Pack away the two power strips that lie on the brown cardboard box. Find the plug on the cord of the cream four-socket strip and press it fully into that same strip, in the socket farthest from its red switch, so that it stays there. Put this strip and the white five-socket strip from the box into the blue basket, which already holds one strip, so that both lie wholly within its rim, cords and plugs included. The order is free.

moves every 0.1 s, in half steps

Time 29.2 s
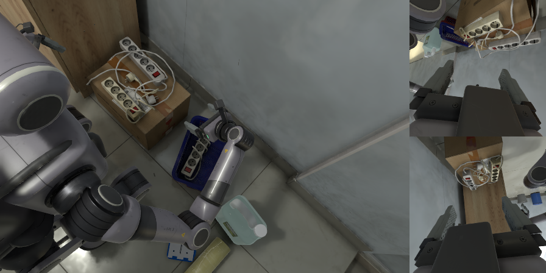C569 R523730355451565558425503434094e516712262 L403738403574567498503500600094e326717343

hold
R500502500 L500504500
R500508500e500508500 L500508500e500508500
R500512500e500514500 L500512500e500514500
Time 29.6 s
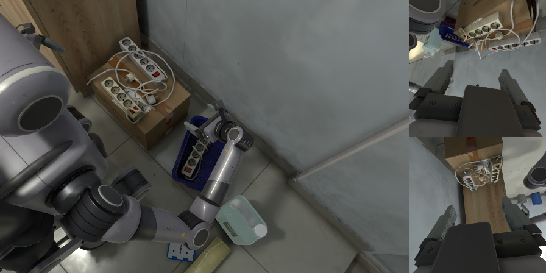C569 R523732355452565558425503434094e516713262 L403739403574567498503500600094e327718343

R500508500
hold
hold
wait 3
Re506494495
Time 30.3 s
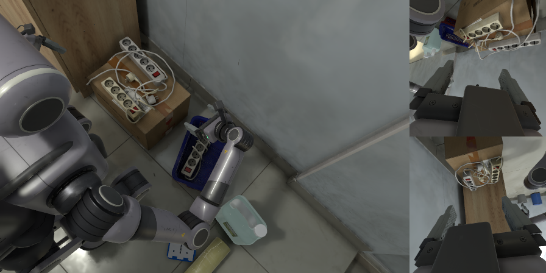C569 R523732355451565558425503434094e516714262 L403740403574567498503500600094e326719343

Re517480486
Re525470480
Re525466480
R501498504504502502500e524468481 L504500502502502499500
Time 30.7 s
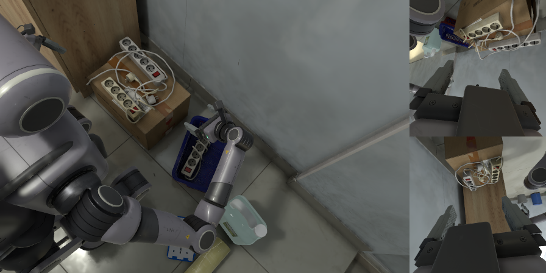C569 R523732355451565558425503434094e520709258 L403740403574567498503500600094e326719343

R503484536525514519500e503494490 L535504508521522494500
R510466571550528537500e472536507 L569508517540548486500
R529462582563542547500 L588508518552562485500
R553466570558552548500 L589508516556562484500
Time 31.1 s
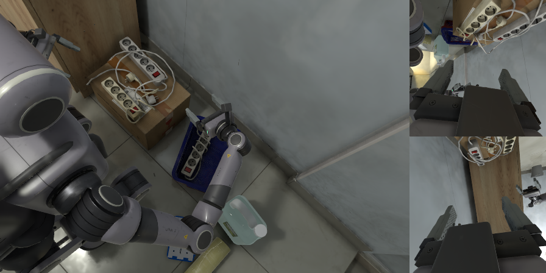C569 R525726367453534581414503449094e516714259 L414741406578562492530475592094e330723354

R581480551548560549500 L590510514556562484500
R601498535540568548500 L585514512554560485500
R620528513528574549500 L583514509557560486500
R626554495515574549500 L581516505559562487500
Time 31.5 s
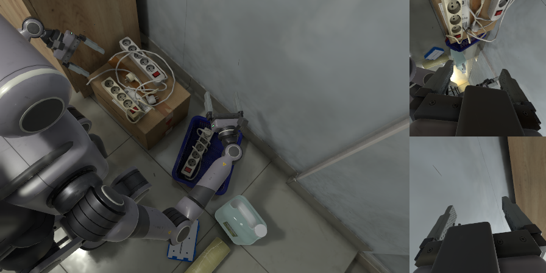C569 R542725375485498599402483485094e502725265 L430743408579559483556443560094e338726370

R617576477504568548500 L576520504559562487500
R600588465495562545500 L569524504557560488500
R583600453488558543500 L565526505558560490500
R569612446483554544500 L561528506558560490500e557498547
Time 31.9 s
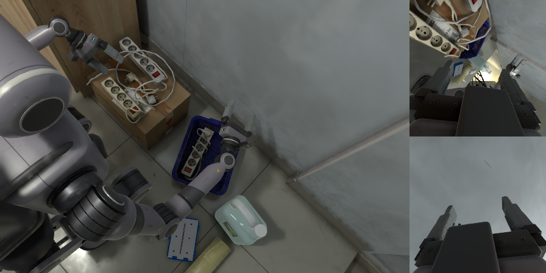C569 R567743368538503592421450534094e495729268 L448748409573563474564423496094e349727383

R553618441481548543500 L555534508559560492500e556496542
R536616439476544541500 L549536510558560493500e552492540
R519614437475538540500 L539538518555558495500e548490539
R510612431475534540500e568454464 L533538520552558495500
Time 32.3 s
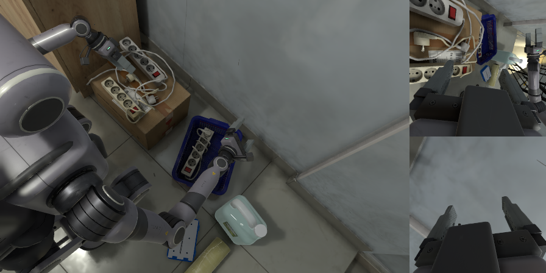C569 R575768356560531574454438563094e502725261 L458756412564571472546434440094e360725392

R493614427474530541500 L529540523553560496500
R475616426471528543500 L525542531554560498500
R461614424469526545500 L518546539556562500500
R448610424469522547492 L511548547555564502497
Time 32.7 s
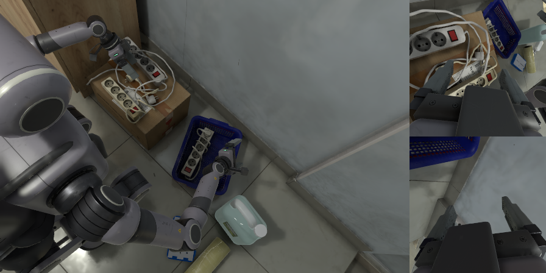C569 R571791341559562552488443581094e511718258 L464765418554581475511465407094e369722399

R432602426470518549500 L505544555554564504500
R420592428471516551474 L501542563553564506489
R409582429472514552500 L494540571555566508500
R400572431474512554460 L489536577553566512491
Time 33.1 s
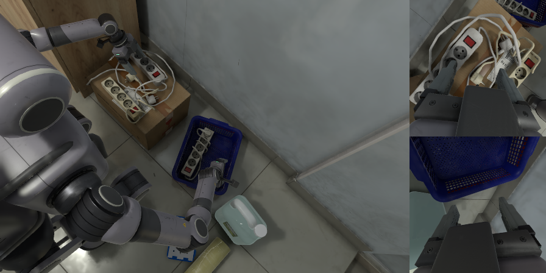C569 R555811325537588530515463592068e515714259 L464774431540591487466502406083e378716405

R390566434475512553482 L487534584551564513500
R388562438475510553500 L487532587551564513500
R415542457482506539500 L488522563537546512500
R462516484 L494508528517520505500
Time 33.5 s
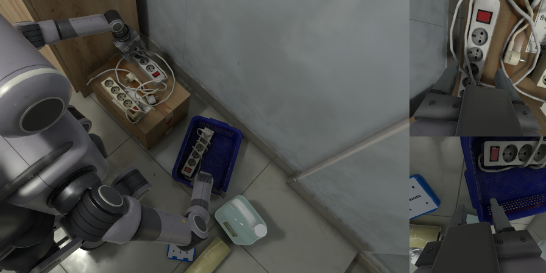C569 R535824312506599512530487594050e515715261 L461781447529596504429525434074e384711409

R492502499499502506500
hold
L500500500
hold
hold
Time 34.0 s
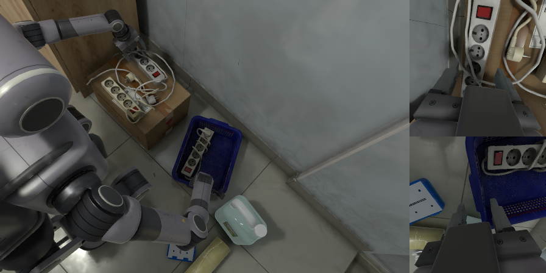C569 R534824312503599512531488594050e514716261 L461781448529595505428526435074e384711409

R499532506500500500496
R499564508
R499570508
R502556506
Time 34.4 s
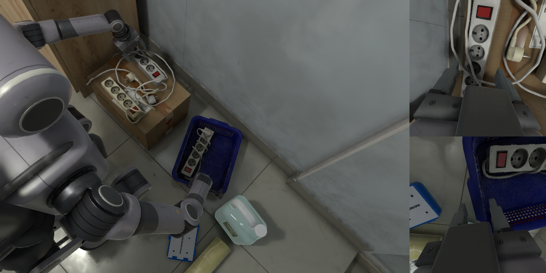C569 R533832313503599512531488594046e508722271 L461781448529595505428526435074e384711409

R500532503
R500512500
hold
R502500499499500498497
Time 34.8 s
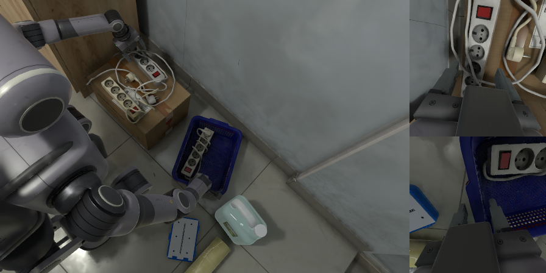C569 R533838314503599512531488594046e503724279 L461781448529595505428526435074e384711409

hold
hold
hold
hold
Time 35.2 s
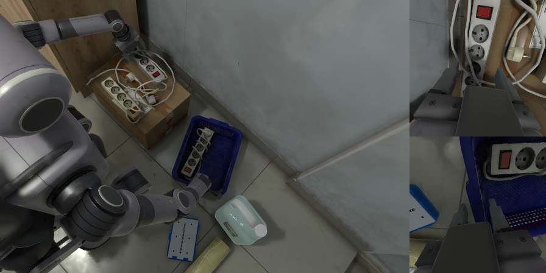C569 R534838314504599511531488594043e503724278 L461781448529595505428526435074e384711409

R500500500500500500497
hold
R500500500500500500497
hold
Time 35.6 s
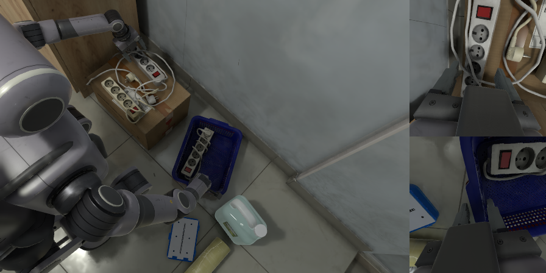C569 R534838314504599511531488594037e503724278 L461781448529595505428526435074e384711409

R500500500500500500497
hold
R500500500500500500497
hold
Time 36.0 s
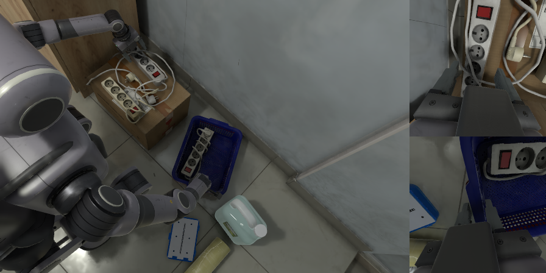C569 R534838314504599511531488594031e503724278 L461781448530595505428526435074e384711409

R500500500500500500497
hold
R500500500500500500497
hold
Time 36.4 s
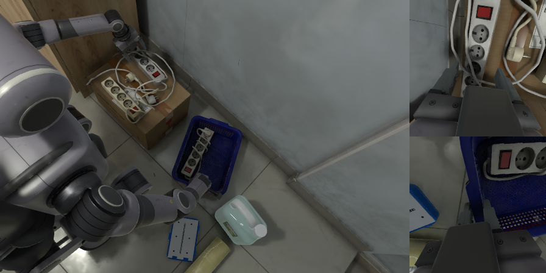C569 R534838314504599511531488594025e503724278 L461781448530595505428526435074e384711409

R500500500500500500497
hold
R500500500500500500497
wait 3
R500500500500500500497
hold
hold
R487500490
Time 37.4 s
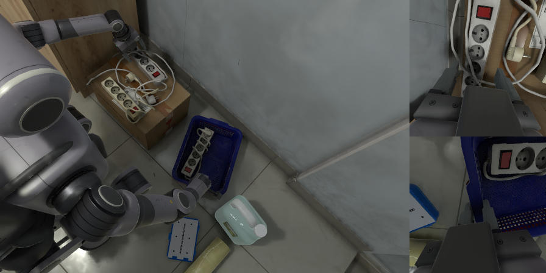C569 R534838314504599511531488594022e503724278 L461781448529595505428526435074e384711409

R470500478
R459502471
R455502469
R452502461
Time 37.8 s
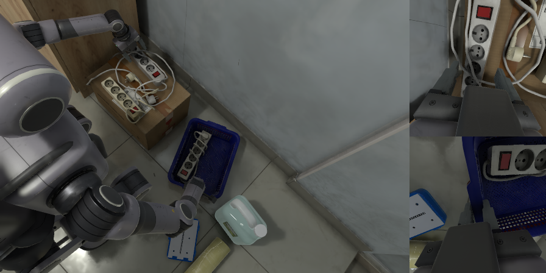C569 R527838310505599512533487594023e505723268 L461781448530595505428526435074e384711409

R450500455
R447500452
R449500454
R449502454
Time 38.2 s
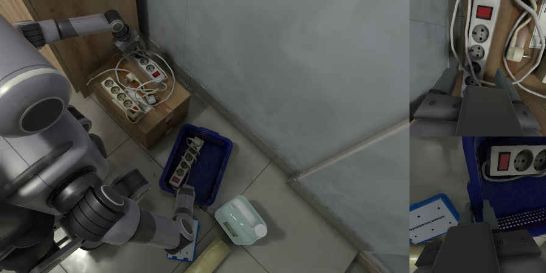C569 R518838302505599513533486594023e506722257 L461781448530595505428526435074e384711409

R441504447
R430504443
R430504450497490505497
R442506462
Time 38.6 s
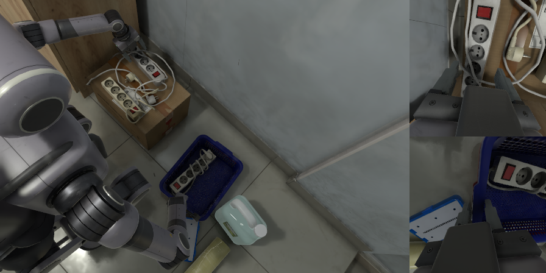C569 R513837294507599513537485592030e503722248 L461781448530595505428526435074e384711409

R455506475495484507497
hold
R469506489495482507497
hold
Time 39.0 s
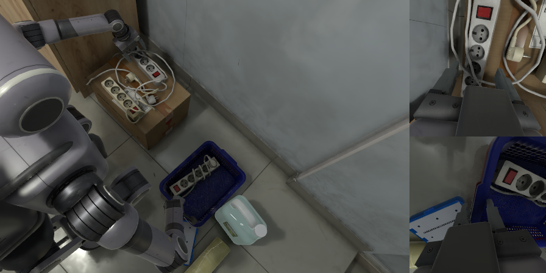C569 R509837291507599513538486592036e502722246 L461781448530595505428526435074e384711409

hold
R486504498500492503514
R497502500500500500518
R511492504
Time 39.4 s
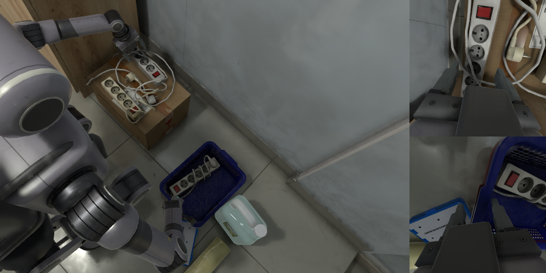C569 R508838291507599513538486592054e502722246 L461781448529595505428526435074e384711409

R508482504
R503462500500498500500
R501442502
R508424507
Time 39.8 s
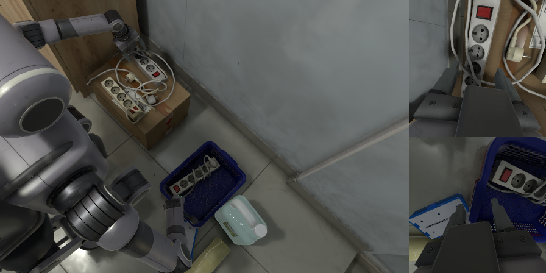C569 R510830291507599513537485592054e505718241 L461781448530595505428526435074e384711409

R511418514
R510446510
R504480505
hold
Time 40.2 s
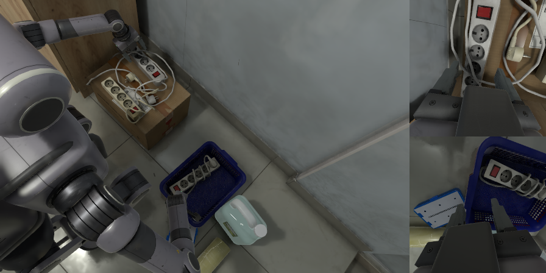C569 R511819293507599513537486592054e509711237 L461781448529595505428526435074e384711409

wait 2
R500500500
R511476517 L504514502
R527434547 L512540503
R537402573501502502500 L520558502
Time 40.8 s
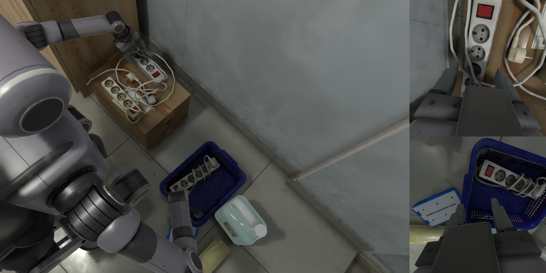C569 R514813297507599513537485592054e512709237 L462784448529595505428526435074e387712408

R531394582504504505500 L518558504
R522394587509510508505 L515552503
R509398592515520513500 L515544503
R493402602520528520511 L511530501
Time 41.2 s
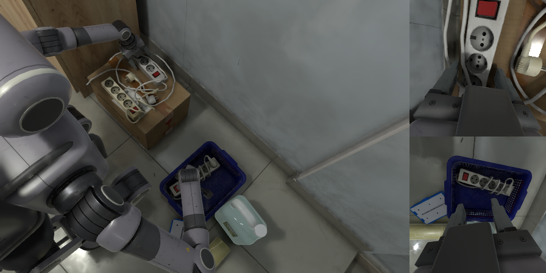C569 R518793313504598517543483589054e518704240 L465794449530595505428525435074e401710404

R480404610527534525500 L503514500
R472402616532540528518 L498504501501500502460
R470400617536544530500 L498502501501502502460
R469400619536544530506 L500502500500500500460
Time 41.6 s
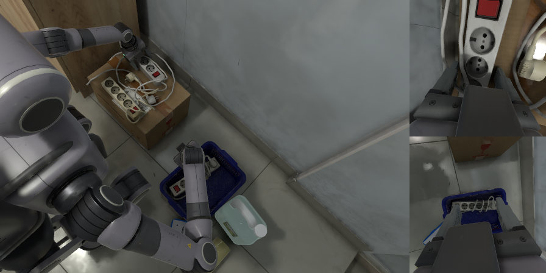C569 R513769339493591541571476566072e519706246 L466797449529596505428526436074e405709403

R467400617535544531500 L500500500
R476422593527534525500 L499500498500500500460
R490462546514516512500 L496508498500500500490
R499490511504504502500 L496508498500500500490
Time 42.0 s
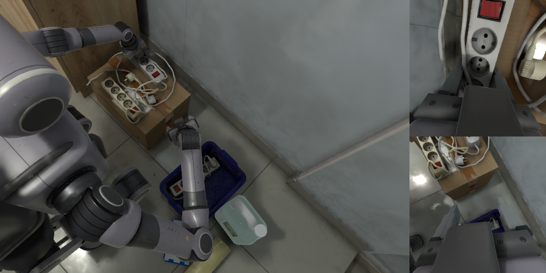C569 R508754357490580559588479543078e518710252 L467796449529596505428525435057e405708403

L497508500500500500490
hold
hold
hold
hold
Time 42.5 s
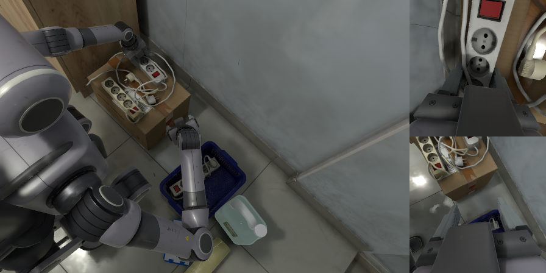C569 R508754357490580559588479543078e518710252 L467796449529596505428525435057e406708403

hold
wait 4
R484474525496494498500 L495486497
R468446553492486493500 L495464494502500499500
R457426569490482490500 L499444488
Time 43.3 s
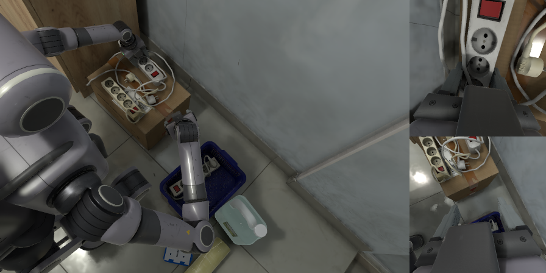C569 R505748362489582556585478548078e519711260 L466794449529596505428525435056e398711405

R459428568488484491500 L501434482502502496500
R456432570488484491500 L501432469502502496500
R457444572491484492500 L505430455503500495500
R457464572493488495500 L511430446505500493500
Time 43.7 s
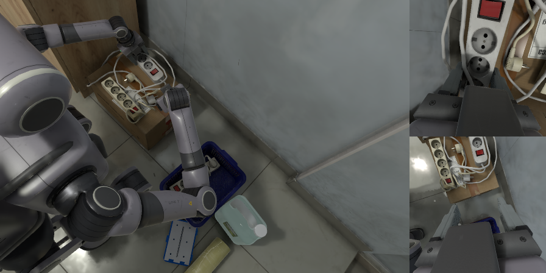C569 R496735377488587548577477559078e520708283 L466780442531595507429528436056e385713408

R457486569495492497500 L513430442505502493500
R459506565498496497500 L516428442504502492500
R461522566 L516428442505502491500
R459532568 L513428442507502492500
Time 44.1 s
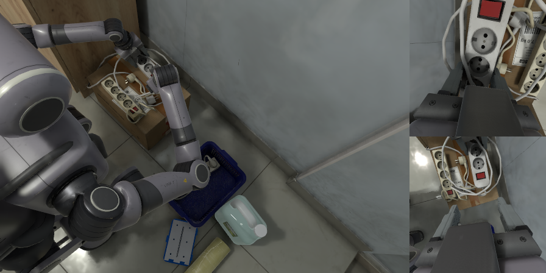C569 R487735391488588545575478563078e514706300 L468766430536593511430535438056e378714408

R462534565 L513432442505502493500
R472526545 L509450460
R489512519500500500500
L503494498500500497500
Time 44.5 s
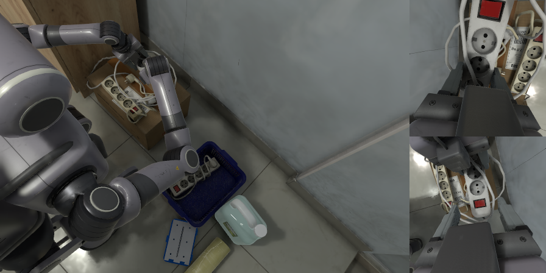C569 R482740401488588545574478563078e508707308 L469757422538591513430538439056e377714408

hold
hold
hold
hold
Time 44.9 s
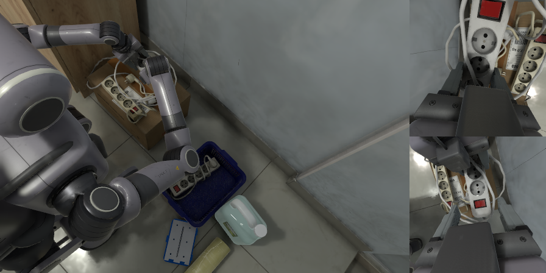C569 R482740401488588545574478563078e508707308 L470757422539591514431539439056e376714408

R501530517503500498504
R500558536505498496503
R495570539
R493562533 L500496500
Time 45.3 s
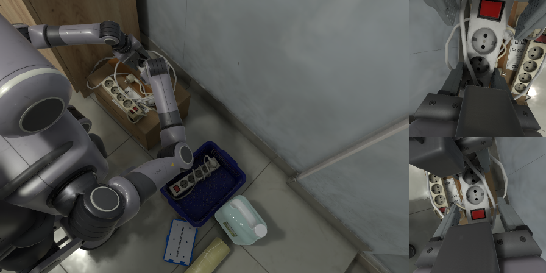C569 R481751407489588547574476563082e504708310 L470757422539591514431539439056e377714408

R493556526502500499500
R492546522502500499495
R494526512
R497510505 L500496500499500498500
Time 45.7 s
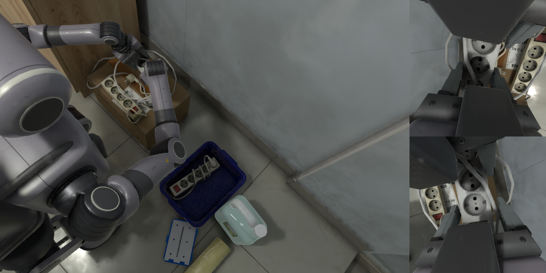C569 R480759411489587547573475563076e498709314 L469757422538591514430538439056e377714408

hold
hold
R499502498500500500460
R499502498500500500460 L502496499
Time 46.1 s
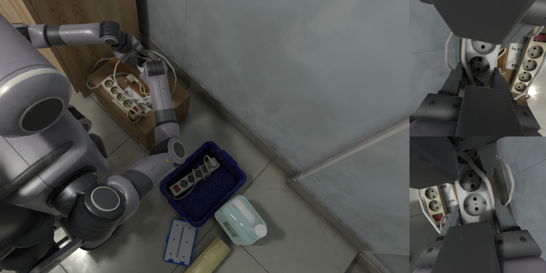C569 R480759411490587547573474563062e498709314 L469757422538591513430538440056e377714408

R500502500500500500460
R500500500500500500460
R500500500500500500460
hold
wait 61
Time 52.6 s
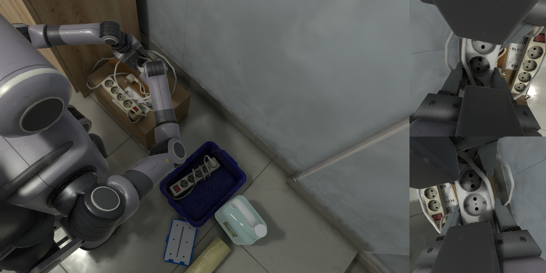C569 R480759411490587548573474563062e498709313 L469757422538591513430538439056e377714408

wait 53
L502498499500500497520
hold
hold
hold
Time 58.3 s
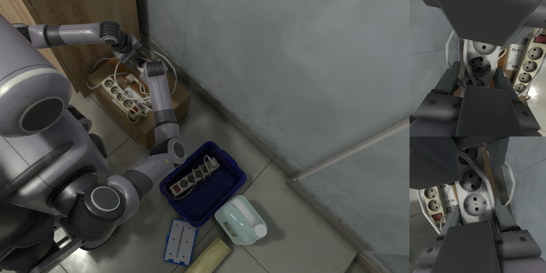C569 R480760411490588547573474563062e498709314 L470756422539591513430539440076e377714408

hold
hold
L498502501
hold
hold
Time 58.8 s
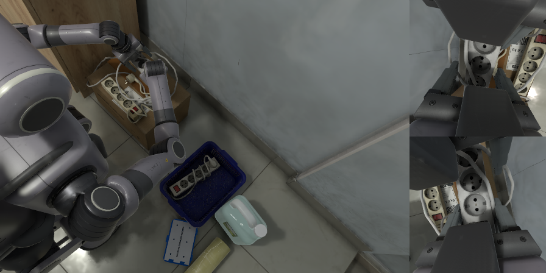C569 R480759411490588547573474563062e498709314 L470756422540591513431539439076e376714408

hold
R500496500 L489472496
R500494500 L475444491
R500490500 L470430491
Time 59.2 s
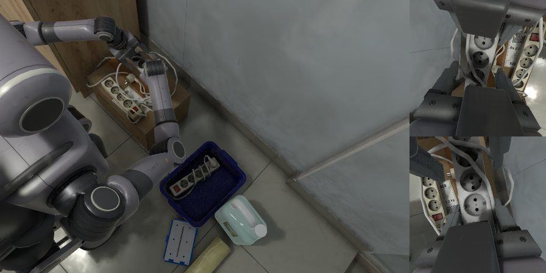C569 R480759411490588547573474563062e498709314 L466749421540591513431539439076e374712409

R502488499 L467434490
R505480496 L461434490
R512472493 L457436488
R518462491 L449436487
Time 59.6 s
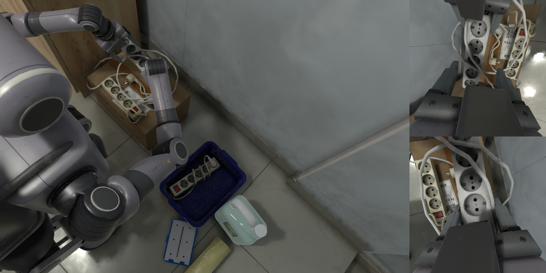C569 R482755410490588547573474563062e500709313 L458735418540591514431539440076e368708413

R521456488 L443438486
R521454488 L440442486498500501500
R526458487501498504500 L445446488496498498496
R532456482502496506500 L457462491491494495500
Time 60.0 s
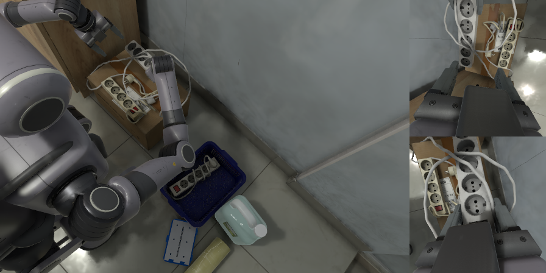C569 R487746407488588547573475564062e505706311 L446723416541591512432539438076e359703415

R540452476504494505500 L471480492488490491491
R548452470504492505500 L485494494488490491500
R554452465503490508500 L492498496489492493486
R556450464503490510500 L496500498489492493500
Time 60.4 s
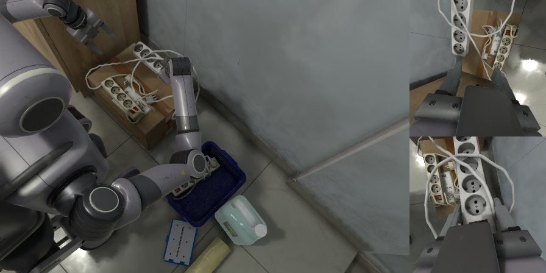C569 R497737400482586547569477568062e513704305 L443722414545589508438537430062e352702414

R551446465504490512500 L496502498488490491494
R544440468503490510500 L496506498487490490500
R536434472505490509500 L496506498484490490495
R527428476503490510500 L499508498484488490500
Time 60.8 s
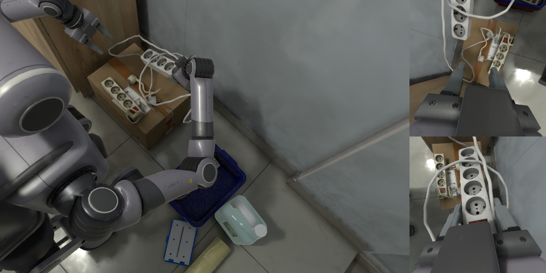C569 R506724394472584547566480573061e519700299 L442723414551586502447533422051e347702412

R521424481503490510500 L499508498486488488495
R512418486503490510500e521464501 L499508498486488488500
R509416485501492512500 L498506497486488488495e476496489
R507414487501492512500 L499506498484488490500
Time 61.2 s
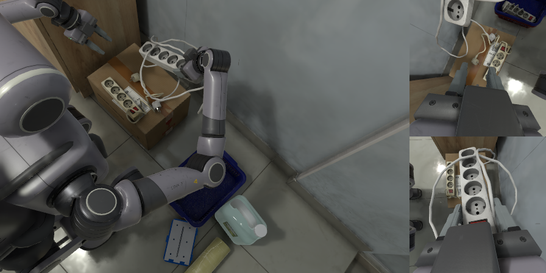C569 R508707390463581546562485577061e524693299 L442724414558581498456529415041e342703409

R506420488502492509500 L497506500487490490500
R504448492502494506500 L497504500492492493500
R500478497
L502500499500500500500
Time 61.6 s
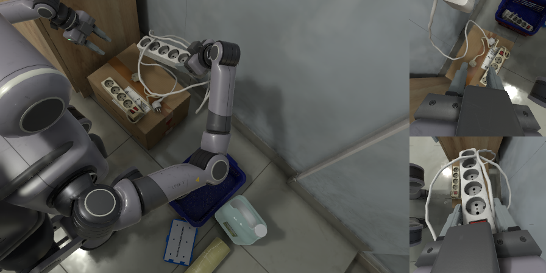C569 R509698389459579545559486579061e525688300 L441725414561579497462526411041e339702407

hold
L500500500
hold
hold
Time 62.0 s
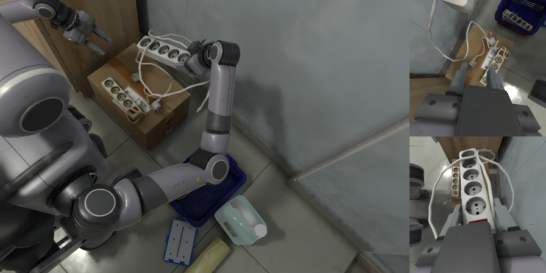C569 R509698389459579545560486579061e525688300 L442725414561579496461526412041e339703408

hold
hold
hold
hold
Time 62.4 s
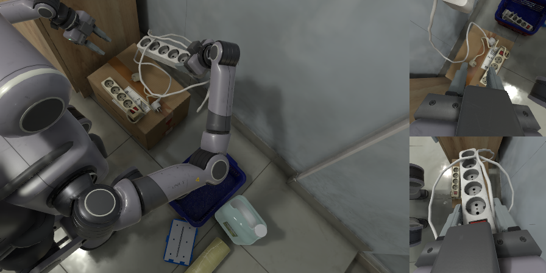C569 R509699389459579545560486579061e525688300 L442725414561579496461526412041e339703408

hold
hold
hold
hold
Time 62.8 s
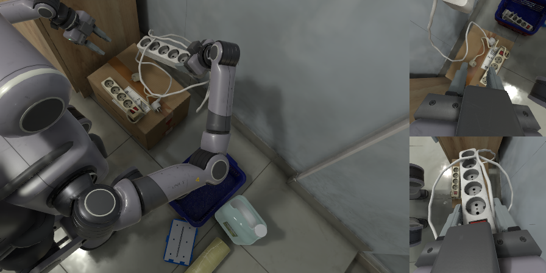C569 R509699389459579545560486579061e525688300 L442725414561579496461526412041e339703408

hold
hold
hold
hold
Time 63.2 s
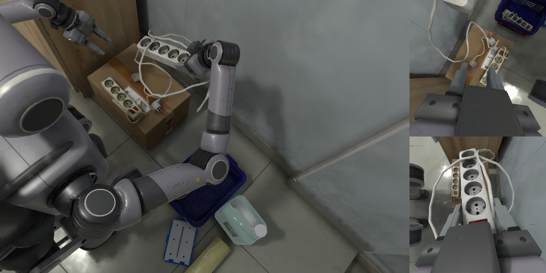C569 R509699389459579545560486579061e525688300 L442725414561579496461526412041e339703408

hold
hold
hold
hold
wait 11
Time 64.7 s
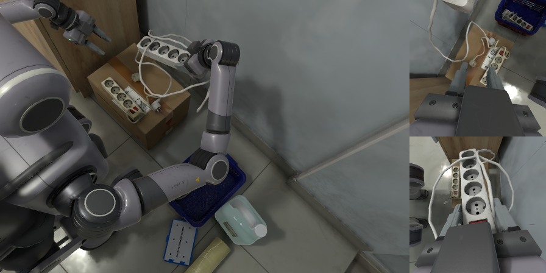C569 R509699389459579545560486579061e525688300 L442725414561579496461526412041e339703408

hold
hold
hold
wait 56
L519456498
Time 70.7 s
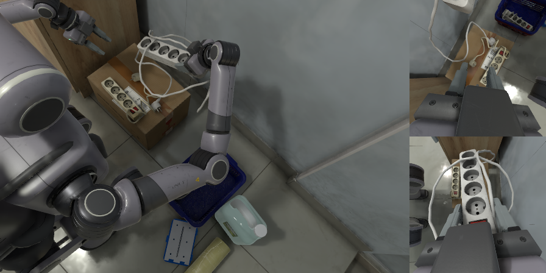C569 R509699389459579545560486579061e525688300 L442725414561579496461526412041e339703408

L539412495
L551394490498502501500
L554406491496504501509
L565424489493506501500
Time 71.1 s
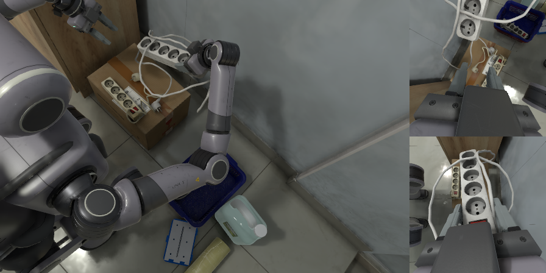C569 R509699389459579545560486579061e525688300 L451706412561579495460525412041e356701416

L576444486493510501525
R501502502500500500500 L500502500500500500500
hold
hold
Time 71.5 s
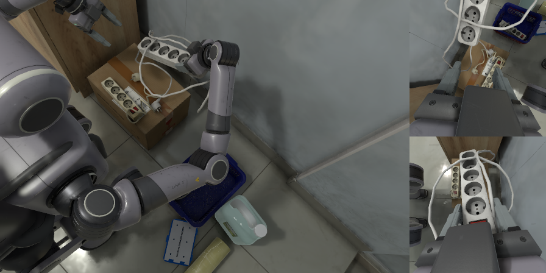C569 R509699389459580545559486579061e525688300 L452705411560580494459524412066e358701417

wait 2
L499500496
L499500488
L498502484
L498502484
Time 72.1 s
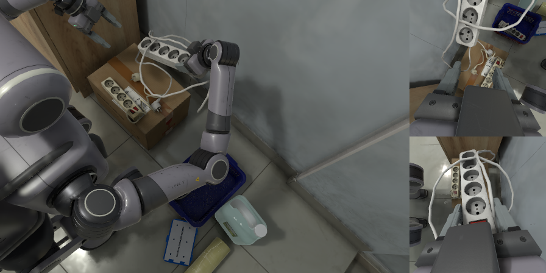C569 R509699389459580545559486579061e525688300 L451705409560580494459524412066e358701416

hold
hold
hold
hold
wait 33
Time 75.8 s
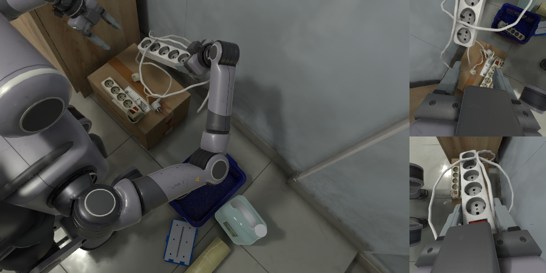C569 R509699389459580545559486579061e525688300 L451705408560580494459524412066e358701416

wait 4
Le505506496
Le517526486
Le531546475
Le541552468
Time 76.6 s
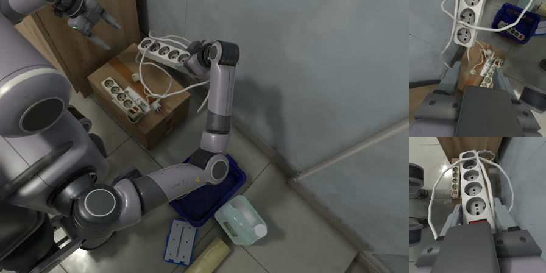C569 R509699389459580545559486579061e525688300 L451705408560579494459524412066e361706414

Le546550464
Le547546463
Le550544460
Le539532469
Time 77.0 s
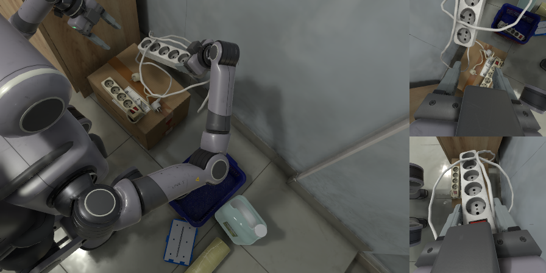C569 R509699389459580545559486579061e525688300 L451705408561579494459524412066e371716406

L499502498
hold
hold
hold
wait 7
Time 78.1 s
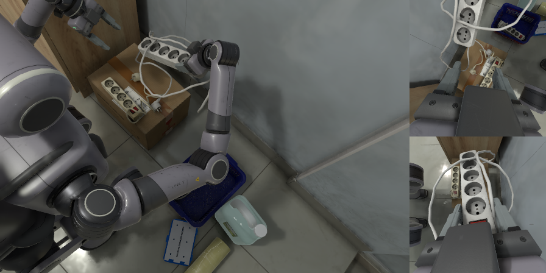C569 R509699389459580545559486579061e525688301 L451706408560579494459525412066e373718404

hold
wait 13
R510504490504498499500 L518506478503504498500e495496504
R521512481508498497500 L535512454506506495500e491490512
R526516477509496495500 L544516445508506494500e496490511
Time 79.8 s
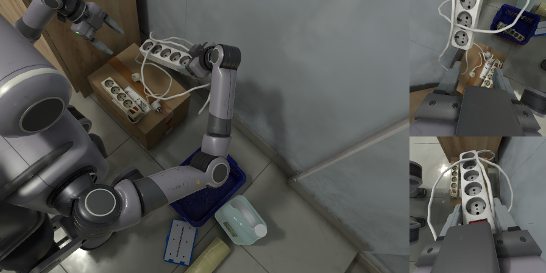C569 R511700387460579546559483579061e526689298 L455707404561579495458527414066e372717405

R524514479509496495500 L543518448508508494500
R526514477510496497500 L546516451506508495500
R524514479510496497500 L552512456503506495504
R524514479509496495500 L560508463503504495500
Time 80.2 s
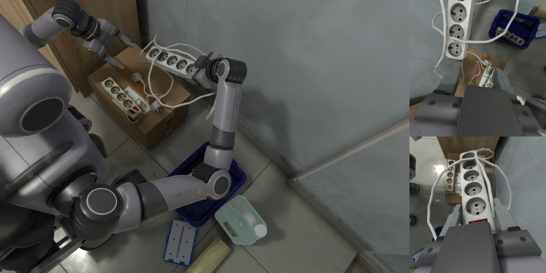C569 R516704383461577550556476580061e527693291 L465710394564576495455533417066e377718404

R524514479509496495500 L566506471505504496508
R524514479509496495500 L574502480
R524514479509496495500 L579498487500500500504
R524514479510496497500 L579496491
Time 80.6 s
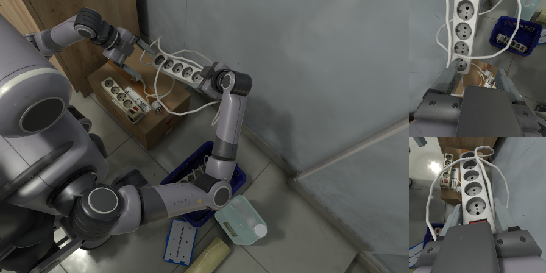C569 R521707378463576554552469580061e528695284 L480711389565576495454535418078e391717402

R524514479510496497500 L583496493500500500504
R526514477509496495500 L583496493
R522512480509496495500 L576496494
R514506486 L548498496
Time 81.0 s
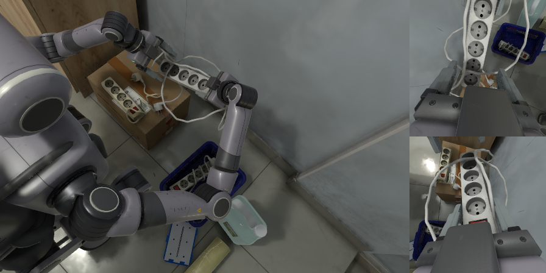C569 R526711374464574557549462579061e528697278 L497710387565576495453534418082e405712400

L517498499500500497500
hold
hold
L500500500
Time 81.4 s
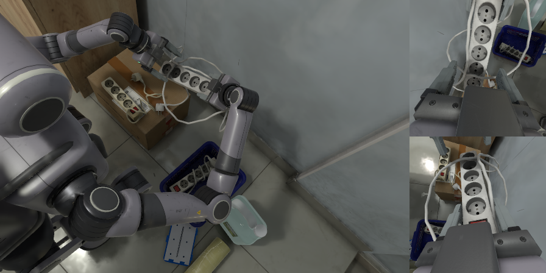C569 R527711373464573558548462579061e528698277 L499710387566575495454535419082e406712399

hold
R500498500
hold
hold
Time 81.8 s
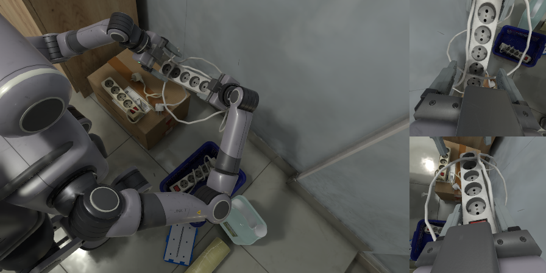C569 R527711373464573558548462579061e528698277 L500710387566575495454535419082e406712399

hold
hold
hold
hold
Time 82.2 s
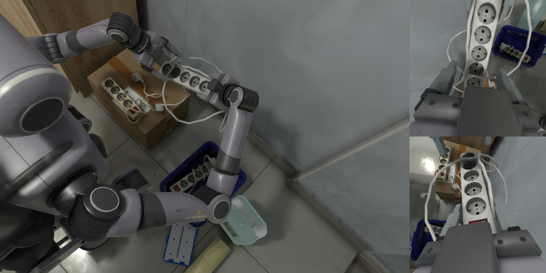C569 R527711373464573558548462579061e528698277 L499710387566575495454535419082e406712399

hold
hold
hold
hold
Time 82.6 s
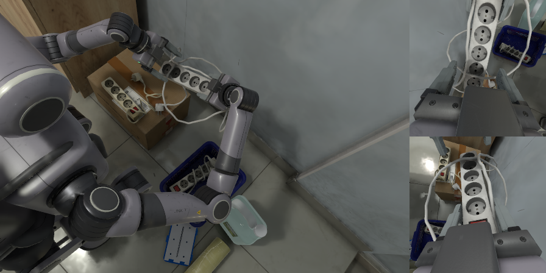C569 R527711373464573558548462579061e528698277 L499710387566575495454535419082e406712399

hold
hold
hold
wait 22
L518524501499500496503
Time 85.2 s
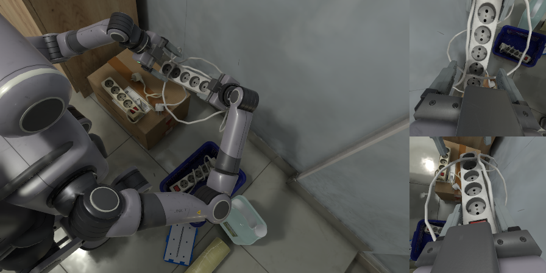C569 R527711373464573558548462579061e528698277 L499710387566575495454535419082e406712399

L537548499499500493500
L543558497499502496500e503520475
L538548496499502496493
L536542497
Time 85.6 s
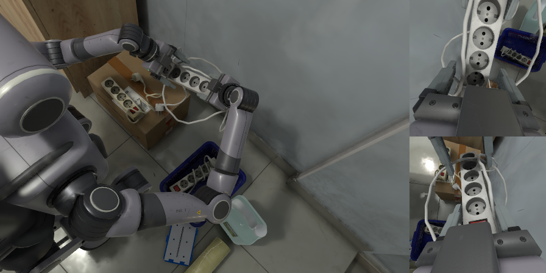C569 R527711373464573558548462579061e528698277 L507720387568573494454536419085e407715395

L532536495
L519522495
hold
hold
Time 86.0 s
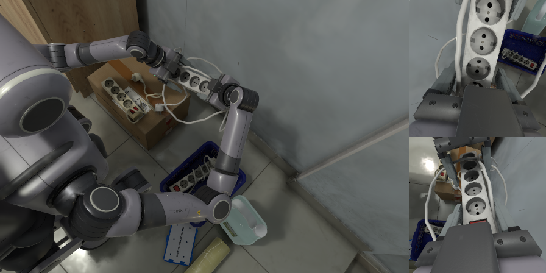C569 R527711373464573558548462579061e528698277 L512725386569572494455536419078e408715393

L498498501500500500460
L498498501500500500460
L500500500500500500490
L500500500500500500490
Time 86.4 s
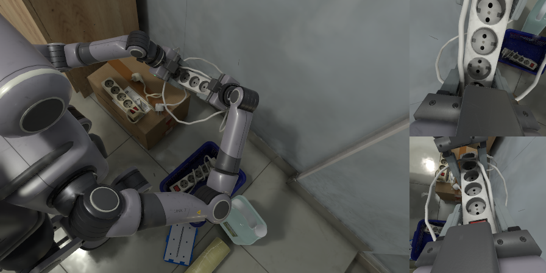C569 R527711373464573557548462579061e528698277 L512725386569572494455536419058e408715393

L500500500500500500490
hold
hold
hold
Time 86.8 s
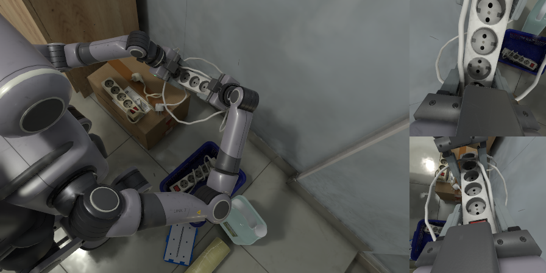C569 R527711373464573557548462579061e528698277 L512725386569572494455536419058e408715393

hold
hold
hold
hold
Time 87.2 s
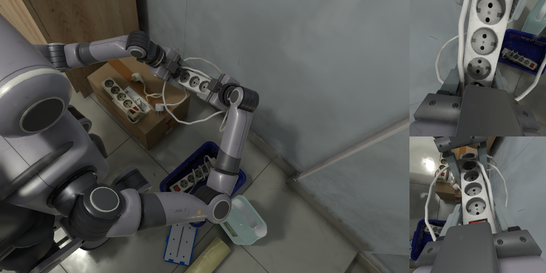C569 R527711373464573557548462579061e528698277 L512725386569572494455536419058e408715393

hold
hold
R500498500503500500509
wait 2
R500498500499500498500
R498502504494506489500
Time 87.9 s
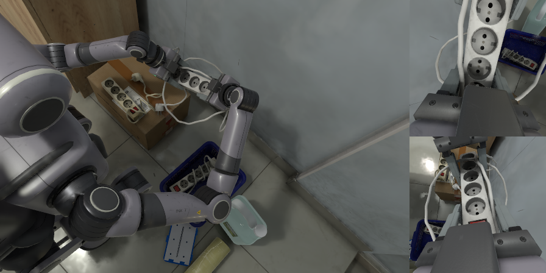C569 R527711373464573558548462579063e528698277 L512725386569572494455536419058e408715393

R496510508488510479509
R493514511485512474500
R489516511483514475500
R487516513485512474500
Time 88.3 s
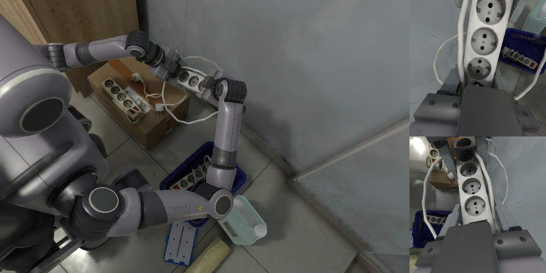C569 R527713374480582553548461579064e529695280 L511726387569573494455536418058e407716393

R486516514485512474500
R486516514482512474500
R484516512483512475509
R486516514485512474500
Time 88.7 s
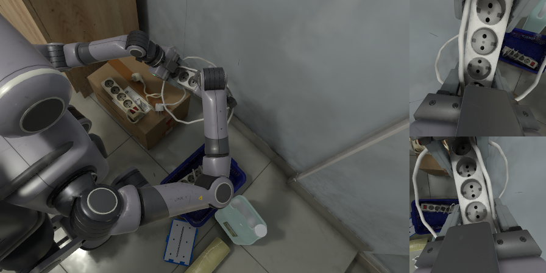C569 R526716376504591542548462579064e529693286 L511726387568573495455536418058e407715393

R486516514486512476500
R486510511490506485500
hold
hold
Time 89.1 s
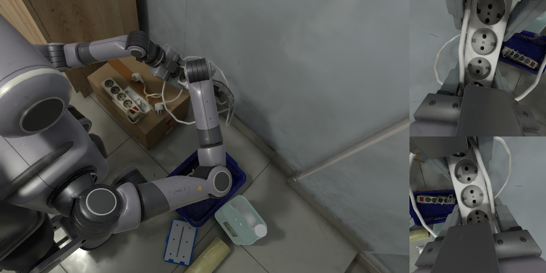C569 R525718378517592535548461579064e528692292 L511726387568573495455536418058e408715393

R494504502500500500500
hold
hold
hold
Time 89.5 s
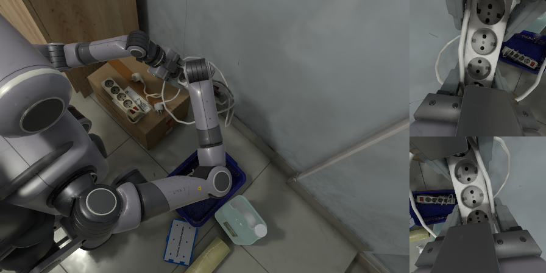C569 R525718378517592535548461579064e528692292 L511726387568573495455536418058e408715393

hold
hold
hold
hold
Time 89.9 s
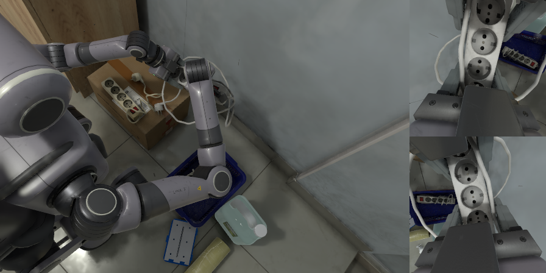C569 R525718378517592535548461579064e528692292 L511726387568573495455536418058e408715393

hold
hold
hold
hold
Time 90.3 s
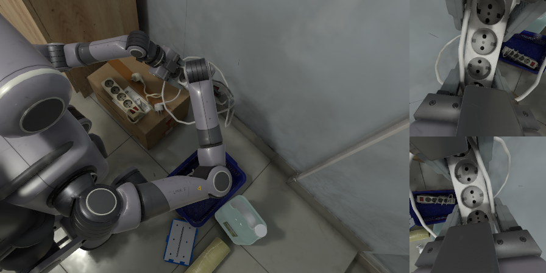C569 R525718378517592535548461579064e528692292 L511726387568573495455536418058e408715393

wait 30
R495502504500500500490
hold
hold
R494502502501498502460 L504492492500502497520
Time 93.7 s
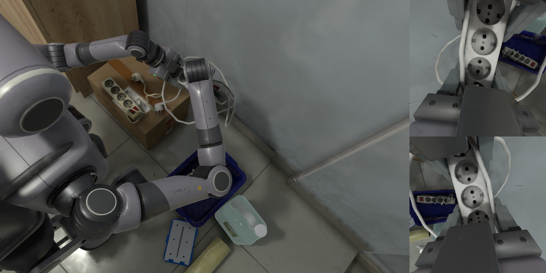C569 R525718378517592535548461578062e528692292 L511726387568573495455536418058e408715393

R494502502501498502460
R495502504500500500460
hold
R500498500500500500500 L500500500500500500500
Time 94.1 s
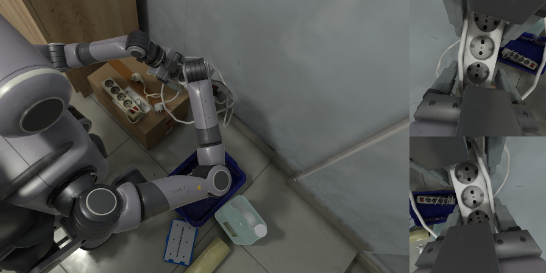C569 R524718378517592535548461579062e527692292 L512725386569572494455537419078e408715393

hold
L500500500
hold
hold
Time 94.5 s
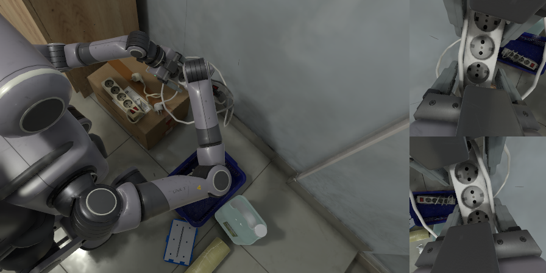C569 R524718378517592535548461579062e527692292 L512725386569572494455537419078e408715393

L480478500
R502496499 L460456504
L448448505
R500494497 L444456503
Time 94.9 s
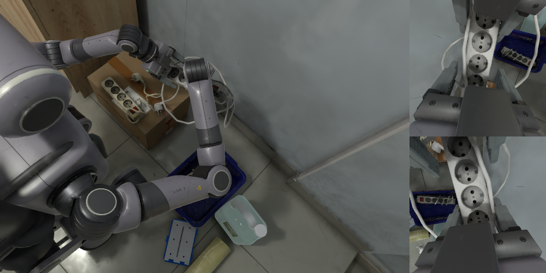C569 R524718378517592535548461579062e527692292 L505718387569572495455537419078e405715396

R500494497501500502500 L438464503
R500492497502500506500 L431472503
R502488496507500515500 L424482501
R502482496513500523500 L419490500
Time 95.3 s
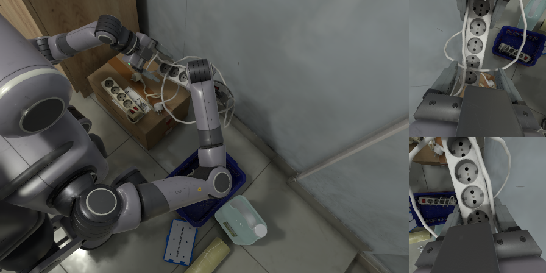C569 R525717377512592537550462578062e528692290 L491712387569572495455537419078e396717400

R501478494517500528500 L419498500498498501500
R501476494516500530500 L423504502497492500494
R501478494515502529500 L437512504493486498500
R501478494515502529500 L452518504490480497485
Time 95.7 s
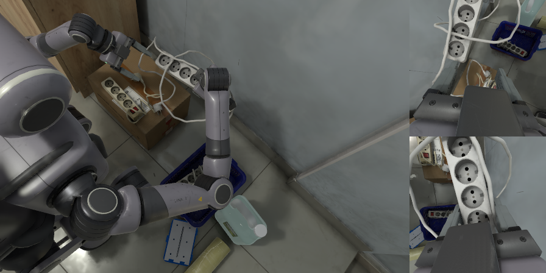C569 R525713376494588547558465574062e529694285 L475712388570572497460535415073e383720400

R501478494515502529500 L467526506489474499500e459526471
R502474493515500529500 L473530508489470499491
R501474494515500529500 L480534510486468498500
R501474494517502528500 L483538511485466497490
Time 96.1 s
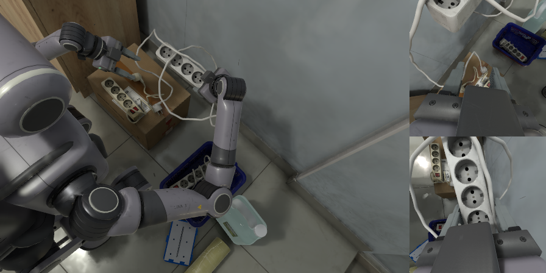C569 R525708375476580556565470570062e528696280 L469718389571571505479527406054e374725394

R501476494517502528500 L483540511483462495500
R502476493515500529500 L483536508485464497500
R502484496509500518500 L491522505490478497500
L497508502
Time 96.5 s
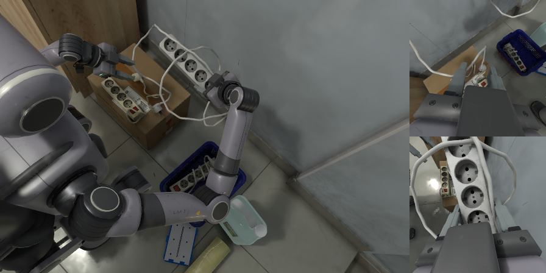C569 R526704374463568563570476567062e528699277 L466725391571570513502517402044e369730386

hold
hold
hold
hold
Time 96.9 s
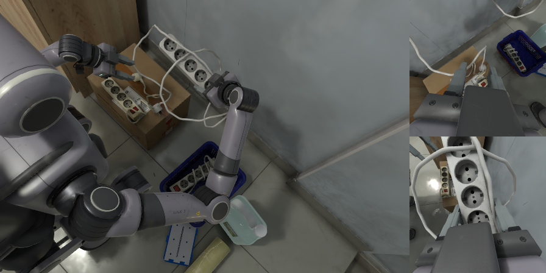C569 R525704374463569563570476567062e528699277 L466725391571570514502517402044e369730385

hold
hold
hold
hold
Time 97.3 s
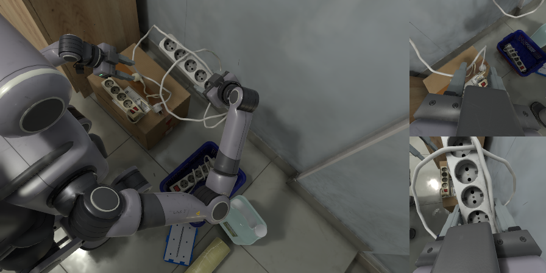C569 R525704374464569563570476567062e528699277 L466725391571570514502517402044e369730386

hold
hold
hold
hold
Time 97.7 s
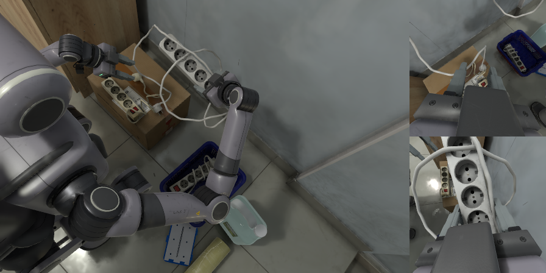C569 R525704374464569563570476567062e528699277 L466725391571570514502518402044e369730386

hold
hold
hold
hold
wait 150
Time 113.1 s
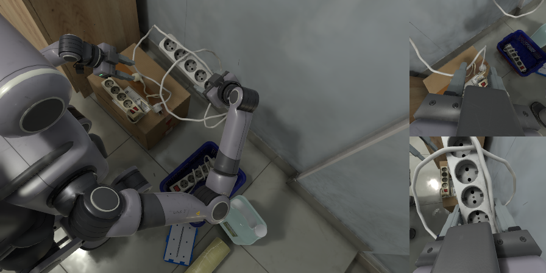C569 R525704374464569563570476567062e528699277 L466725391571570514502517402044e369730386

hold
hold
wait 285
L527524505491508505497
L553546509482518506493
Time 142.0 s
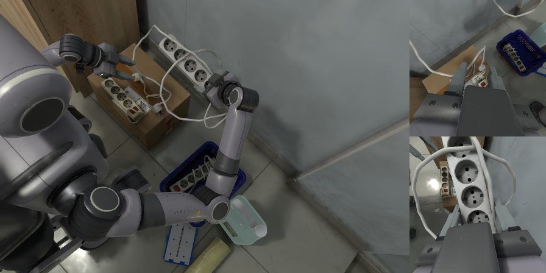C569 R525704374464569563570476567062e528699277 L468727391570571511500515401044e370729386

L565556512479522506500
L563554509482522506500
L557554504485516507500
L548550500490510503500
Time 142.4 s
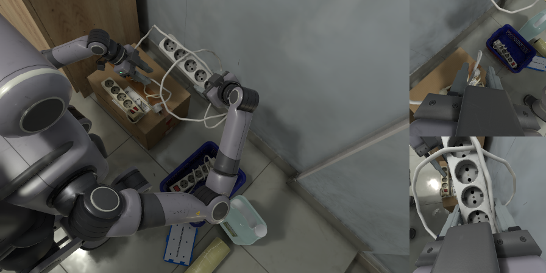C569 R525704374464569563570476567062e528699277 L481739394566574492485502401037e379728389

L542546495
L538540493
L523526494
hold
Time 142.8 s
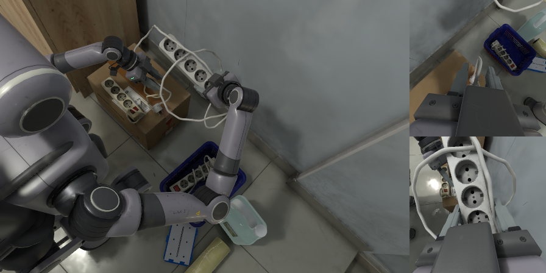C569 R525704374464569563570476567062e528699277 L488747393566574489483500401037e384728387

hold
L500500500500500500463
hold
hold
hold
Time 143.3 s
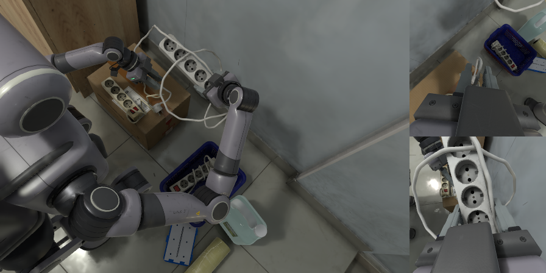C569 R525704374463569563570476567062e528699277 L489747393566574489483500401011e384728387

hold
hold
hold
hold
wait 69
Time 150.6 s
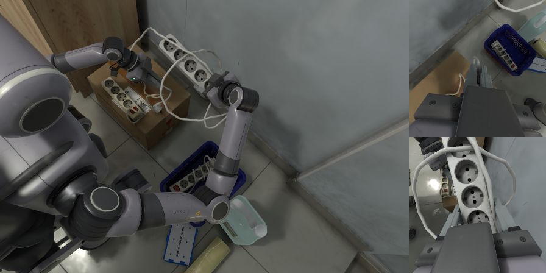C569 R525704374464569563570476567062e528699277 L489747393566574489483500401009e384728387

R502524483502514503500 L494476499500498497500
R502550468502528503500 L490452500499498493500
R504564456501534504500 L490440500498496491500e494502499
R504560459501534504500 L490438500499496488500
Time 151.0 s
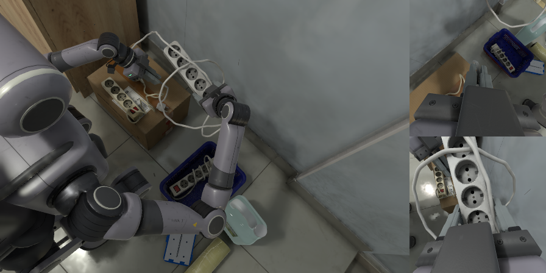C569 R526713369473568569580477555062e525704266 L487739393569571490485500401009e383728388

R504560459501534504500 L490440497499496488500
R502562458501534502500 L490440500500496490500
R502562458501534502500 L492440499498496491500
R504560456501534502500 L493438498499496488500
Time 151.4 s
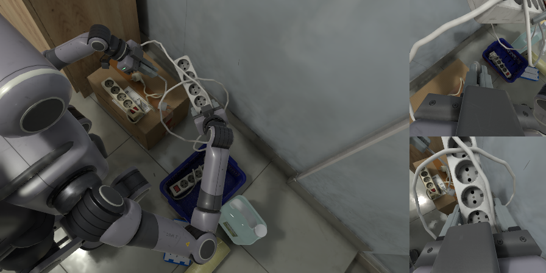C569 R527726360490567574592478532062e519709251 L485727392575566491488500401009e383728389

R503560455500534503500 L497438492499496488500
R503562455501534504500 L502434486499494486500
R501562456502534503500 L509426475499492483500
R504562456501534502500 L516416465500490480500
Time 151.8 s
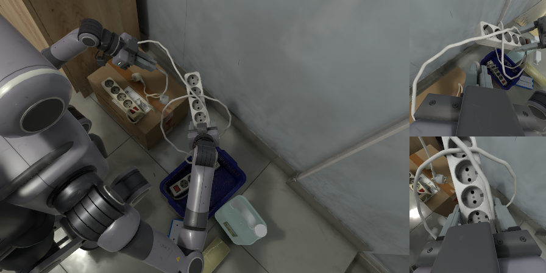C569 R527738352505566575597480511062e510712239 L485715390580559493492500400009e385727388

R503560455500534503500 L521410456500490477500e546500474
R503560455500534503500 L523412451500490477500e551498475
R501562456501534502500 L525412450501490476500e549486497
R502560458501532502500 L524412453501490476500e549478507
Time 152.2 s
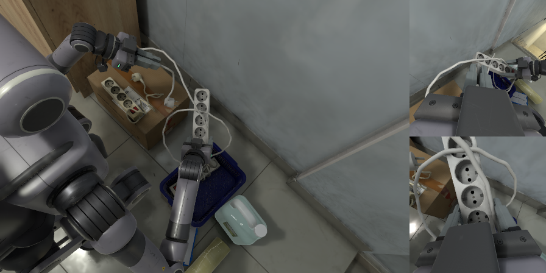C569 R528753341525566571597482483062e497718232 L490694380590544500500501400009e395726385

R501540469501522502500 L524412453500490477500e551470513
R502516486500510500500 L527416453500490477500e558470500
R500502497 L534424456500492480500e562470495
L541434458499494483500e561464500
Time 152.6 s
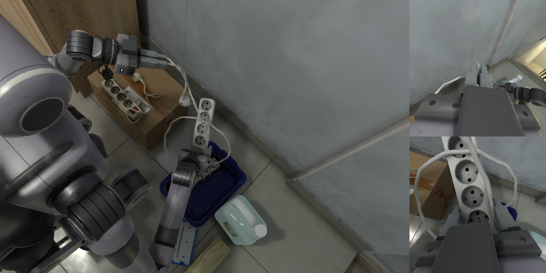C569 R528758337532567567595483473062e490721231 L496677370595529507507500400009e407720386

L548448465502494486500e554464498
L557462468501496489500
L567476473499498493500
L574486475499498496500
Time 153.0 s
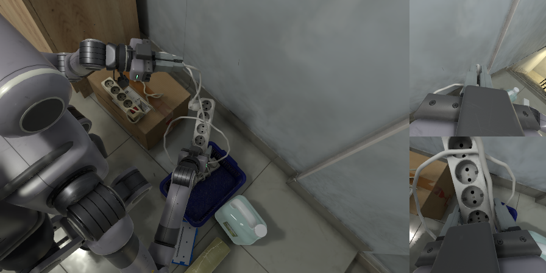C569 R528758337532567568595483473062e490721231 L507668363597522510510500401009e418713383

L581494477
L585500479e540458499
L585504482e538450513
L582506484e535446516
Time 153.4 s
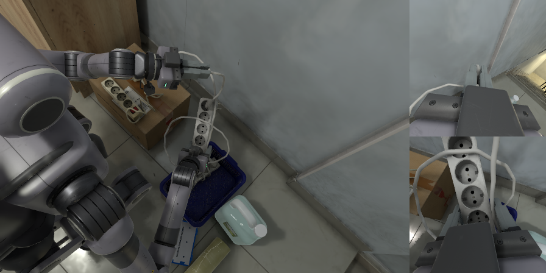C569 R528758337531567567595483473062e490721231 L525668358597521511511500401009e427705381

L574514485e530446515
L564524488500500503500e523456510
R500498500 L551542493499500506500e516466510
L539556498499502508500e508482507
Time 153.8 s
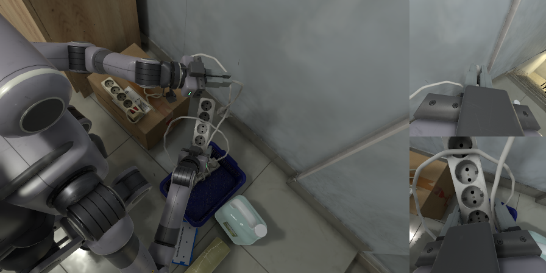C569 R528758337531567567595483473062e490721231 L539673355597523511511500401009e433696383

L524570504499502511500e497504502
L511584507499500511500e489522496
L500596510498500514500e483530498
L496600511498500514500e480530500
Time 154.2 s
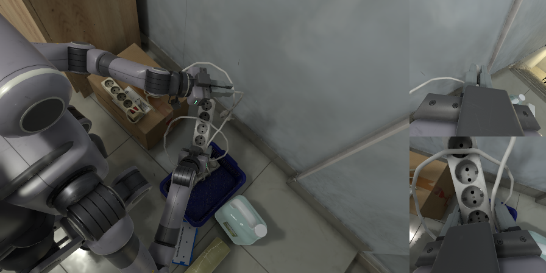C569 R528758337531567567595483473062e490721231 L542689357594531510511500401009e431699383

L493604511498500514500
L493596511498500514500
L495560507
hold
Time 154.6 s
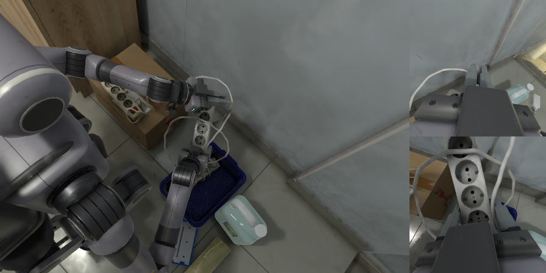C569 R528758337531567567595483473062e490721231 L541708359591540510511500401009e427704383

hold
hold
hold
hold
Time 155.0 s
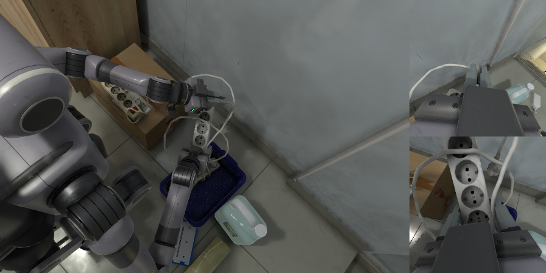C569 R528758337532567567595483473062e490721231 L541708359591540510511500401009e427704383

L502496499
hold
hold
hold
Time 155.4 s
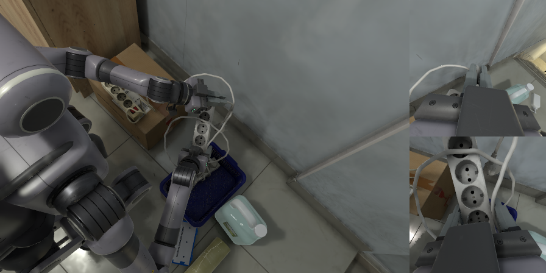C569 R528758337531567567595483473062e490721231 L541708359591540510511500401009e428704383

hold
hold
hold
hold
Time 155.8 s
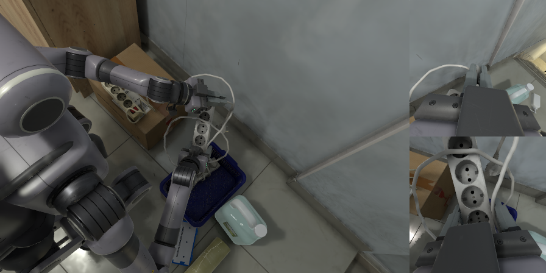C569 R528758337531567567595483473062e490721231 L541708359591540510511500401009e428704383

hold
hold
hold
hold
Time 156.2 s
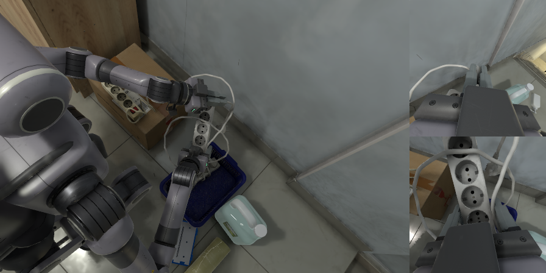C569 R528758337531567567595483473062e490721231 L541708359591540510511500401009e428704383

hold
hold
hold
hold
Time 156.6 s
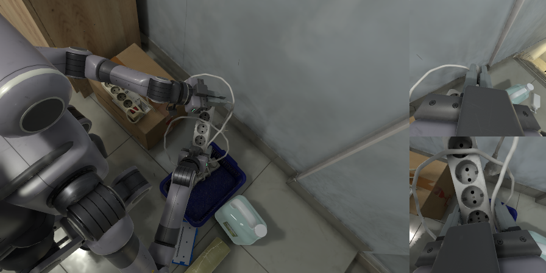C569 R528758337531567567595483473062e490721231 L541708359591540510511500401009e428704383

hold
hold
hold
hold
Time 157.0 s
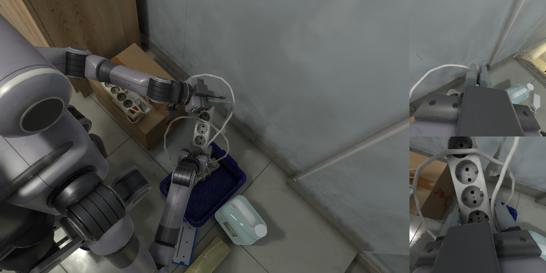C569 R528758337531567567595483473062e490721231 L541708359591540510511500401009e428704383

hold
hold
hold
hold
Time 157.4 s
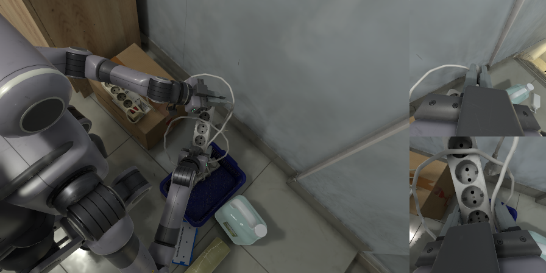C569 R528758337531567567595483473062e490721231 L541708359591540510511500401009e428704383

hold
hold
hold
hold
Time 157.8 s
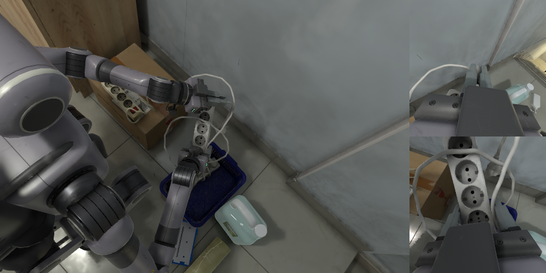C569 R528758337531567567595483473062e490721231 L541708359591540510511500401009e428704383

hold
hold
hold
hold
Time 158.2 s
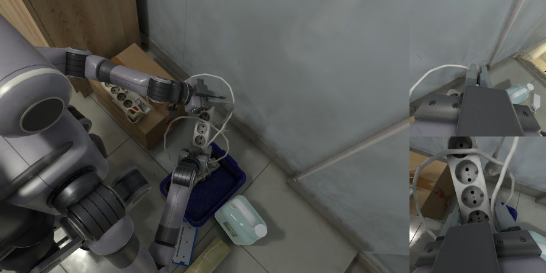C569 R528758337531567567595483473062e490721231 L541708359591540510511500401009e428704383

hold
hold
hold
hold
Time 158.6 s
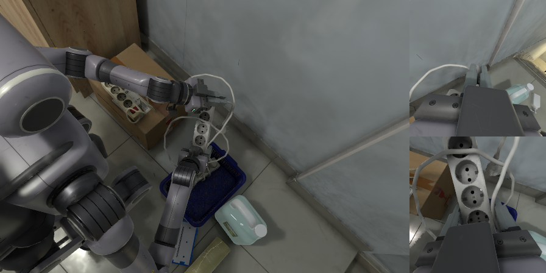C569 R528758337531567567595483473062e490721231 L541708359591540510511500401009e428704383

hold
hold
hold
hold
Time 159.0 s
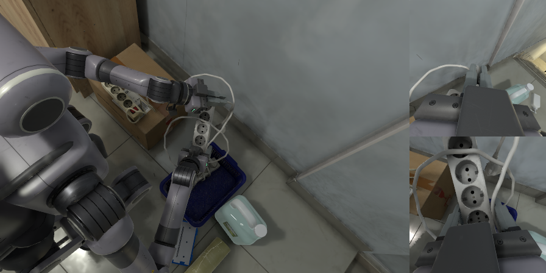C569 R528758337531567567595483473062e490721231 L541708359591540510511500401009e428704383

hold
hold
hold
hold
hold
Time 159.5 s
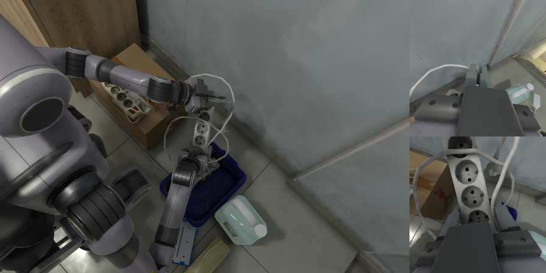C569 R528758337531567567595483473062e490721231 L541708359591540510511500401009e428704383

hold
hold
hold
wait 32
L490522497495502504500
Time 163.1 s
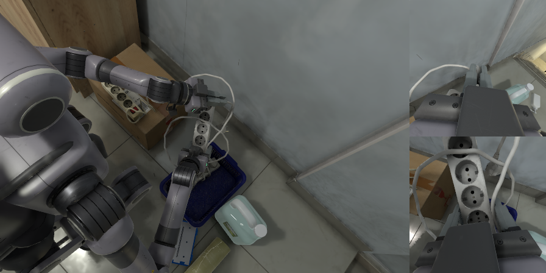C569 R528758337531567567595483473062e490721231 L541708359591540510511500401009e428704383

L479544493491502507500
L474556493487504510500
L474554493487504510500
L475554494487504510500
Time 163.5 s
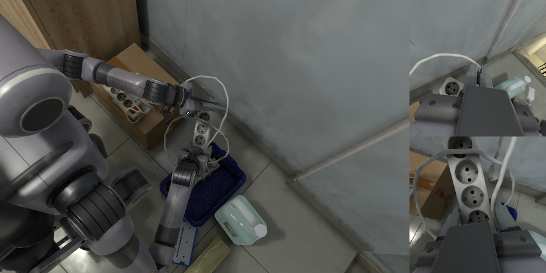C569 R528758337532567568595483473062e490721231 L537718357589546504509493401009e423709383

L475556491487504510500e479516509
L475554491487504510500
L475554491487504510500
L474554493487504510500
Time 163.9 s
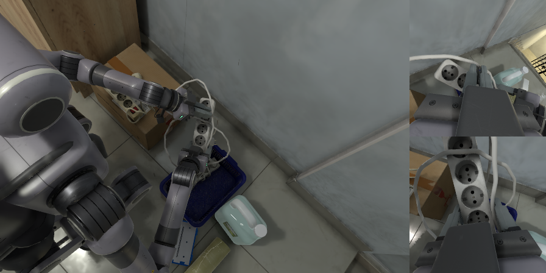C569 R528758337532567568595483473062e490721231 L531730356585553497507484402009e419712384

L477550493490504510500
L485530497492504506500
L494510499497502502500
hold
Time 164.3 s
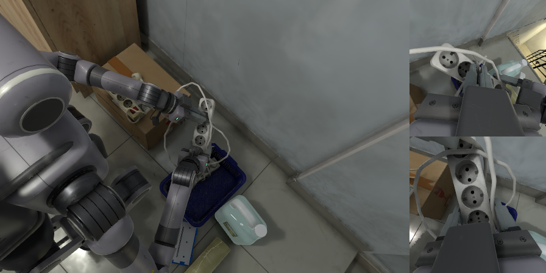C569 R528758337531567567595483473062e490721231 L528737355582556492505479402009e416714385

hold
L500500500
hold
hold
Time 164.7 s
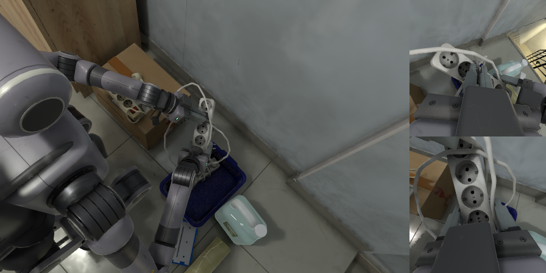C569 R528758337531567567595483473062e490721231 L528737355582556492505479402009e416714385

hold
hold
hold
hold
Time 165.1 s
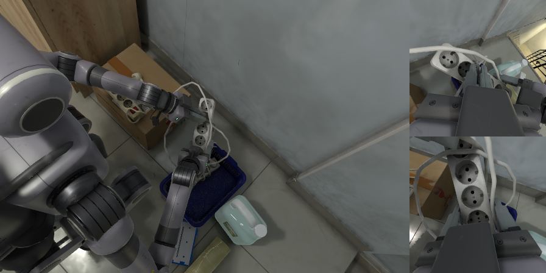C569 R528758337531567567595483473062e490721231 L528737355582556492505479402009e416714385

hold
hold
hold
hold
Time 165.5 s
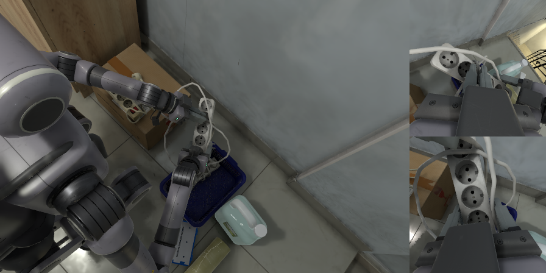C569 R528758337531567567595483473062e490721231 L528737355582556493505479402009e416714385

hold
hold
hold
hold
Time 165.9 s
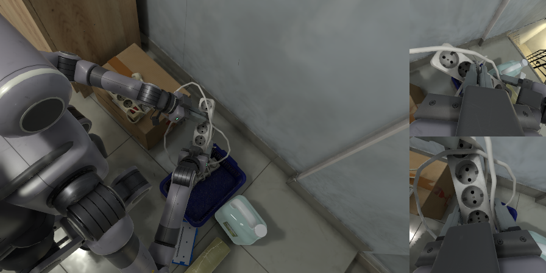C569 R528758337531567567595483473062e490721231 L528737355582556492505479402009e416714385

hold
hold
hold
hold
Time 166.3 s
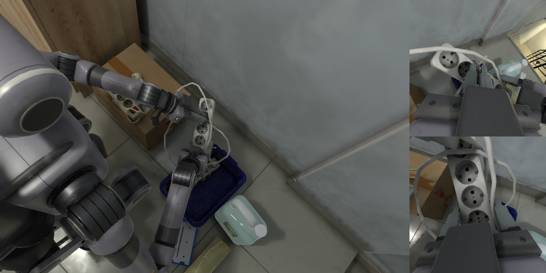C569 R528758337531567567595483473062e490721231 L528737355582556493505479402009e416714385

hold
hold
hold
hold
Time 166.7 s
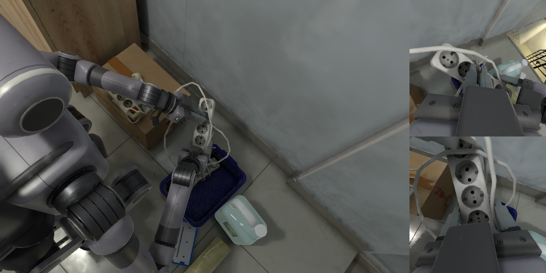C569 R528758337531567567595483473062e490721231 L528737355582556493505479402009e416714385

hold
hold
hold
hold
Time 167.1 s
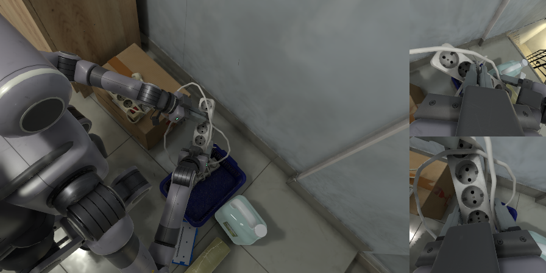C569 R528758337531567567595483473062e490721231 L528737355582556493505479402009e416714385

hold
hold
hold
hold
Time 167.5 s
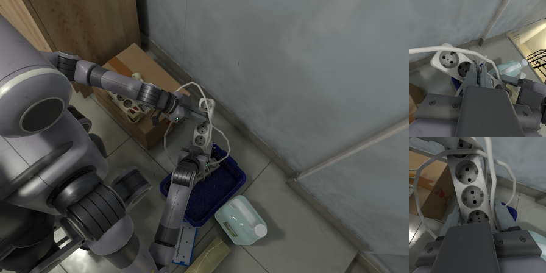C569 R528758337531567567595483473062e490721231 L528737355582556493505479402009e416714385

hold
hold
hold
hold
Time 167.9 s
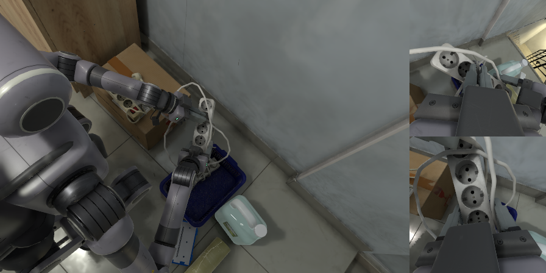C569 R528758337531567567595483473062e490721231 L528737355582556493505479402009e416714385

hold
hold
hold
hold
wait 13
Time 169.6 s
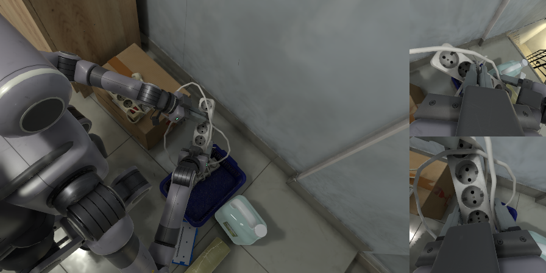C569 R528758337531567567595483473062e490721231 L528737355582556493505479402009e416714385

hold
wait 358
L500500500500500500510
L500498500500500500503
L500498500500500500515
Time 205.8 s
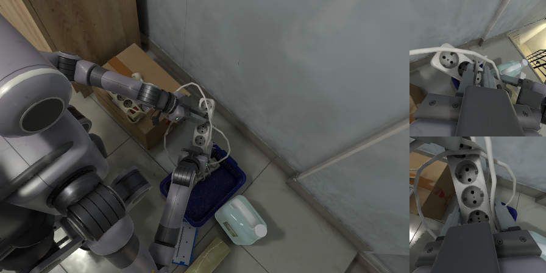C569 R528758337531567567595483473062e490721231 L528737355582556492505479402019e416714385

L500496500
R500496500 L497496500500500500515
L493490501
L486484501
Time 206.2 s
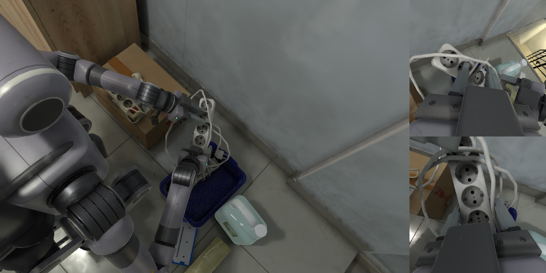C569 R528758337531567567595483473062e490721231 L527735355582556493505479402034e416714385

L474470503
L464460503
L455456505502500499500
L447460504505502496500
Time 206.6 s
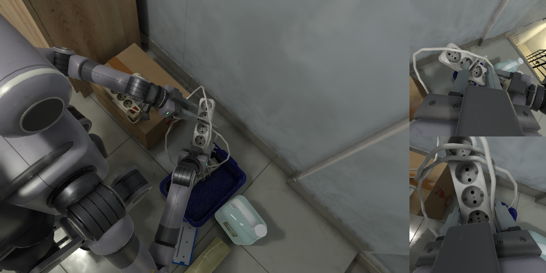C569 R528758337531567567595483473062e490721231 L519727356583556493505480402034e412715389

L435476505511504494500
L425498505518506491500e438516531
L418524506526508487500e418522529
L418540506528510483500e409526520
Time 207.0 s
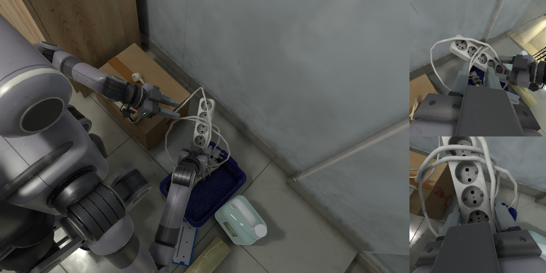C569 R528758337531567567595483473062e490721231 L503728357587550497499494400034e399719395

L446532502519508488500e435518511
L479512499
hold
hold
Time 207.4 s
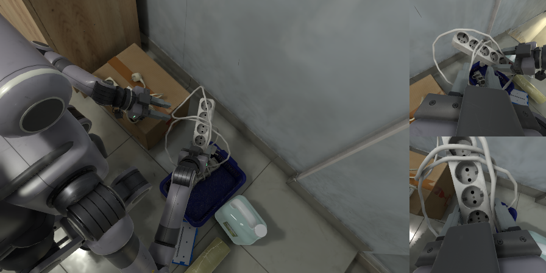C569 R528758337531567567595483473062e490721231 L498731357588547497497500400034e390721397

hold
L500500500
hold
L500502500
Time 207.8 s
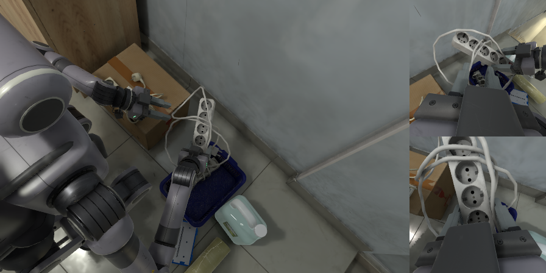C569 R528758337531567567595483473062e490721231 L498731357588547497497500400034e390721397

hold
hold
hold
hold
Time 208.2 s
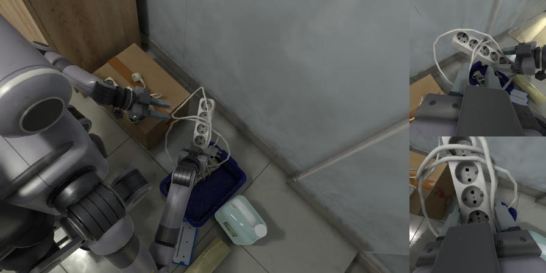C569 R528758337531567567595483473062e490721231 L498731357588547497497500400034e390721397

hold
hold
hold
hold
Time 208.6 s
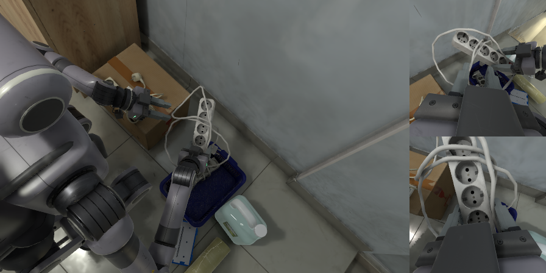C569 R528758337531567567595483473062e490721231 L498731357588547497497500400034e390721397

hold
hold
hold
hold
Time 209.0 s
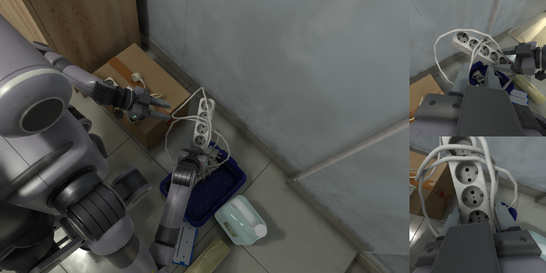C569 R528758337531567567595483473062e490721231 L498731357588547497497500400034e390721397

hold
hold
hold
hold
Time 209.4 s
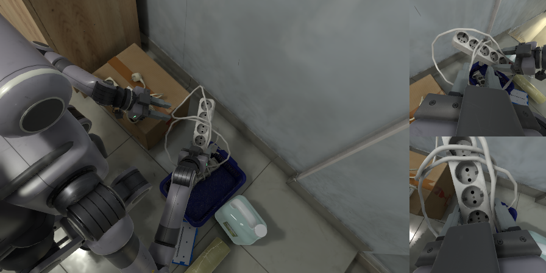C569 R528758337531567567595483473062e490721231 L498731357588547497497500400034e390721397

hold
hold
hold
hold
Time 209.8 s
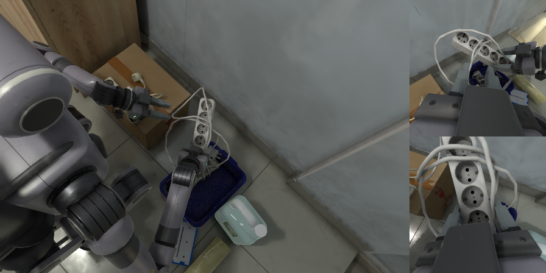C569 R528758337531567567595483473062e490721231 L498731357588547497497500400034e390721397

hold
hold
hold
hold
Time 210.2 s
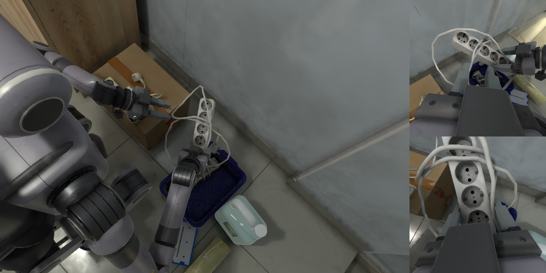C569 R528758337531567567595483473062e490721231 L498731357588547497497500400034e390721397

hold
hold
hold
hold
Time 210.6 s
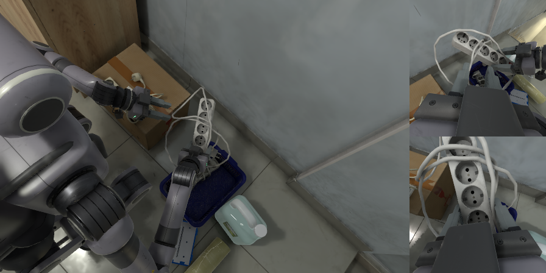C569 R528758337531567567595483473062e490721231 L498731357588547497497500400034e390721397

hold
hold
hold
hold
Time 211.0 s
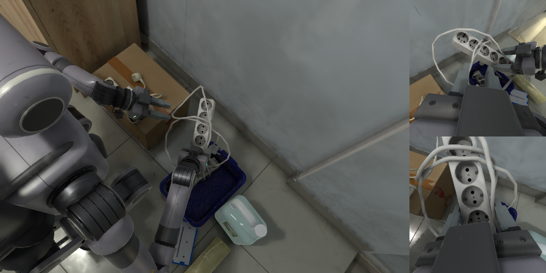C569 R528758337531567567595483473062e490721231 L498731357588547497497500400034e390721397

hold
hold
hold
hold
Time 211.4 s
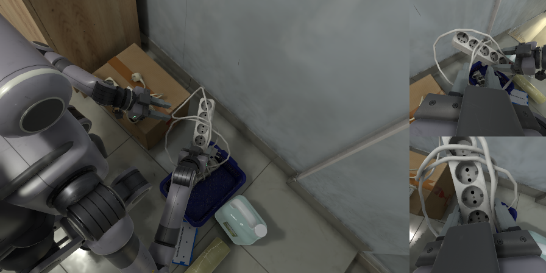C569 R528758337531567567595483473062e490721231 L498731357588547497497500400034e390721397

hold
hold
hold
hold
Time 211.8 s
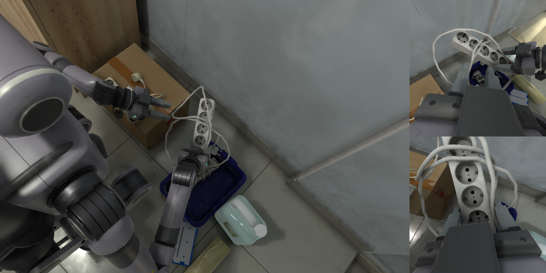C569 R528758337531567567595483473062e490721231 L498731357588547497497500400034e390721397

hold
hold
hold
hold
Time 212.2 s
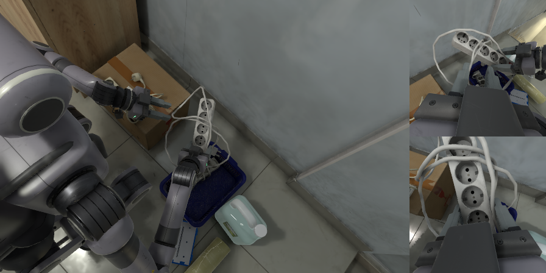C569 R528758337531567567595483473062e490721231 L498731357588547497497500400034e390721397

hold
hold
hold
hold
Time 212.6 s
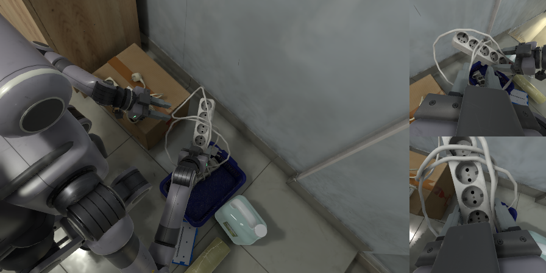C569 R528758337531567567595483473062e490721231 L498731357588547497497500400034e390721397

hold
hold
hold
hold
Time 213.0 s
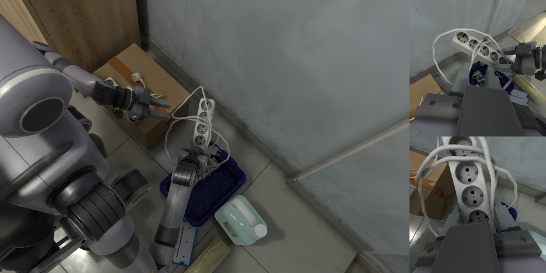C569 R528758337531567567595483473062e490721231 L498731357588547497497500400034e390721397

hold
hold
hold
hold
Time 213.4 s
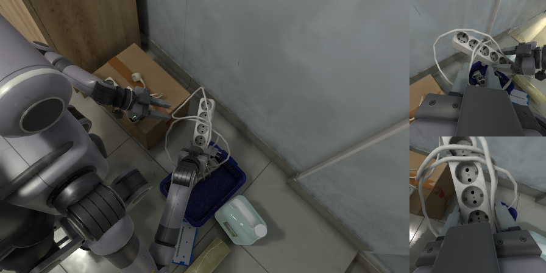C569 R528758337531567567595483473062e490721231 L498731357588547497497500400034e390721397

hold
hold
hold
hold
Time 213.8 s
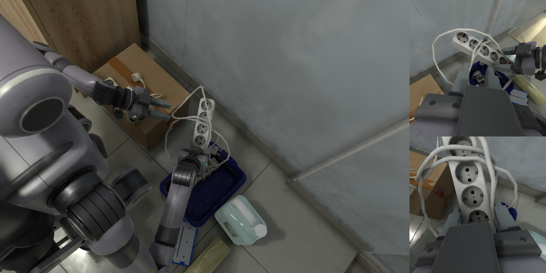C569 R528758337531567567595483473062e490721231 L498731357588547497497500400034e390721397

hold
hold
hold
hold
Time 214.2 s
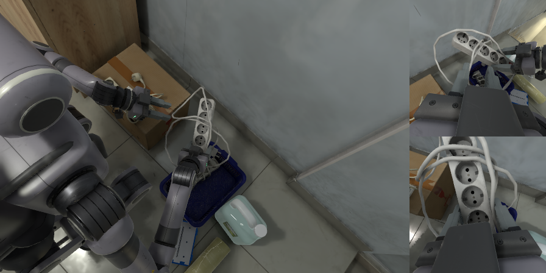C569 R528758337531567567595483473062e490721231 L498731357588547497497500400034e390721397

hold
hold
hold
hold
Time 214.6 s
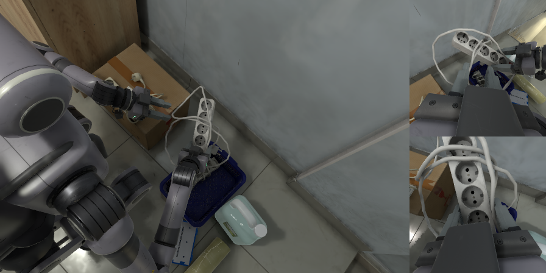C569 R528758337531567567595483473062e490721231 L498731357588547497497500400034e390721397

hold
hold
hold
hold
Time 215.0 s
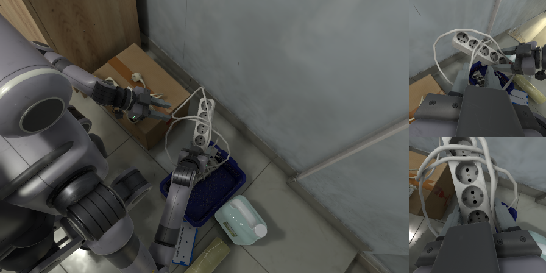C569 R528758337531567567595483473062e490721231 L498731357588547497497500400034e390721397

hold
hold
hold
hold
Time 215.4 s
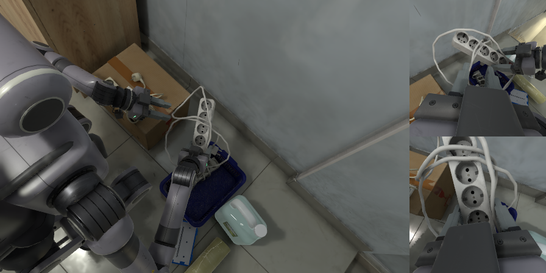C569 R528758337531567567595483473062e490721231 L498731357588547497497500400034e390721397

hold
hold
hold
hold
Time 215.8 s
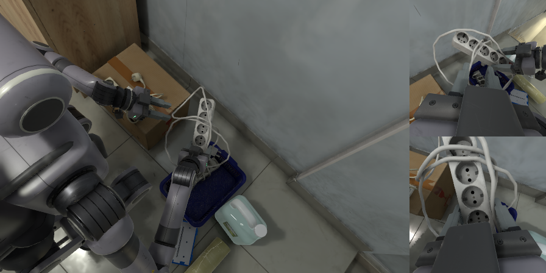C569 R528758337531567567595483473062e490721231 L498731357588547497497500400034e390721397

hold
hold
hold
hold
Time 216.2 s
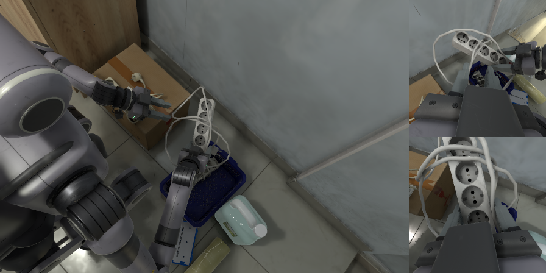C569 R528758337531567567595483473062e490721231 L498731357588547497497500400034e390721397

hold
hold
hold
hold
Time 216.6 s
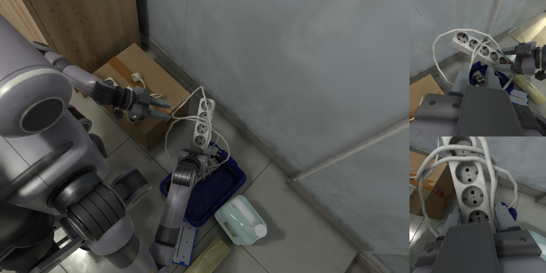C569 R528758337531567567595483473062e490721231 L498731357588547497497500400034e390721397

hold
hold
hold
hold
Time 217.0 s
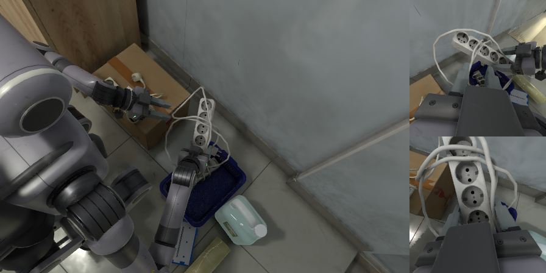C569 R528758337531567567595483473062e490721231 L498731357588547497497500400034e390721397

hold
hold
hold
hold
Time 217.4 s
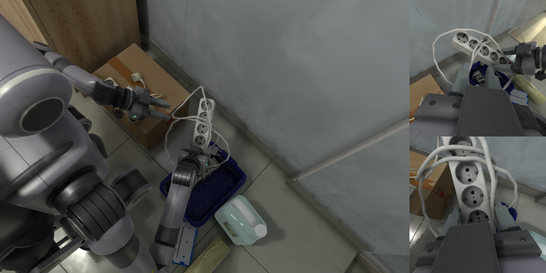C569 R528758337531567567595483473062e490721231 L498731357588547497497500400034e390721397

hold
hold
hold
hold
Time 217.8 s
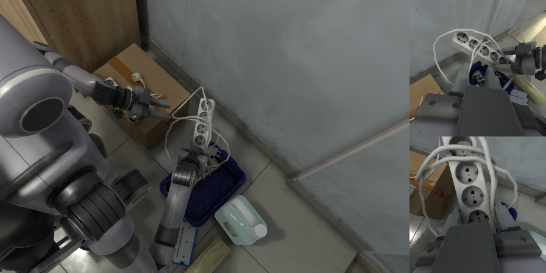C569 R528758337531567567595483473062e490721231 L498731357588547497497500400034e390721397

hold
hold
hold
hold
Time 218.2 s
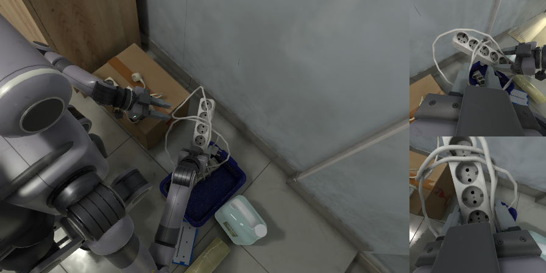C569 R528758337531567567595483473062e490721231 L498731357588547497497500400034e390721397

hold
hold
hold
hold
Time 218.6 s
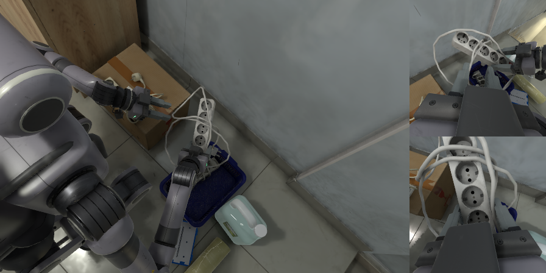C569 R528758337531567567595483473062e490721231 L498731357588547497497500400034e390721397

hold
hold
hold
hold
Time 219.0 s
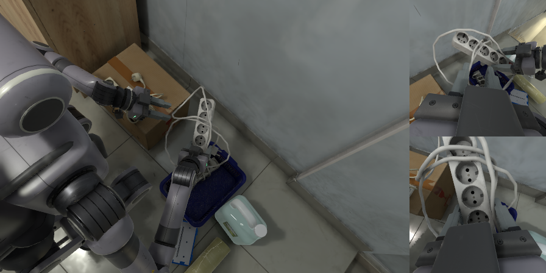C569 R528758337531567567595483473062e490721231 L498731357588547497497500400034e390721397

hold
hold
hold
hold
hold
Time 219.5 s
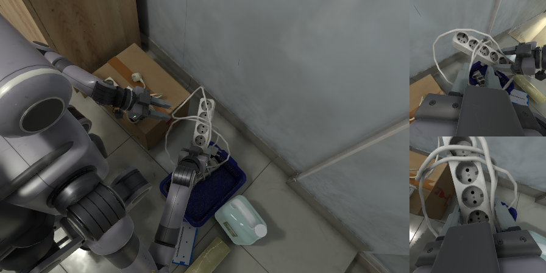C569 R528758337531567567595483473062e490721231 L498731357588547497497500400034e390721397

hold
hold
hold
hold
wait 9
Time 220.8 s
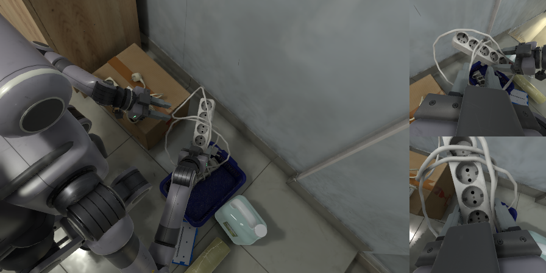C569 R528758337531567567595483473062e490721231 L498731357588547497497500400034e390721397

hold
hold
hold
hold
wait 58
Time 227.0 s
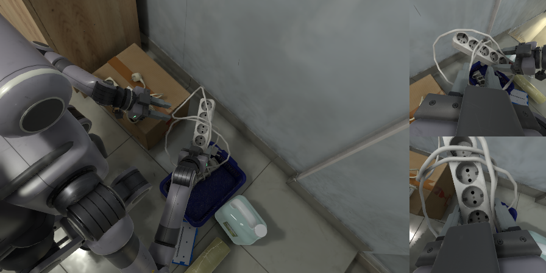C569 R528758337531567567595483473062e490721231 L498731357588547497497500400034e390721397

hold
hold
hold
hold
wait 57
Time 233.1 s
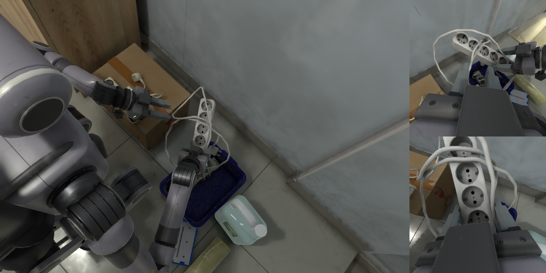C569 R528758337531567567595483473062e490721231 L498731357588547497497500400034e390721397

hold
hold
hold
hold
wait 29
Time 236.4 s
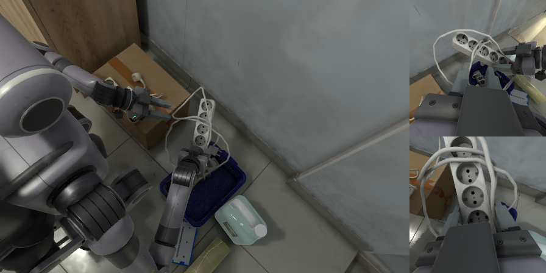C569 R528758337531567567595483473062e490721231 L498731357588547497497500400034e390721397

hold
hold
hold
hold
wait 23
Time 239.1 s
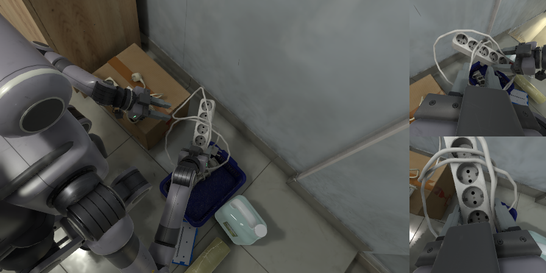C569 R528758337531567567595483473062e490721231 L498731357588547497497500400034e390721397

hold
hold
hold
hold
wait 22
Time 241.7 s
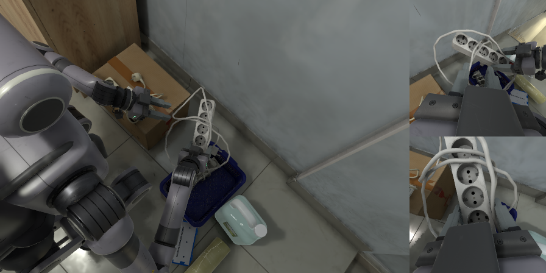C569 R528758337531567567595483473062e490721231 L498731357588547497497500400034e390721397

hold
hold
hold
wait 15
R477512493499492524500
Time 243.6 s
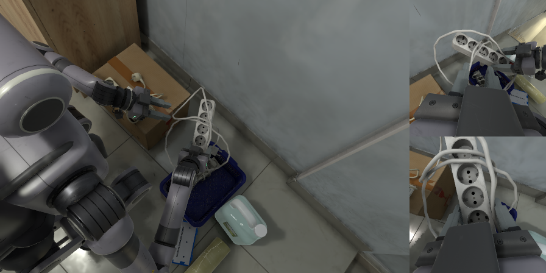C569 R528758337531567567595483473062e490721231 L498731357588547497497500400034e390721397

R452526487497482548500
R444530480496478557500
R447528478496480557500e547462491
R457532475496486547500e525478496
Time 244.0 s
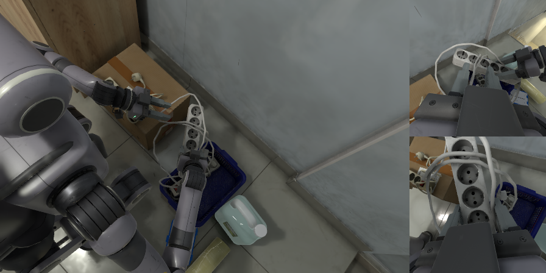C569 R518764334496575566597518486062e501712228 L498731357588547497497500400034e390721397

R467538470496494537500
R483546462493508521500
R497558454492518506500
R512566447491528492500
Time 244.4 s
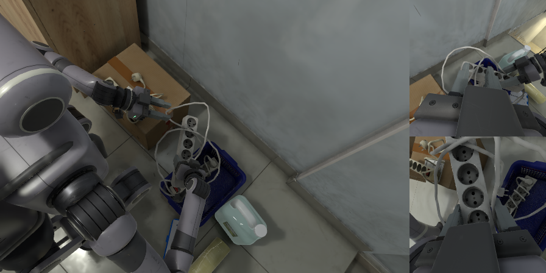C569 R514775326485576563593533482062e500711226 L498731357588547497497500400034e390721397

R524572440490536480500
R531572440489540473500
R535572437489540473500
R536570436489540473500e387546508
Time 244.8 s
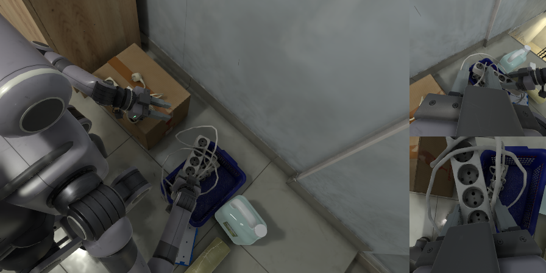C569 R520790314514581557588516455062e485716222 L498731357588547497497500400034e390721397

R535570434488540471500e376550524
R532570434487540470500
R531566433486536473500
R526556436487520480500
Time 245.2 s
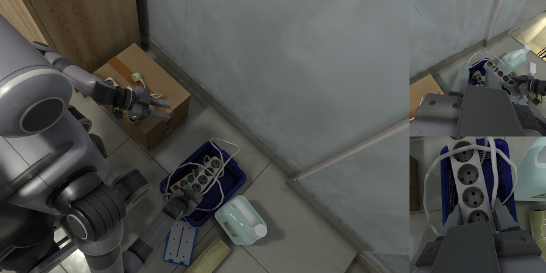C569 R527805300544580541573495432062e461726230 L498731357588547497497500400034e390721397

R523544441486502488500
R518528455488486497500
R512516467491474505500
R510504474492462509500
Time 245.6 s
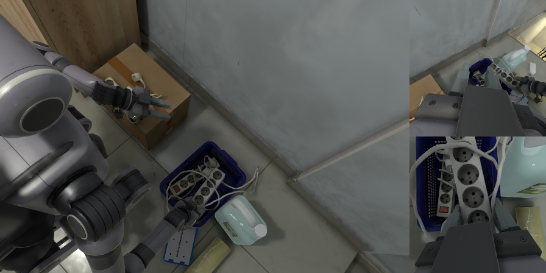C569 R531812291544582537577487438062e468724227 L498731357588547497497500400034e390721397

R506500472490454513500
R503496475491454515500
R501494476494458515500e625428491
R502492480494462515500e609434509
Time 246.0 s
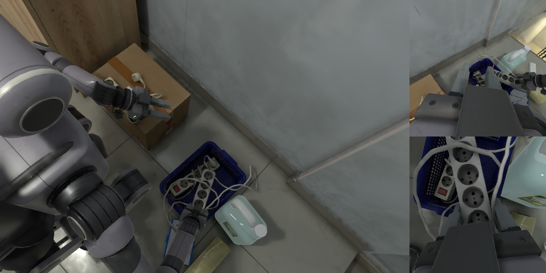C569 R531813286523587543594492466062e495710221 L498731357588547497497500400034e390721397

R502492483494466512500e592444520
R502494483495472509500e567458521
R504496482493476508500
R502494486496476508500
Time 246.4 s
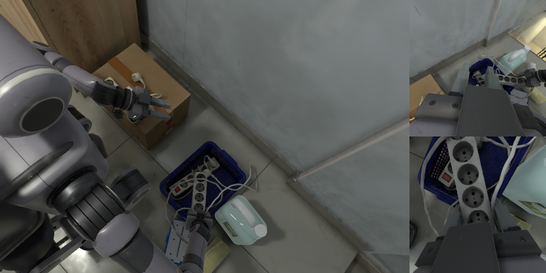C569 R532812282507591542599498487062e510701225 L498731357588547497497500400034e390721397

R500494490497478510500
R498496497499486506500
hold
R498498501500498500500
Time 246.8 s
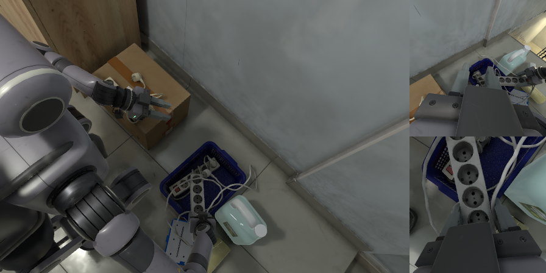C569 R532811281499591540600502498062e510701225 L498731357588547497497500400034e390721397

hold
hold
hold
hold
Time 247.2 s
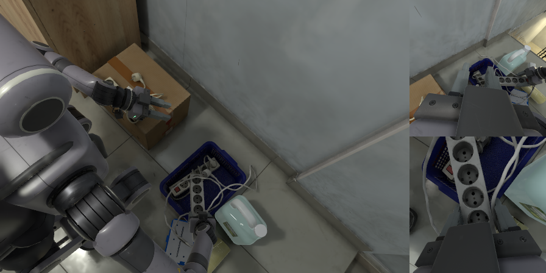C569 R532812281499592540600502498062e510701225 L498731357588547497497500400034e390721397

hold
hold
hold
hold
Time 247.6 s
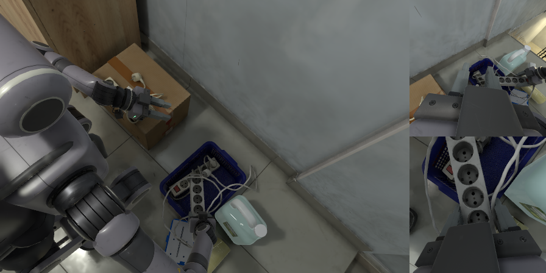C569 R532811281499592540600502498062e510701225 L498731357588547497497500400034e390721397

hold
hold
hold
hold
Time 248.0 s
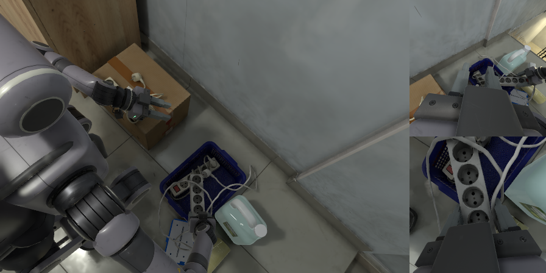C569 R532812281499592540600502498062e510701225 L498731357588547497497500400034e390721397

hold
hold
hold
hold
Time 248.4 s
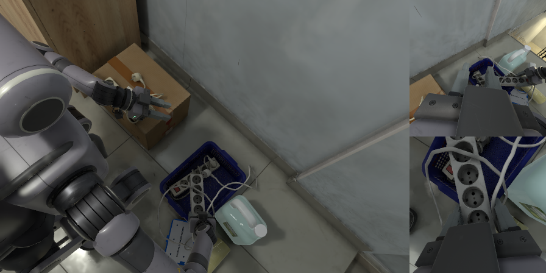C569 R532812281499592540600502498062e510701225 L498731357588547497497500400034e390721397

hold
hold
hold
hold
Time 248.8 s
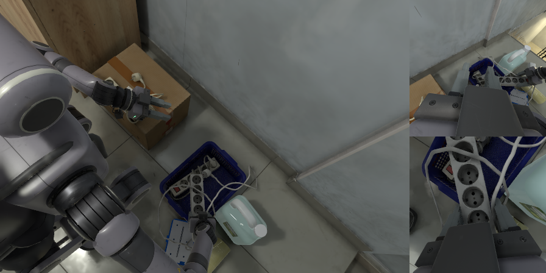C569 R532812281499592540600502498062e510701225 L498731357588547497497500400034e390721397

hold
hold
hold
hold
hold
hold
R500496500
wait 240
L501504507504500502500
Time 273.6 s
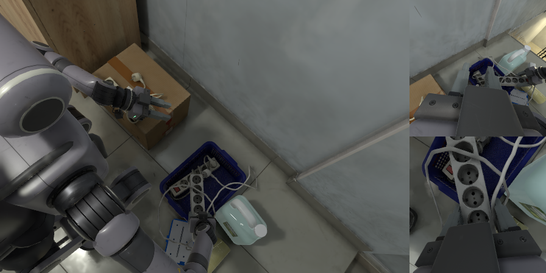C569 R532811281499592540600502498062e510701225 L498731357588547497497500400034e390721397

L503514520512498506500e502500499
L505528539521498511500e503502495
L506542556531498517500e505502493
L504556573539498523500e508502497
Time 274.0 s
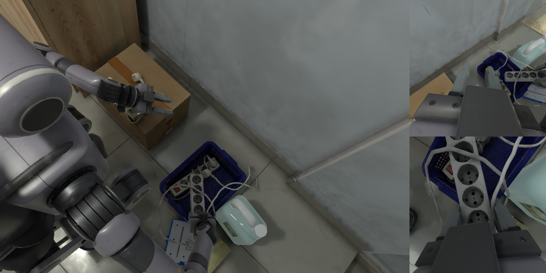C569 R532811281499592540600502498062e510701225 L499738366583555507497517402034e391721396

L499566587545500531500e509502495
L491572599549502540500e511502494
L480576607551504546500e509500493
L467580607549508553500e509500493
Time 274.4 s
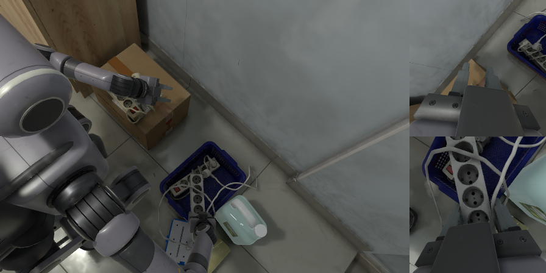C569 R532811281499592540600502498062e510701225 L497754387565570528485548414034e393721395

L455580604543512558500e509502493
L444576597537514563500e511502491
L437570588529516563500e511502491
L433562573521518562500e511500491
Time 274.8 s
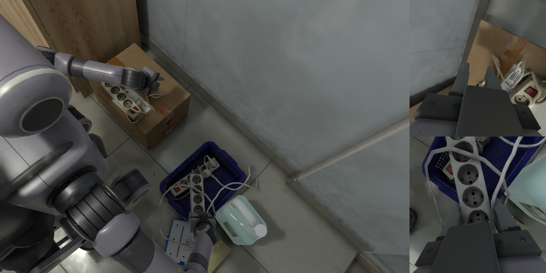C569 R532811281499592540600502498062e510701225 L485769407534584543453554430034e395721394

L433556560513518559500e509502493
L436546548508518552500e509502493
L443538534503516546500e506500495
L456528525500512536500e508500497
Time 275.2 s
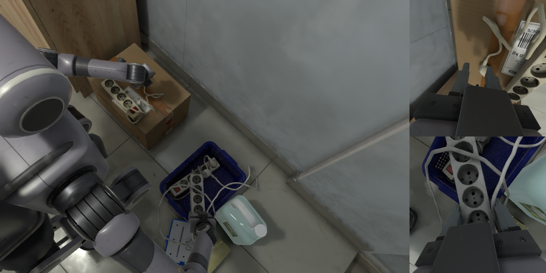C569 R532811281499592540600502498062e510701225 L472779417507589544428535440034e396722392

L470518516500508523500e506500498
L483508508500504513500e502500499
L492502503
hold
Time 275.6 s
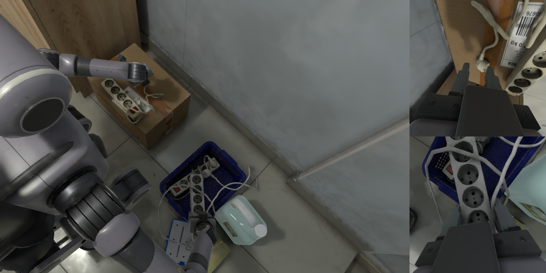C569 R532811281499592540600502498062e510701225 L469781418501590544424529442034e397722392

hold
hold
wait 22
R500456520516500500500
R502416542531500501500
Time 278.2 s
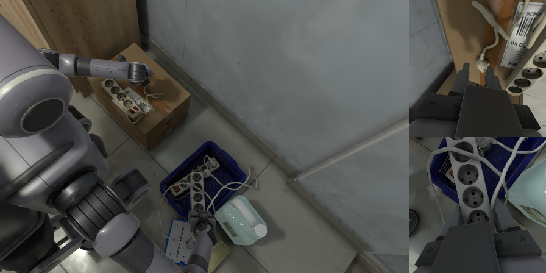C569 R532806283499588547600503498062e510700224 L469781418501590544424529442034e397722392

R503398556537500499500
R498406565537498499500
R494414583540498499500
R489422600540498499500
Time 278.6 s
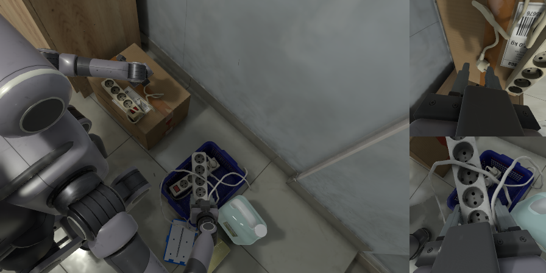C569 R531787298498573569600502500062e506695217 L469781418501590544424529442034e397722392

R484428612542498498500
R485430616543496497500
R484430619543496497500
R484428619543496497500e471562538
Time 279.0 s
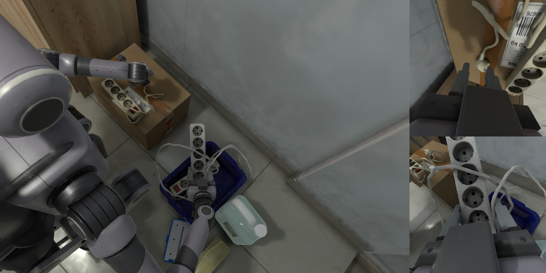C569 R528774320498552585600500502062e500706220 L469781418501590544424529442034e397722392

R483428608539496498500
R484430586534496498500
R486432537526492500500
R490434480517490502500
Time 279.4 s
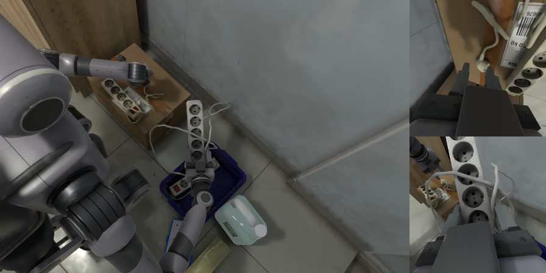C569 R525758336494530595600498507062e496715226 L469781418501590544424529442034e397722392

R492436428507486505500
R493438397501484507500e498422426
R493438384496484508500e491414423
R491438382495484507500e468430433
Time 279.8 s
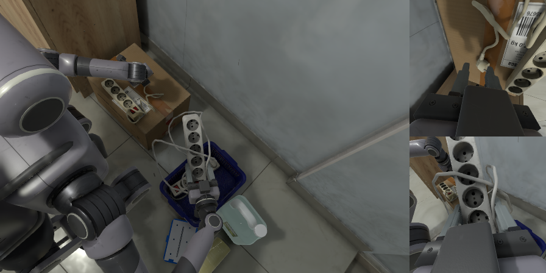C569 R523745315483530594598502518062e494701212 L469781418501590544424529442034e397722392

R490438383496482508500e444458448
R490438381496482508500e428484463
R492438379496484508500e424504478
R492444387495486507500e433516492
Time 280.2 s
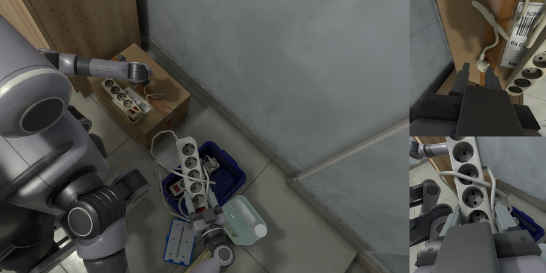C569 R522733290470533590595507529062e481695204 L469781418501590544424529442034e397722392

R493466427497490505500e462516500
R498488471
R499498496
hold
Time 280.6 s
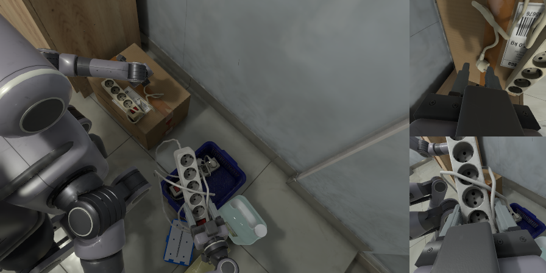C569 R521730283467534588594509532062e476697203 L469781418501590544424529442034e397722392

hold
L500500500
hold
hold
R500498500501500502500
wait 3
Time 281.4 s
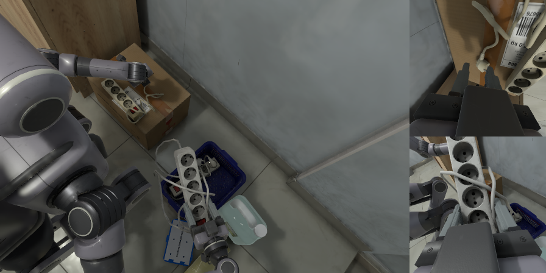C569 R521730283467534588594509532062e476697203 L469781418501590544424529442034e397722392

hold
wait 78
R535524470493524495500e469524509
R571550442487548490500e447532511
R587562426486560488500e446526509
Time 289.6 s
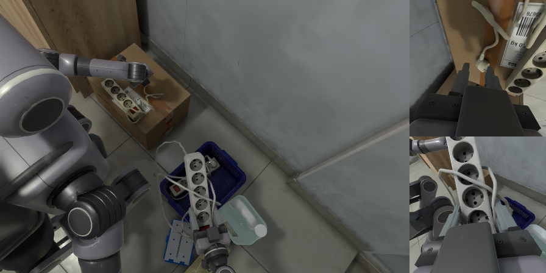C569 R526733280478538590597508521062e470700205 L469781418501590544424529442034e397722392

R586560428483558488500e461516508
R578560434483554488500e467516510
R566560448486548488500e474520513
R534562478491530492500e484524515
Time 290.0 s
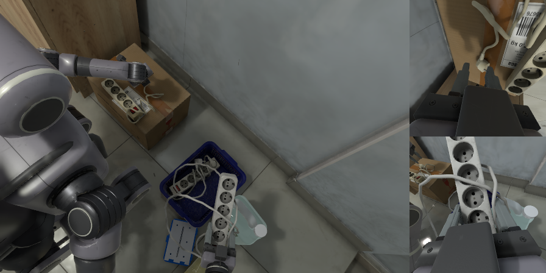C569 R544748264521549584597498476062e463704207 L469781418501590544424529442034e397722392

R500564510495508497500
R463566544501486502500
R443562560504474505500
R456538545504478505500
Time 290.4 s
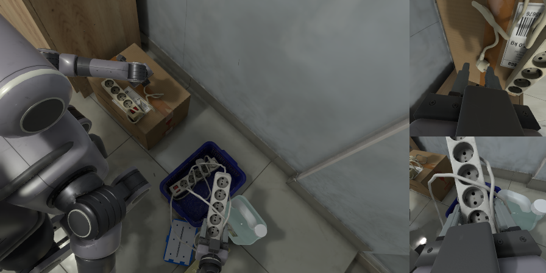C569 R539762271517550585598498481062e463710211 L469781418501590544424529442034e397722392

hold
hold
hold
hold
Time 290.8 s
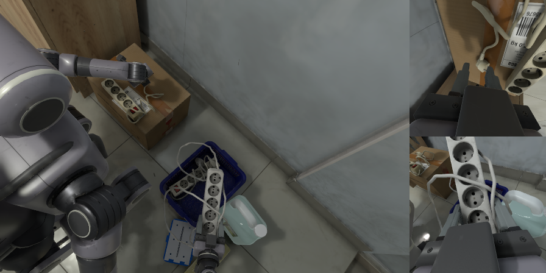C569 R537764273513550585599499485062e464711212 L469781418501590544424529442034e397722392

R500498500
hold
hold
hold
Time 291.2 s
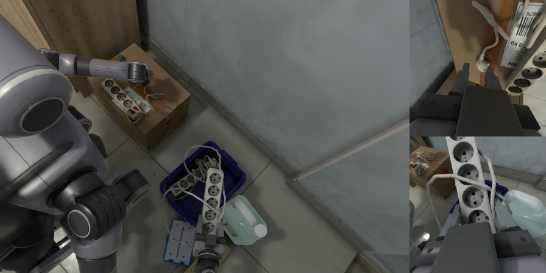C569 R537764273513550585599499485062e464711212 L469781418501590544424529442034e397722392

hold
hold
hold
hold
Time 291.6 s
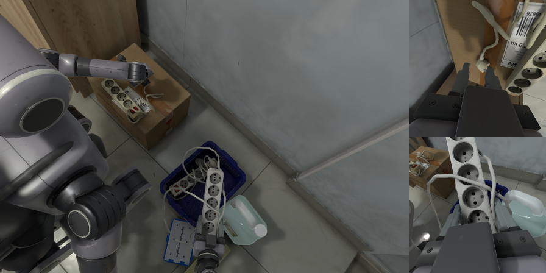C569 R537764273513550585599499485062e464711212 L469781418501590544424529442034e397722392

hold
hold
hold
hold
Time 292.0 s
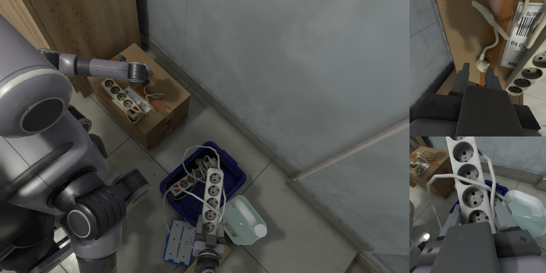C569 R537764273513550585599499485062e464711212 L469781418501590544424529442034e397722392

hold
hold
hold
hold
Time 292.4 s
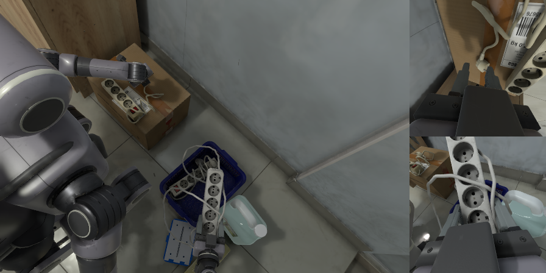C569 R537764273513550585599499485062e464711212 L469781418501590544424529442034e397722392

hold
hold
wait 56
R467518523503488500500
R436538545504476499500e495514514
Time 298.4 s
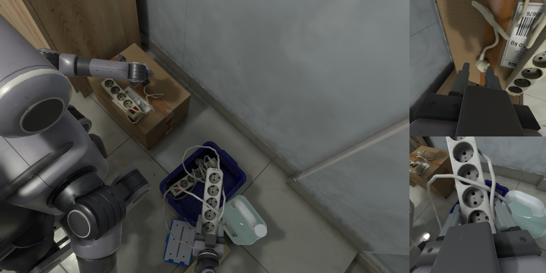C569 R535765275511550586599499488062e464711212 L469781418501590544424529442034e397722392

R419550559506468501500
R420548557506468501500
R421548555506470501500
R425548554504472502500
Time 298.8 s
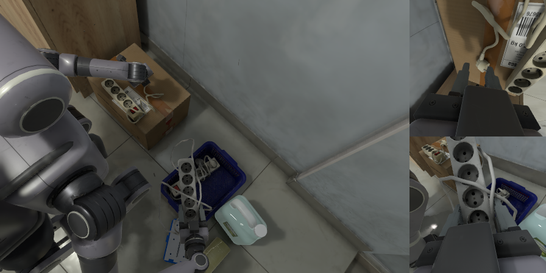C569 R518776287491547588599499511062e463716217 L469781418501590544424529442034e397722392

R440554547501480504500
R460558536499490506500
R483560524496502508500
R503562513492512509500
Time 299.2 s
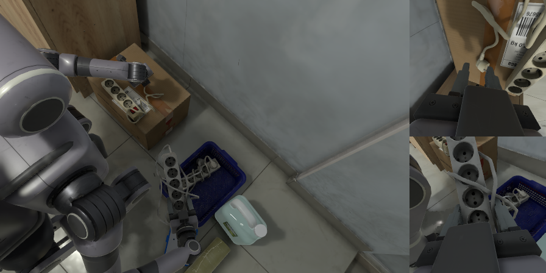C569 R509788295482548586598503519062e464722224 L469781418501590544424529442034e397722392

R518566504489520511500
R526568500487524513500
R528568501487526513500
R530568499486526511500
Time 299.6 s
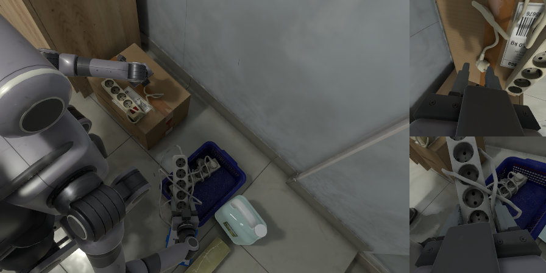C569 R514803296492555583599512502062e467726231 L469781418501590544424529442034e397722392

R530568499486526511500
R528564501487524510500
R517540502493516508500
R506514501
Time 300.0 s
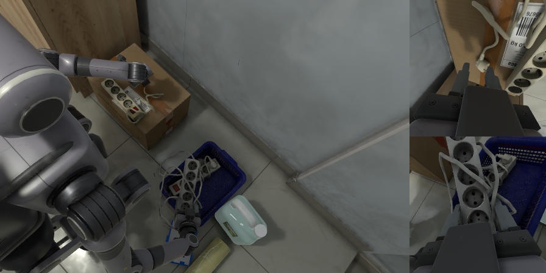C569 R520815296501562579597518485062e470730239 L469781418501590544424529442034e397722392

hold
hold
hold
hold
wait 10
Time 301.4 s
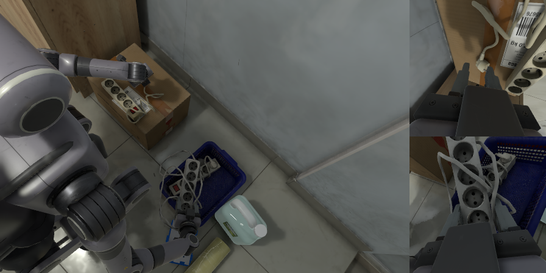C569 R520816296501562579597518485062e471730239 L469781418501590544424529442034e397722392

hold
hold
hold
hold
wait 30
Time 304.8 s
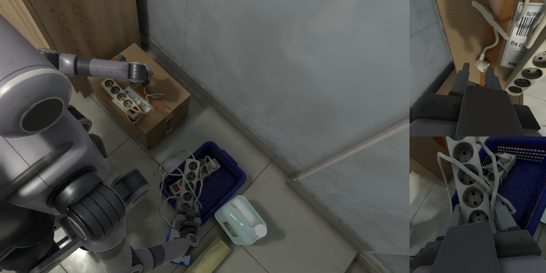C569 R520816296501562579597518485062e471730239 L469781418501590544424529442034e397722392

hold
hold
hold
hold
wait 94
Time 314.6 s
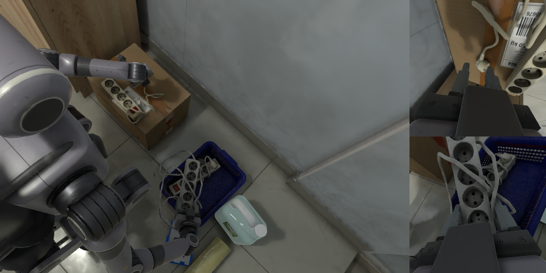C569 R520816296501562579597518485062e471730239 L469781418501590544424529442034e397722392

hold
hold
hold
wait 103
Re505496491
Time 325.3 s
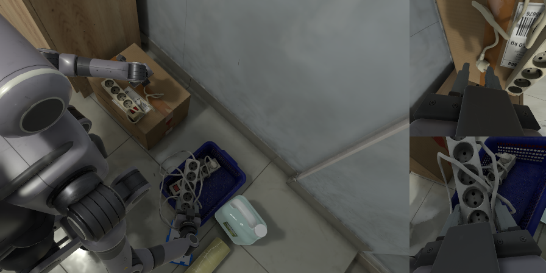C569 R520816296501562579597518485062e471730239 L469781418501590544424529442034e397722392

R501498502e513490485
R502498499e518488481
Re520486480
R500500497500502500500e521486481
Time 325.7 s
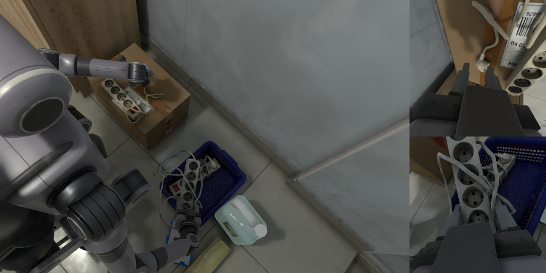C569 R520816296501562579597518485062e474728235 L469781418501590544424529442034e397722392

R517506492493516513500e517490489
R538516480484534528500e522494496
R551522478479546534500e530494499
R552522479479548534500e537490502
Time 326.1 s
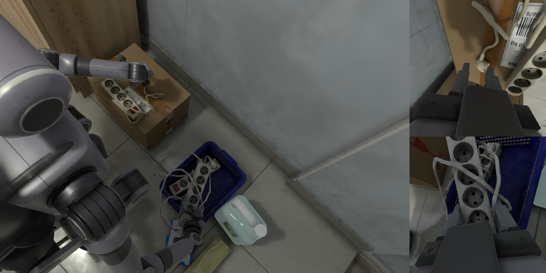C569 R526819292505570571588531463062e479726234 L469781418501590544424529442034e397722392

R548520493478550530500e539490505
R541520506479550524500e539490505
R527518522480544516500e536492507
R518514526483536508500e529494511
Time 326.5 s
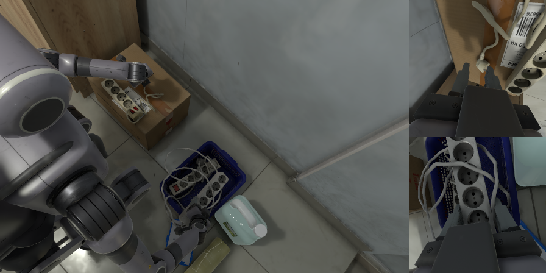C569 R535824293514582555563536431062e488724235 L469781418501590544424529442034e397722392

R509510531487530505500e515500516
R506508533487528503500e499512524
R504508540489526499500e479524532
R502508542490526497500
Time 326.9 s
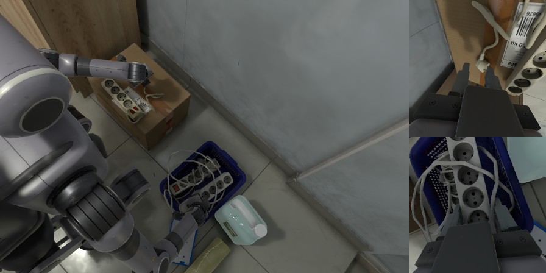C569 R536826301522588543547529417062e488727241 L469781418501590544424529442034e397722392

R502510539488526497500
R503510543485528497500
R502516554481534495500e459530593
R500514548483530495500e476520583
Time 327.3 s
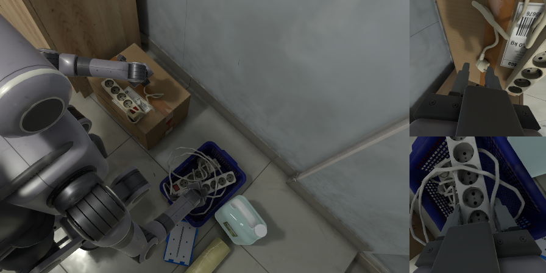C569 R537828309530590530532521408062e479734256 L469781418501590544424529442034e397722392

R501506527e489508544
Re496502508
hold
hold
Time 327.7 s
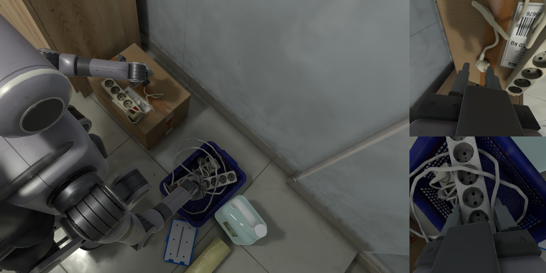C569 R537830314534591522523515404062e478735261 L469781418501590544424529442034e397722392

R510506487492480496500
R520516474484462492500
R527520469481454489500
R525518473483454491500
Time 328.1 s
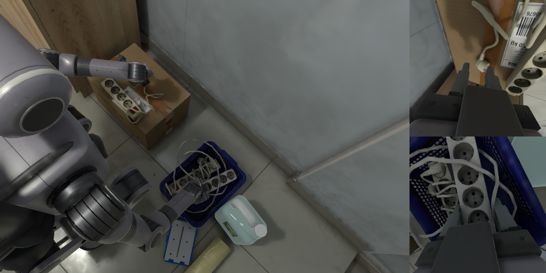C569 R540832310533592521544505410062e484733260 L469781418501590544424529442034e397722392

R524520476485452487500
R522524480488452481500
R514528486493454478500
R509526493497458477500
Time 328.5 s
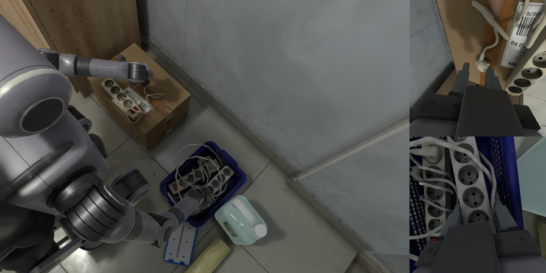C569 R544838306536590525571491431062e491731263 L469781418501590544424529442034e397722392

R506516495502472483500
R503506498
R499504498
hold
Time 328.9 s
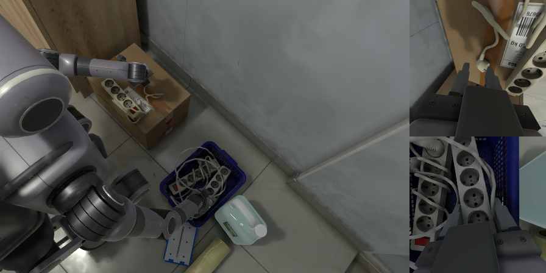C569 R546839305539587530578486439062e493730267 L469781418501590544424529442034e397722392

hold
R500500503
R502500509
R499506511
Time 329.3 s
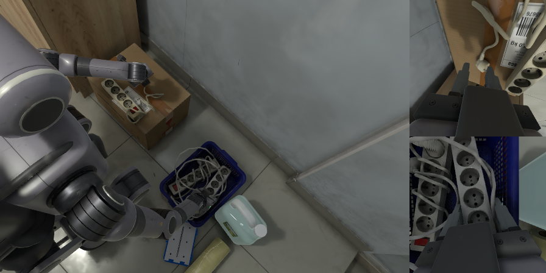C569 R546839305539587529578486439062e494730267 L469781418501590544424529442034e397722392

R502508509e512492544
R502506506500498500500e510492535
R501502502500498500513e504496515
hold
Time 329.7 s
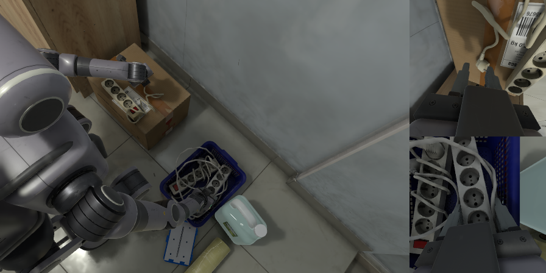C569 R547840306539587530579486440062e496729272 L469781418501590544424529442034e397722392

hold
hold
R495502504500500500500
hold
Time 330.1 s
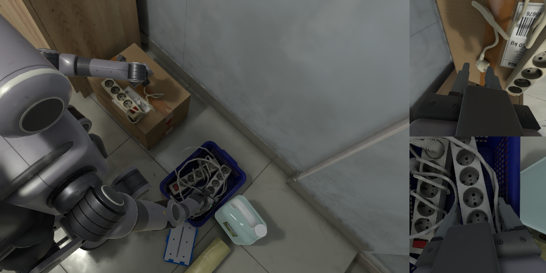C569 R547840306539587530579485440075e496729273 L469781418501590544424529442034e397722392

hold
hold
hold
R475504510501500504500
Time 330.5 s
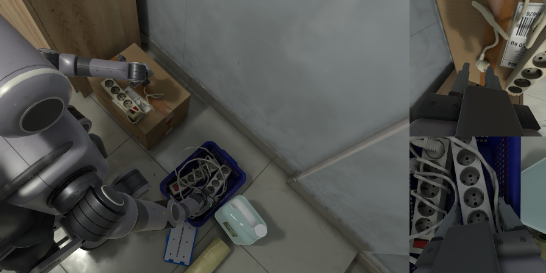C569 R546840306539587530579486440075e496729273 L469781418501590544424529442034e397722392

R470498511
R496482495502500499500e461516447
R513476485
R506480485500500497500
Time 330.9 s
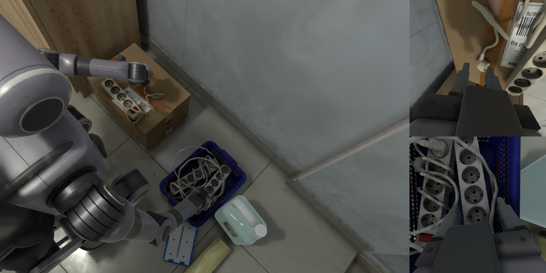C569 R545837306538587531579486440075e490731263 L469781418501590544424529442034e397722392

R497482492499500498500
R494484492
R494484492
R492484493
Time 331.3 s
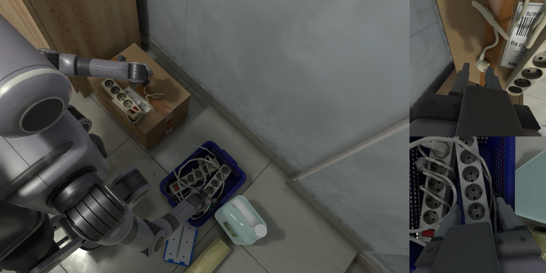C569 R544834304539587530579485440075e485732257 L469781418501590544424529442034e397722392

R483470495501500502500
R472452497504500505491
R460446516507500512500
R449450542510500520480
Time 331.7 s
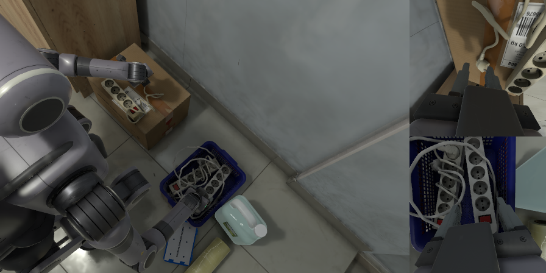C569 R537824306534588533579492440075e480731247 L469781418501590544424529442034e397722392

R440460570515500529500
R437466585519502534479
R439468594520502535500
R436468596521500537489
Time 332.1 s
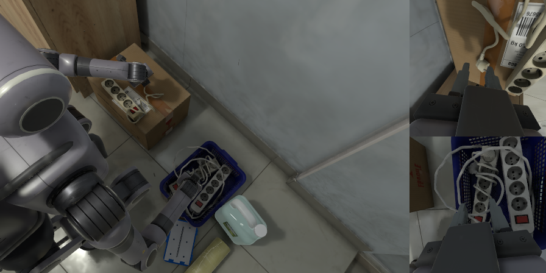C569 R524817323513589544577519439034e480731247 L469781418501590544424529442034e397722392

R436468596521500537500e504510538
R437468595521500537500e499510544
R458478563514500524500
R483492524506500511500
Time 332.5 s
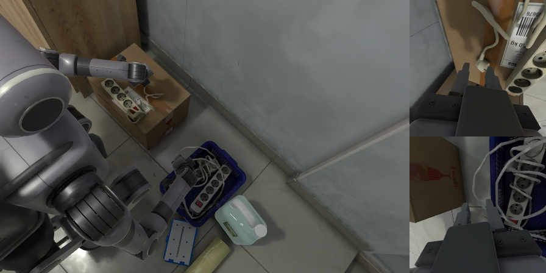C569 R513811339495584554571542443034e481733255 L469781418501590544424529442034e397722392

R497500502
R500500500
hold
Re513496495
Re527492489
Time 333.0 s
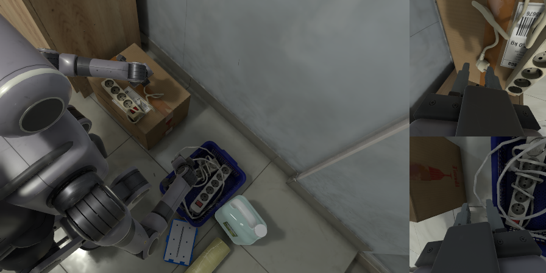C569 R513811339494583555571542443034e482733255 L469781418501590544424529442034e397722392

Re536488487
Re537486489
R501504504499498498500e536486497
R496524524496492495500e523498533
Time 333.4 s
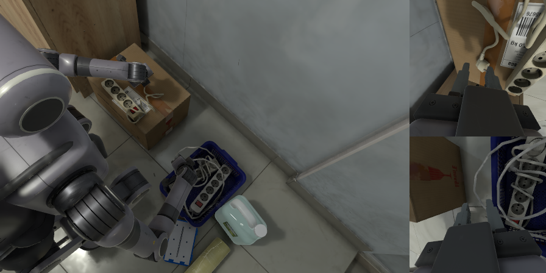C569 R513812339494584554571542443034e489730253 L469781418501590544424529442034e397722392

R492546545494488492500
R486556554492486493500
R490556549493488495500
R493556543
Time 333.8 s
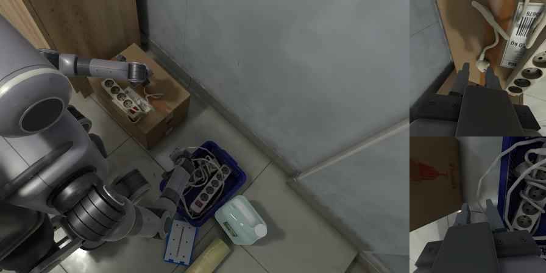C569 R511822349494586550578536448034e490731270 L469781418501590544424529442034e397722392

R493552533499498498500
R498532517499500498500
R501512504
hold
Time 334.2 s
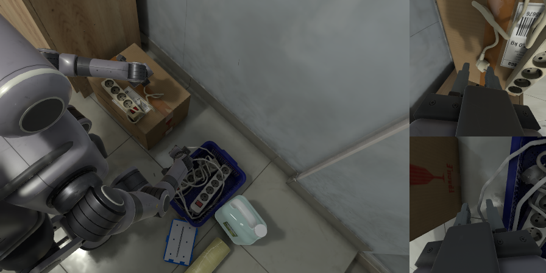C569 R510829354494587550578535449034e489730283 L469781418501590544424529442034e397722392

hold
hold
R502500499500500500466
hold
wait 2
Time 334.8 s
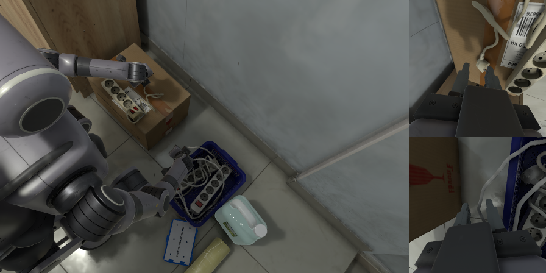C569 R511829354494587550578535449022e489730283 L469781418501590544424529442034e397722392

hold
hold
hold
hold
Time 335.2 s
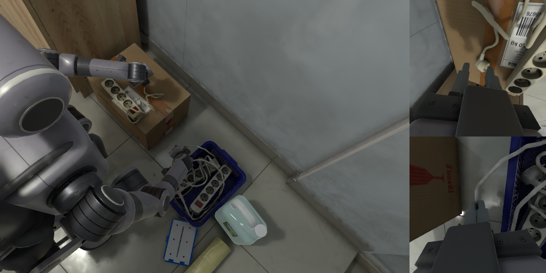C569 R511829354494587550578535449005e489730283 L469781418501590544424529442034e397722392

hold
R509504470500496490500
R520508441498492481500e509508434
R526510423497490477500e509506424
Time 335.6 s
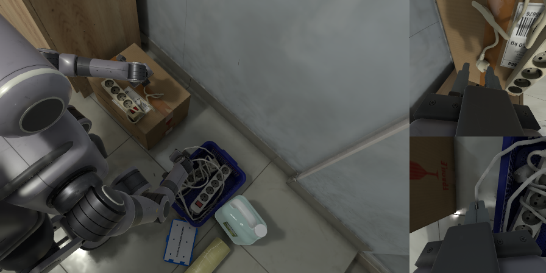C569 R512830350497587549581531450005e489731276 L469781418501590544424529442034e397722392

R527508428497492477500
R526510429497492480500
R525512435498494484500
R524518440497496492500
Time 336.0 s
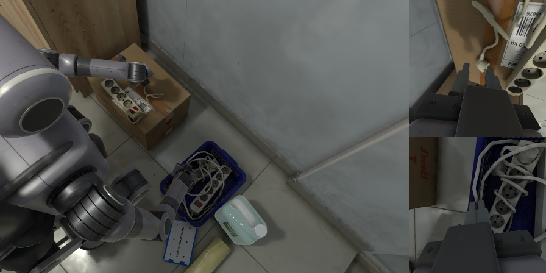C569 R518832334508588547588516455005e490731264 L469781418501590544424529442034e397722392

R524524446494500502500
R523532454493504513500
R521536466493508523500
R509524483496506521500
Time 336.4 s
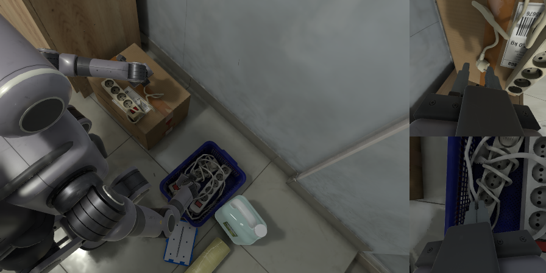C569 R523839324502590543585521452005e493730270 L469781418501590544424529442034e397722392

R498510494497502510524
hold
hold
R502500499500500500500
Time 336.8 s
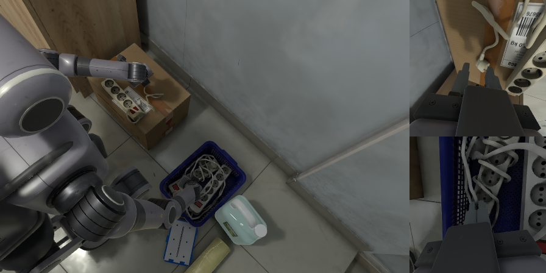C569 R522840323498591542584524451009e493730274 L469781418501590544424529442034e397722392

hold
hold
hold
hold
R505484486
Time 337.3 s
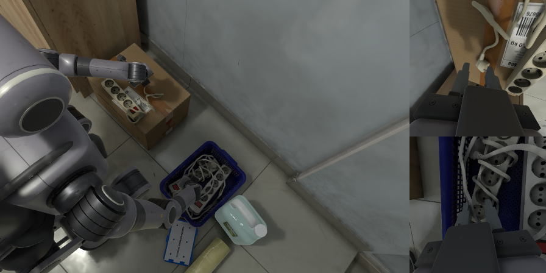C569 R523840323498591542584525451030e493730274 L469781418501590544424529442034e397722392

R507466469
R504448456
R501432456e523470383
R503418455e521460387
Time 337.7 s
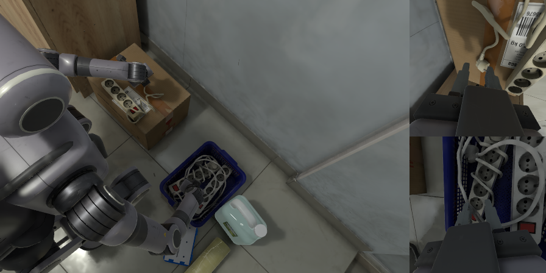C569 R524830316498591542584524451029e498726253 L469781418501590544424529442034e397722392

R505408461
R502426470
R499462486
hold
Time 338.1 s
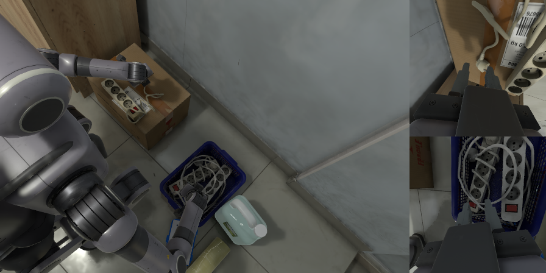C569 R524816310498591542584524451029e501719238 L469781418501590544424529442034e397722392

hold
R501498504500498497504 L500504500500500500497
R499480521508484478500 L499522506497500505500
R495458539518470458508 L497542510493502511500
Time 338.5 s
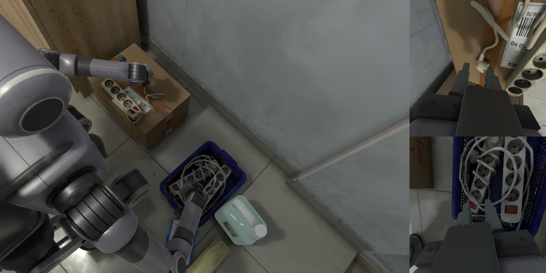C569 R524814311502590544587520456029e501718237 L469782419500590543424528442034e398721392

R491444547522462447500 L497550512491502515500
R491442550521460446504 L494552512491500515495
R490442551521460446500 L497550512491500512500
R490442551524460446504 L497548512493500511500
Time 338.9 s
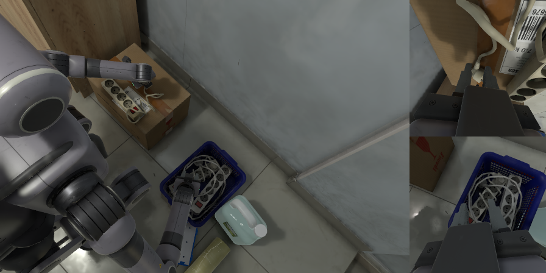C569 R522802322520577560598488483041e493719231 L468793421490592537421516441026e406719389

R490442551524460446500 L497540512495500507500
R488442550521460446505 L495532509
R487440548521460446500 L495518507
R487444545522464450500 L498506501500500500474
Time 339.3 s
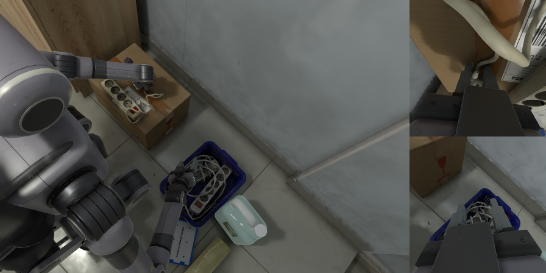C569 R520790332526557578587452506050e487721230 L468800423488593535421512440026e412716387

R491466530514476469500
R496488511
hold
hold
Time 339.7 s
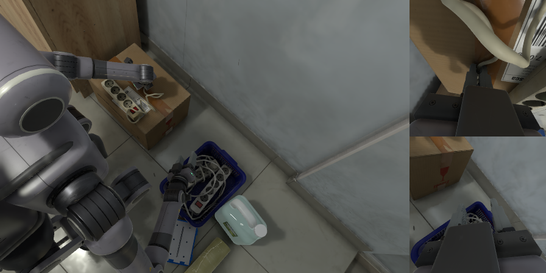C569 R518785336524548584579440512050e486722230 L468800423488593535421512440009e412716387

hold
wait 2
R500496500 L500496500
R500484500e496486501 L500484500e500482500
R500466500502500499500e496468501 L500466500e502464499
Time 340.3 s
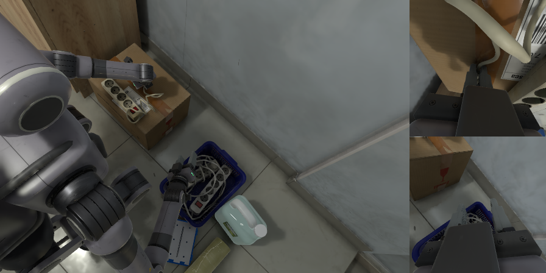C569 R518783336525548584579440511050e486721230 L467798424488593535421512440009e412716387

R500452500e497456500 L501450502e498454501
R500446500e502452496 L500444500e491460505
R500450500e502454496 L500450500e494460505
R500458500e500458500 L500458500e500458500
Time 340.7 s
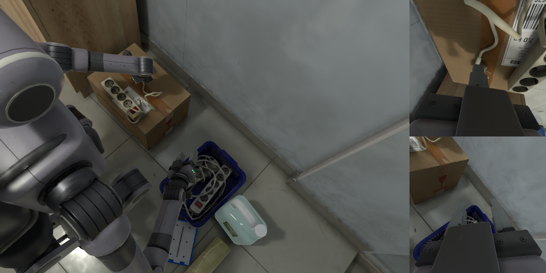C569 R518772336525548584579439511050e486711229 L468787424488593535421512440000e411707388

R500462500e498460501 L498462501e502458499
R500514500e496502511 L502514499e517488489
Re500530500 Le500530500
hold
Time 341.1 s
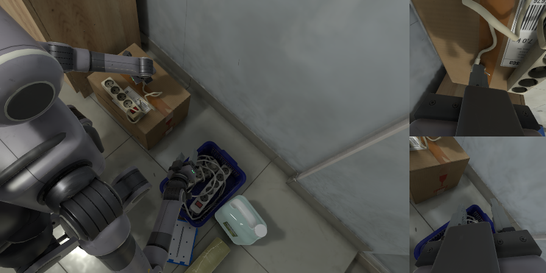C569 R518773336525548584579439511050e486710230 L468788423488593535421512440000e413704386

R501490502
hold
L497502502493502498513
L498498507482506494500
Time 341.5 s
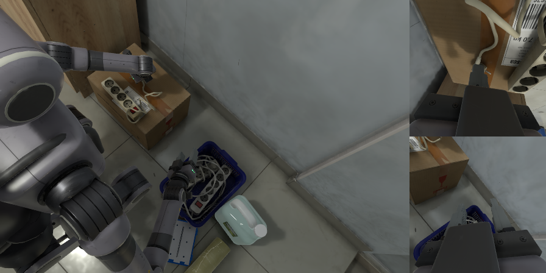C569 R518773336525548584579439511050e486711229 L467788424489594532420511441000e411706388

L497496510474510493525
L500494510471512492500
L499494508477508493500
L499496506489504496500
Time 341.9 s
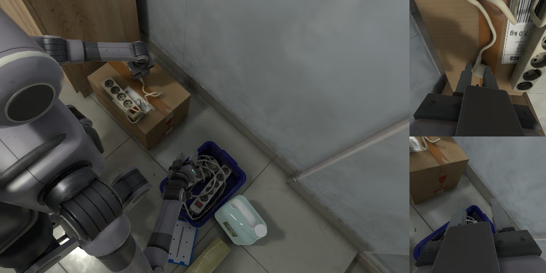C569 R518773336525548584579439511050e486711229 L467786426495599516417505445025e407705393

hold
hold
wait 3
R500506500e500506500 L499504498e500508500
R500518500e500520500 L499518498e500520500
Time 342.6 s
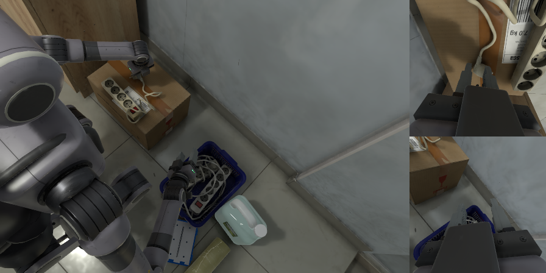C569 R518773336525548584579439511050e486711230 L467787426496599516417505445025e407706393

R500534500e500534500 L500536500e502534499
R500542500e500542500 L500544500e503540500
R500542500e500542500 L500540500e501542502
R500530500e502534499 L500530500e497536502
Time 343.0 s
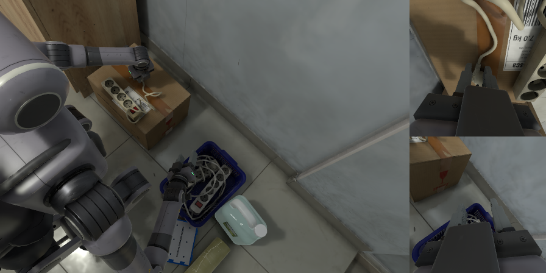C569 R518781336525548584579439511050e486719230 L467795426496599516417505445025e407713393

Re500518497 Le498520501
hold
R500500500
hold
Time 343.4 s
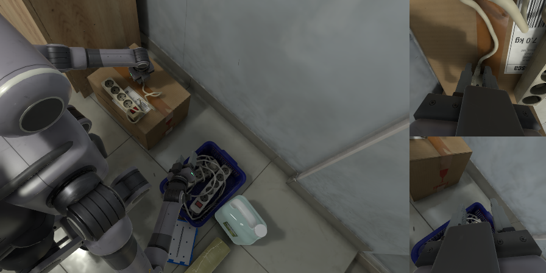C569 R518783336525548584579439511050e486721229 L467796426496599516417505445025e407716393

L500502500
L500502500
L499508498
L496514498
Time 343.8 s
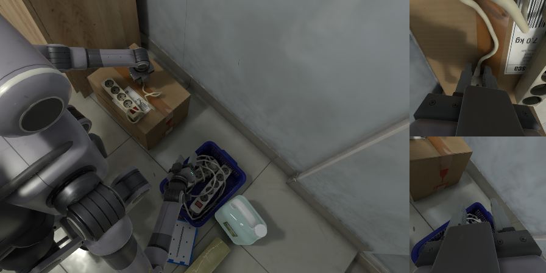C569 R518783336525548584579439511050e486721229 L467797426496599516417505445025e407716393

L496520498
L498520501
L498512501
hold
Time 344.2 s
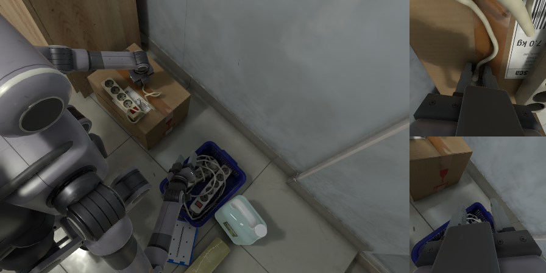C569 R518783336525548584579439511050e486721229 L467801426496599516417505445025e409715391

hold
hold
L500500500500500500475
hold
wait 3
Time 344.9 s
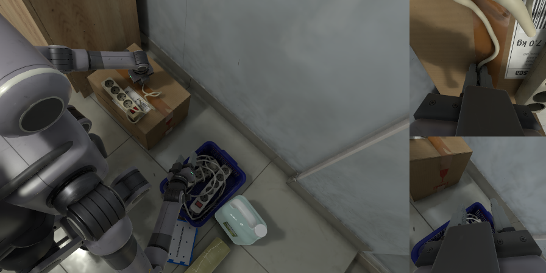C569 R518783336525548584579439511050e486721229 L466801426496599516417505445009e409715391

hold
hold
hold
R489474509495488484500 L499476493497492502500
R480448516490478467503 L500454484495484504500
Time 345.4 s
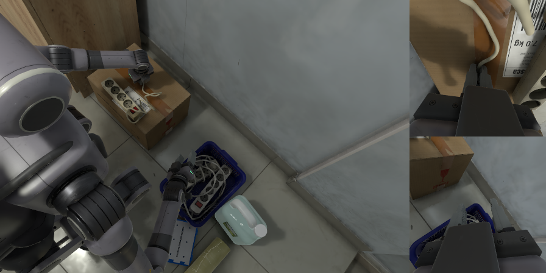C569 R517779337524548585573434517050e486721229 L467797425494599514419504442009e408716392

R474434523489472460500 L501442479494476505500
R474438523488472461504e535478490 L501446472491470507500
R474436523486472460500e545476495 L504450466487460510500
R475436520488474461500e547474499 L506456459486454511500
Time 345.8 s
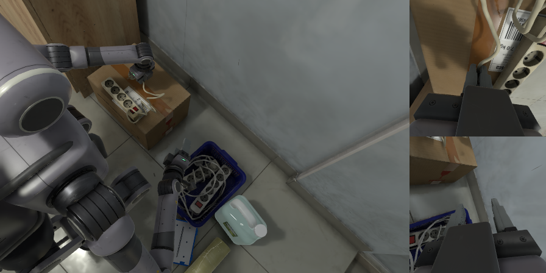C569 R511766341521549584546419536054e493716227 L467787418487599505436495424009e407716393

R476436521489474460500 L510462454484446512500
R474438523489472460503 L513466449481438512500
R474438523488472461500 L515468445480432513500
R474438523488472461500 L517466444480430516500
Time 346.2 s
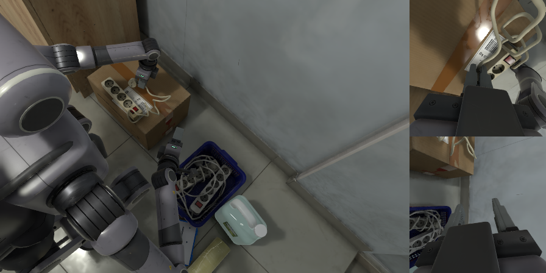C569 R506753346519551584513414549057e503711229 L470779408480597484477479405009e414713390

R474442523488472461500 L518466445478428517500
R475452520488476466500 L519468450478432514500
R484472512493484478500 L514480469486456508500e504494505
L506492488e495492517
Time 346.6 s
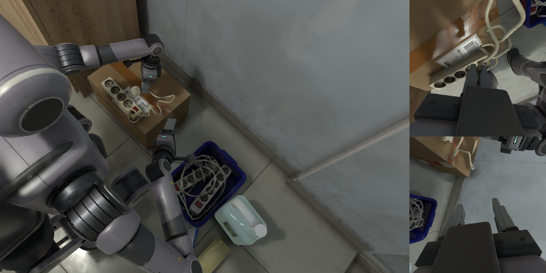C569 R502744349518553583488417555057e511708234 L473774399482592465516467407009e418710389

Le493490523
Le493488523
Le493488523
Le494486522
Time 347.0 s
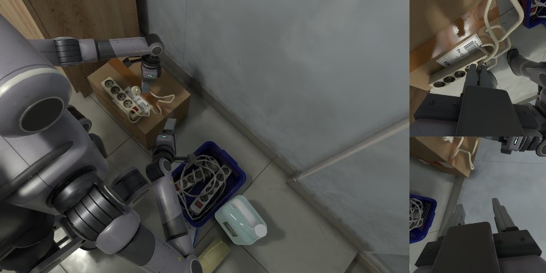C569 R502745349518553583488417555057e511708234 L473774399482592465516467407009e417707394

R500500500500500500503 L501500502500498500500e496486521
R493492508497494492500 L507492489495482504500e498490514
R484478518494486479500 L517480469487454510500e495500504
R474474525492480471500 L522472457481436512500
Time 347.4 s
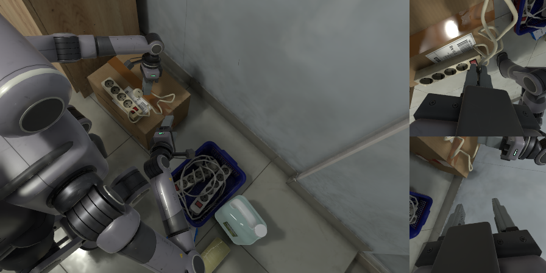C569 R500742352518553583476421556060e512708237 L475771395486589456537464415009e416706396

R473482527491478469500 L524470456478430514500
R471492528489478470500 L527472456478430514500
R473498527491480472500 L529470457478430514500
R472504529492482473500 L530472461480430516500
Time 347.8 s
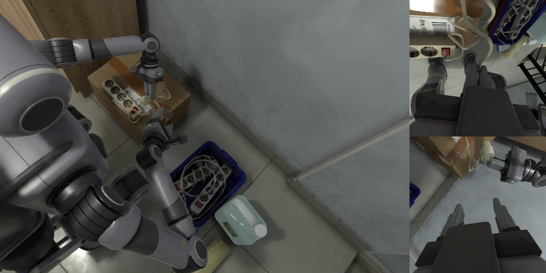C569 R494740357517555582452432556060e514711245 L480765386504580440576459450009e411711395

R472506529492482473500 L530472464480428516500
R472508529492482473500 L530472464480428516500
R472510529492482473500 L530472464480428513500
R479506522492486481500 L523480474485448510500
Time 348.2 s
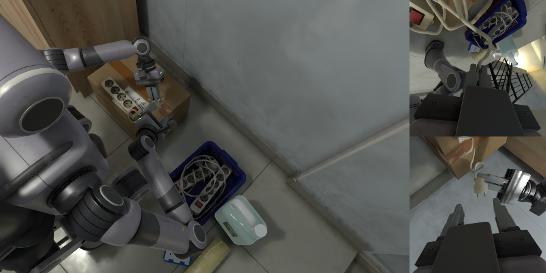C569 R488742364517557581433447552060e514715255 L487759378528572437593464500009e404719391

R490502510 L511490489491474505500
hold
hold
R500502503501498502492
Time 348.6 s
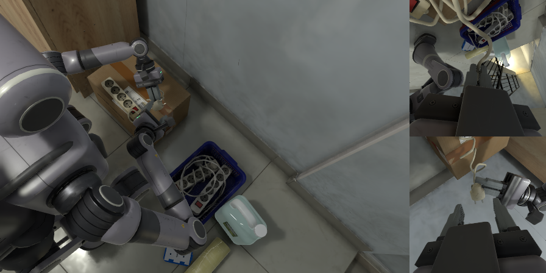C569 R487742364517557580431449551060e514716258 L487759378531571437594465507009e402721389

R503514520503496508500
R507524538504494512500
R506526541504496512500
R504522535
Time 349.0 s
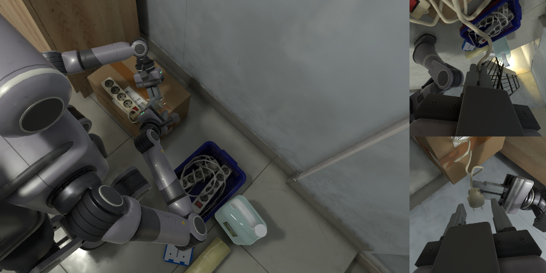C569 R489747371511556582434443548052e514716260 L487759378531571437594465507009e402721389

R505522532
R503520530500498500500 L500500500
R502512519
hold
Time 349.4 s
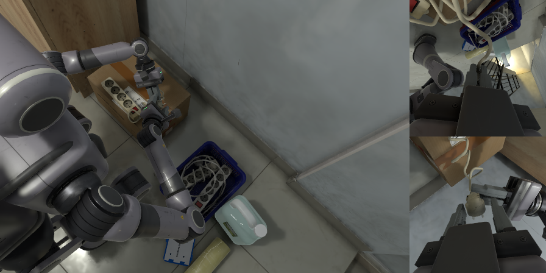C569 R489750376510556582433442547052e513717265 L487759378531571437594465507009e402721389

hold
R499500498500500500460
R500502500500500500460
R500502500500500500460
R500500500
hold
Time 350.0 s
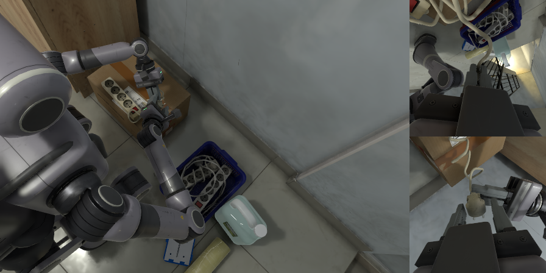C569 R489750376510556582433442547052e513717265 L487759378531571437594465507009e402721389

hold
R500500500500500500460
R498498501500500500490
R498498501500500500490
R498498501500500500490
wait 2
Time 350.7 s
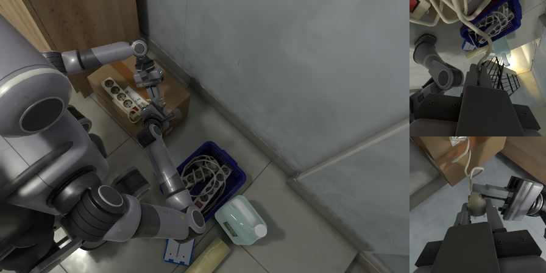C569 R489750376510556582433443548033e513717265 L487759378531571437594465507009e402721389

hold
hold
L502502499501500502527
hold
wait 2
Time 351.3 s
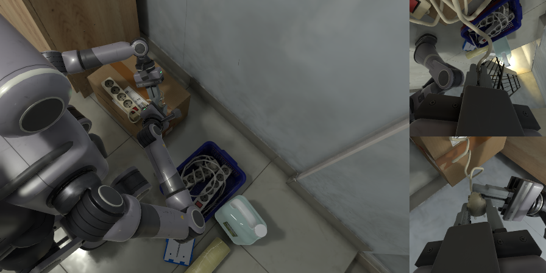C569 R489750376510556582433443548033e513717265 L487759378530571437594466506011e402721389

hold
hold
L500500500
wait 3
R500502497502506506500 L491480517e491494517
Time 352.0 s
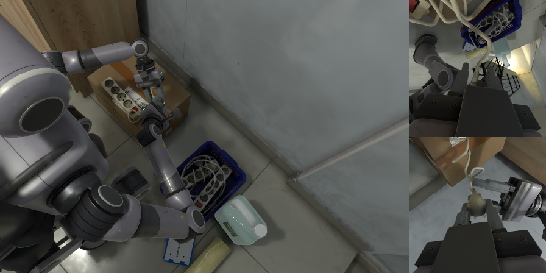C569 R489750376510556582433443548033e513717265 L487759378530572437594466506036e402721389

R500504497501510512500 L483462534
R499504498503518520500 L480456536498496494500
R500504497503526530500 L480462523497492490503
R499506496506536543500 L483474511496490488500
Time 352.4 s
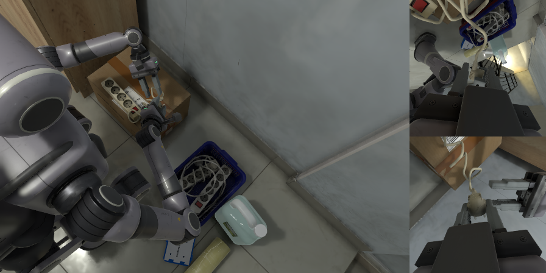C569 R489751376512557582449433554033e509720264 L484751384535570437592463509036e397721393

R499504496507544551500 L487484503496492488500
R499506493508548552500e453530489 L489490496496490488500
R499506493508548555500e473516495 L491490495495488487500
R499508493508548555500e493504501 L491492489495488484500
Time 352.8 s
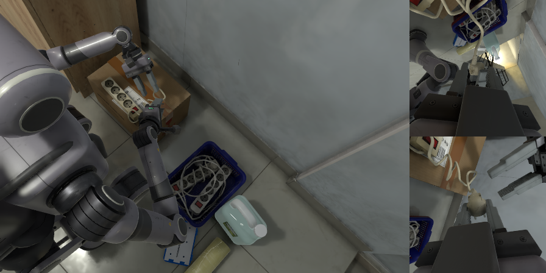C569 R489752374516558580497419559033e501725262 L481748383546564438587455518039e390725391

R501508494506548553500e502498506 L490494487495488484504
R498508494508548555500e505498506 L489494489494486482500
R498508494508546555500e508496507 L489494489494486482500
R498508494508546555500e507498505 L489494486494486482500
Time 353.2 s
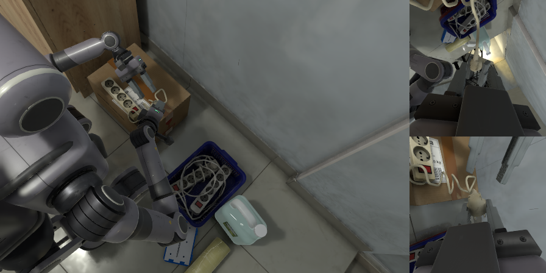C569 R489754373519561577548426547033e502725263 L479746381559555441579445528043e381729385

R498508494507544551500e501500504 L490494487495488484500
R499504496503528533500e497502502 L494496492497492490500
R502500499501512514500 L498498497
R500500500
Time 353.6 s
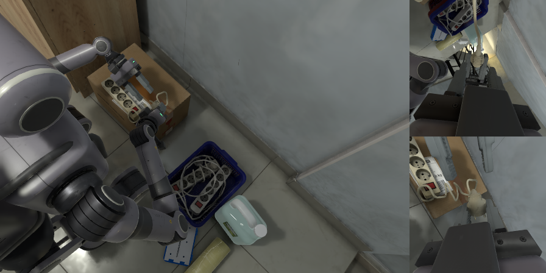C569 R489755372519564575573440532033e502725263 L477745379567548444572440534043e376732380

hold
R500500500
hold
hold
L511510489494498499496
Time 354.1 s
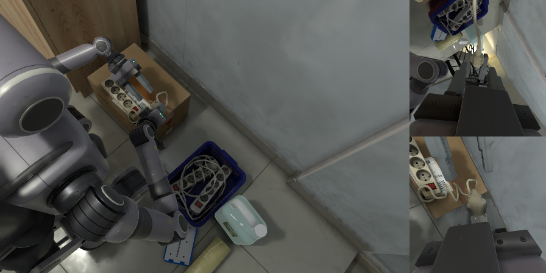C569 R488755372519564575573440532033e502725263 L477745379567548444572440534043e376732380

L523520477490498500500
L525522473490498500500
L524518479
L521516478
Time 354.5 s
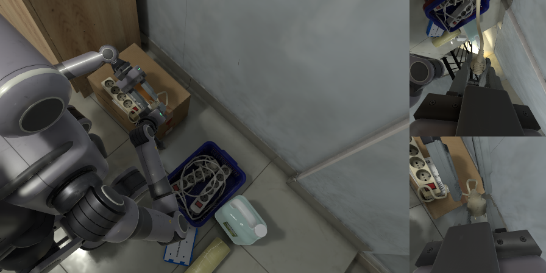C569 R488755372519564575573440532033e502725263 L483750374568545442572442538039e379732377

L519514482500500500500e511498501
L513508490e503496508
hold
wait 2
L500500500500500500461
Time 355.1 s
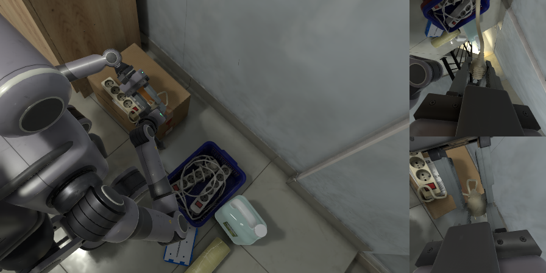C569 R488755372519564575573440532033e502725263 L485751372568545442572442538039e381732377

hold
hold
hold
L499500498
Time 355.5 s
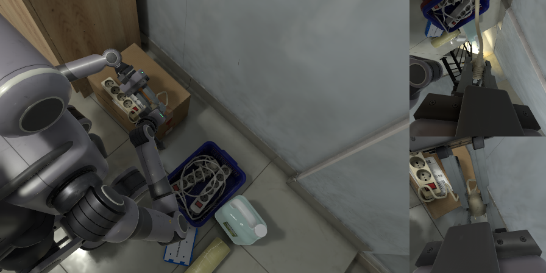C569 R488755372519564575573440532033e502725263 L485751372568545442572442538022e381732377

hold
hold
hold
R501500502502500499525
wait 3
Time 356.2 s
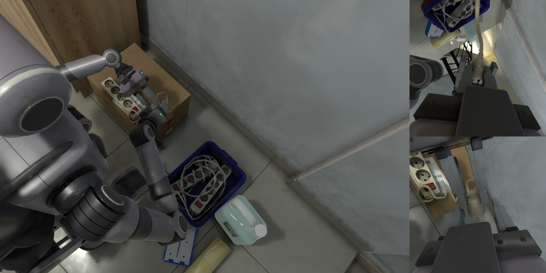C569 R489755372519563575573440532058e502725263 L485752372568545442572442538022e381732377

hold
hold
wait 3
Re500490500 L500500500e502490499
Re497480500 Le502480496
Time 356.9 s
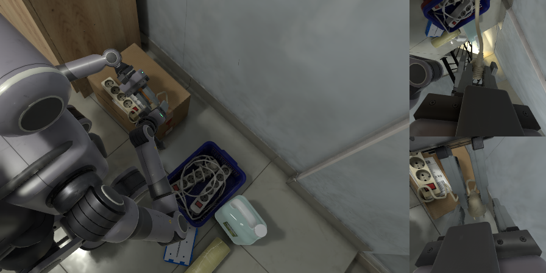C569 R488755372519563575573440532058e502725263 L485751372568545442572442538022e381732377

Re495476497 Le501474494
Re493480498 Le502478496
L500500500
hold
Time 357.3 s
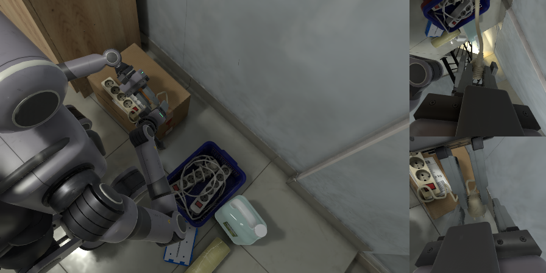C569 R488755372519563575573440532058e501721263 L485751372568545442572442538022e381727376

hold
hold
hold
R494474469 L500498500
R488452443498502501500 L497496502
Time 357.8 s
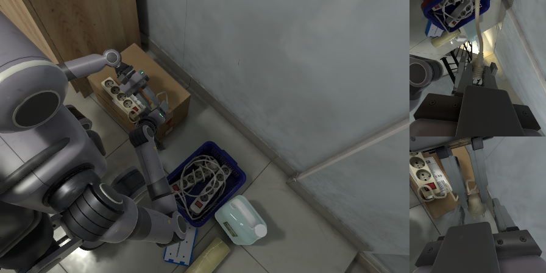C569 R488753370519563575573440532058e501720261 L485751372568545442572442538022e381727376

R492454438500508510500 L491498507506504501500
R502468450500514520500 L481506515514510505500
R510486464501518524500 L467514526527518509500
R514496479500520526500 L451522538538526513500
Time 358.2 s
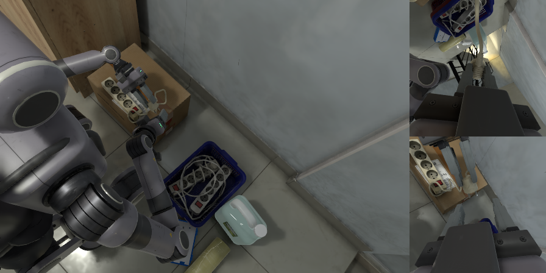C569 R488746359518565574582449525058e502718251 L481753375562553442576441527022e379726381

R519506485499522528500 L445526543542530515500
R521508488501524530500 L443526544544530514500
R527512489502526534500 L443526544544530514500
R528514491500526536500 L445526546544532514500
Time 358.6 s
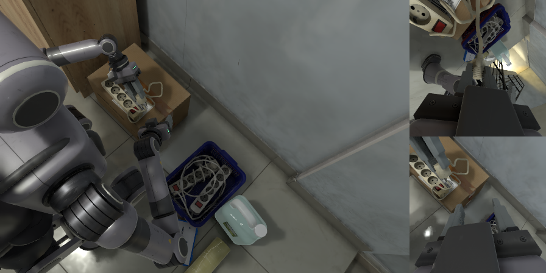C569 R492748357515569571594469510058e502717248 L469758384544576452584447492022e376722390

R528516491500526536500 L446526548545532515500
R524514491500526533500 L449524545542528515500
R515508493500518523500 L467514529527518509500
R506502498
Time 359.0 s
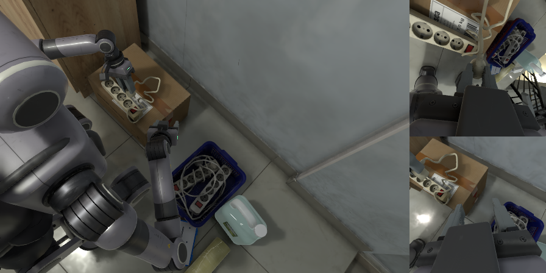C569 R497750355511572569599491493058e501717246 L459763393528591468584461463022e373718397

hold
hold
hold
L501500502
L492508509504502502500
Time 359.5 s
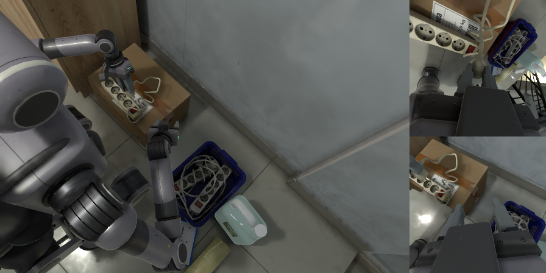C569 R497750355511572568599491493058e501717246 L459763393527591468584461462022e373718397

L472524529516510508500e491502495
L444544554530520512500e480506485
L423556570541526516500e467510480
L409556579546530517500e453510479
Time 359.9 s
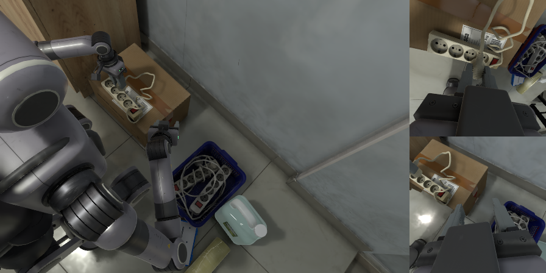C569 R497751355511572568599491493058e501716246 L447773405515598487580480443022e369719395

L411544578545532513500e446508476
L424530562537528509500e449506477
L450518540525518506500e465504484
L478508517
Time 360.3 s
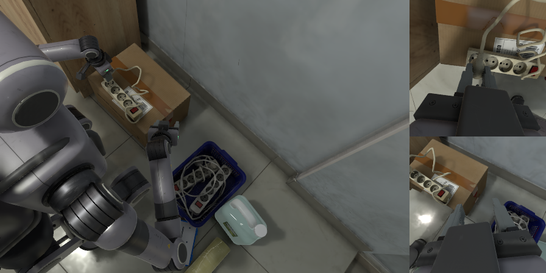C569 R497750355511572568599491493058e501717246 L433778416509599508569499427022e359720390

hold
hold
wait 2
L502518499503502500500
L503538498504504499500
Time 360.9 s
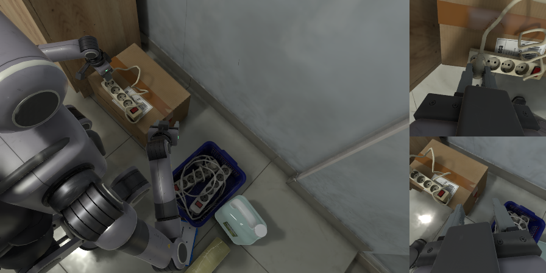C569 R497750355511572569599491493058e501717246 L433780416509599508569500427022e359721390

L500540497
L499530498
L500518500
L500510500
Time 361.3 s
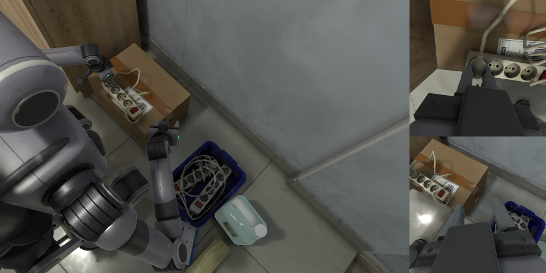C569 R497750355511572568599491493058e501717246 L433786416509599509568501426022e360722388

hold
L499500498
L498500497
L495500497
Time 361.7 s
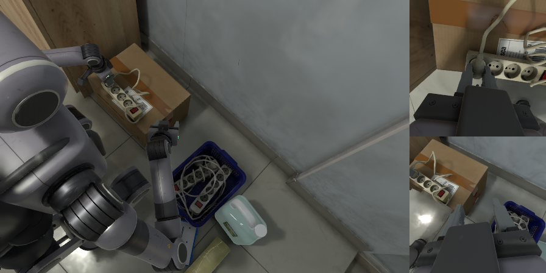C569 R497750355511572568599491493058e501717246 L433787415509599509568500426022e360722388

L496500498498500501500
L498500497497500502500
L499500498497500505500
L498500497497500505500
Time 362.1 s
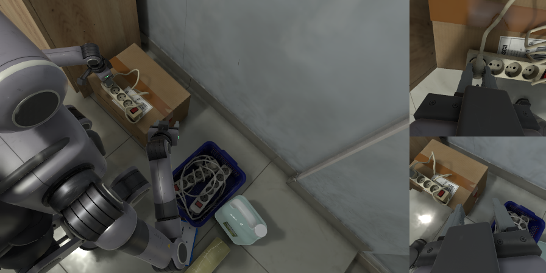C569 R497750355511572568599491493058e501717246 L432787415507599508567501426022e360722388

L499502498495498504500
L499502498497498502500
L499504498498498501500
L498506497
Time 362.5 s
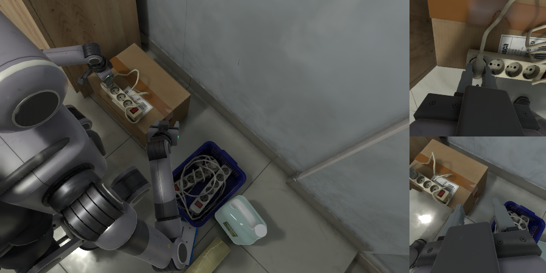C569 R497750355511572569599491493058e501717246 L432787415505600506568501427022e361722389

L498510497500496500500
L496512495
L496512495498496501500
L496514495
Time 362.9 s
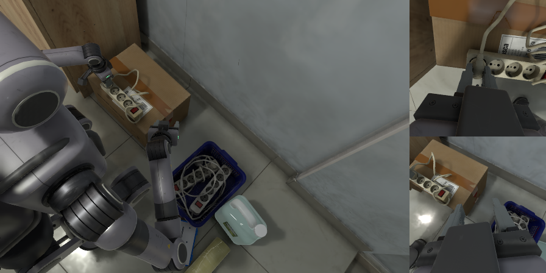C569 R497750355511572569599491493058e501716246 L432788414506600506569500428022e361722388

L496514495498496504500
L498516497495496507500
L498518497493496508500
L498520497492494509500
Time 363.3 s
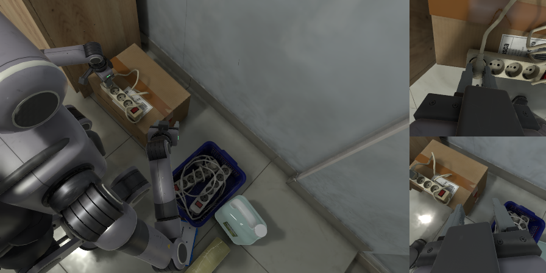C569 R497750355511572569599491493058e501716246 L432788414503600503570500429022e362722389

L498524497
L499528498
hold
hold
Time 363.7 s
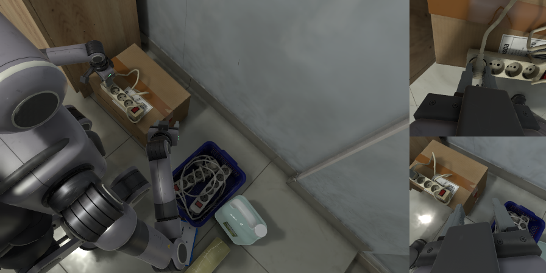C569 R497750355511572569599491493058e501716246 L432788415502600501571500429022e364722389

hold
L498528497500494503500
L496528498500490503500
L496528498500490503500
hold
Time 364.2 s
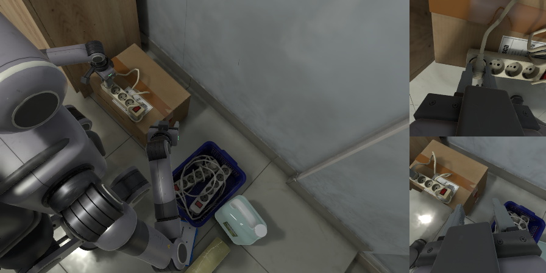C569 R497750355511572569599491493058e501717246 L432788415502600501573499432022e364722389

L493528498499500506500
L493528498499508506500
L493528498501512504500
L493528498501514504500
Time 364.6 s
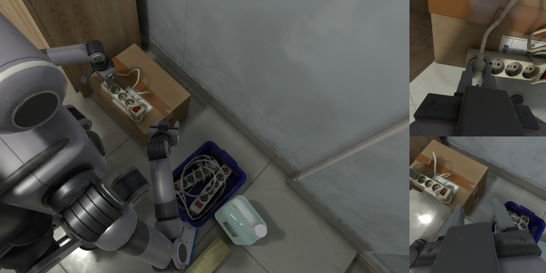C569 R497750355511572569599491493058e501717246 L432788415502600501572499431022e364722389

L495528497501514504500
L495528497501514504500
L492528496501506504500
L491528495501498504500
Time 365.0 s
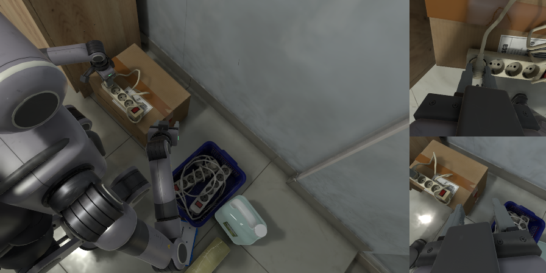C569 R497750355511572569599491493058e501717246 L433788415502600501569499427022e364722390

hold
L491528495499496506500
hold
hold
L495514497502496503500
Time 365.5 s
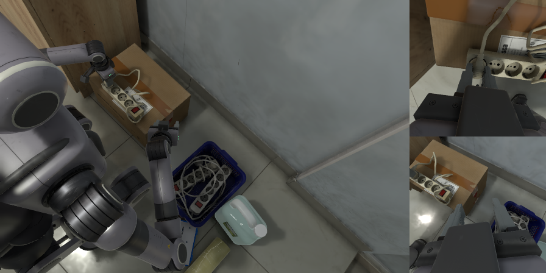C569 R497750355511572569599491493058e501717246 L433788415503600501569499428022e364722389

L499504498506494498500
L500500500512494493500
L501500502514496489500
L500502500513498490500
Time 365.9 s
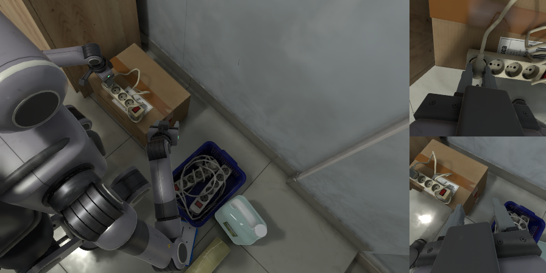C569 R497750355511572569599491493058e501717246 L433787415508599508571500429022e361722388

L497502500
L496502498503500500500
L496504498498500504500
L496504498497500505500
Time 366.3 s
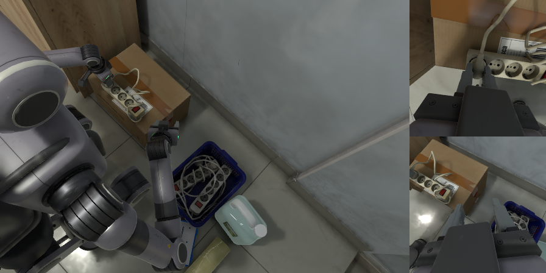C569 R497750355511572569599491493058e501717246 L432787414508599508571500430022e360722387

L498504497497502505500
L498504497497500505500
L498506497497500505500
L498508497498498504500
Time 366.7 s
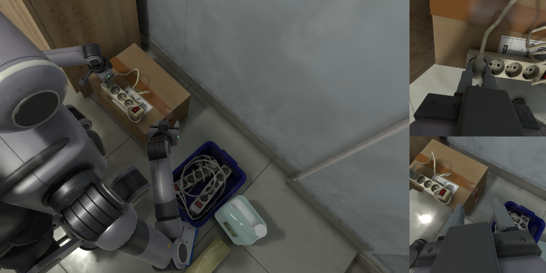C569 R497750355511572569599491493058e501717246 L432787414505600506572500430022e361722388

L496510495
L496512495
L495514494498496501500
L494516492
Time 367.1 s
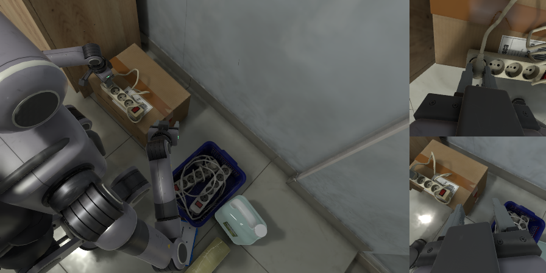C569 R497750355511572569599491493058e501716246 L432788414505600506572500431022e361722388

L494518492500496503500
L494518492498496504500
L494520492495496507500
L495522494492494509500
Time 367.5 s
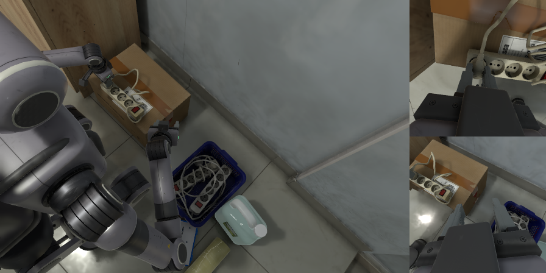C569 R497750355511572569599491493058e501717246 L432788414505600505573500431022e361722387

L495524494490494510500
L495528494490494510500
L495532494
L495532494495494507500
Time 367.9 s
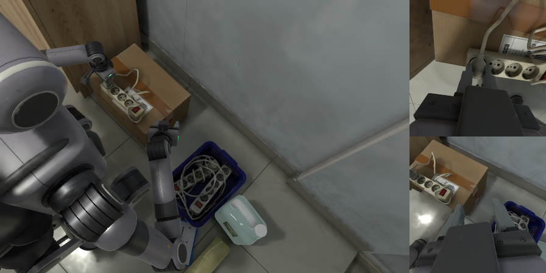C569 R497750355511572569599491493058e501716246 L432788414501600501574500432022e364722388

hold
hold
L493528495497496500500
L492522496499496496500
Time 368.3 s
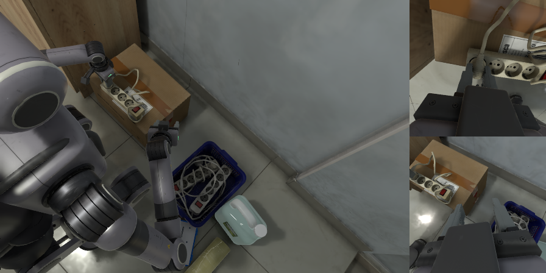C569 R497750355511572569599491493058e501717246 L432788414502600501574499433022e364722388

L489520499498496494500
L488520501495496497500
L490520503493498501500
L488520504
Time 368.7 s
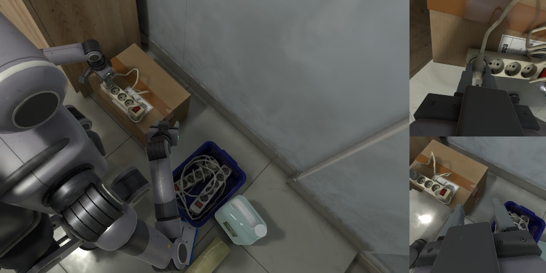C569 R497750355511572569599491493058e501717246 L432788414506600498574494433022e362722388

L488520504499498508500
L488522504500498510500
L488526504501498512500
L487528503504498512500
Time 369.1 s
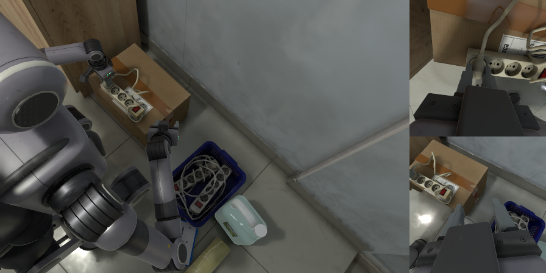C569 R497750355511572569599491493058e501717246 L432788414504600498574496433022e363722389

L488532501
L490534500504498512500
hold
L490536500
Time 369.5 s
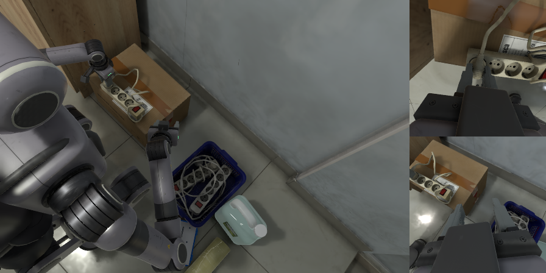C569 R497750355511572569599491493058e501716246 L432788414502600499574497433022e364722389

hold
hold
L492538499505494509500
L490540497505490509500
L492542496
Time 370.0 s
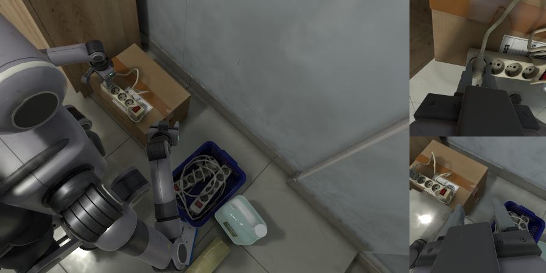C569 R497750355511572569599491493058e501717246 L432788414501600500575499434022e365722389

L492546496
L492548496502498506500
L500504500500500500500
hold
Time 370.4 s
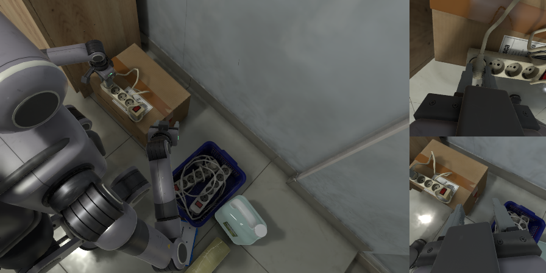C569 R497751355511572568599491493058e501717246 L432788414501600500575499434022e364722389

hold
hold
hold
L501510502500500503500
L500514500498502504500
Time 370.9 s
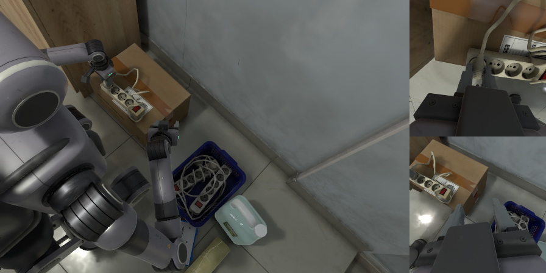C569 R497750355511572569599491493058e501717246 L432788414501600499575499434022e365722389

L500518500497502505500
L498522497497502505500
L496524495497502505500
L496524495497504505500
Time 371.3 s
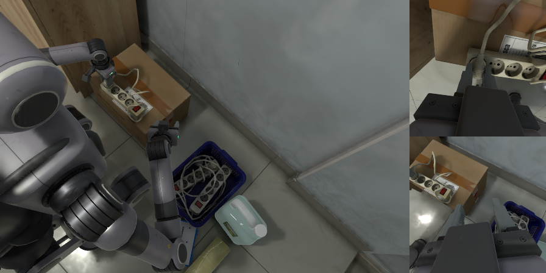C569 R497750355511572569599491493058e501716246 L432788415499600497575499433022e366722389

L496526495493504508500
L496526495495506509500
hold
L495528494498502504500
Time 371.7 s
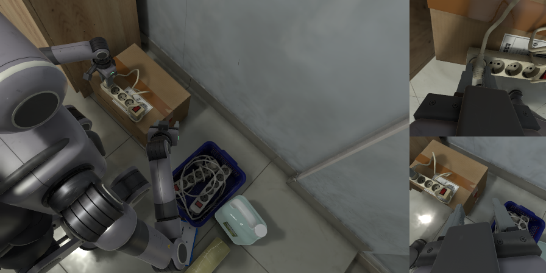C569 R497750355511572569599491493058e501717246 L432788415496600495574499432022e368722390

hold
hold
L495528494505498506500
L495528494511496507500
L494528492514496505500
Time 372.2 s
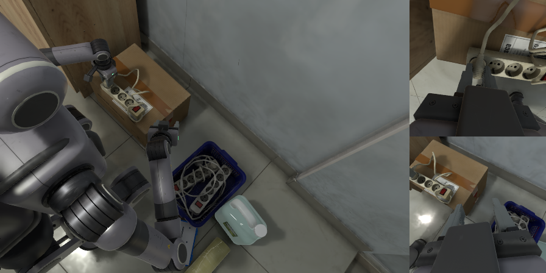C569 R497750355511572569599491493058e501717246 L432788415494600499574503433022e369722390

L494528492514496502500
L492528493512498496500
L492528493508500491500
L491528495501500489500
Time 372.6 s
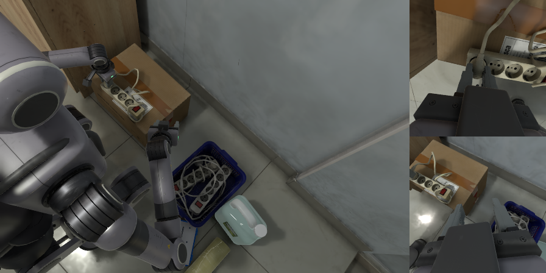C569 R497750355511572569599491493058e501717246 L432787414499600507575505434022e365723388

L491528495497498490500
L491528495497498492500
hold
L492528493501500502500
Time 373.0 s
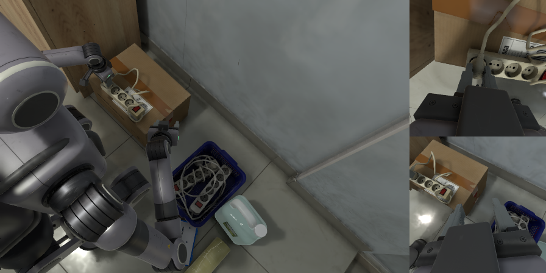C569 R497750355511572569599491493058e501717246 L432788414505600505575499434022e361722387

hold
hold
L498516497
L500506500501500502500
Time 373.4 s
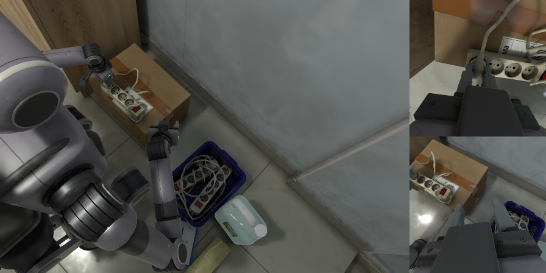C569 R497750355511572569599491493058e501717246 L432787414505600505575500434022e361722387

L501504502506500498500
L502504503509500493500
hold
L504508505
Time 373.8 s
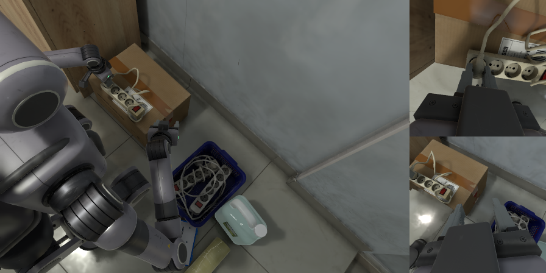C569 R497750355511572569599491493058e501717246 L432787414508599509575500434022e360723387

R500502500 L502510503
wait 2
L501510502
L499510498
L496510498
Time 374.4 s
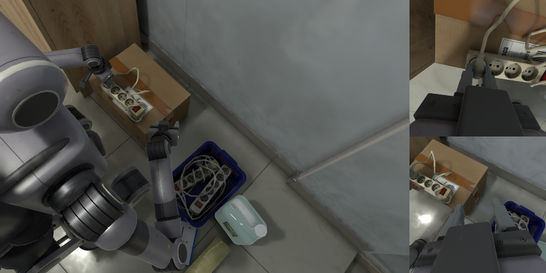C569 R497750355511572569599491493058e501717246 L432787414508599510575501434022e360723386

hold
L495510497497498502500
hold
hold
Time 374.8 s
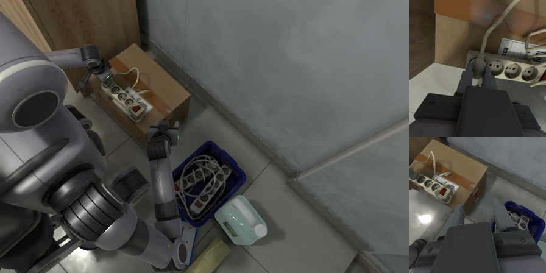C569 R497750355511572569599491493058e501717246 L432787414508599510576500434022e360723386

L493510495
L492510493
L491510492
L494508492497498502500
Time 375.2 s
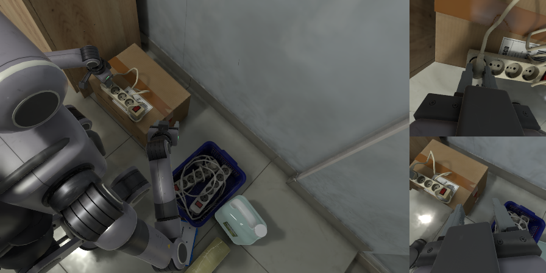C569 R497750355511572569599491493058e501717246 L431788414507599510576501435022e359723386

L494508492495498504500
L495508494494498505500
hold
hold
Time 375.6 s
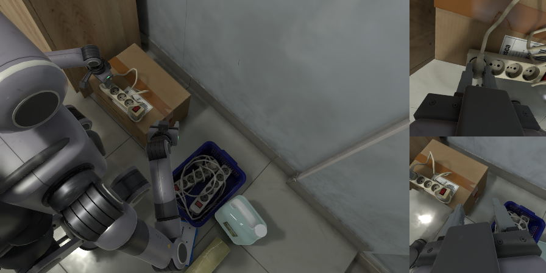C569 R497750355511572569599491493058e501717246 L431788413505600507577501436022e360723386

hold
L496508495497500500500
hold
L496510495496500501500
L496510495495500504500
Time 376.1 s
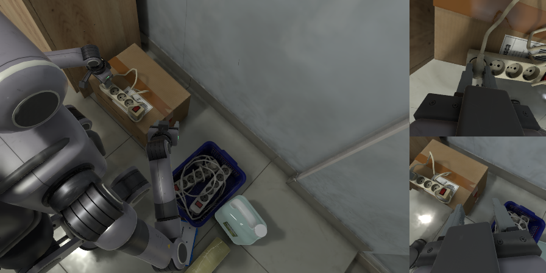C569 R497750355511572569599491493058e501717246 L431788413505600506577500436022e360723386

L496510495494500505500
L496510495495498504500
L495512494495498504500
L495512494495500504500
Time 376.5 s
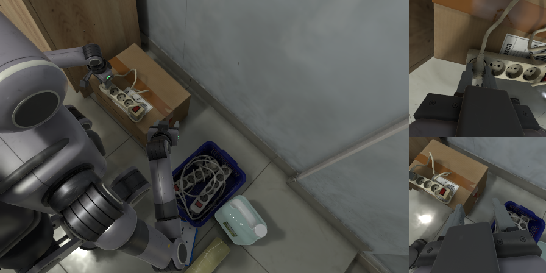C569 R497750355511572569599491493058e501717246 L431788413503600503577500437022e362723387

L496512495494500505500
L495514494
L495516494
L495516494497500502500
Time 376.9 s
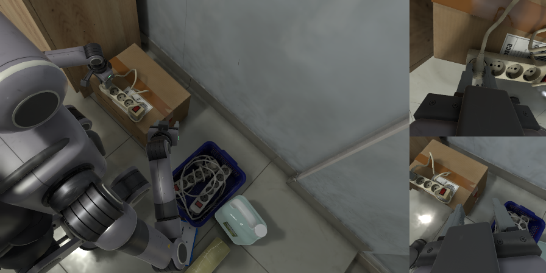C569 R497750355511572569599491493058e501717246 L431789413502600502577500437022e363723387

L495516494
hold
hold
L495520494
L495526494495500504500
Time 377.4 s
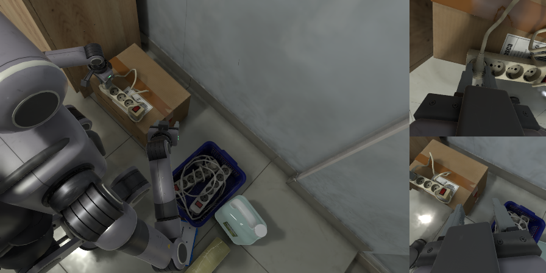C569 R497750355511572569599491493058e501717246 L431790413501600502578500437022e363723387

L495530494
L495530494
L495536494
L495540494
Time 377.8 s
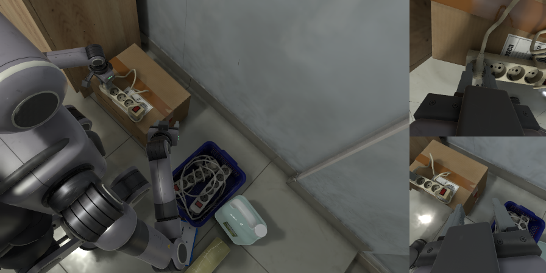C569 R497750355511572569599491493058e501716246 L431791413501600501578500437022e364723387

L494544492
L492546493
L492546493
L492544493
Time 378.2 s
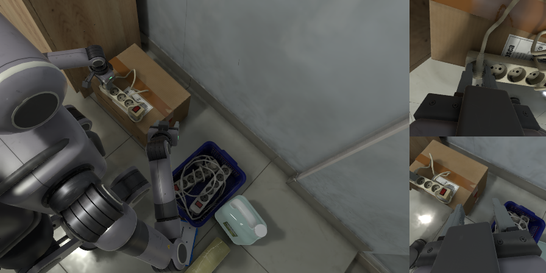C569 R497750355511572569599491493058e501716246 L431792413501600501578500437022e365723387

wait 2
L495530494
L498518497
L499508498498500501500
L500500500501502502500
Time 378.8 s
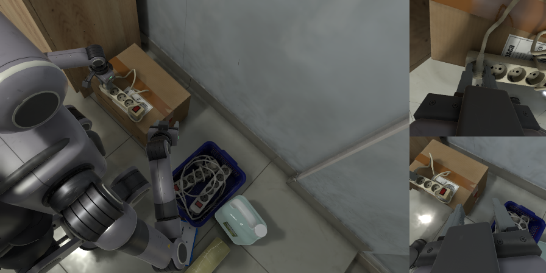C569 R497751355511572569599491493058e501717246 L431792413501600501578500437022e364723387

L502496503502502503500
L504494505502504506500
hold
L500498500
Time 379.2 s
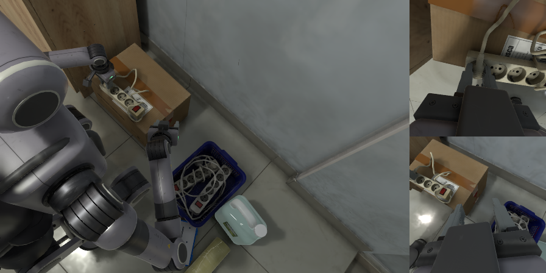C569 R497750355511572569599491493058e501717246 L431791414499600501577502436022e366723387

hold
hold
R512506499498506501500 L521500491501482502500
R523510497494512502503 L541500481502464503500
R528512496492514503500 L553500476502454503500
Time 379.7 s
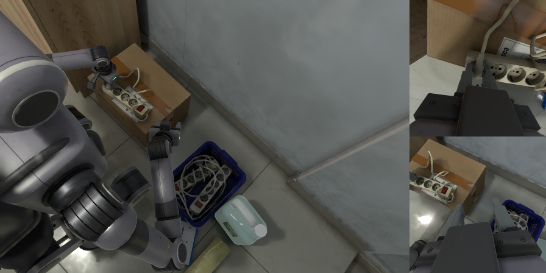C569 R500751355513573567599492489058e501717246 L436791411498600502584502445022e370724385

R527510499494514502505 L550500476502452503500
R526512497494516502500 L549500475502452503500
R526510497495514504500 L544500475502456503500
R516508498497510502500 L526502485501474502500e527496499
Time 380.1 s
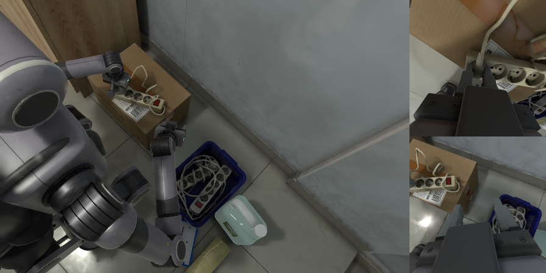C569 R505753354518576562598494479063e500718248 L446790406497600501597503476022e381726380

L509502495501490502500e504490522
R500502500 L501502502500496503500e498488530
R509504498498504501500 L514500492500484503500e514494512
R519508498494510502500 L530500479500468503500
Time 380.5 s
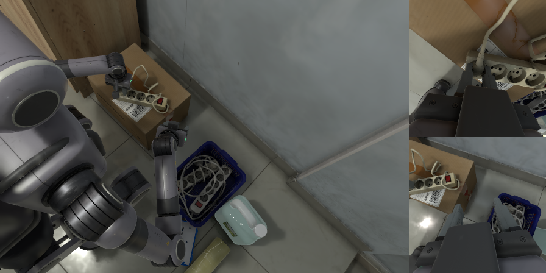C569 R507754354520577561597494476063e500718249 L448791405497600501599503484022e381724384

R516508498 L530500479500472503500e531498491
R507504499498504501500 L514502492501486502500e513494510
R503500500 Le500490526
R507502499498504501503 L508500494500490503500
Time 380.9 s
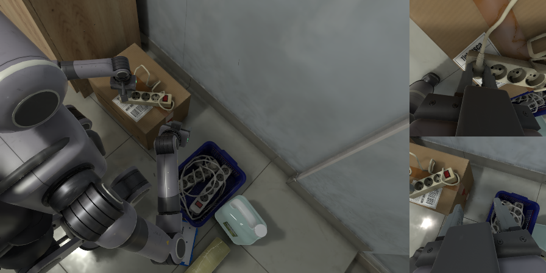C569 R509755354521579558596494472063e500718250 L452791402497600501600503497022e384723385

R516506498496508501500 L526500482500472503500
R523510497494512502504 L541500471500458503500e544496485
R526510497495514504500 L545500467500454503500e546490497
R528512496495516504506 L545502470501454502500e544486504
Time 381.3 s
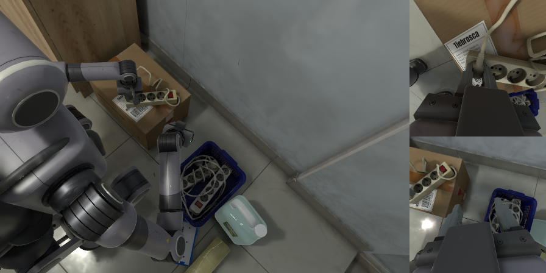C569 R513757353524581554594495465067e500719252 L459791397496600500597504522022e392722383

R528512496494516502500 L545502470501454502500e545484503
R528510496494514502500 L543502471500454500500e544482501
R526510497494514502500 L545502470500454500500e548482496
R526510497492516503503 L545502470500454500500e547482491
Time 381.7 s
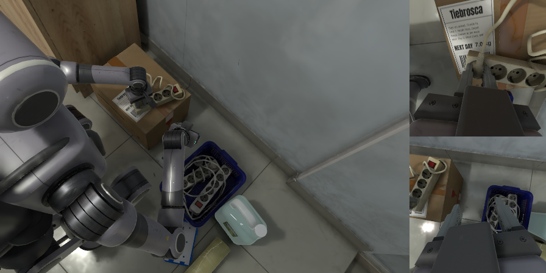C569 R519759352528583548589495456069e500720254 L469791391497600499585503553022e401719383

R526510497492516503500 L543502471500454500500e548480493
R526510497494514502500 L542504472500456500500e546482487
R528512496494514502500 L542510472503454498500e544486475
R520508497497512502500 L533512477505464496500
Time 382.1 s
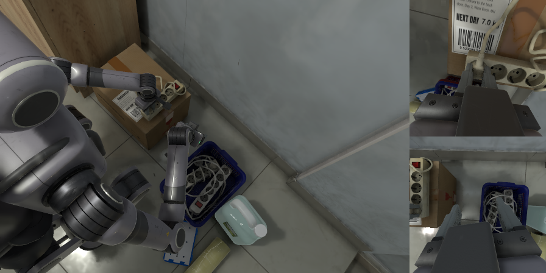C569 R524761352531586540584495446072e500720258 L478792385499600499563502577022e410716380

R510504497498506501500 L517510489504482499500
R502502499
hold
hold
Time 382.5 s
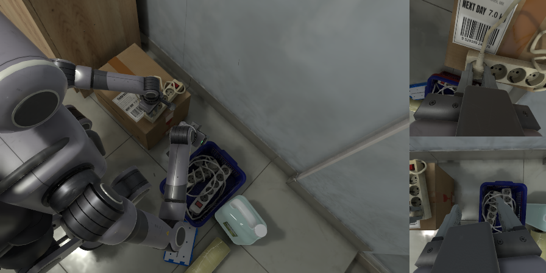C569 R526761352532587539583495444072e500720259 L480792384498600500557501582022e413714378

L499510498500500497522
hold
L499508498502500499500
hold
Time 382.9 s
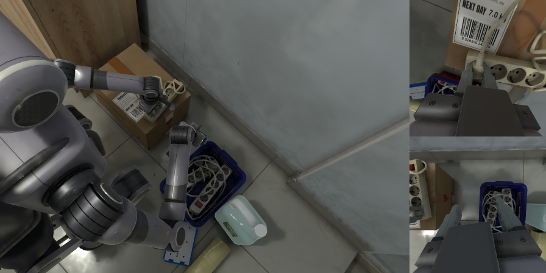C569 R526761352532586539583495444072e500720259 L480792383499600500557501582037e412715378

hold
hold
hold
hold
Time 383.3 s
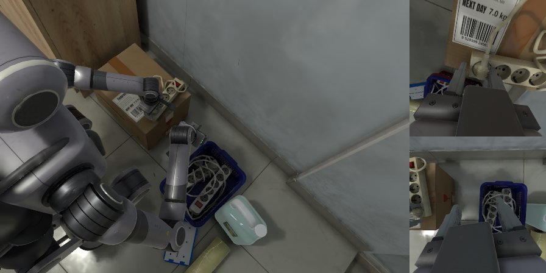C569 R526761352532586539583495444072e500720259 L481792383500600501557500582044e412715378

R501502504498500501500 L495486504
R499502508 L494464505
R497502510 L497448505
R497502510 L497446505502500499500
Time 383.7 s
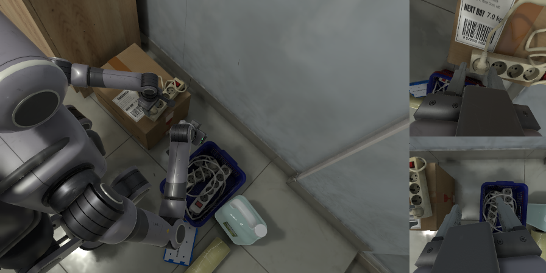C569 R525762353531587538583495444072e500721260 L480784384499600501557500582044e409716380

R497500510 L491448512503498495500
R497500510498500501500 L487450515507496492500
R497502510 L477452526512494486500
R494504512 L468452537517494479500e428516534
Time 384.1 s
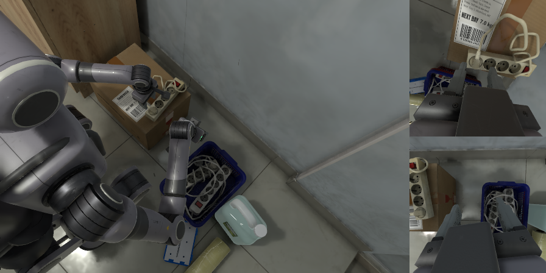C569 R525762355531587537583495444072e500721263 L476773388508599508554489584044e402718384

R483506524498500501500 L460454546520492474500
R467512539495500504500 L460456546522490473500
R450518557495500507500 L459456548521490471500e413518502
R439522565495500507500 L459456548521490471500e415522483
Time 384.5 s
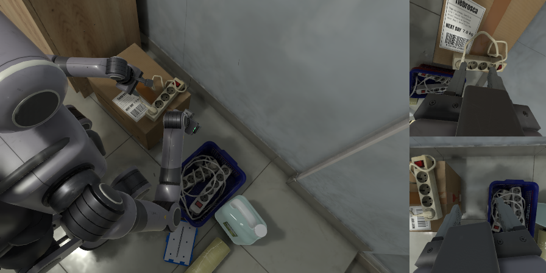C569 R517765365528589535583496444072e497723272 L468763398527594523544467584044e383722389

R434522572495500507500 L457454549523490471500e418522467
R433524573495500509500 L458454551523490471500e422520459
R430524573495500509500e487486581 L457454549523490471500e425516452
R432524572493500508500e496476579 L455454550523488471500e425508460
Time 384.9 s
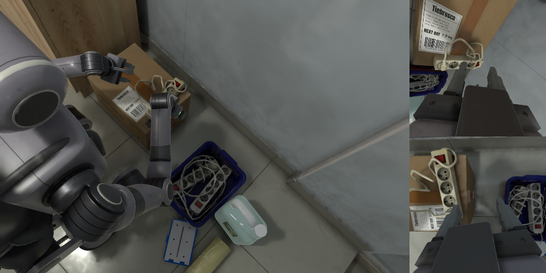C569 R503770380523592531583498444072e491722288 L458753408543581540528446579044e367726381

R439526565497500505500e495472575 L457452549523490471500e430504456
R443530557498500504500e483476566 L457452549523490471500e435502447
R450534550498500504500e477478559 L456450547523490471500e440500443
R455534543500500503500e471482551 L458454543522490473500e448498450
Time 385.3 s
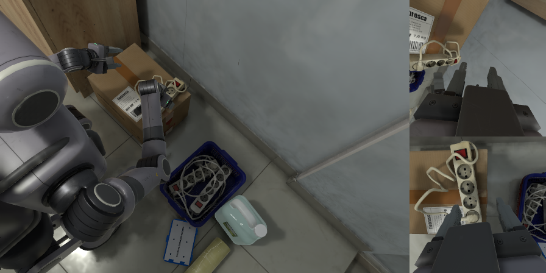C569 R491777392520594529583499444072e488717303 L449743418555563555509430570044e353726371

R474522525 L473470527515494483500e470498468
R490508510 L489490511
hold
hold
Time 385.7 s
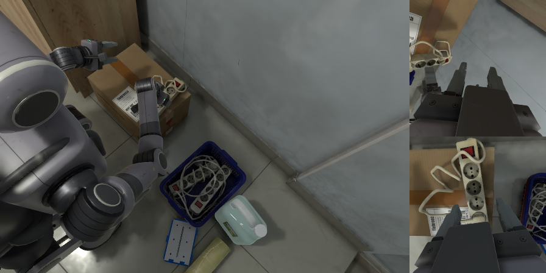C569 R489779394520594529583500444072e486716307 L447740421557557559504426567044e348726367

hold
L502500499
R499502498 L502502499
R499506498 L500506500
R500508500e500508500 L500508500e502508499
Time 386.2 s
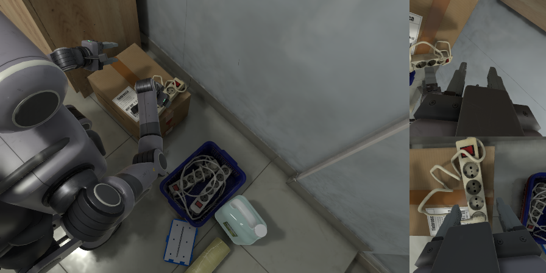C569 R489780394520594529583500444072e485716307 L447741421557557559505426567044e349726367

Le502508499
hold
hold
hold
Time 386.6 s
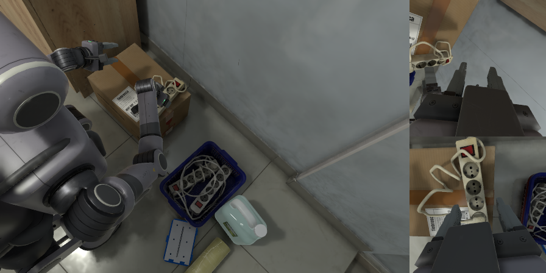C569 R489780394520594529583500444072e486717307 L447741421557557559504426567044e349727367

R498530501507502505500e506500495
R495560504513504510500e509500493
R498572504514504512500e499502498
R499564508513502510500e486498508
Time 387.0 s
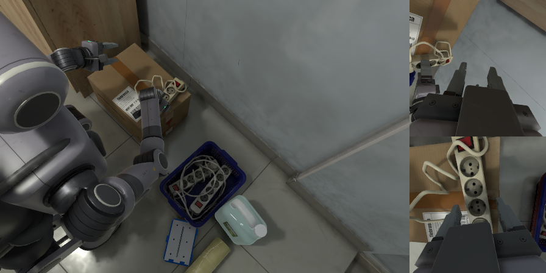C569 R488791395515592536581510443072e486717307 L447741421557557559505426567044e349727367

R500556513e478488527
R502544516e474480541
R504524512e481484530
Re493494511
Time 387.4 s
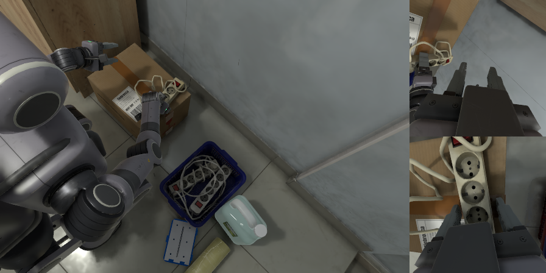C569 R489799398513591538581512443072e481714313 L447741421557557559505426567044e349727367

hold
R500500500500500500460
R500500500500500500460
R500500500500500500460
hold
R500500500500500500460
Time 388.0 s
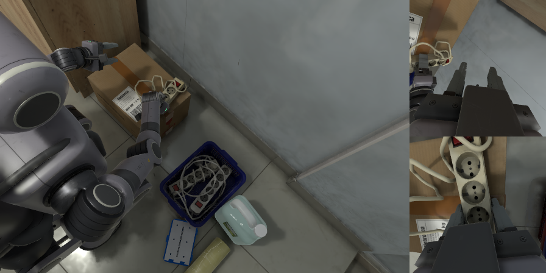C569 R489799398513591538581512443054e481714313 L447741421557557559505426567044e349727367

R500502500500500500490
R500500500500500500490
R500500500501500502490
hold
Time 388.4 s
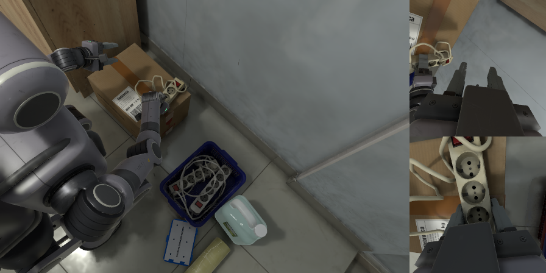C569 R489799397513591538581512443053e481714313 L447741421557557559505426567044e349727367

hold
hold
hold
R505470496
R511438489
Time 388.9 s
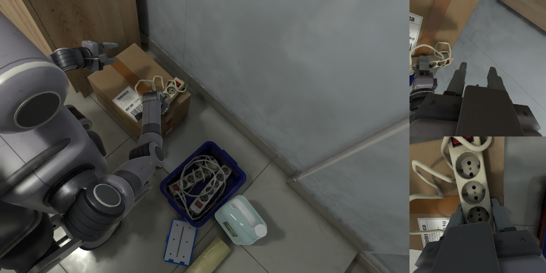C569 R489795397513592538581512443053e483715311 L447742421557557559505426567044e349727367

R527428476500500497500
R542442459499502496500
R566464438499502493500
R584482422499502493500e564504419
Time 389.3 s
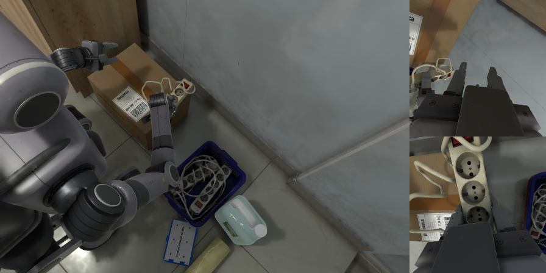C569 R500785386517591537581509442053e495718298 L447741421557557559505426567044e349727367

R594496409497504492500e562498413
R594496409498504491500e554492417
R592498407497504490500e547490415
R590500407498504491500e541486417
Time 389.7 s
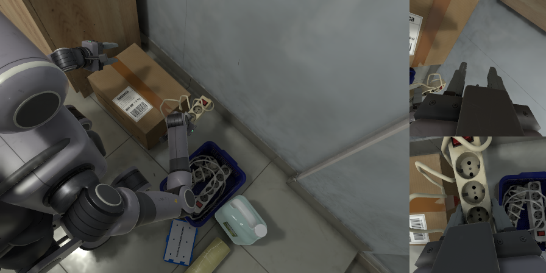C569 R519785367523591535580503440053e507717280 L447742421557557559505426567044e349727367

R582504400498504494500e537482415
R574508394498502494500
R564510391498500494500
R555514388
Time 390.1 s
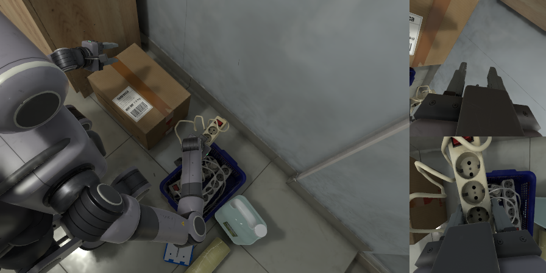C569 R534787345527591533579499439053e513712262 L447741421557557559505426567044e349727367

R545520386
R534522387
R513524390504500502500
R491524398508500504500
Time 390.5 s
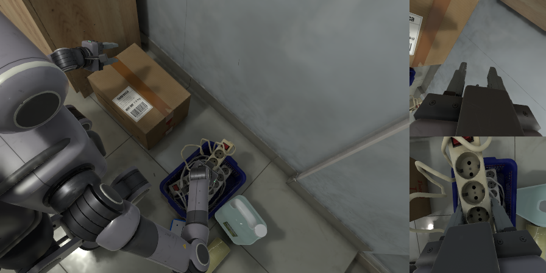C569 R539792321526590534579501439053e515705244 L447741421557557559505426567044e349727367

R467528403512500509500
R453528407513498510500
R444532406514498512500
R445528416514498512500
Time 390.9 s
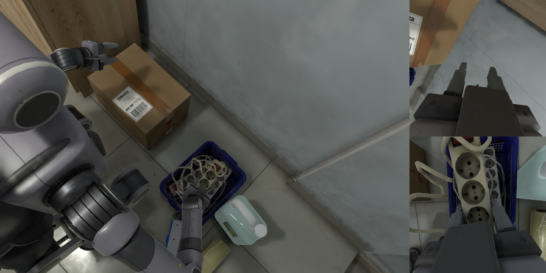C569 R529799302518588543580512441053e511699229 L447741421557557559505426567044e349727367

R464518447509498508500
hold
R500498500501500502500
hold
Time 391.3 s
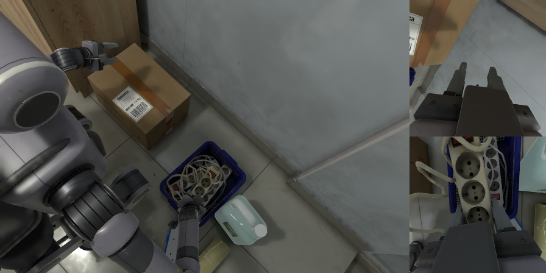C569 R526800297515588546580516442053e509698225 L447741421557557559505426567044e349727367

hold
R500498500502500499500
R500504500 L500504500
R500516500e504514502 L500516500e500516500
R501524502e506524501 L500526500e500528503
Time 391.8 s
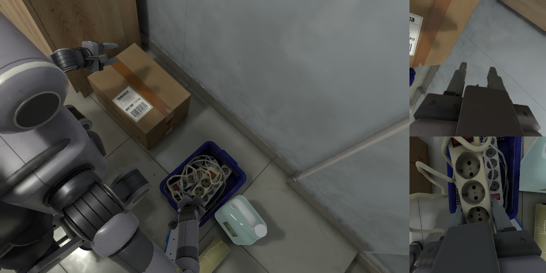C569 R526802297516587546580516442053e509699226 L447743421557557559504426567044e349728366

R500520500e503522498 L500524500e500528503
Re499512498 Le501512502
R502500499 L500502500
hold
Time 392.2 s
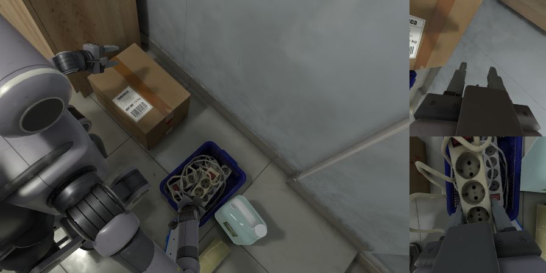C569 R526804297516587546580516442053e509702225 L447746421557557559505426567044e349731367

hold
hold
R499528498500500500500
R495556497497502500500
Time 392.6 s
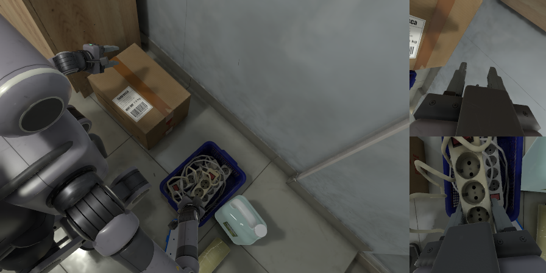C569 R526809297515588545579516442053e509703226 L447746421557557559505426567044e349731367

R495568497494502499500
R500564500492502496500
R510558510487504490500
R515552516482508486500
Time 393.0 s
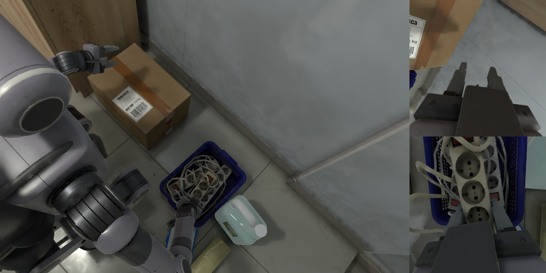C569 R526821297519590540579510439053e504714234 L447746421557557559505426567044e349731367

R523542523476510483500
R528536526472512481500
R529532531469516483500
R532528531470524488500
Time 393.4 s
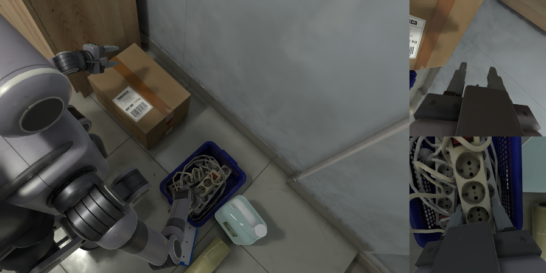C569 R533830303534593515571486431053e498724247 L447746421557557559505426567044e349731367

R533520532472532494500
R529514531476536499500
R518506519484526500500
R505502506
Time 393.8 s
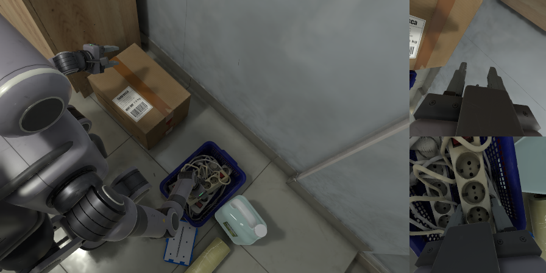C569 R537833308536593495556474421053e496729267 L447746421557557559505426567044e349731367

hold
hold
R501508502502502499500
R502514503500502497513
R501512504500500497500
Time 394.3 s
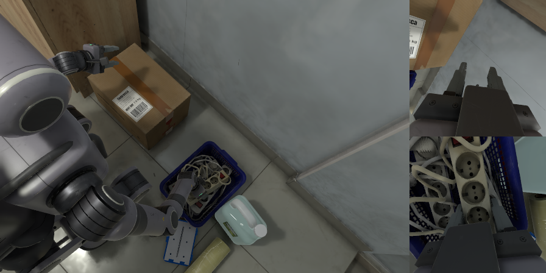C569 R538834309537593495555474421053e495729269 L447746421557557559505426567044e349731367

hold
hold
hold
hold
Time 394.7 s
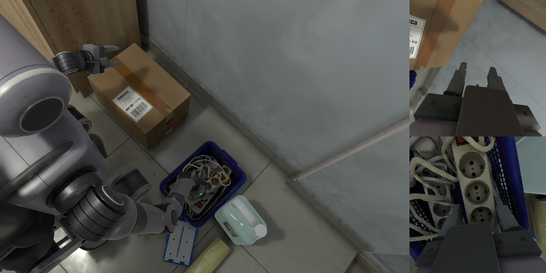C569 R538835309538593495555474421066e495729270 L447746421557557559505426567044e349731367

hold
R488472501
R477444503e515490432
R473428501e519486427
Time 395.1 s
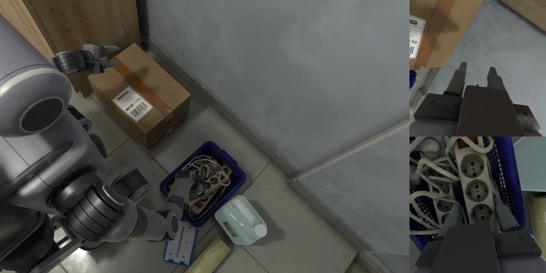C569 R535829309538593496555474421066e496728263 L447746421557557559505426567044e349731367

R472430499500500500497
R470432488500494500500
R469434471502486499489
R470438445504476499500
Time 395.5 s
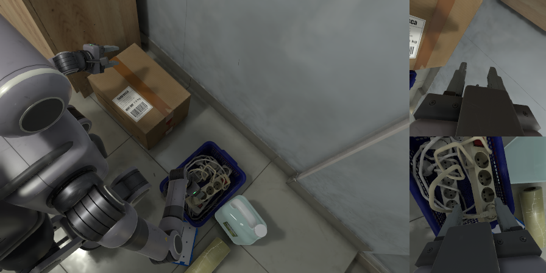C569 R529815307538592498559474423061e499724248 L447746421557557559505426567044e349731367

R468440421507468499487
R467442409509462498500
R466442408510460497492
R464442409509460498500e532388414
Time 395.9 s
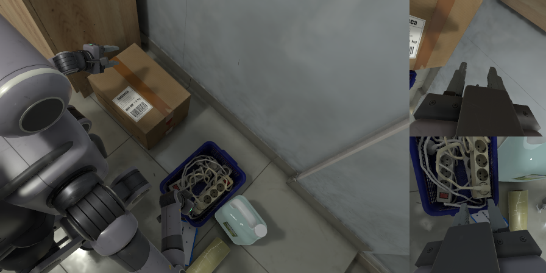C569 R522802290538592514576478439040e503708225 L447746421557557559504426567044e349731367

R466446415509462498500
R478466446504476499500
R491488479
hold
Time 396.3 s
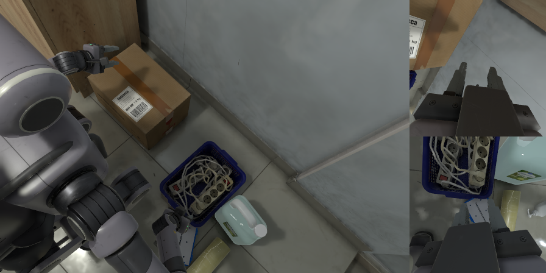C569 R517795279535591524586479453040e507693216 L447746421557557559505426567044e349731367

R502500499500500500500
hold
R505504503501502502515
R530522522505518513500
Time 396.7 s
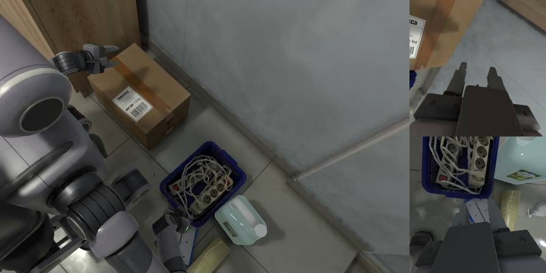C569 R517795279535591524586480452040e507693217 L447746421557557559505426567044e349731367

R557540544508534527529
R572550556512540531500
R570552557513538530532
R562552550510530523500
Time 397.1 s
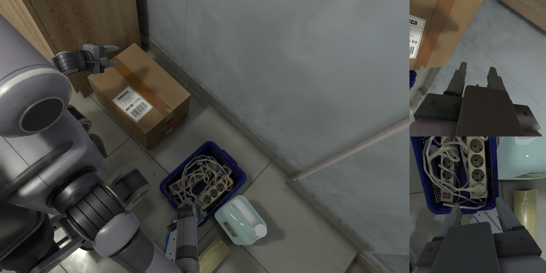C569 R531805289522595524573500431072e510702226 L447746421557557559505426567044e349731367

R552552540507518515500
R542556534503508508500
R535554528
R521534517
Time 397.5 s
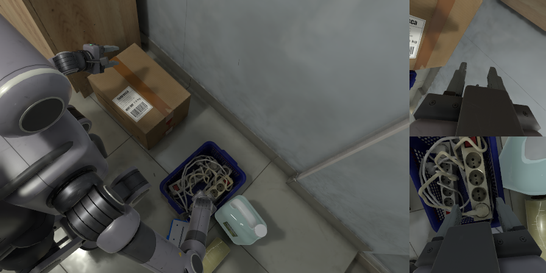C569 R539815296517595525566507426072e511711238 L447746421557557559505426567044e349731367

hold
R502500499
hold
R500504500500500500496
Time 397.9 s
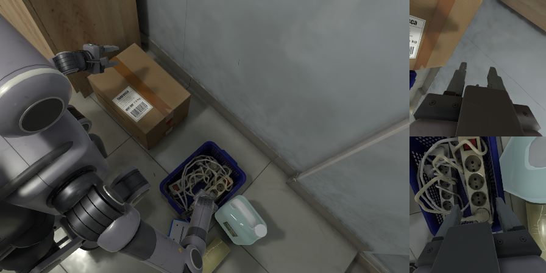C569 R541817297518595525566507426072e511712240 L447746421557557559505426567044e349731367

R504526505
R507548509501502502494
R507556512
R509550511
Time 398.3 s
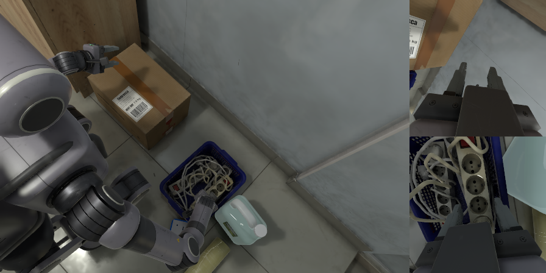C569 R543827299517595525566508425066e509716247 L447746421557557559505426567044e349731367

R509544511
R509538511
R505524506
hold
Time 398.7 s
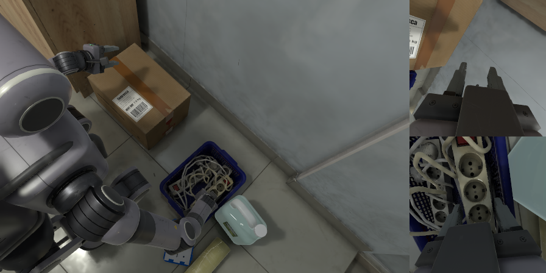C569 R544833301517595525566508425066e507721258 L447746421557557559505426567044e349731367

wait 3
R500500500500500500460
R500500500500500500460
R500500500500500500460
hold
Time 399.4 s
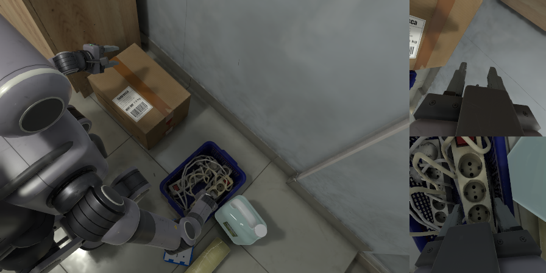C569 R544833301517595525566508425066e507721258 L447746421557557559505426567044e349731367

hold
R500500500500500500490
R500500500500500500490
R500500500500500500490
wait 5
R494482502495492497500e518482481
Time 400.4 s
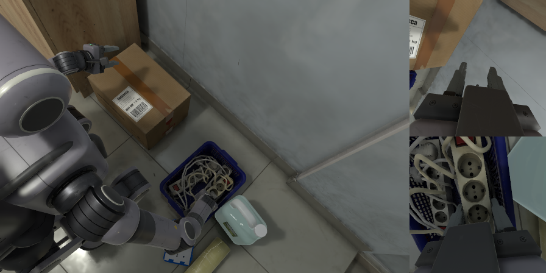C569 R544833301517595525566508425053e507721258 L447746421557557559505426567044e349731367

R488462504489482493500
R488450504487478490500
R487450503489478489500
R487452503491478489500
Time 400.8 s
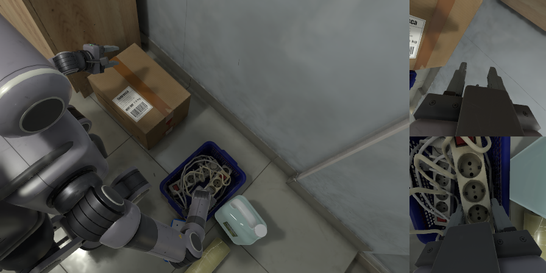C569 R541823302521596519577496436053e511716250 L447746421557557559505426567044e349731367

R484458502494480489500
R479466499498480491500
R472474494502480493500
R469482489509482495500
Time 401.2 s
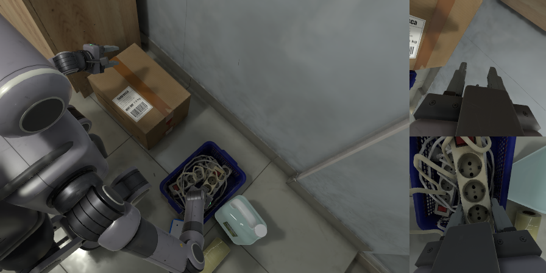C569 R536817301524595522585490448053e512712242 L447746421557557559505426567044e349731367

R466490489513484497500
R465498484516484498500
R463504486519486498500
R469508486515486496500
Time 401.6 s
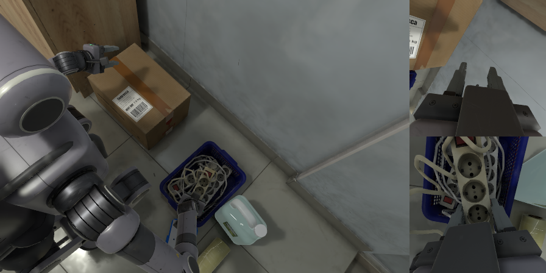C569 R528817298522591535590495457053e509710235 L447746421557557559505426567044e349731367

R477510493509488495500
R489514499504490492500
R499518506500492490500
R509520511495494487500
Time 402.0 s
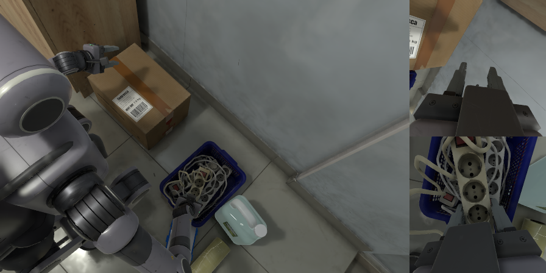C569 R526820298524589538593491463053e504714234 L447746421557557559505426567044e349731367

R520522515489496483500
R522524518486498483500
R523522520486498483500
R524522521485498484500
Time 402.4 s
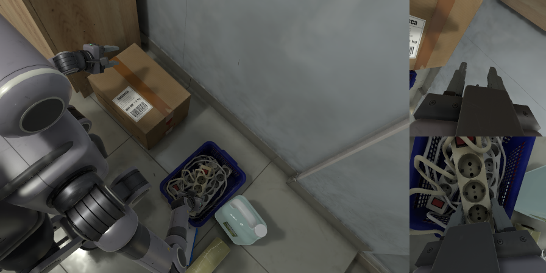C569 R531826302535589529591475467053e501720240 L447746421557557559505426567044e349731367

R526520523485496484500
R525520526485496487500
R525520529484496490500
R525516531485498494500
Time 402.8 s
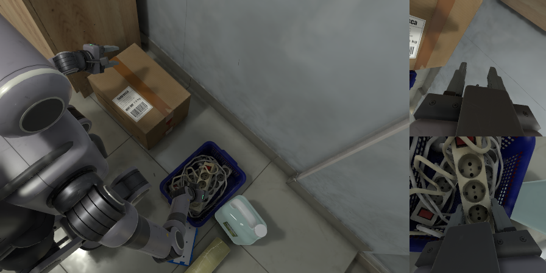C569 R537830308542589520589463474053e500725252 L447746421557557559505426567044e349731367

R521512530486498495500
R512506519
R503502508
hold
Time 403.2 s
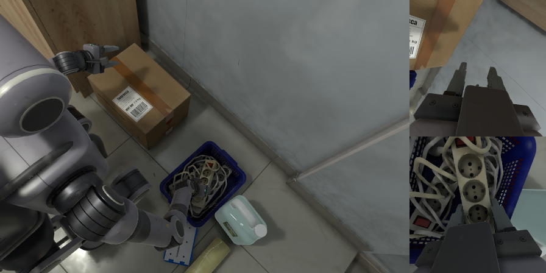C569 R539832311543589516589461476053e500726260 L447746421557557559505426567044e349731367

hold
R500504500
R498508501500500500512
hold
hold
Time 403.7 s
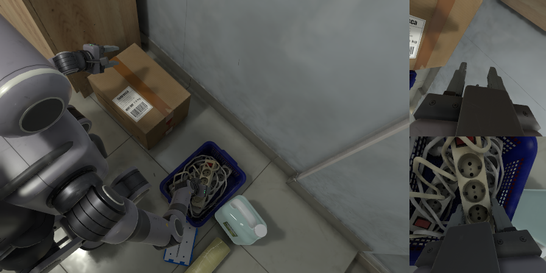C569 R539832311543589517589461476053e499727261 L447746421557557559505426567044e349731367

hold
hold
hold
hold
hold
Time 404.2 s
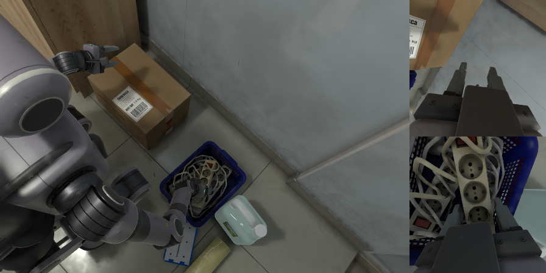C569 R539833311543589516589461476065e499727261 L447746421557557559505426567044e349731367

R489476496e513488472
R478450492e521478443
R470438488e521474436
R469440489e517474444
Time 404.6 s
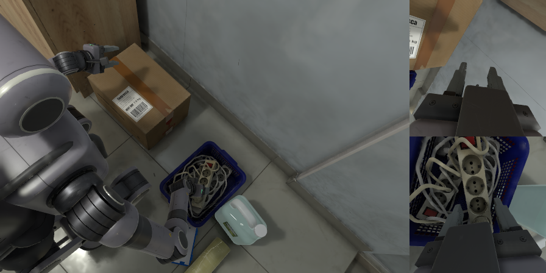C569 R534823309543589516589461476065e502723252 L447746421557557559505426567044e349731367

R470440488500498500500
R469444483498494501495
R466454476494480505500
R459468464486462508489
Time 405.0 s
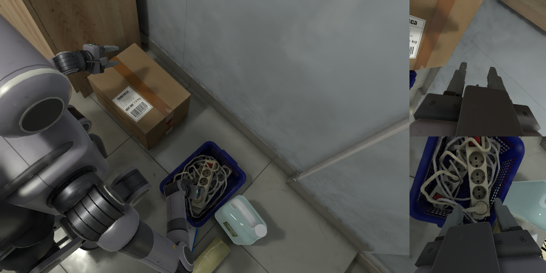C569 R527812305540590517592462487065e506717241 L447746421557557559505426567044e349731367

R456480453480446510500
R454486447479436512482
R454488445477432513500
R453490443476432514493
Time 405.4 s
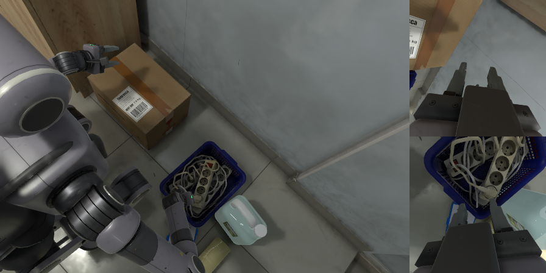C569 R517809294524596517589472535040e512707234 L447746421557557559505426567044e349731367

R457496445477436513500
R465504452481444512500
R478522469486462508500
R490540487492480503500
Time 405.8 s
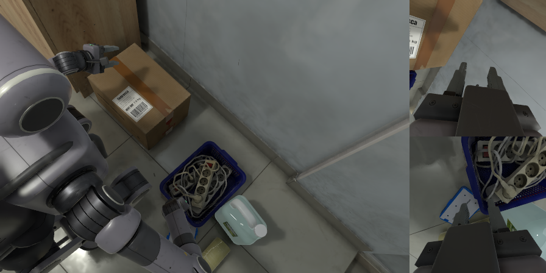C569 R511810286513599512574483565040e516702233 L447746421557557559505426567044e349731367

R500554500497492502500
R504558505
R504538505
R501512502
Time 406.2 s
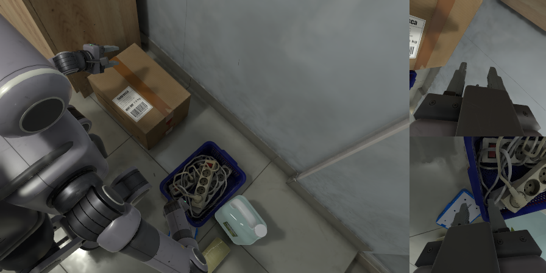C569 R511821286511599511572485568040e514708238 L447746421557557559505426567044e349731367

hold
hold
R501520504495500494500
R503542508489500489500
R502552509486500488500
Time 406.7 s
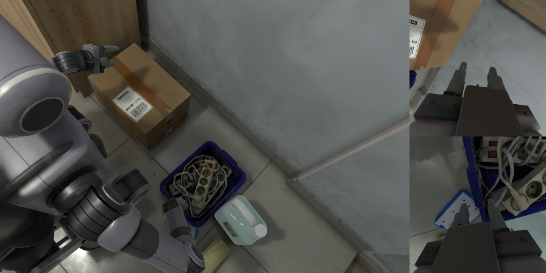C569 R512825287515599507571484568040e511712242 L447746421557557559505426567044e349731367

R503546508487500487500e479540547
R504540505491500492500
R505534503
R507532499
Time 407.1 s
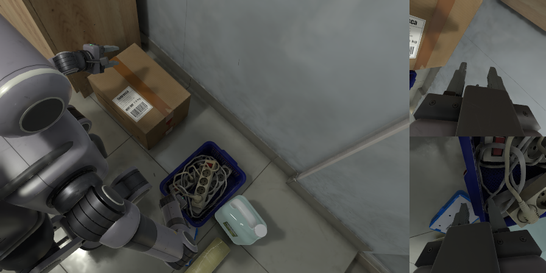C569 R513834288521598501571485569040e507719250 L447746421557557559505426567044e349731367

R506530501
R504520499
hold
hold
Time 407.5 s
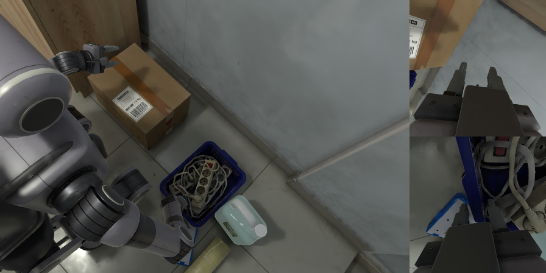C569 R514838288520598501571485569040e505721252 L447746421557557559505426567044e349731367

R500500500500500500495
R500500500
hold
R500500500500500500495
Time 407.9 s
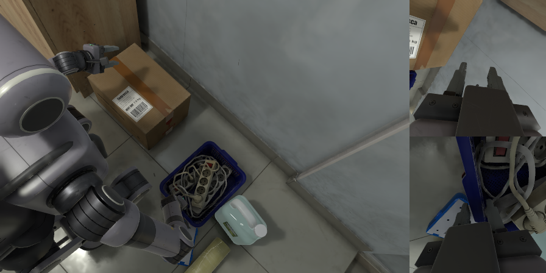C569 R514838288520598501571485569029e505721252 L447746421557557559505426567044e349731367

hold
R500500500500500500495
hold
R501498502502500499495
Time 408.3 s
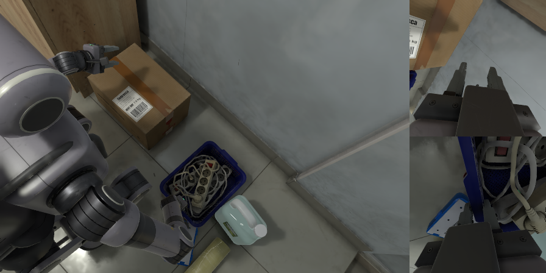C569 R513838288520598501571485569022e505721252 L447746421557557559505426567044e349731367

hold
R501498502500500500495
hold
hold
hold
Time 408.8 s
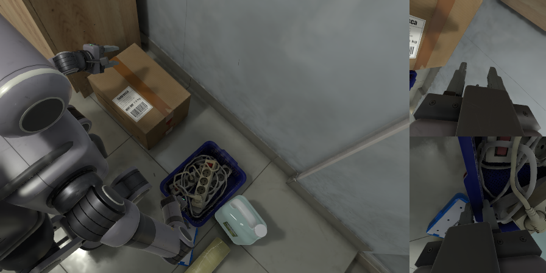C569 R513838288521598501571485569022e505721252 L447746421557557559505426567044e349731367

hold
R509500505500496500500
R517500512500492500500
R525500516500488500500
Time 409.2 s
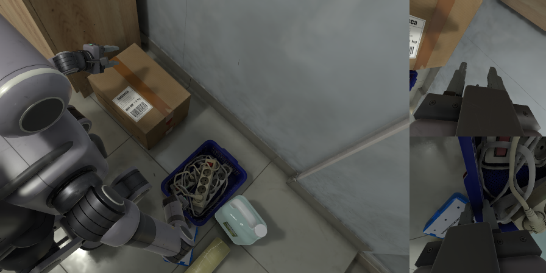C569 R515838289520598501569485571022e506721253 L447746421557557559505426567044e349731367

R522500518499488498500
R522500518500486497500
R520498520502486499500
R520500520500486500500
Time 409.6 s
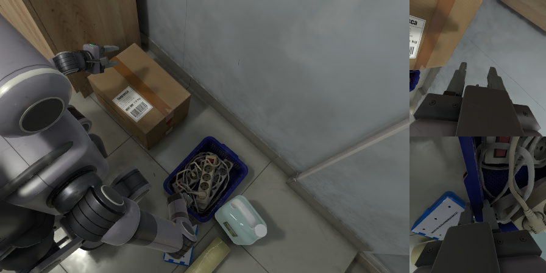C569 R520838291520598502564485576022e507721256 L447746421557557559505426567044e349731367

R517500522500488500500
R510498515
R505498509502494499500
hold
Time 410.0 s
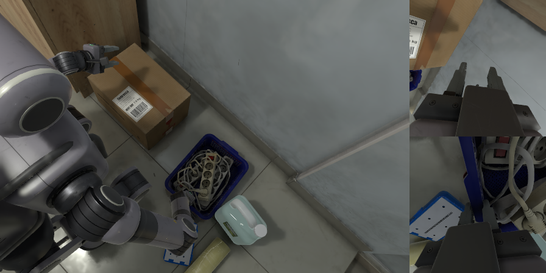C569 R522838293520598503561485577022e508721258 L447746421557557559505426567044e349731367

hold
R507500515500490500500
R515500526500484500500
R520500532500480500500
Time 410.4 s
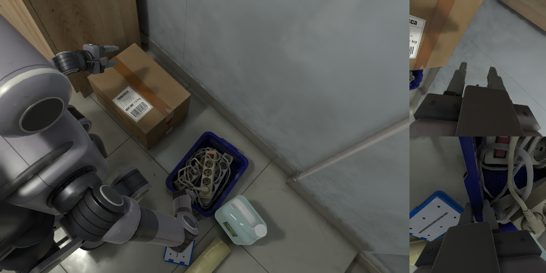C569 R523838295520598504559485580022e508721260 L447746421557557559505426567044e349731367

R520500532502480499500
R521500530502482499500
R523500530502480499500
R527500527500480500500
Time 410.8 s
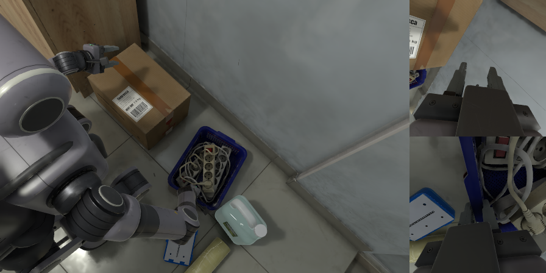C569 R528838300520598506549485586022e509720265 L447746421557557559505426567044e349731367

R525500529500480500500
R524500527500482500500
R522500528502482499500
R522498531502482499500
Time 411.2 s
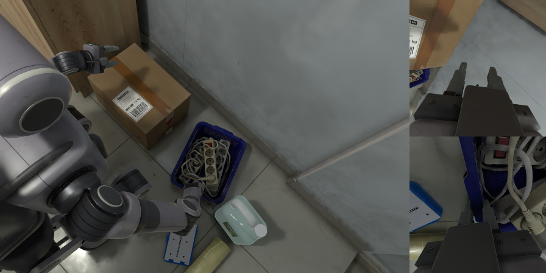C569 R534838306519598508539485591022e510720271 L447746421557557559505426567044e349731367

R520500532502484499500
R519498534502484499500
R518498532502486499500
R510498523
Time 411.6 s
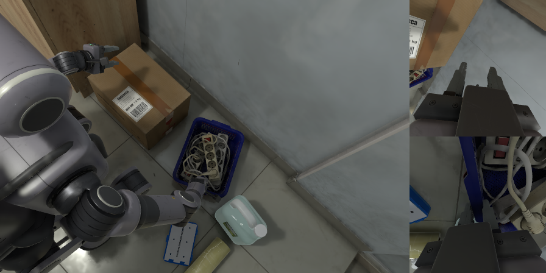C569 R538838311518598510531485594022e508721277 L447746421557557559505426567044e349731367

R504498512500494500500
hold
hold
R498498504500496500516
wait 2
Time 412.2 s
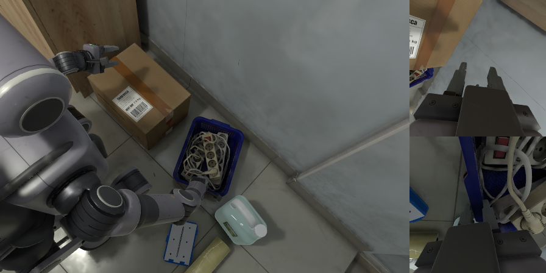C569 R538838311518598510531485594022e507721278 L447746421557557559505426567044e349731367

hold
hold
R500500500500498500500
hold
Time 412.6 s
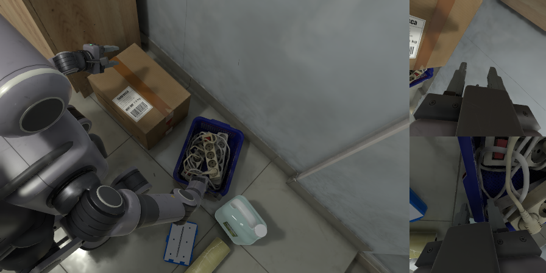C569 R538838312518598511530484594038e507721278 L447746421557557559505426567044e349731367

hold
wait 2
R495476497
R489450493
R490434490
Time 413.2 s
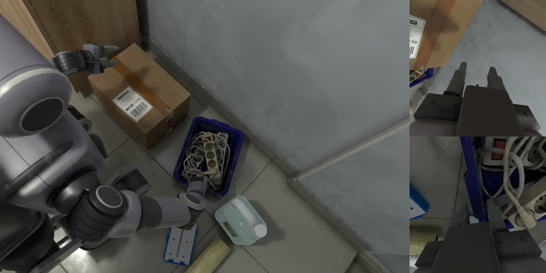C569 R537833311518598511529484594038e514716273 L447746421557557559505426567044e349731367

R487430493e552446446
R488424491503504500500
R491418489506510498505
R496406488516522495500
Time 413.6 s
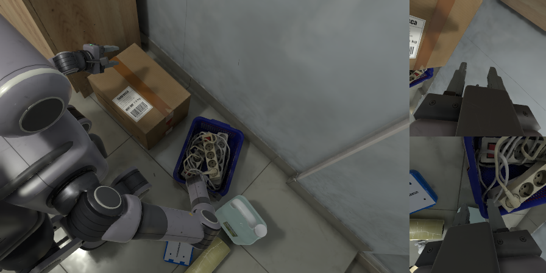C569 R534817309519597512532482593038e523706260 L447746421557557559505426567044e349731367

R501388489527534492510
R507378487533542490500
R510376487535546490508
R509376485537546489500
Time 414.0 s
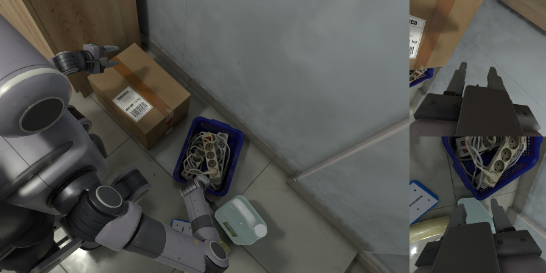C569 R535792307531592526554461575051e525694240 L447746421557557559505426567044e349731367

R509376485537546489505
R510376484537546489500
R509376483535546490504
R509376483534546488500
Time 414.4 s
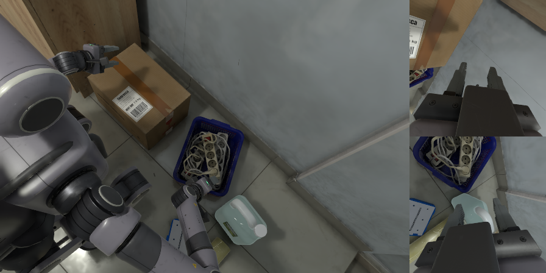C569 R537766304548580536569441541060e522681226 L447746421557557559505426567044e349731367

R511376481534546488500
R507412487527532492500
R504462492512514496500
hold
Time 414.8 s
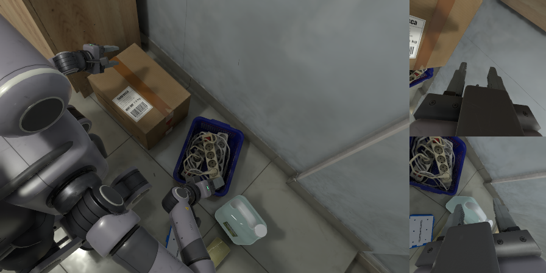C569 R538748301560571537572432513060e521671221 L447746421557557559505426567044e349731367

R502502499
hold
hold
hold
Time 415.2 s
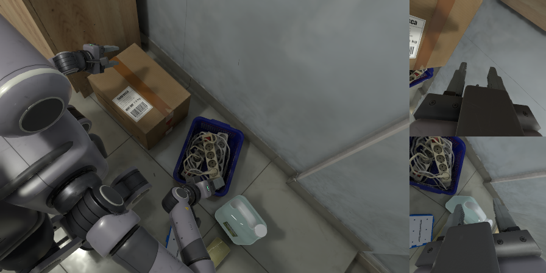C569 R538748301560571537572432513060e521671221 L447746421557557559505426567044e349731367

hold
hold
hold
hold
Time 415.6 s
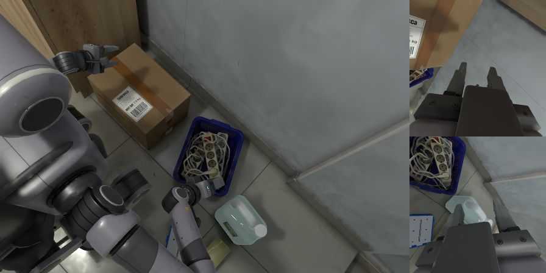C569 R538748301560571537572432513060e521671221 L447746421557557559505426567044e349731367

done
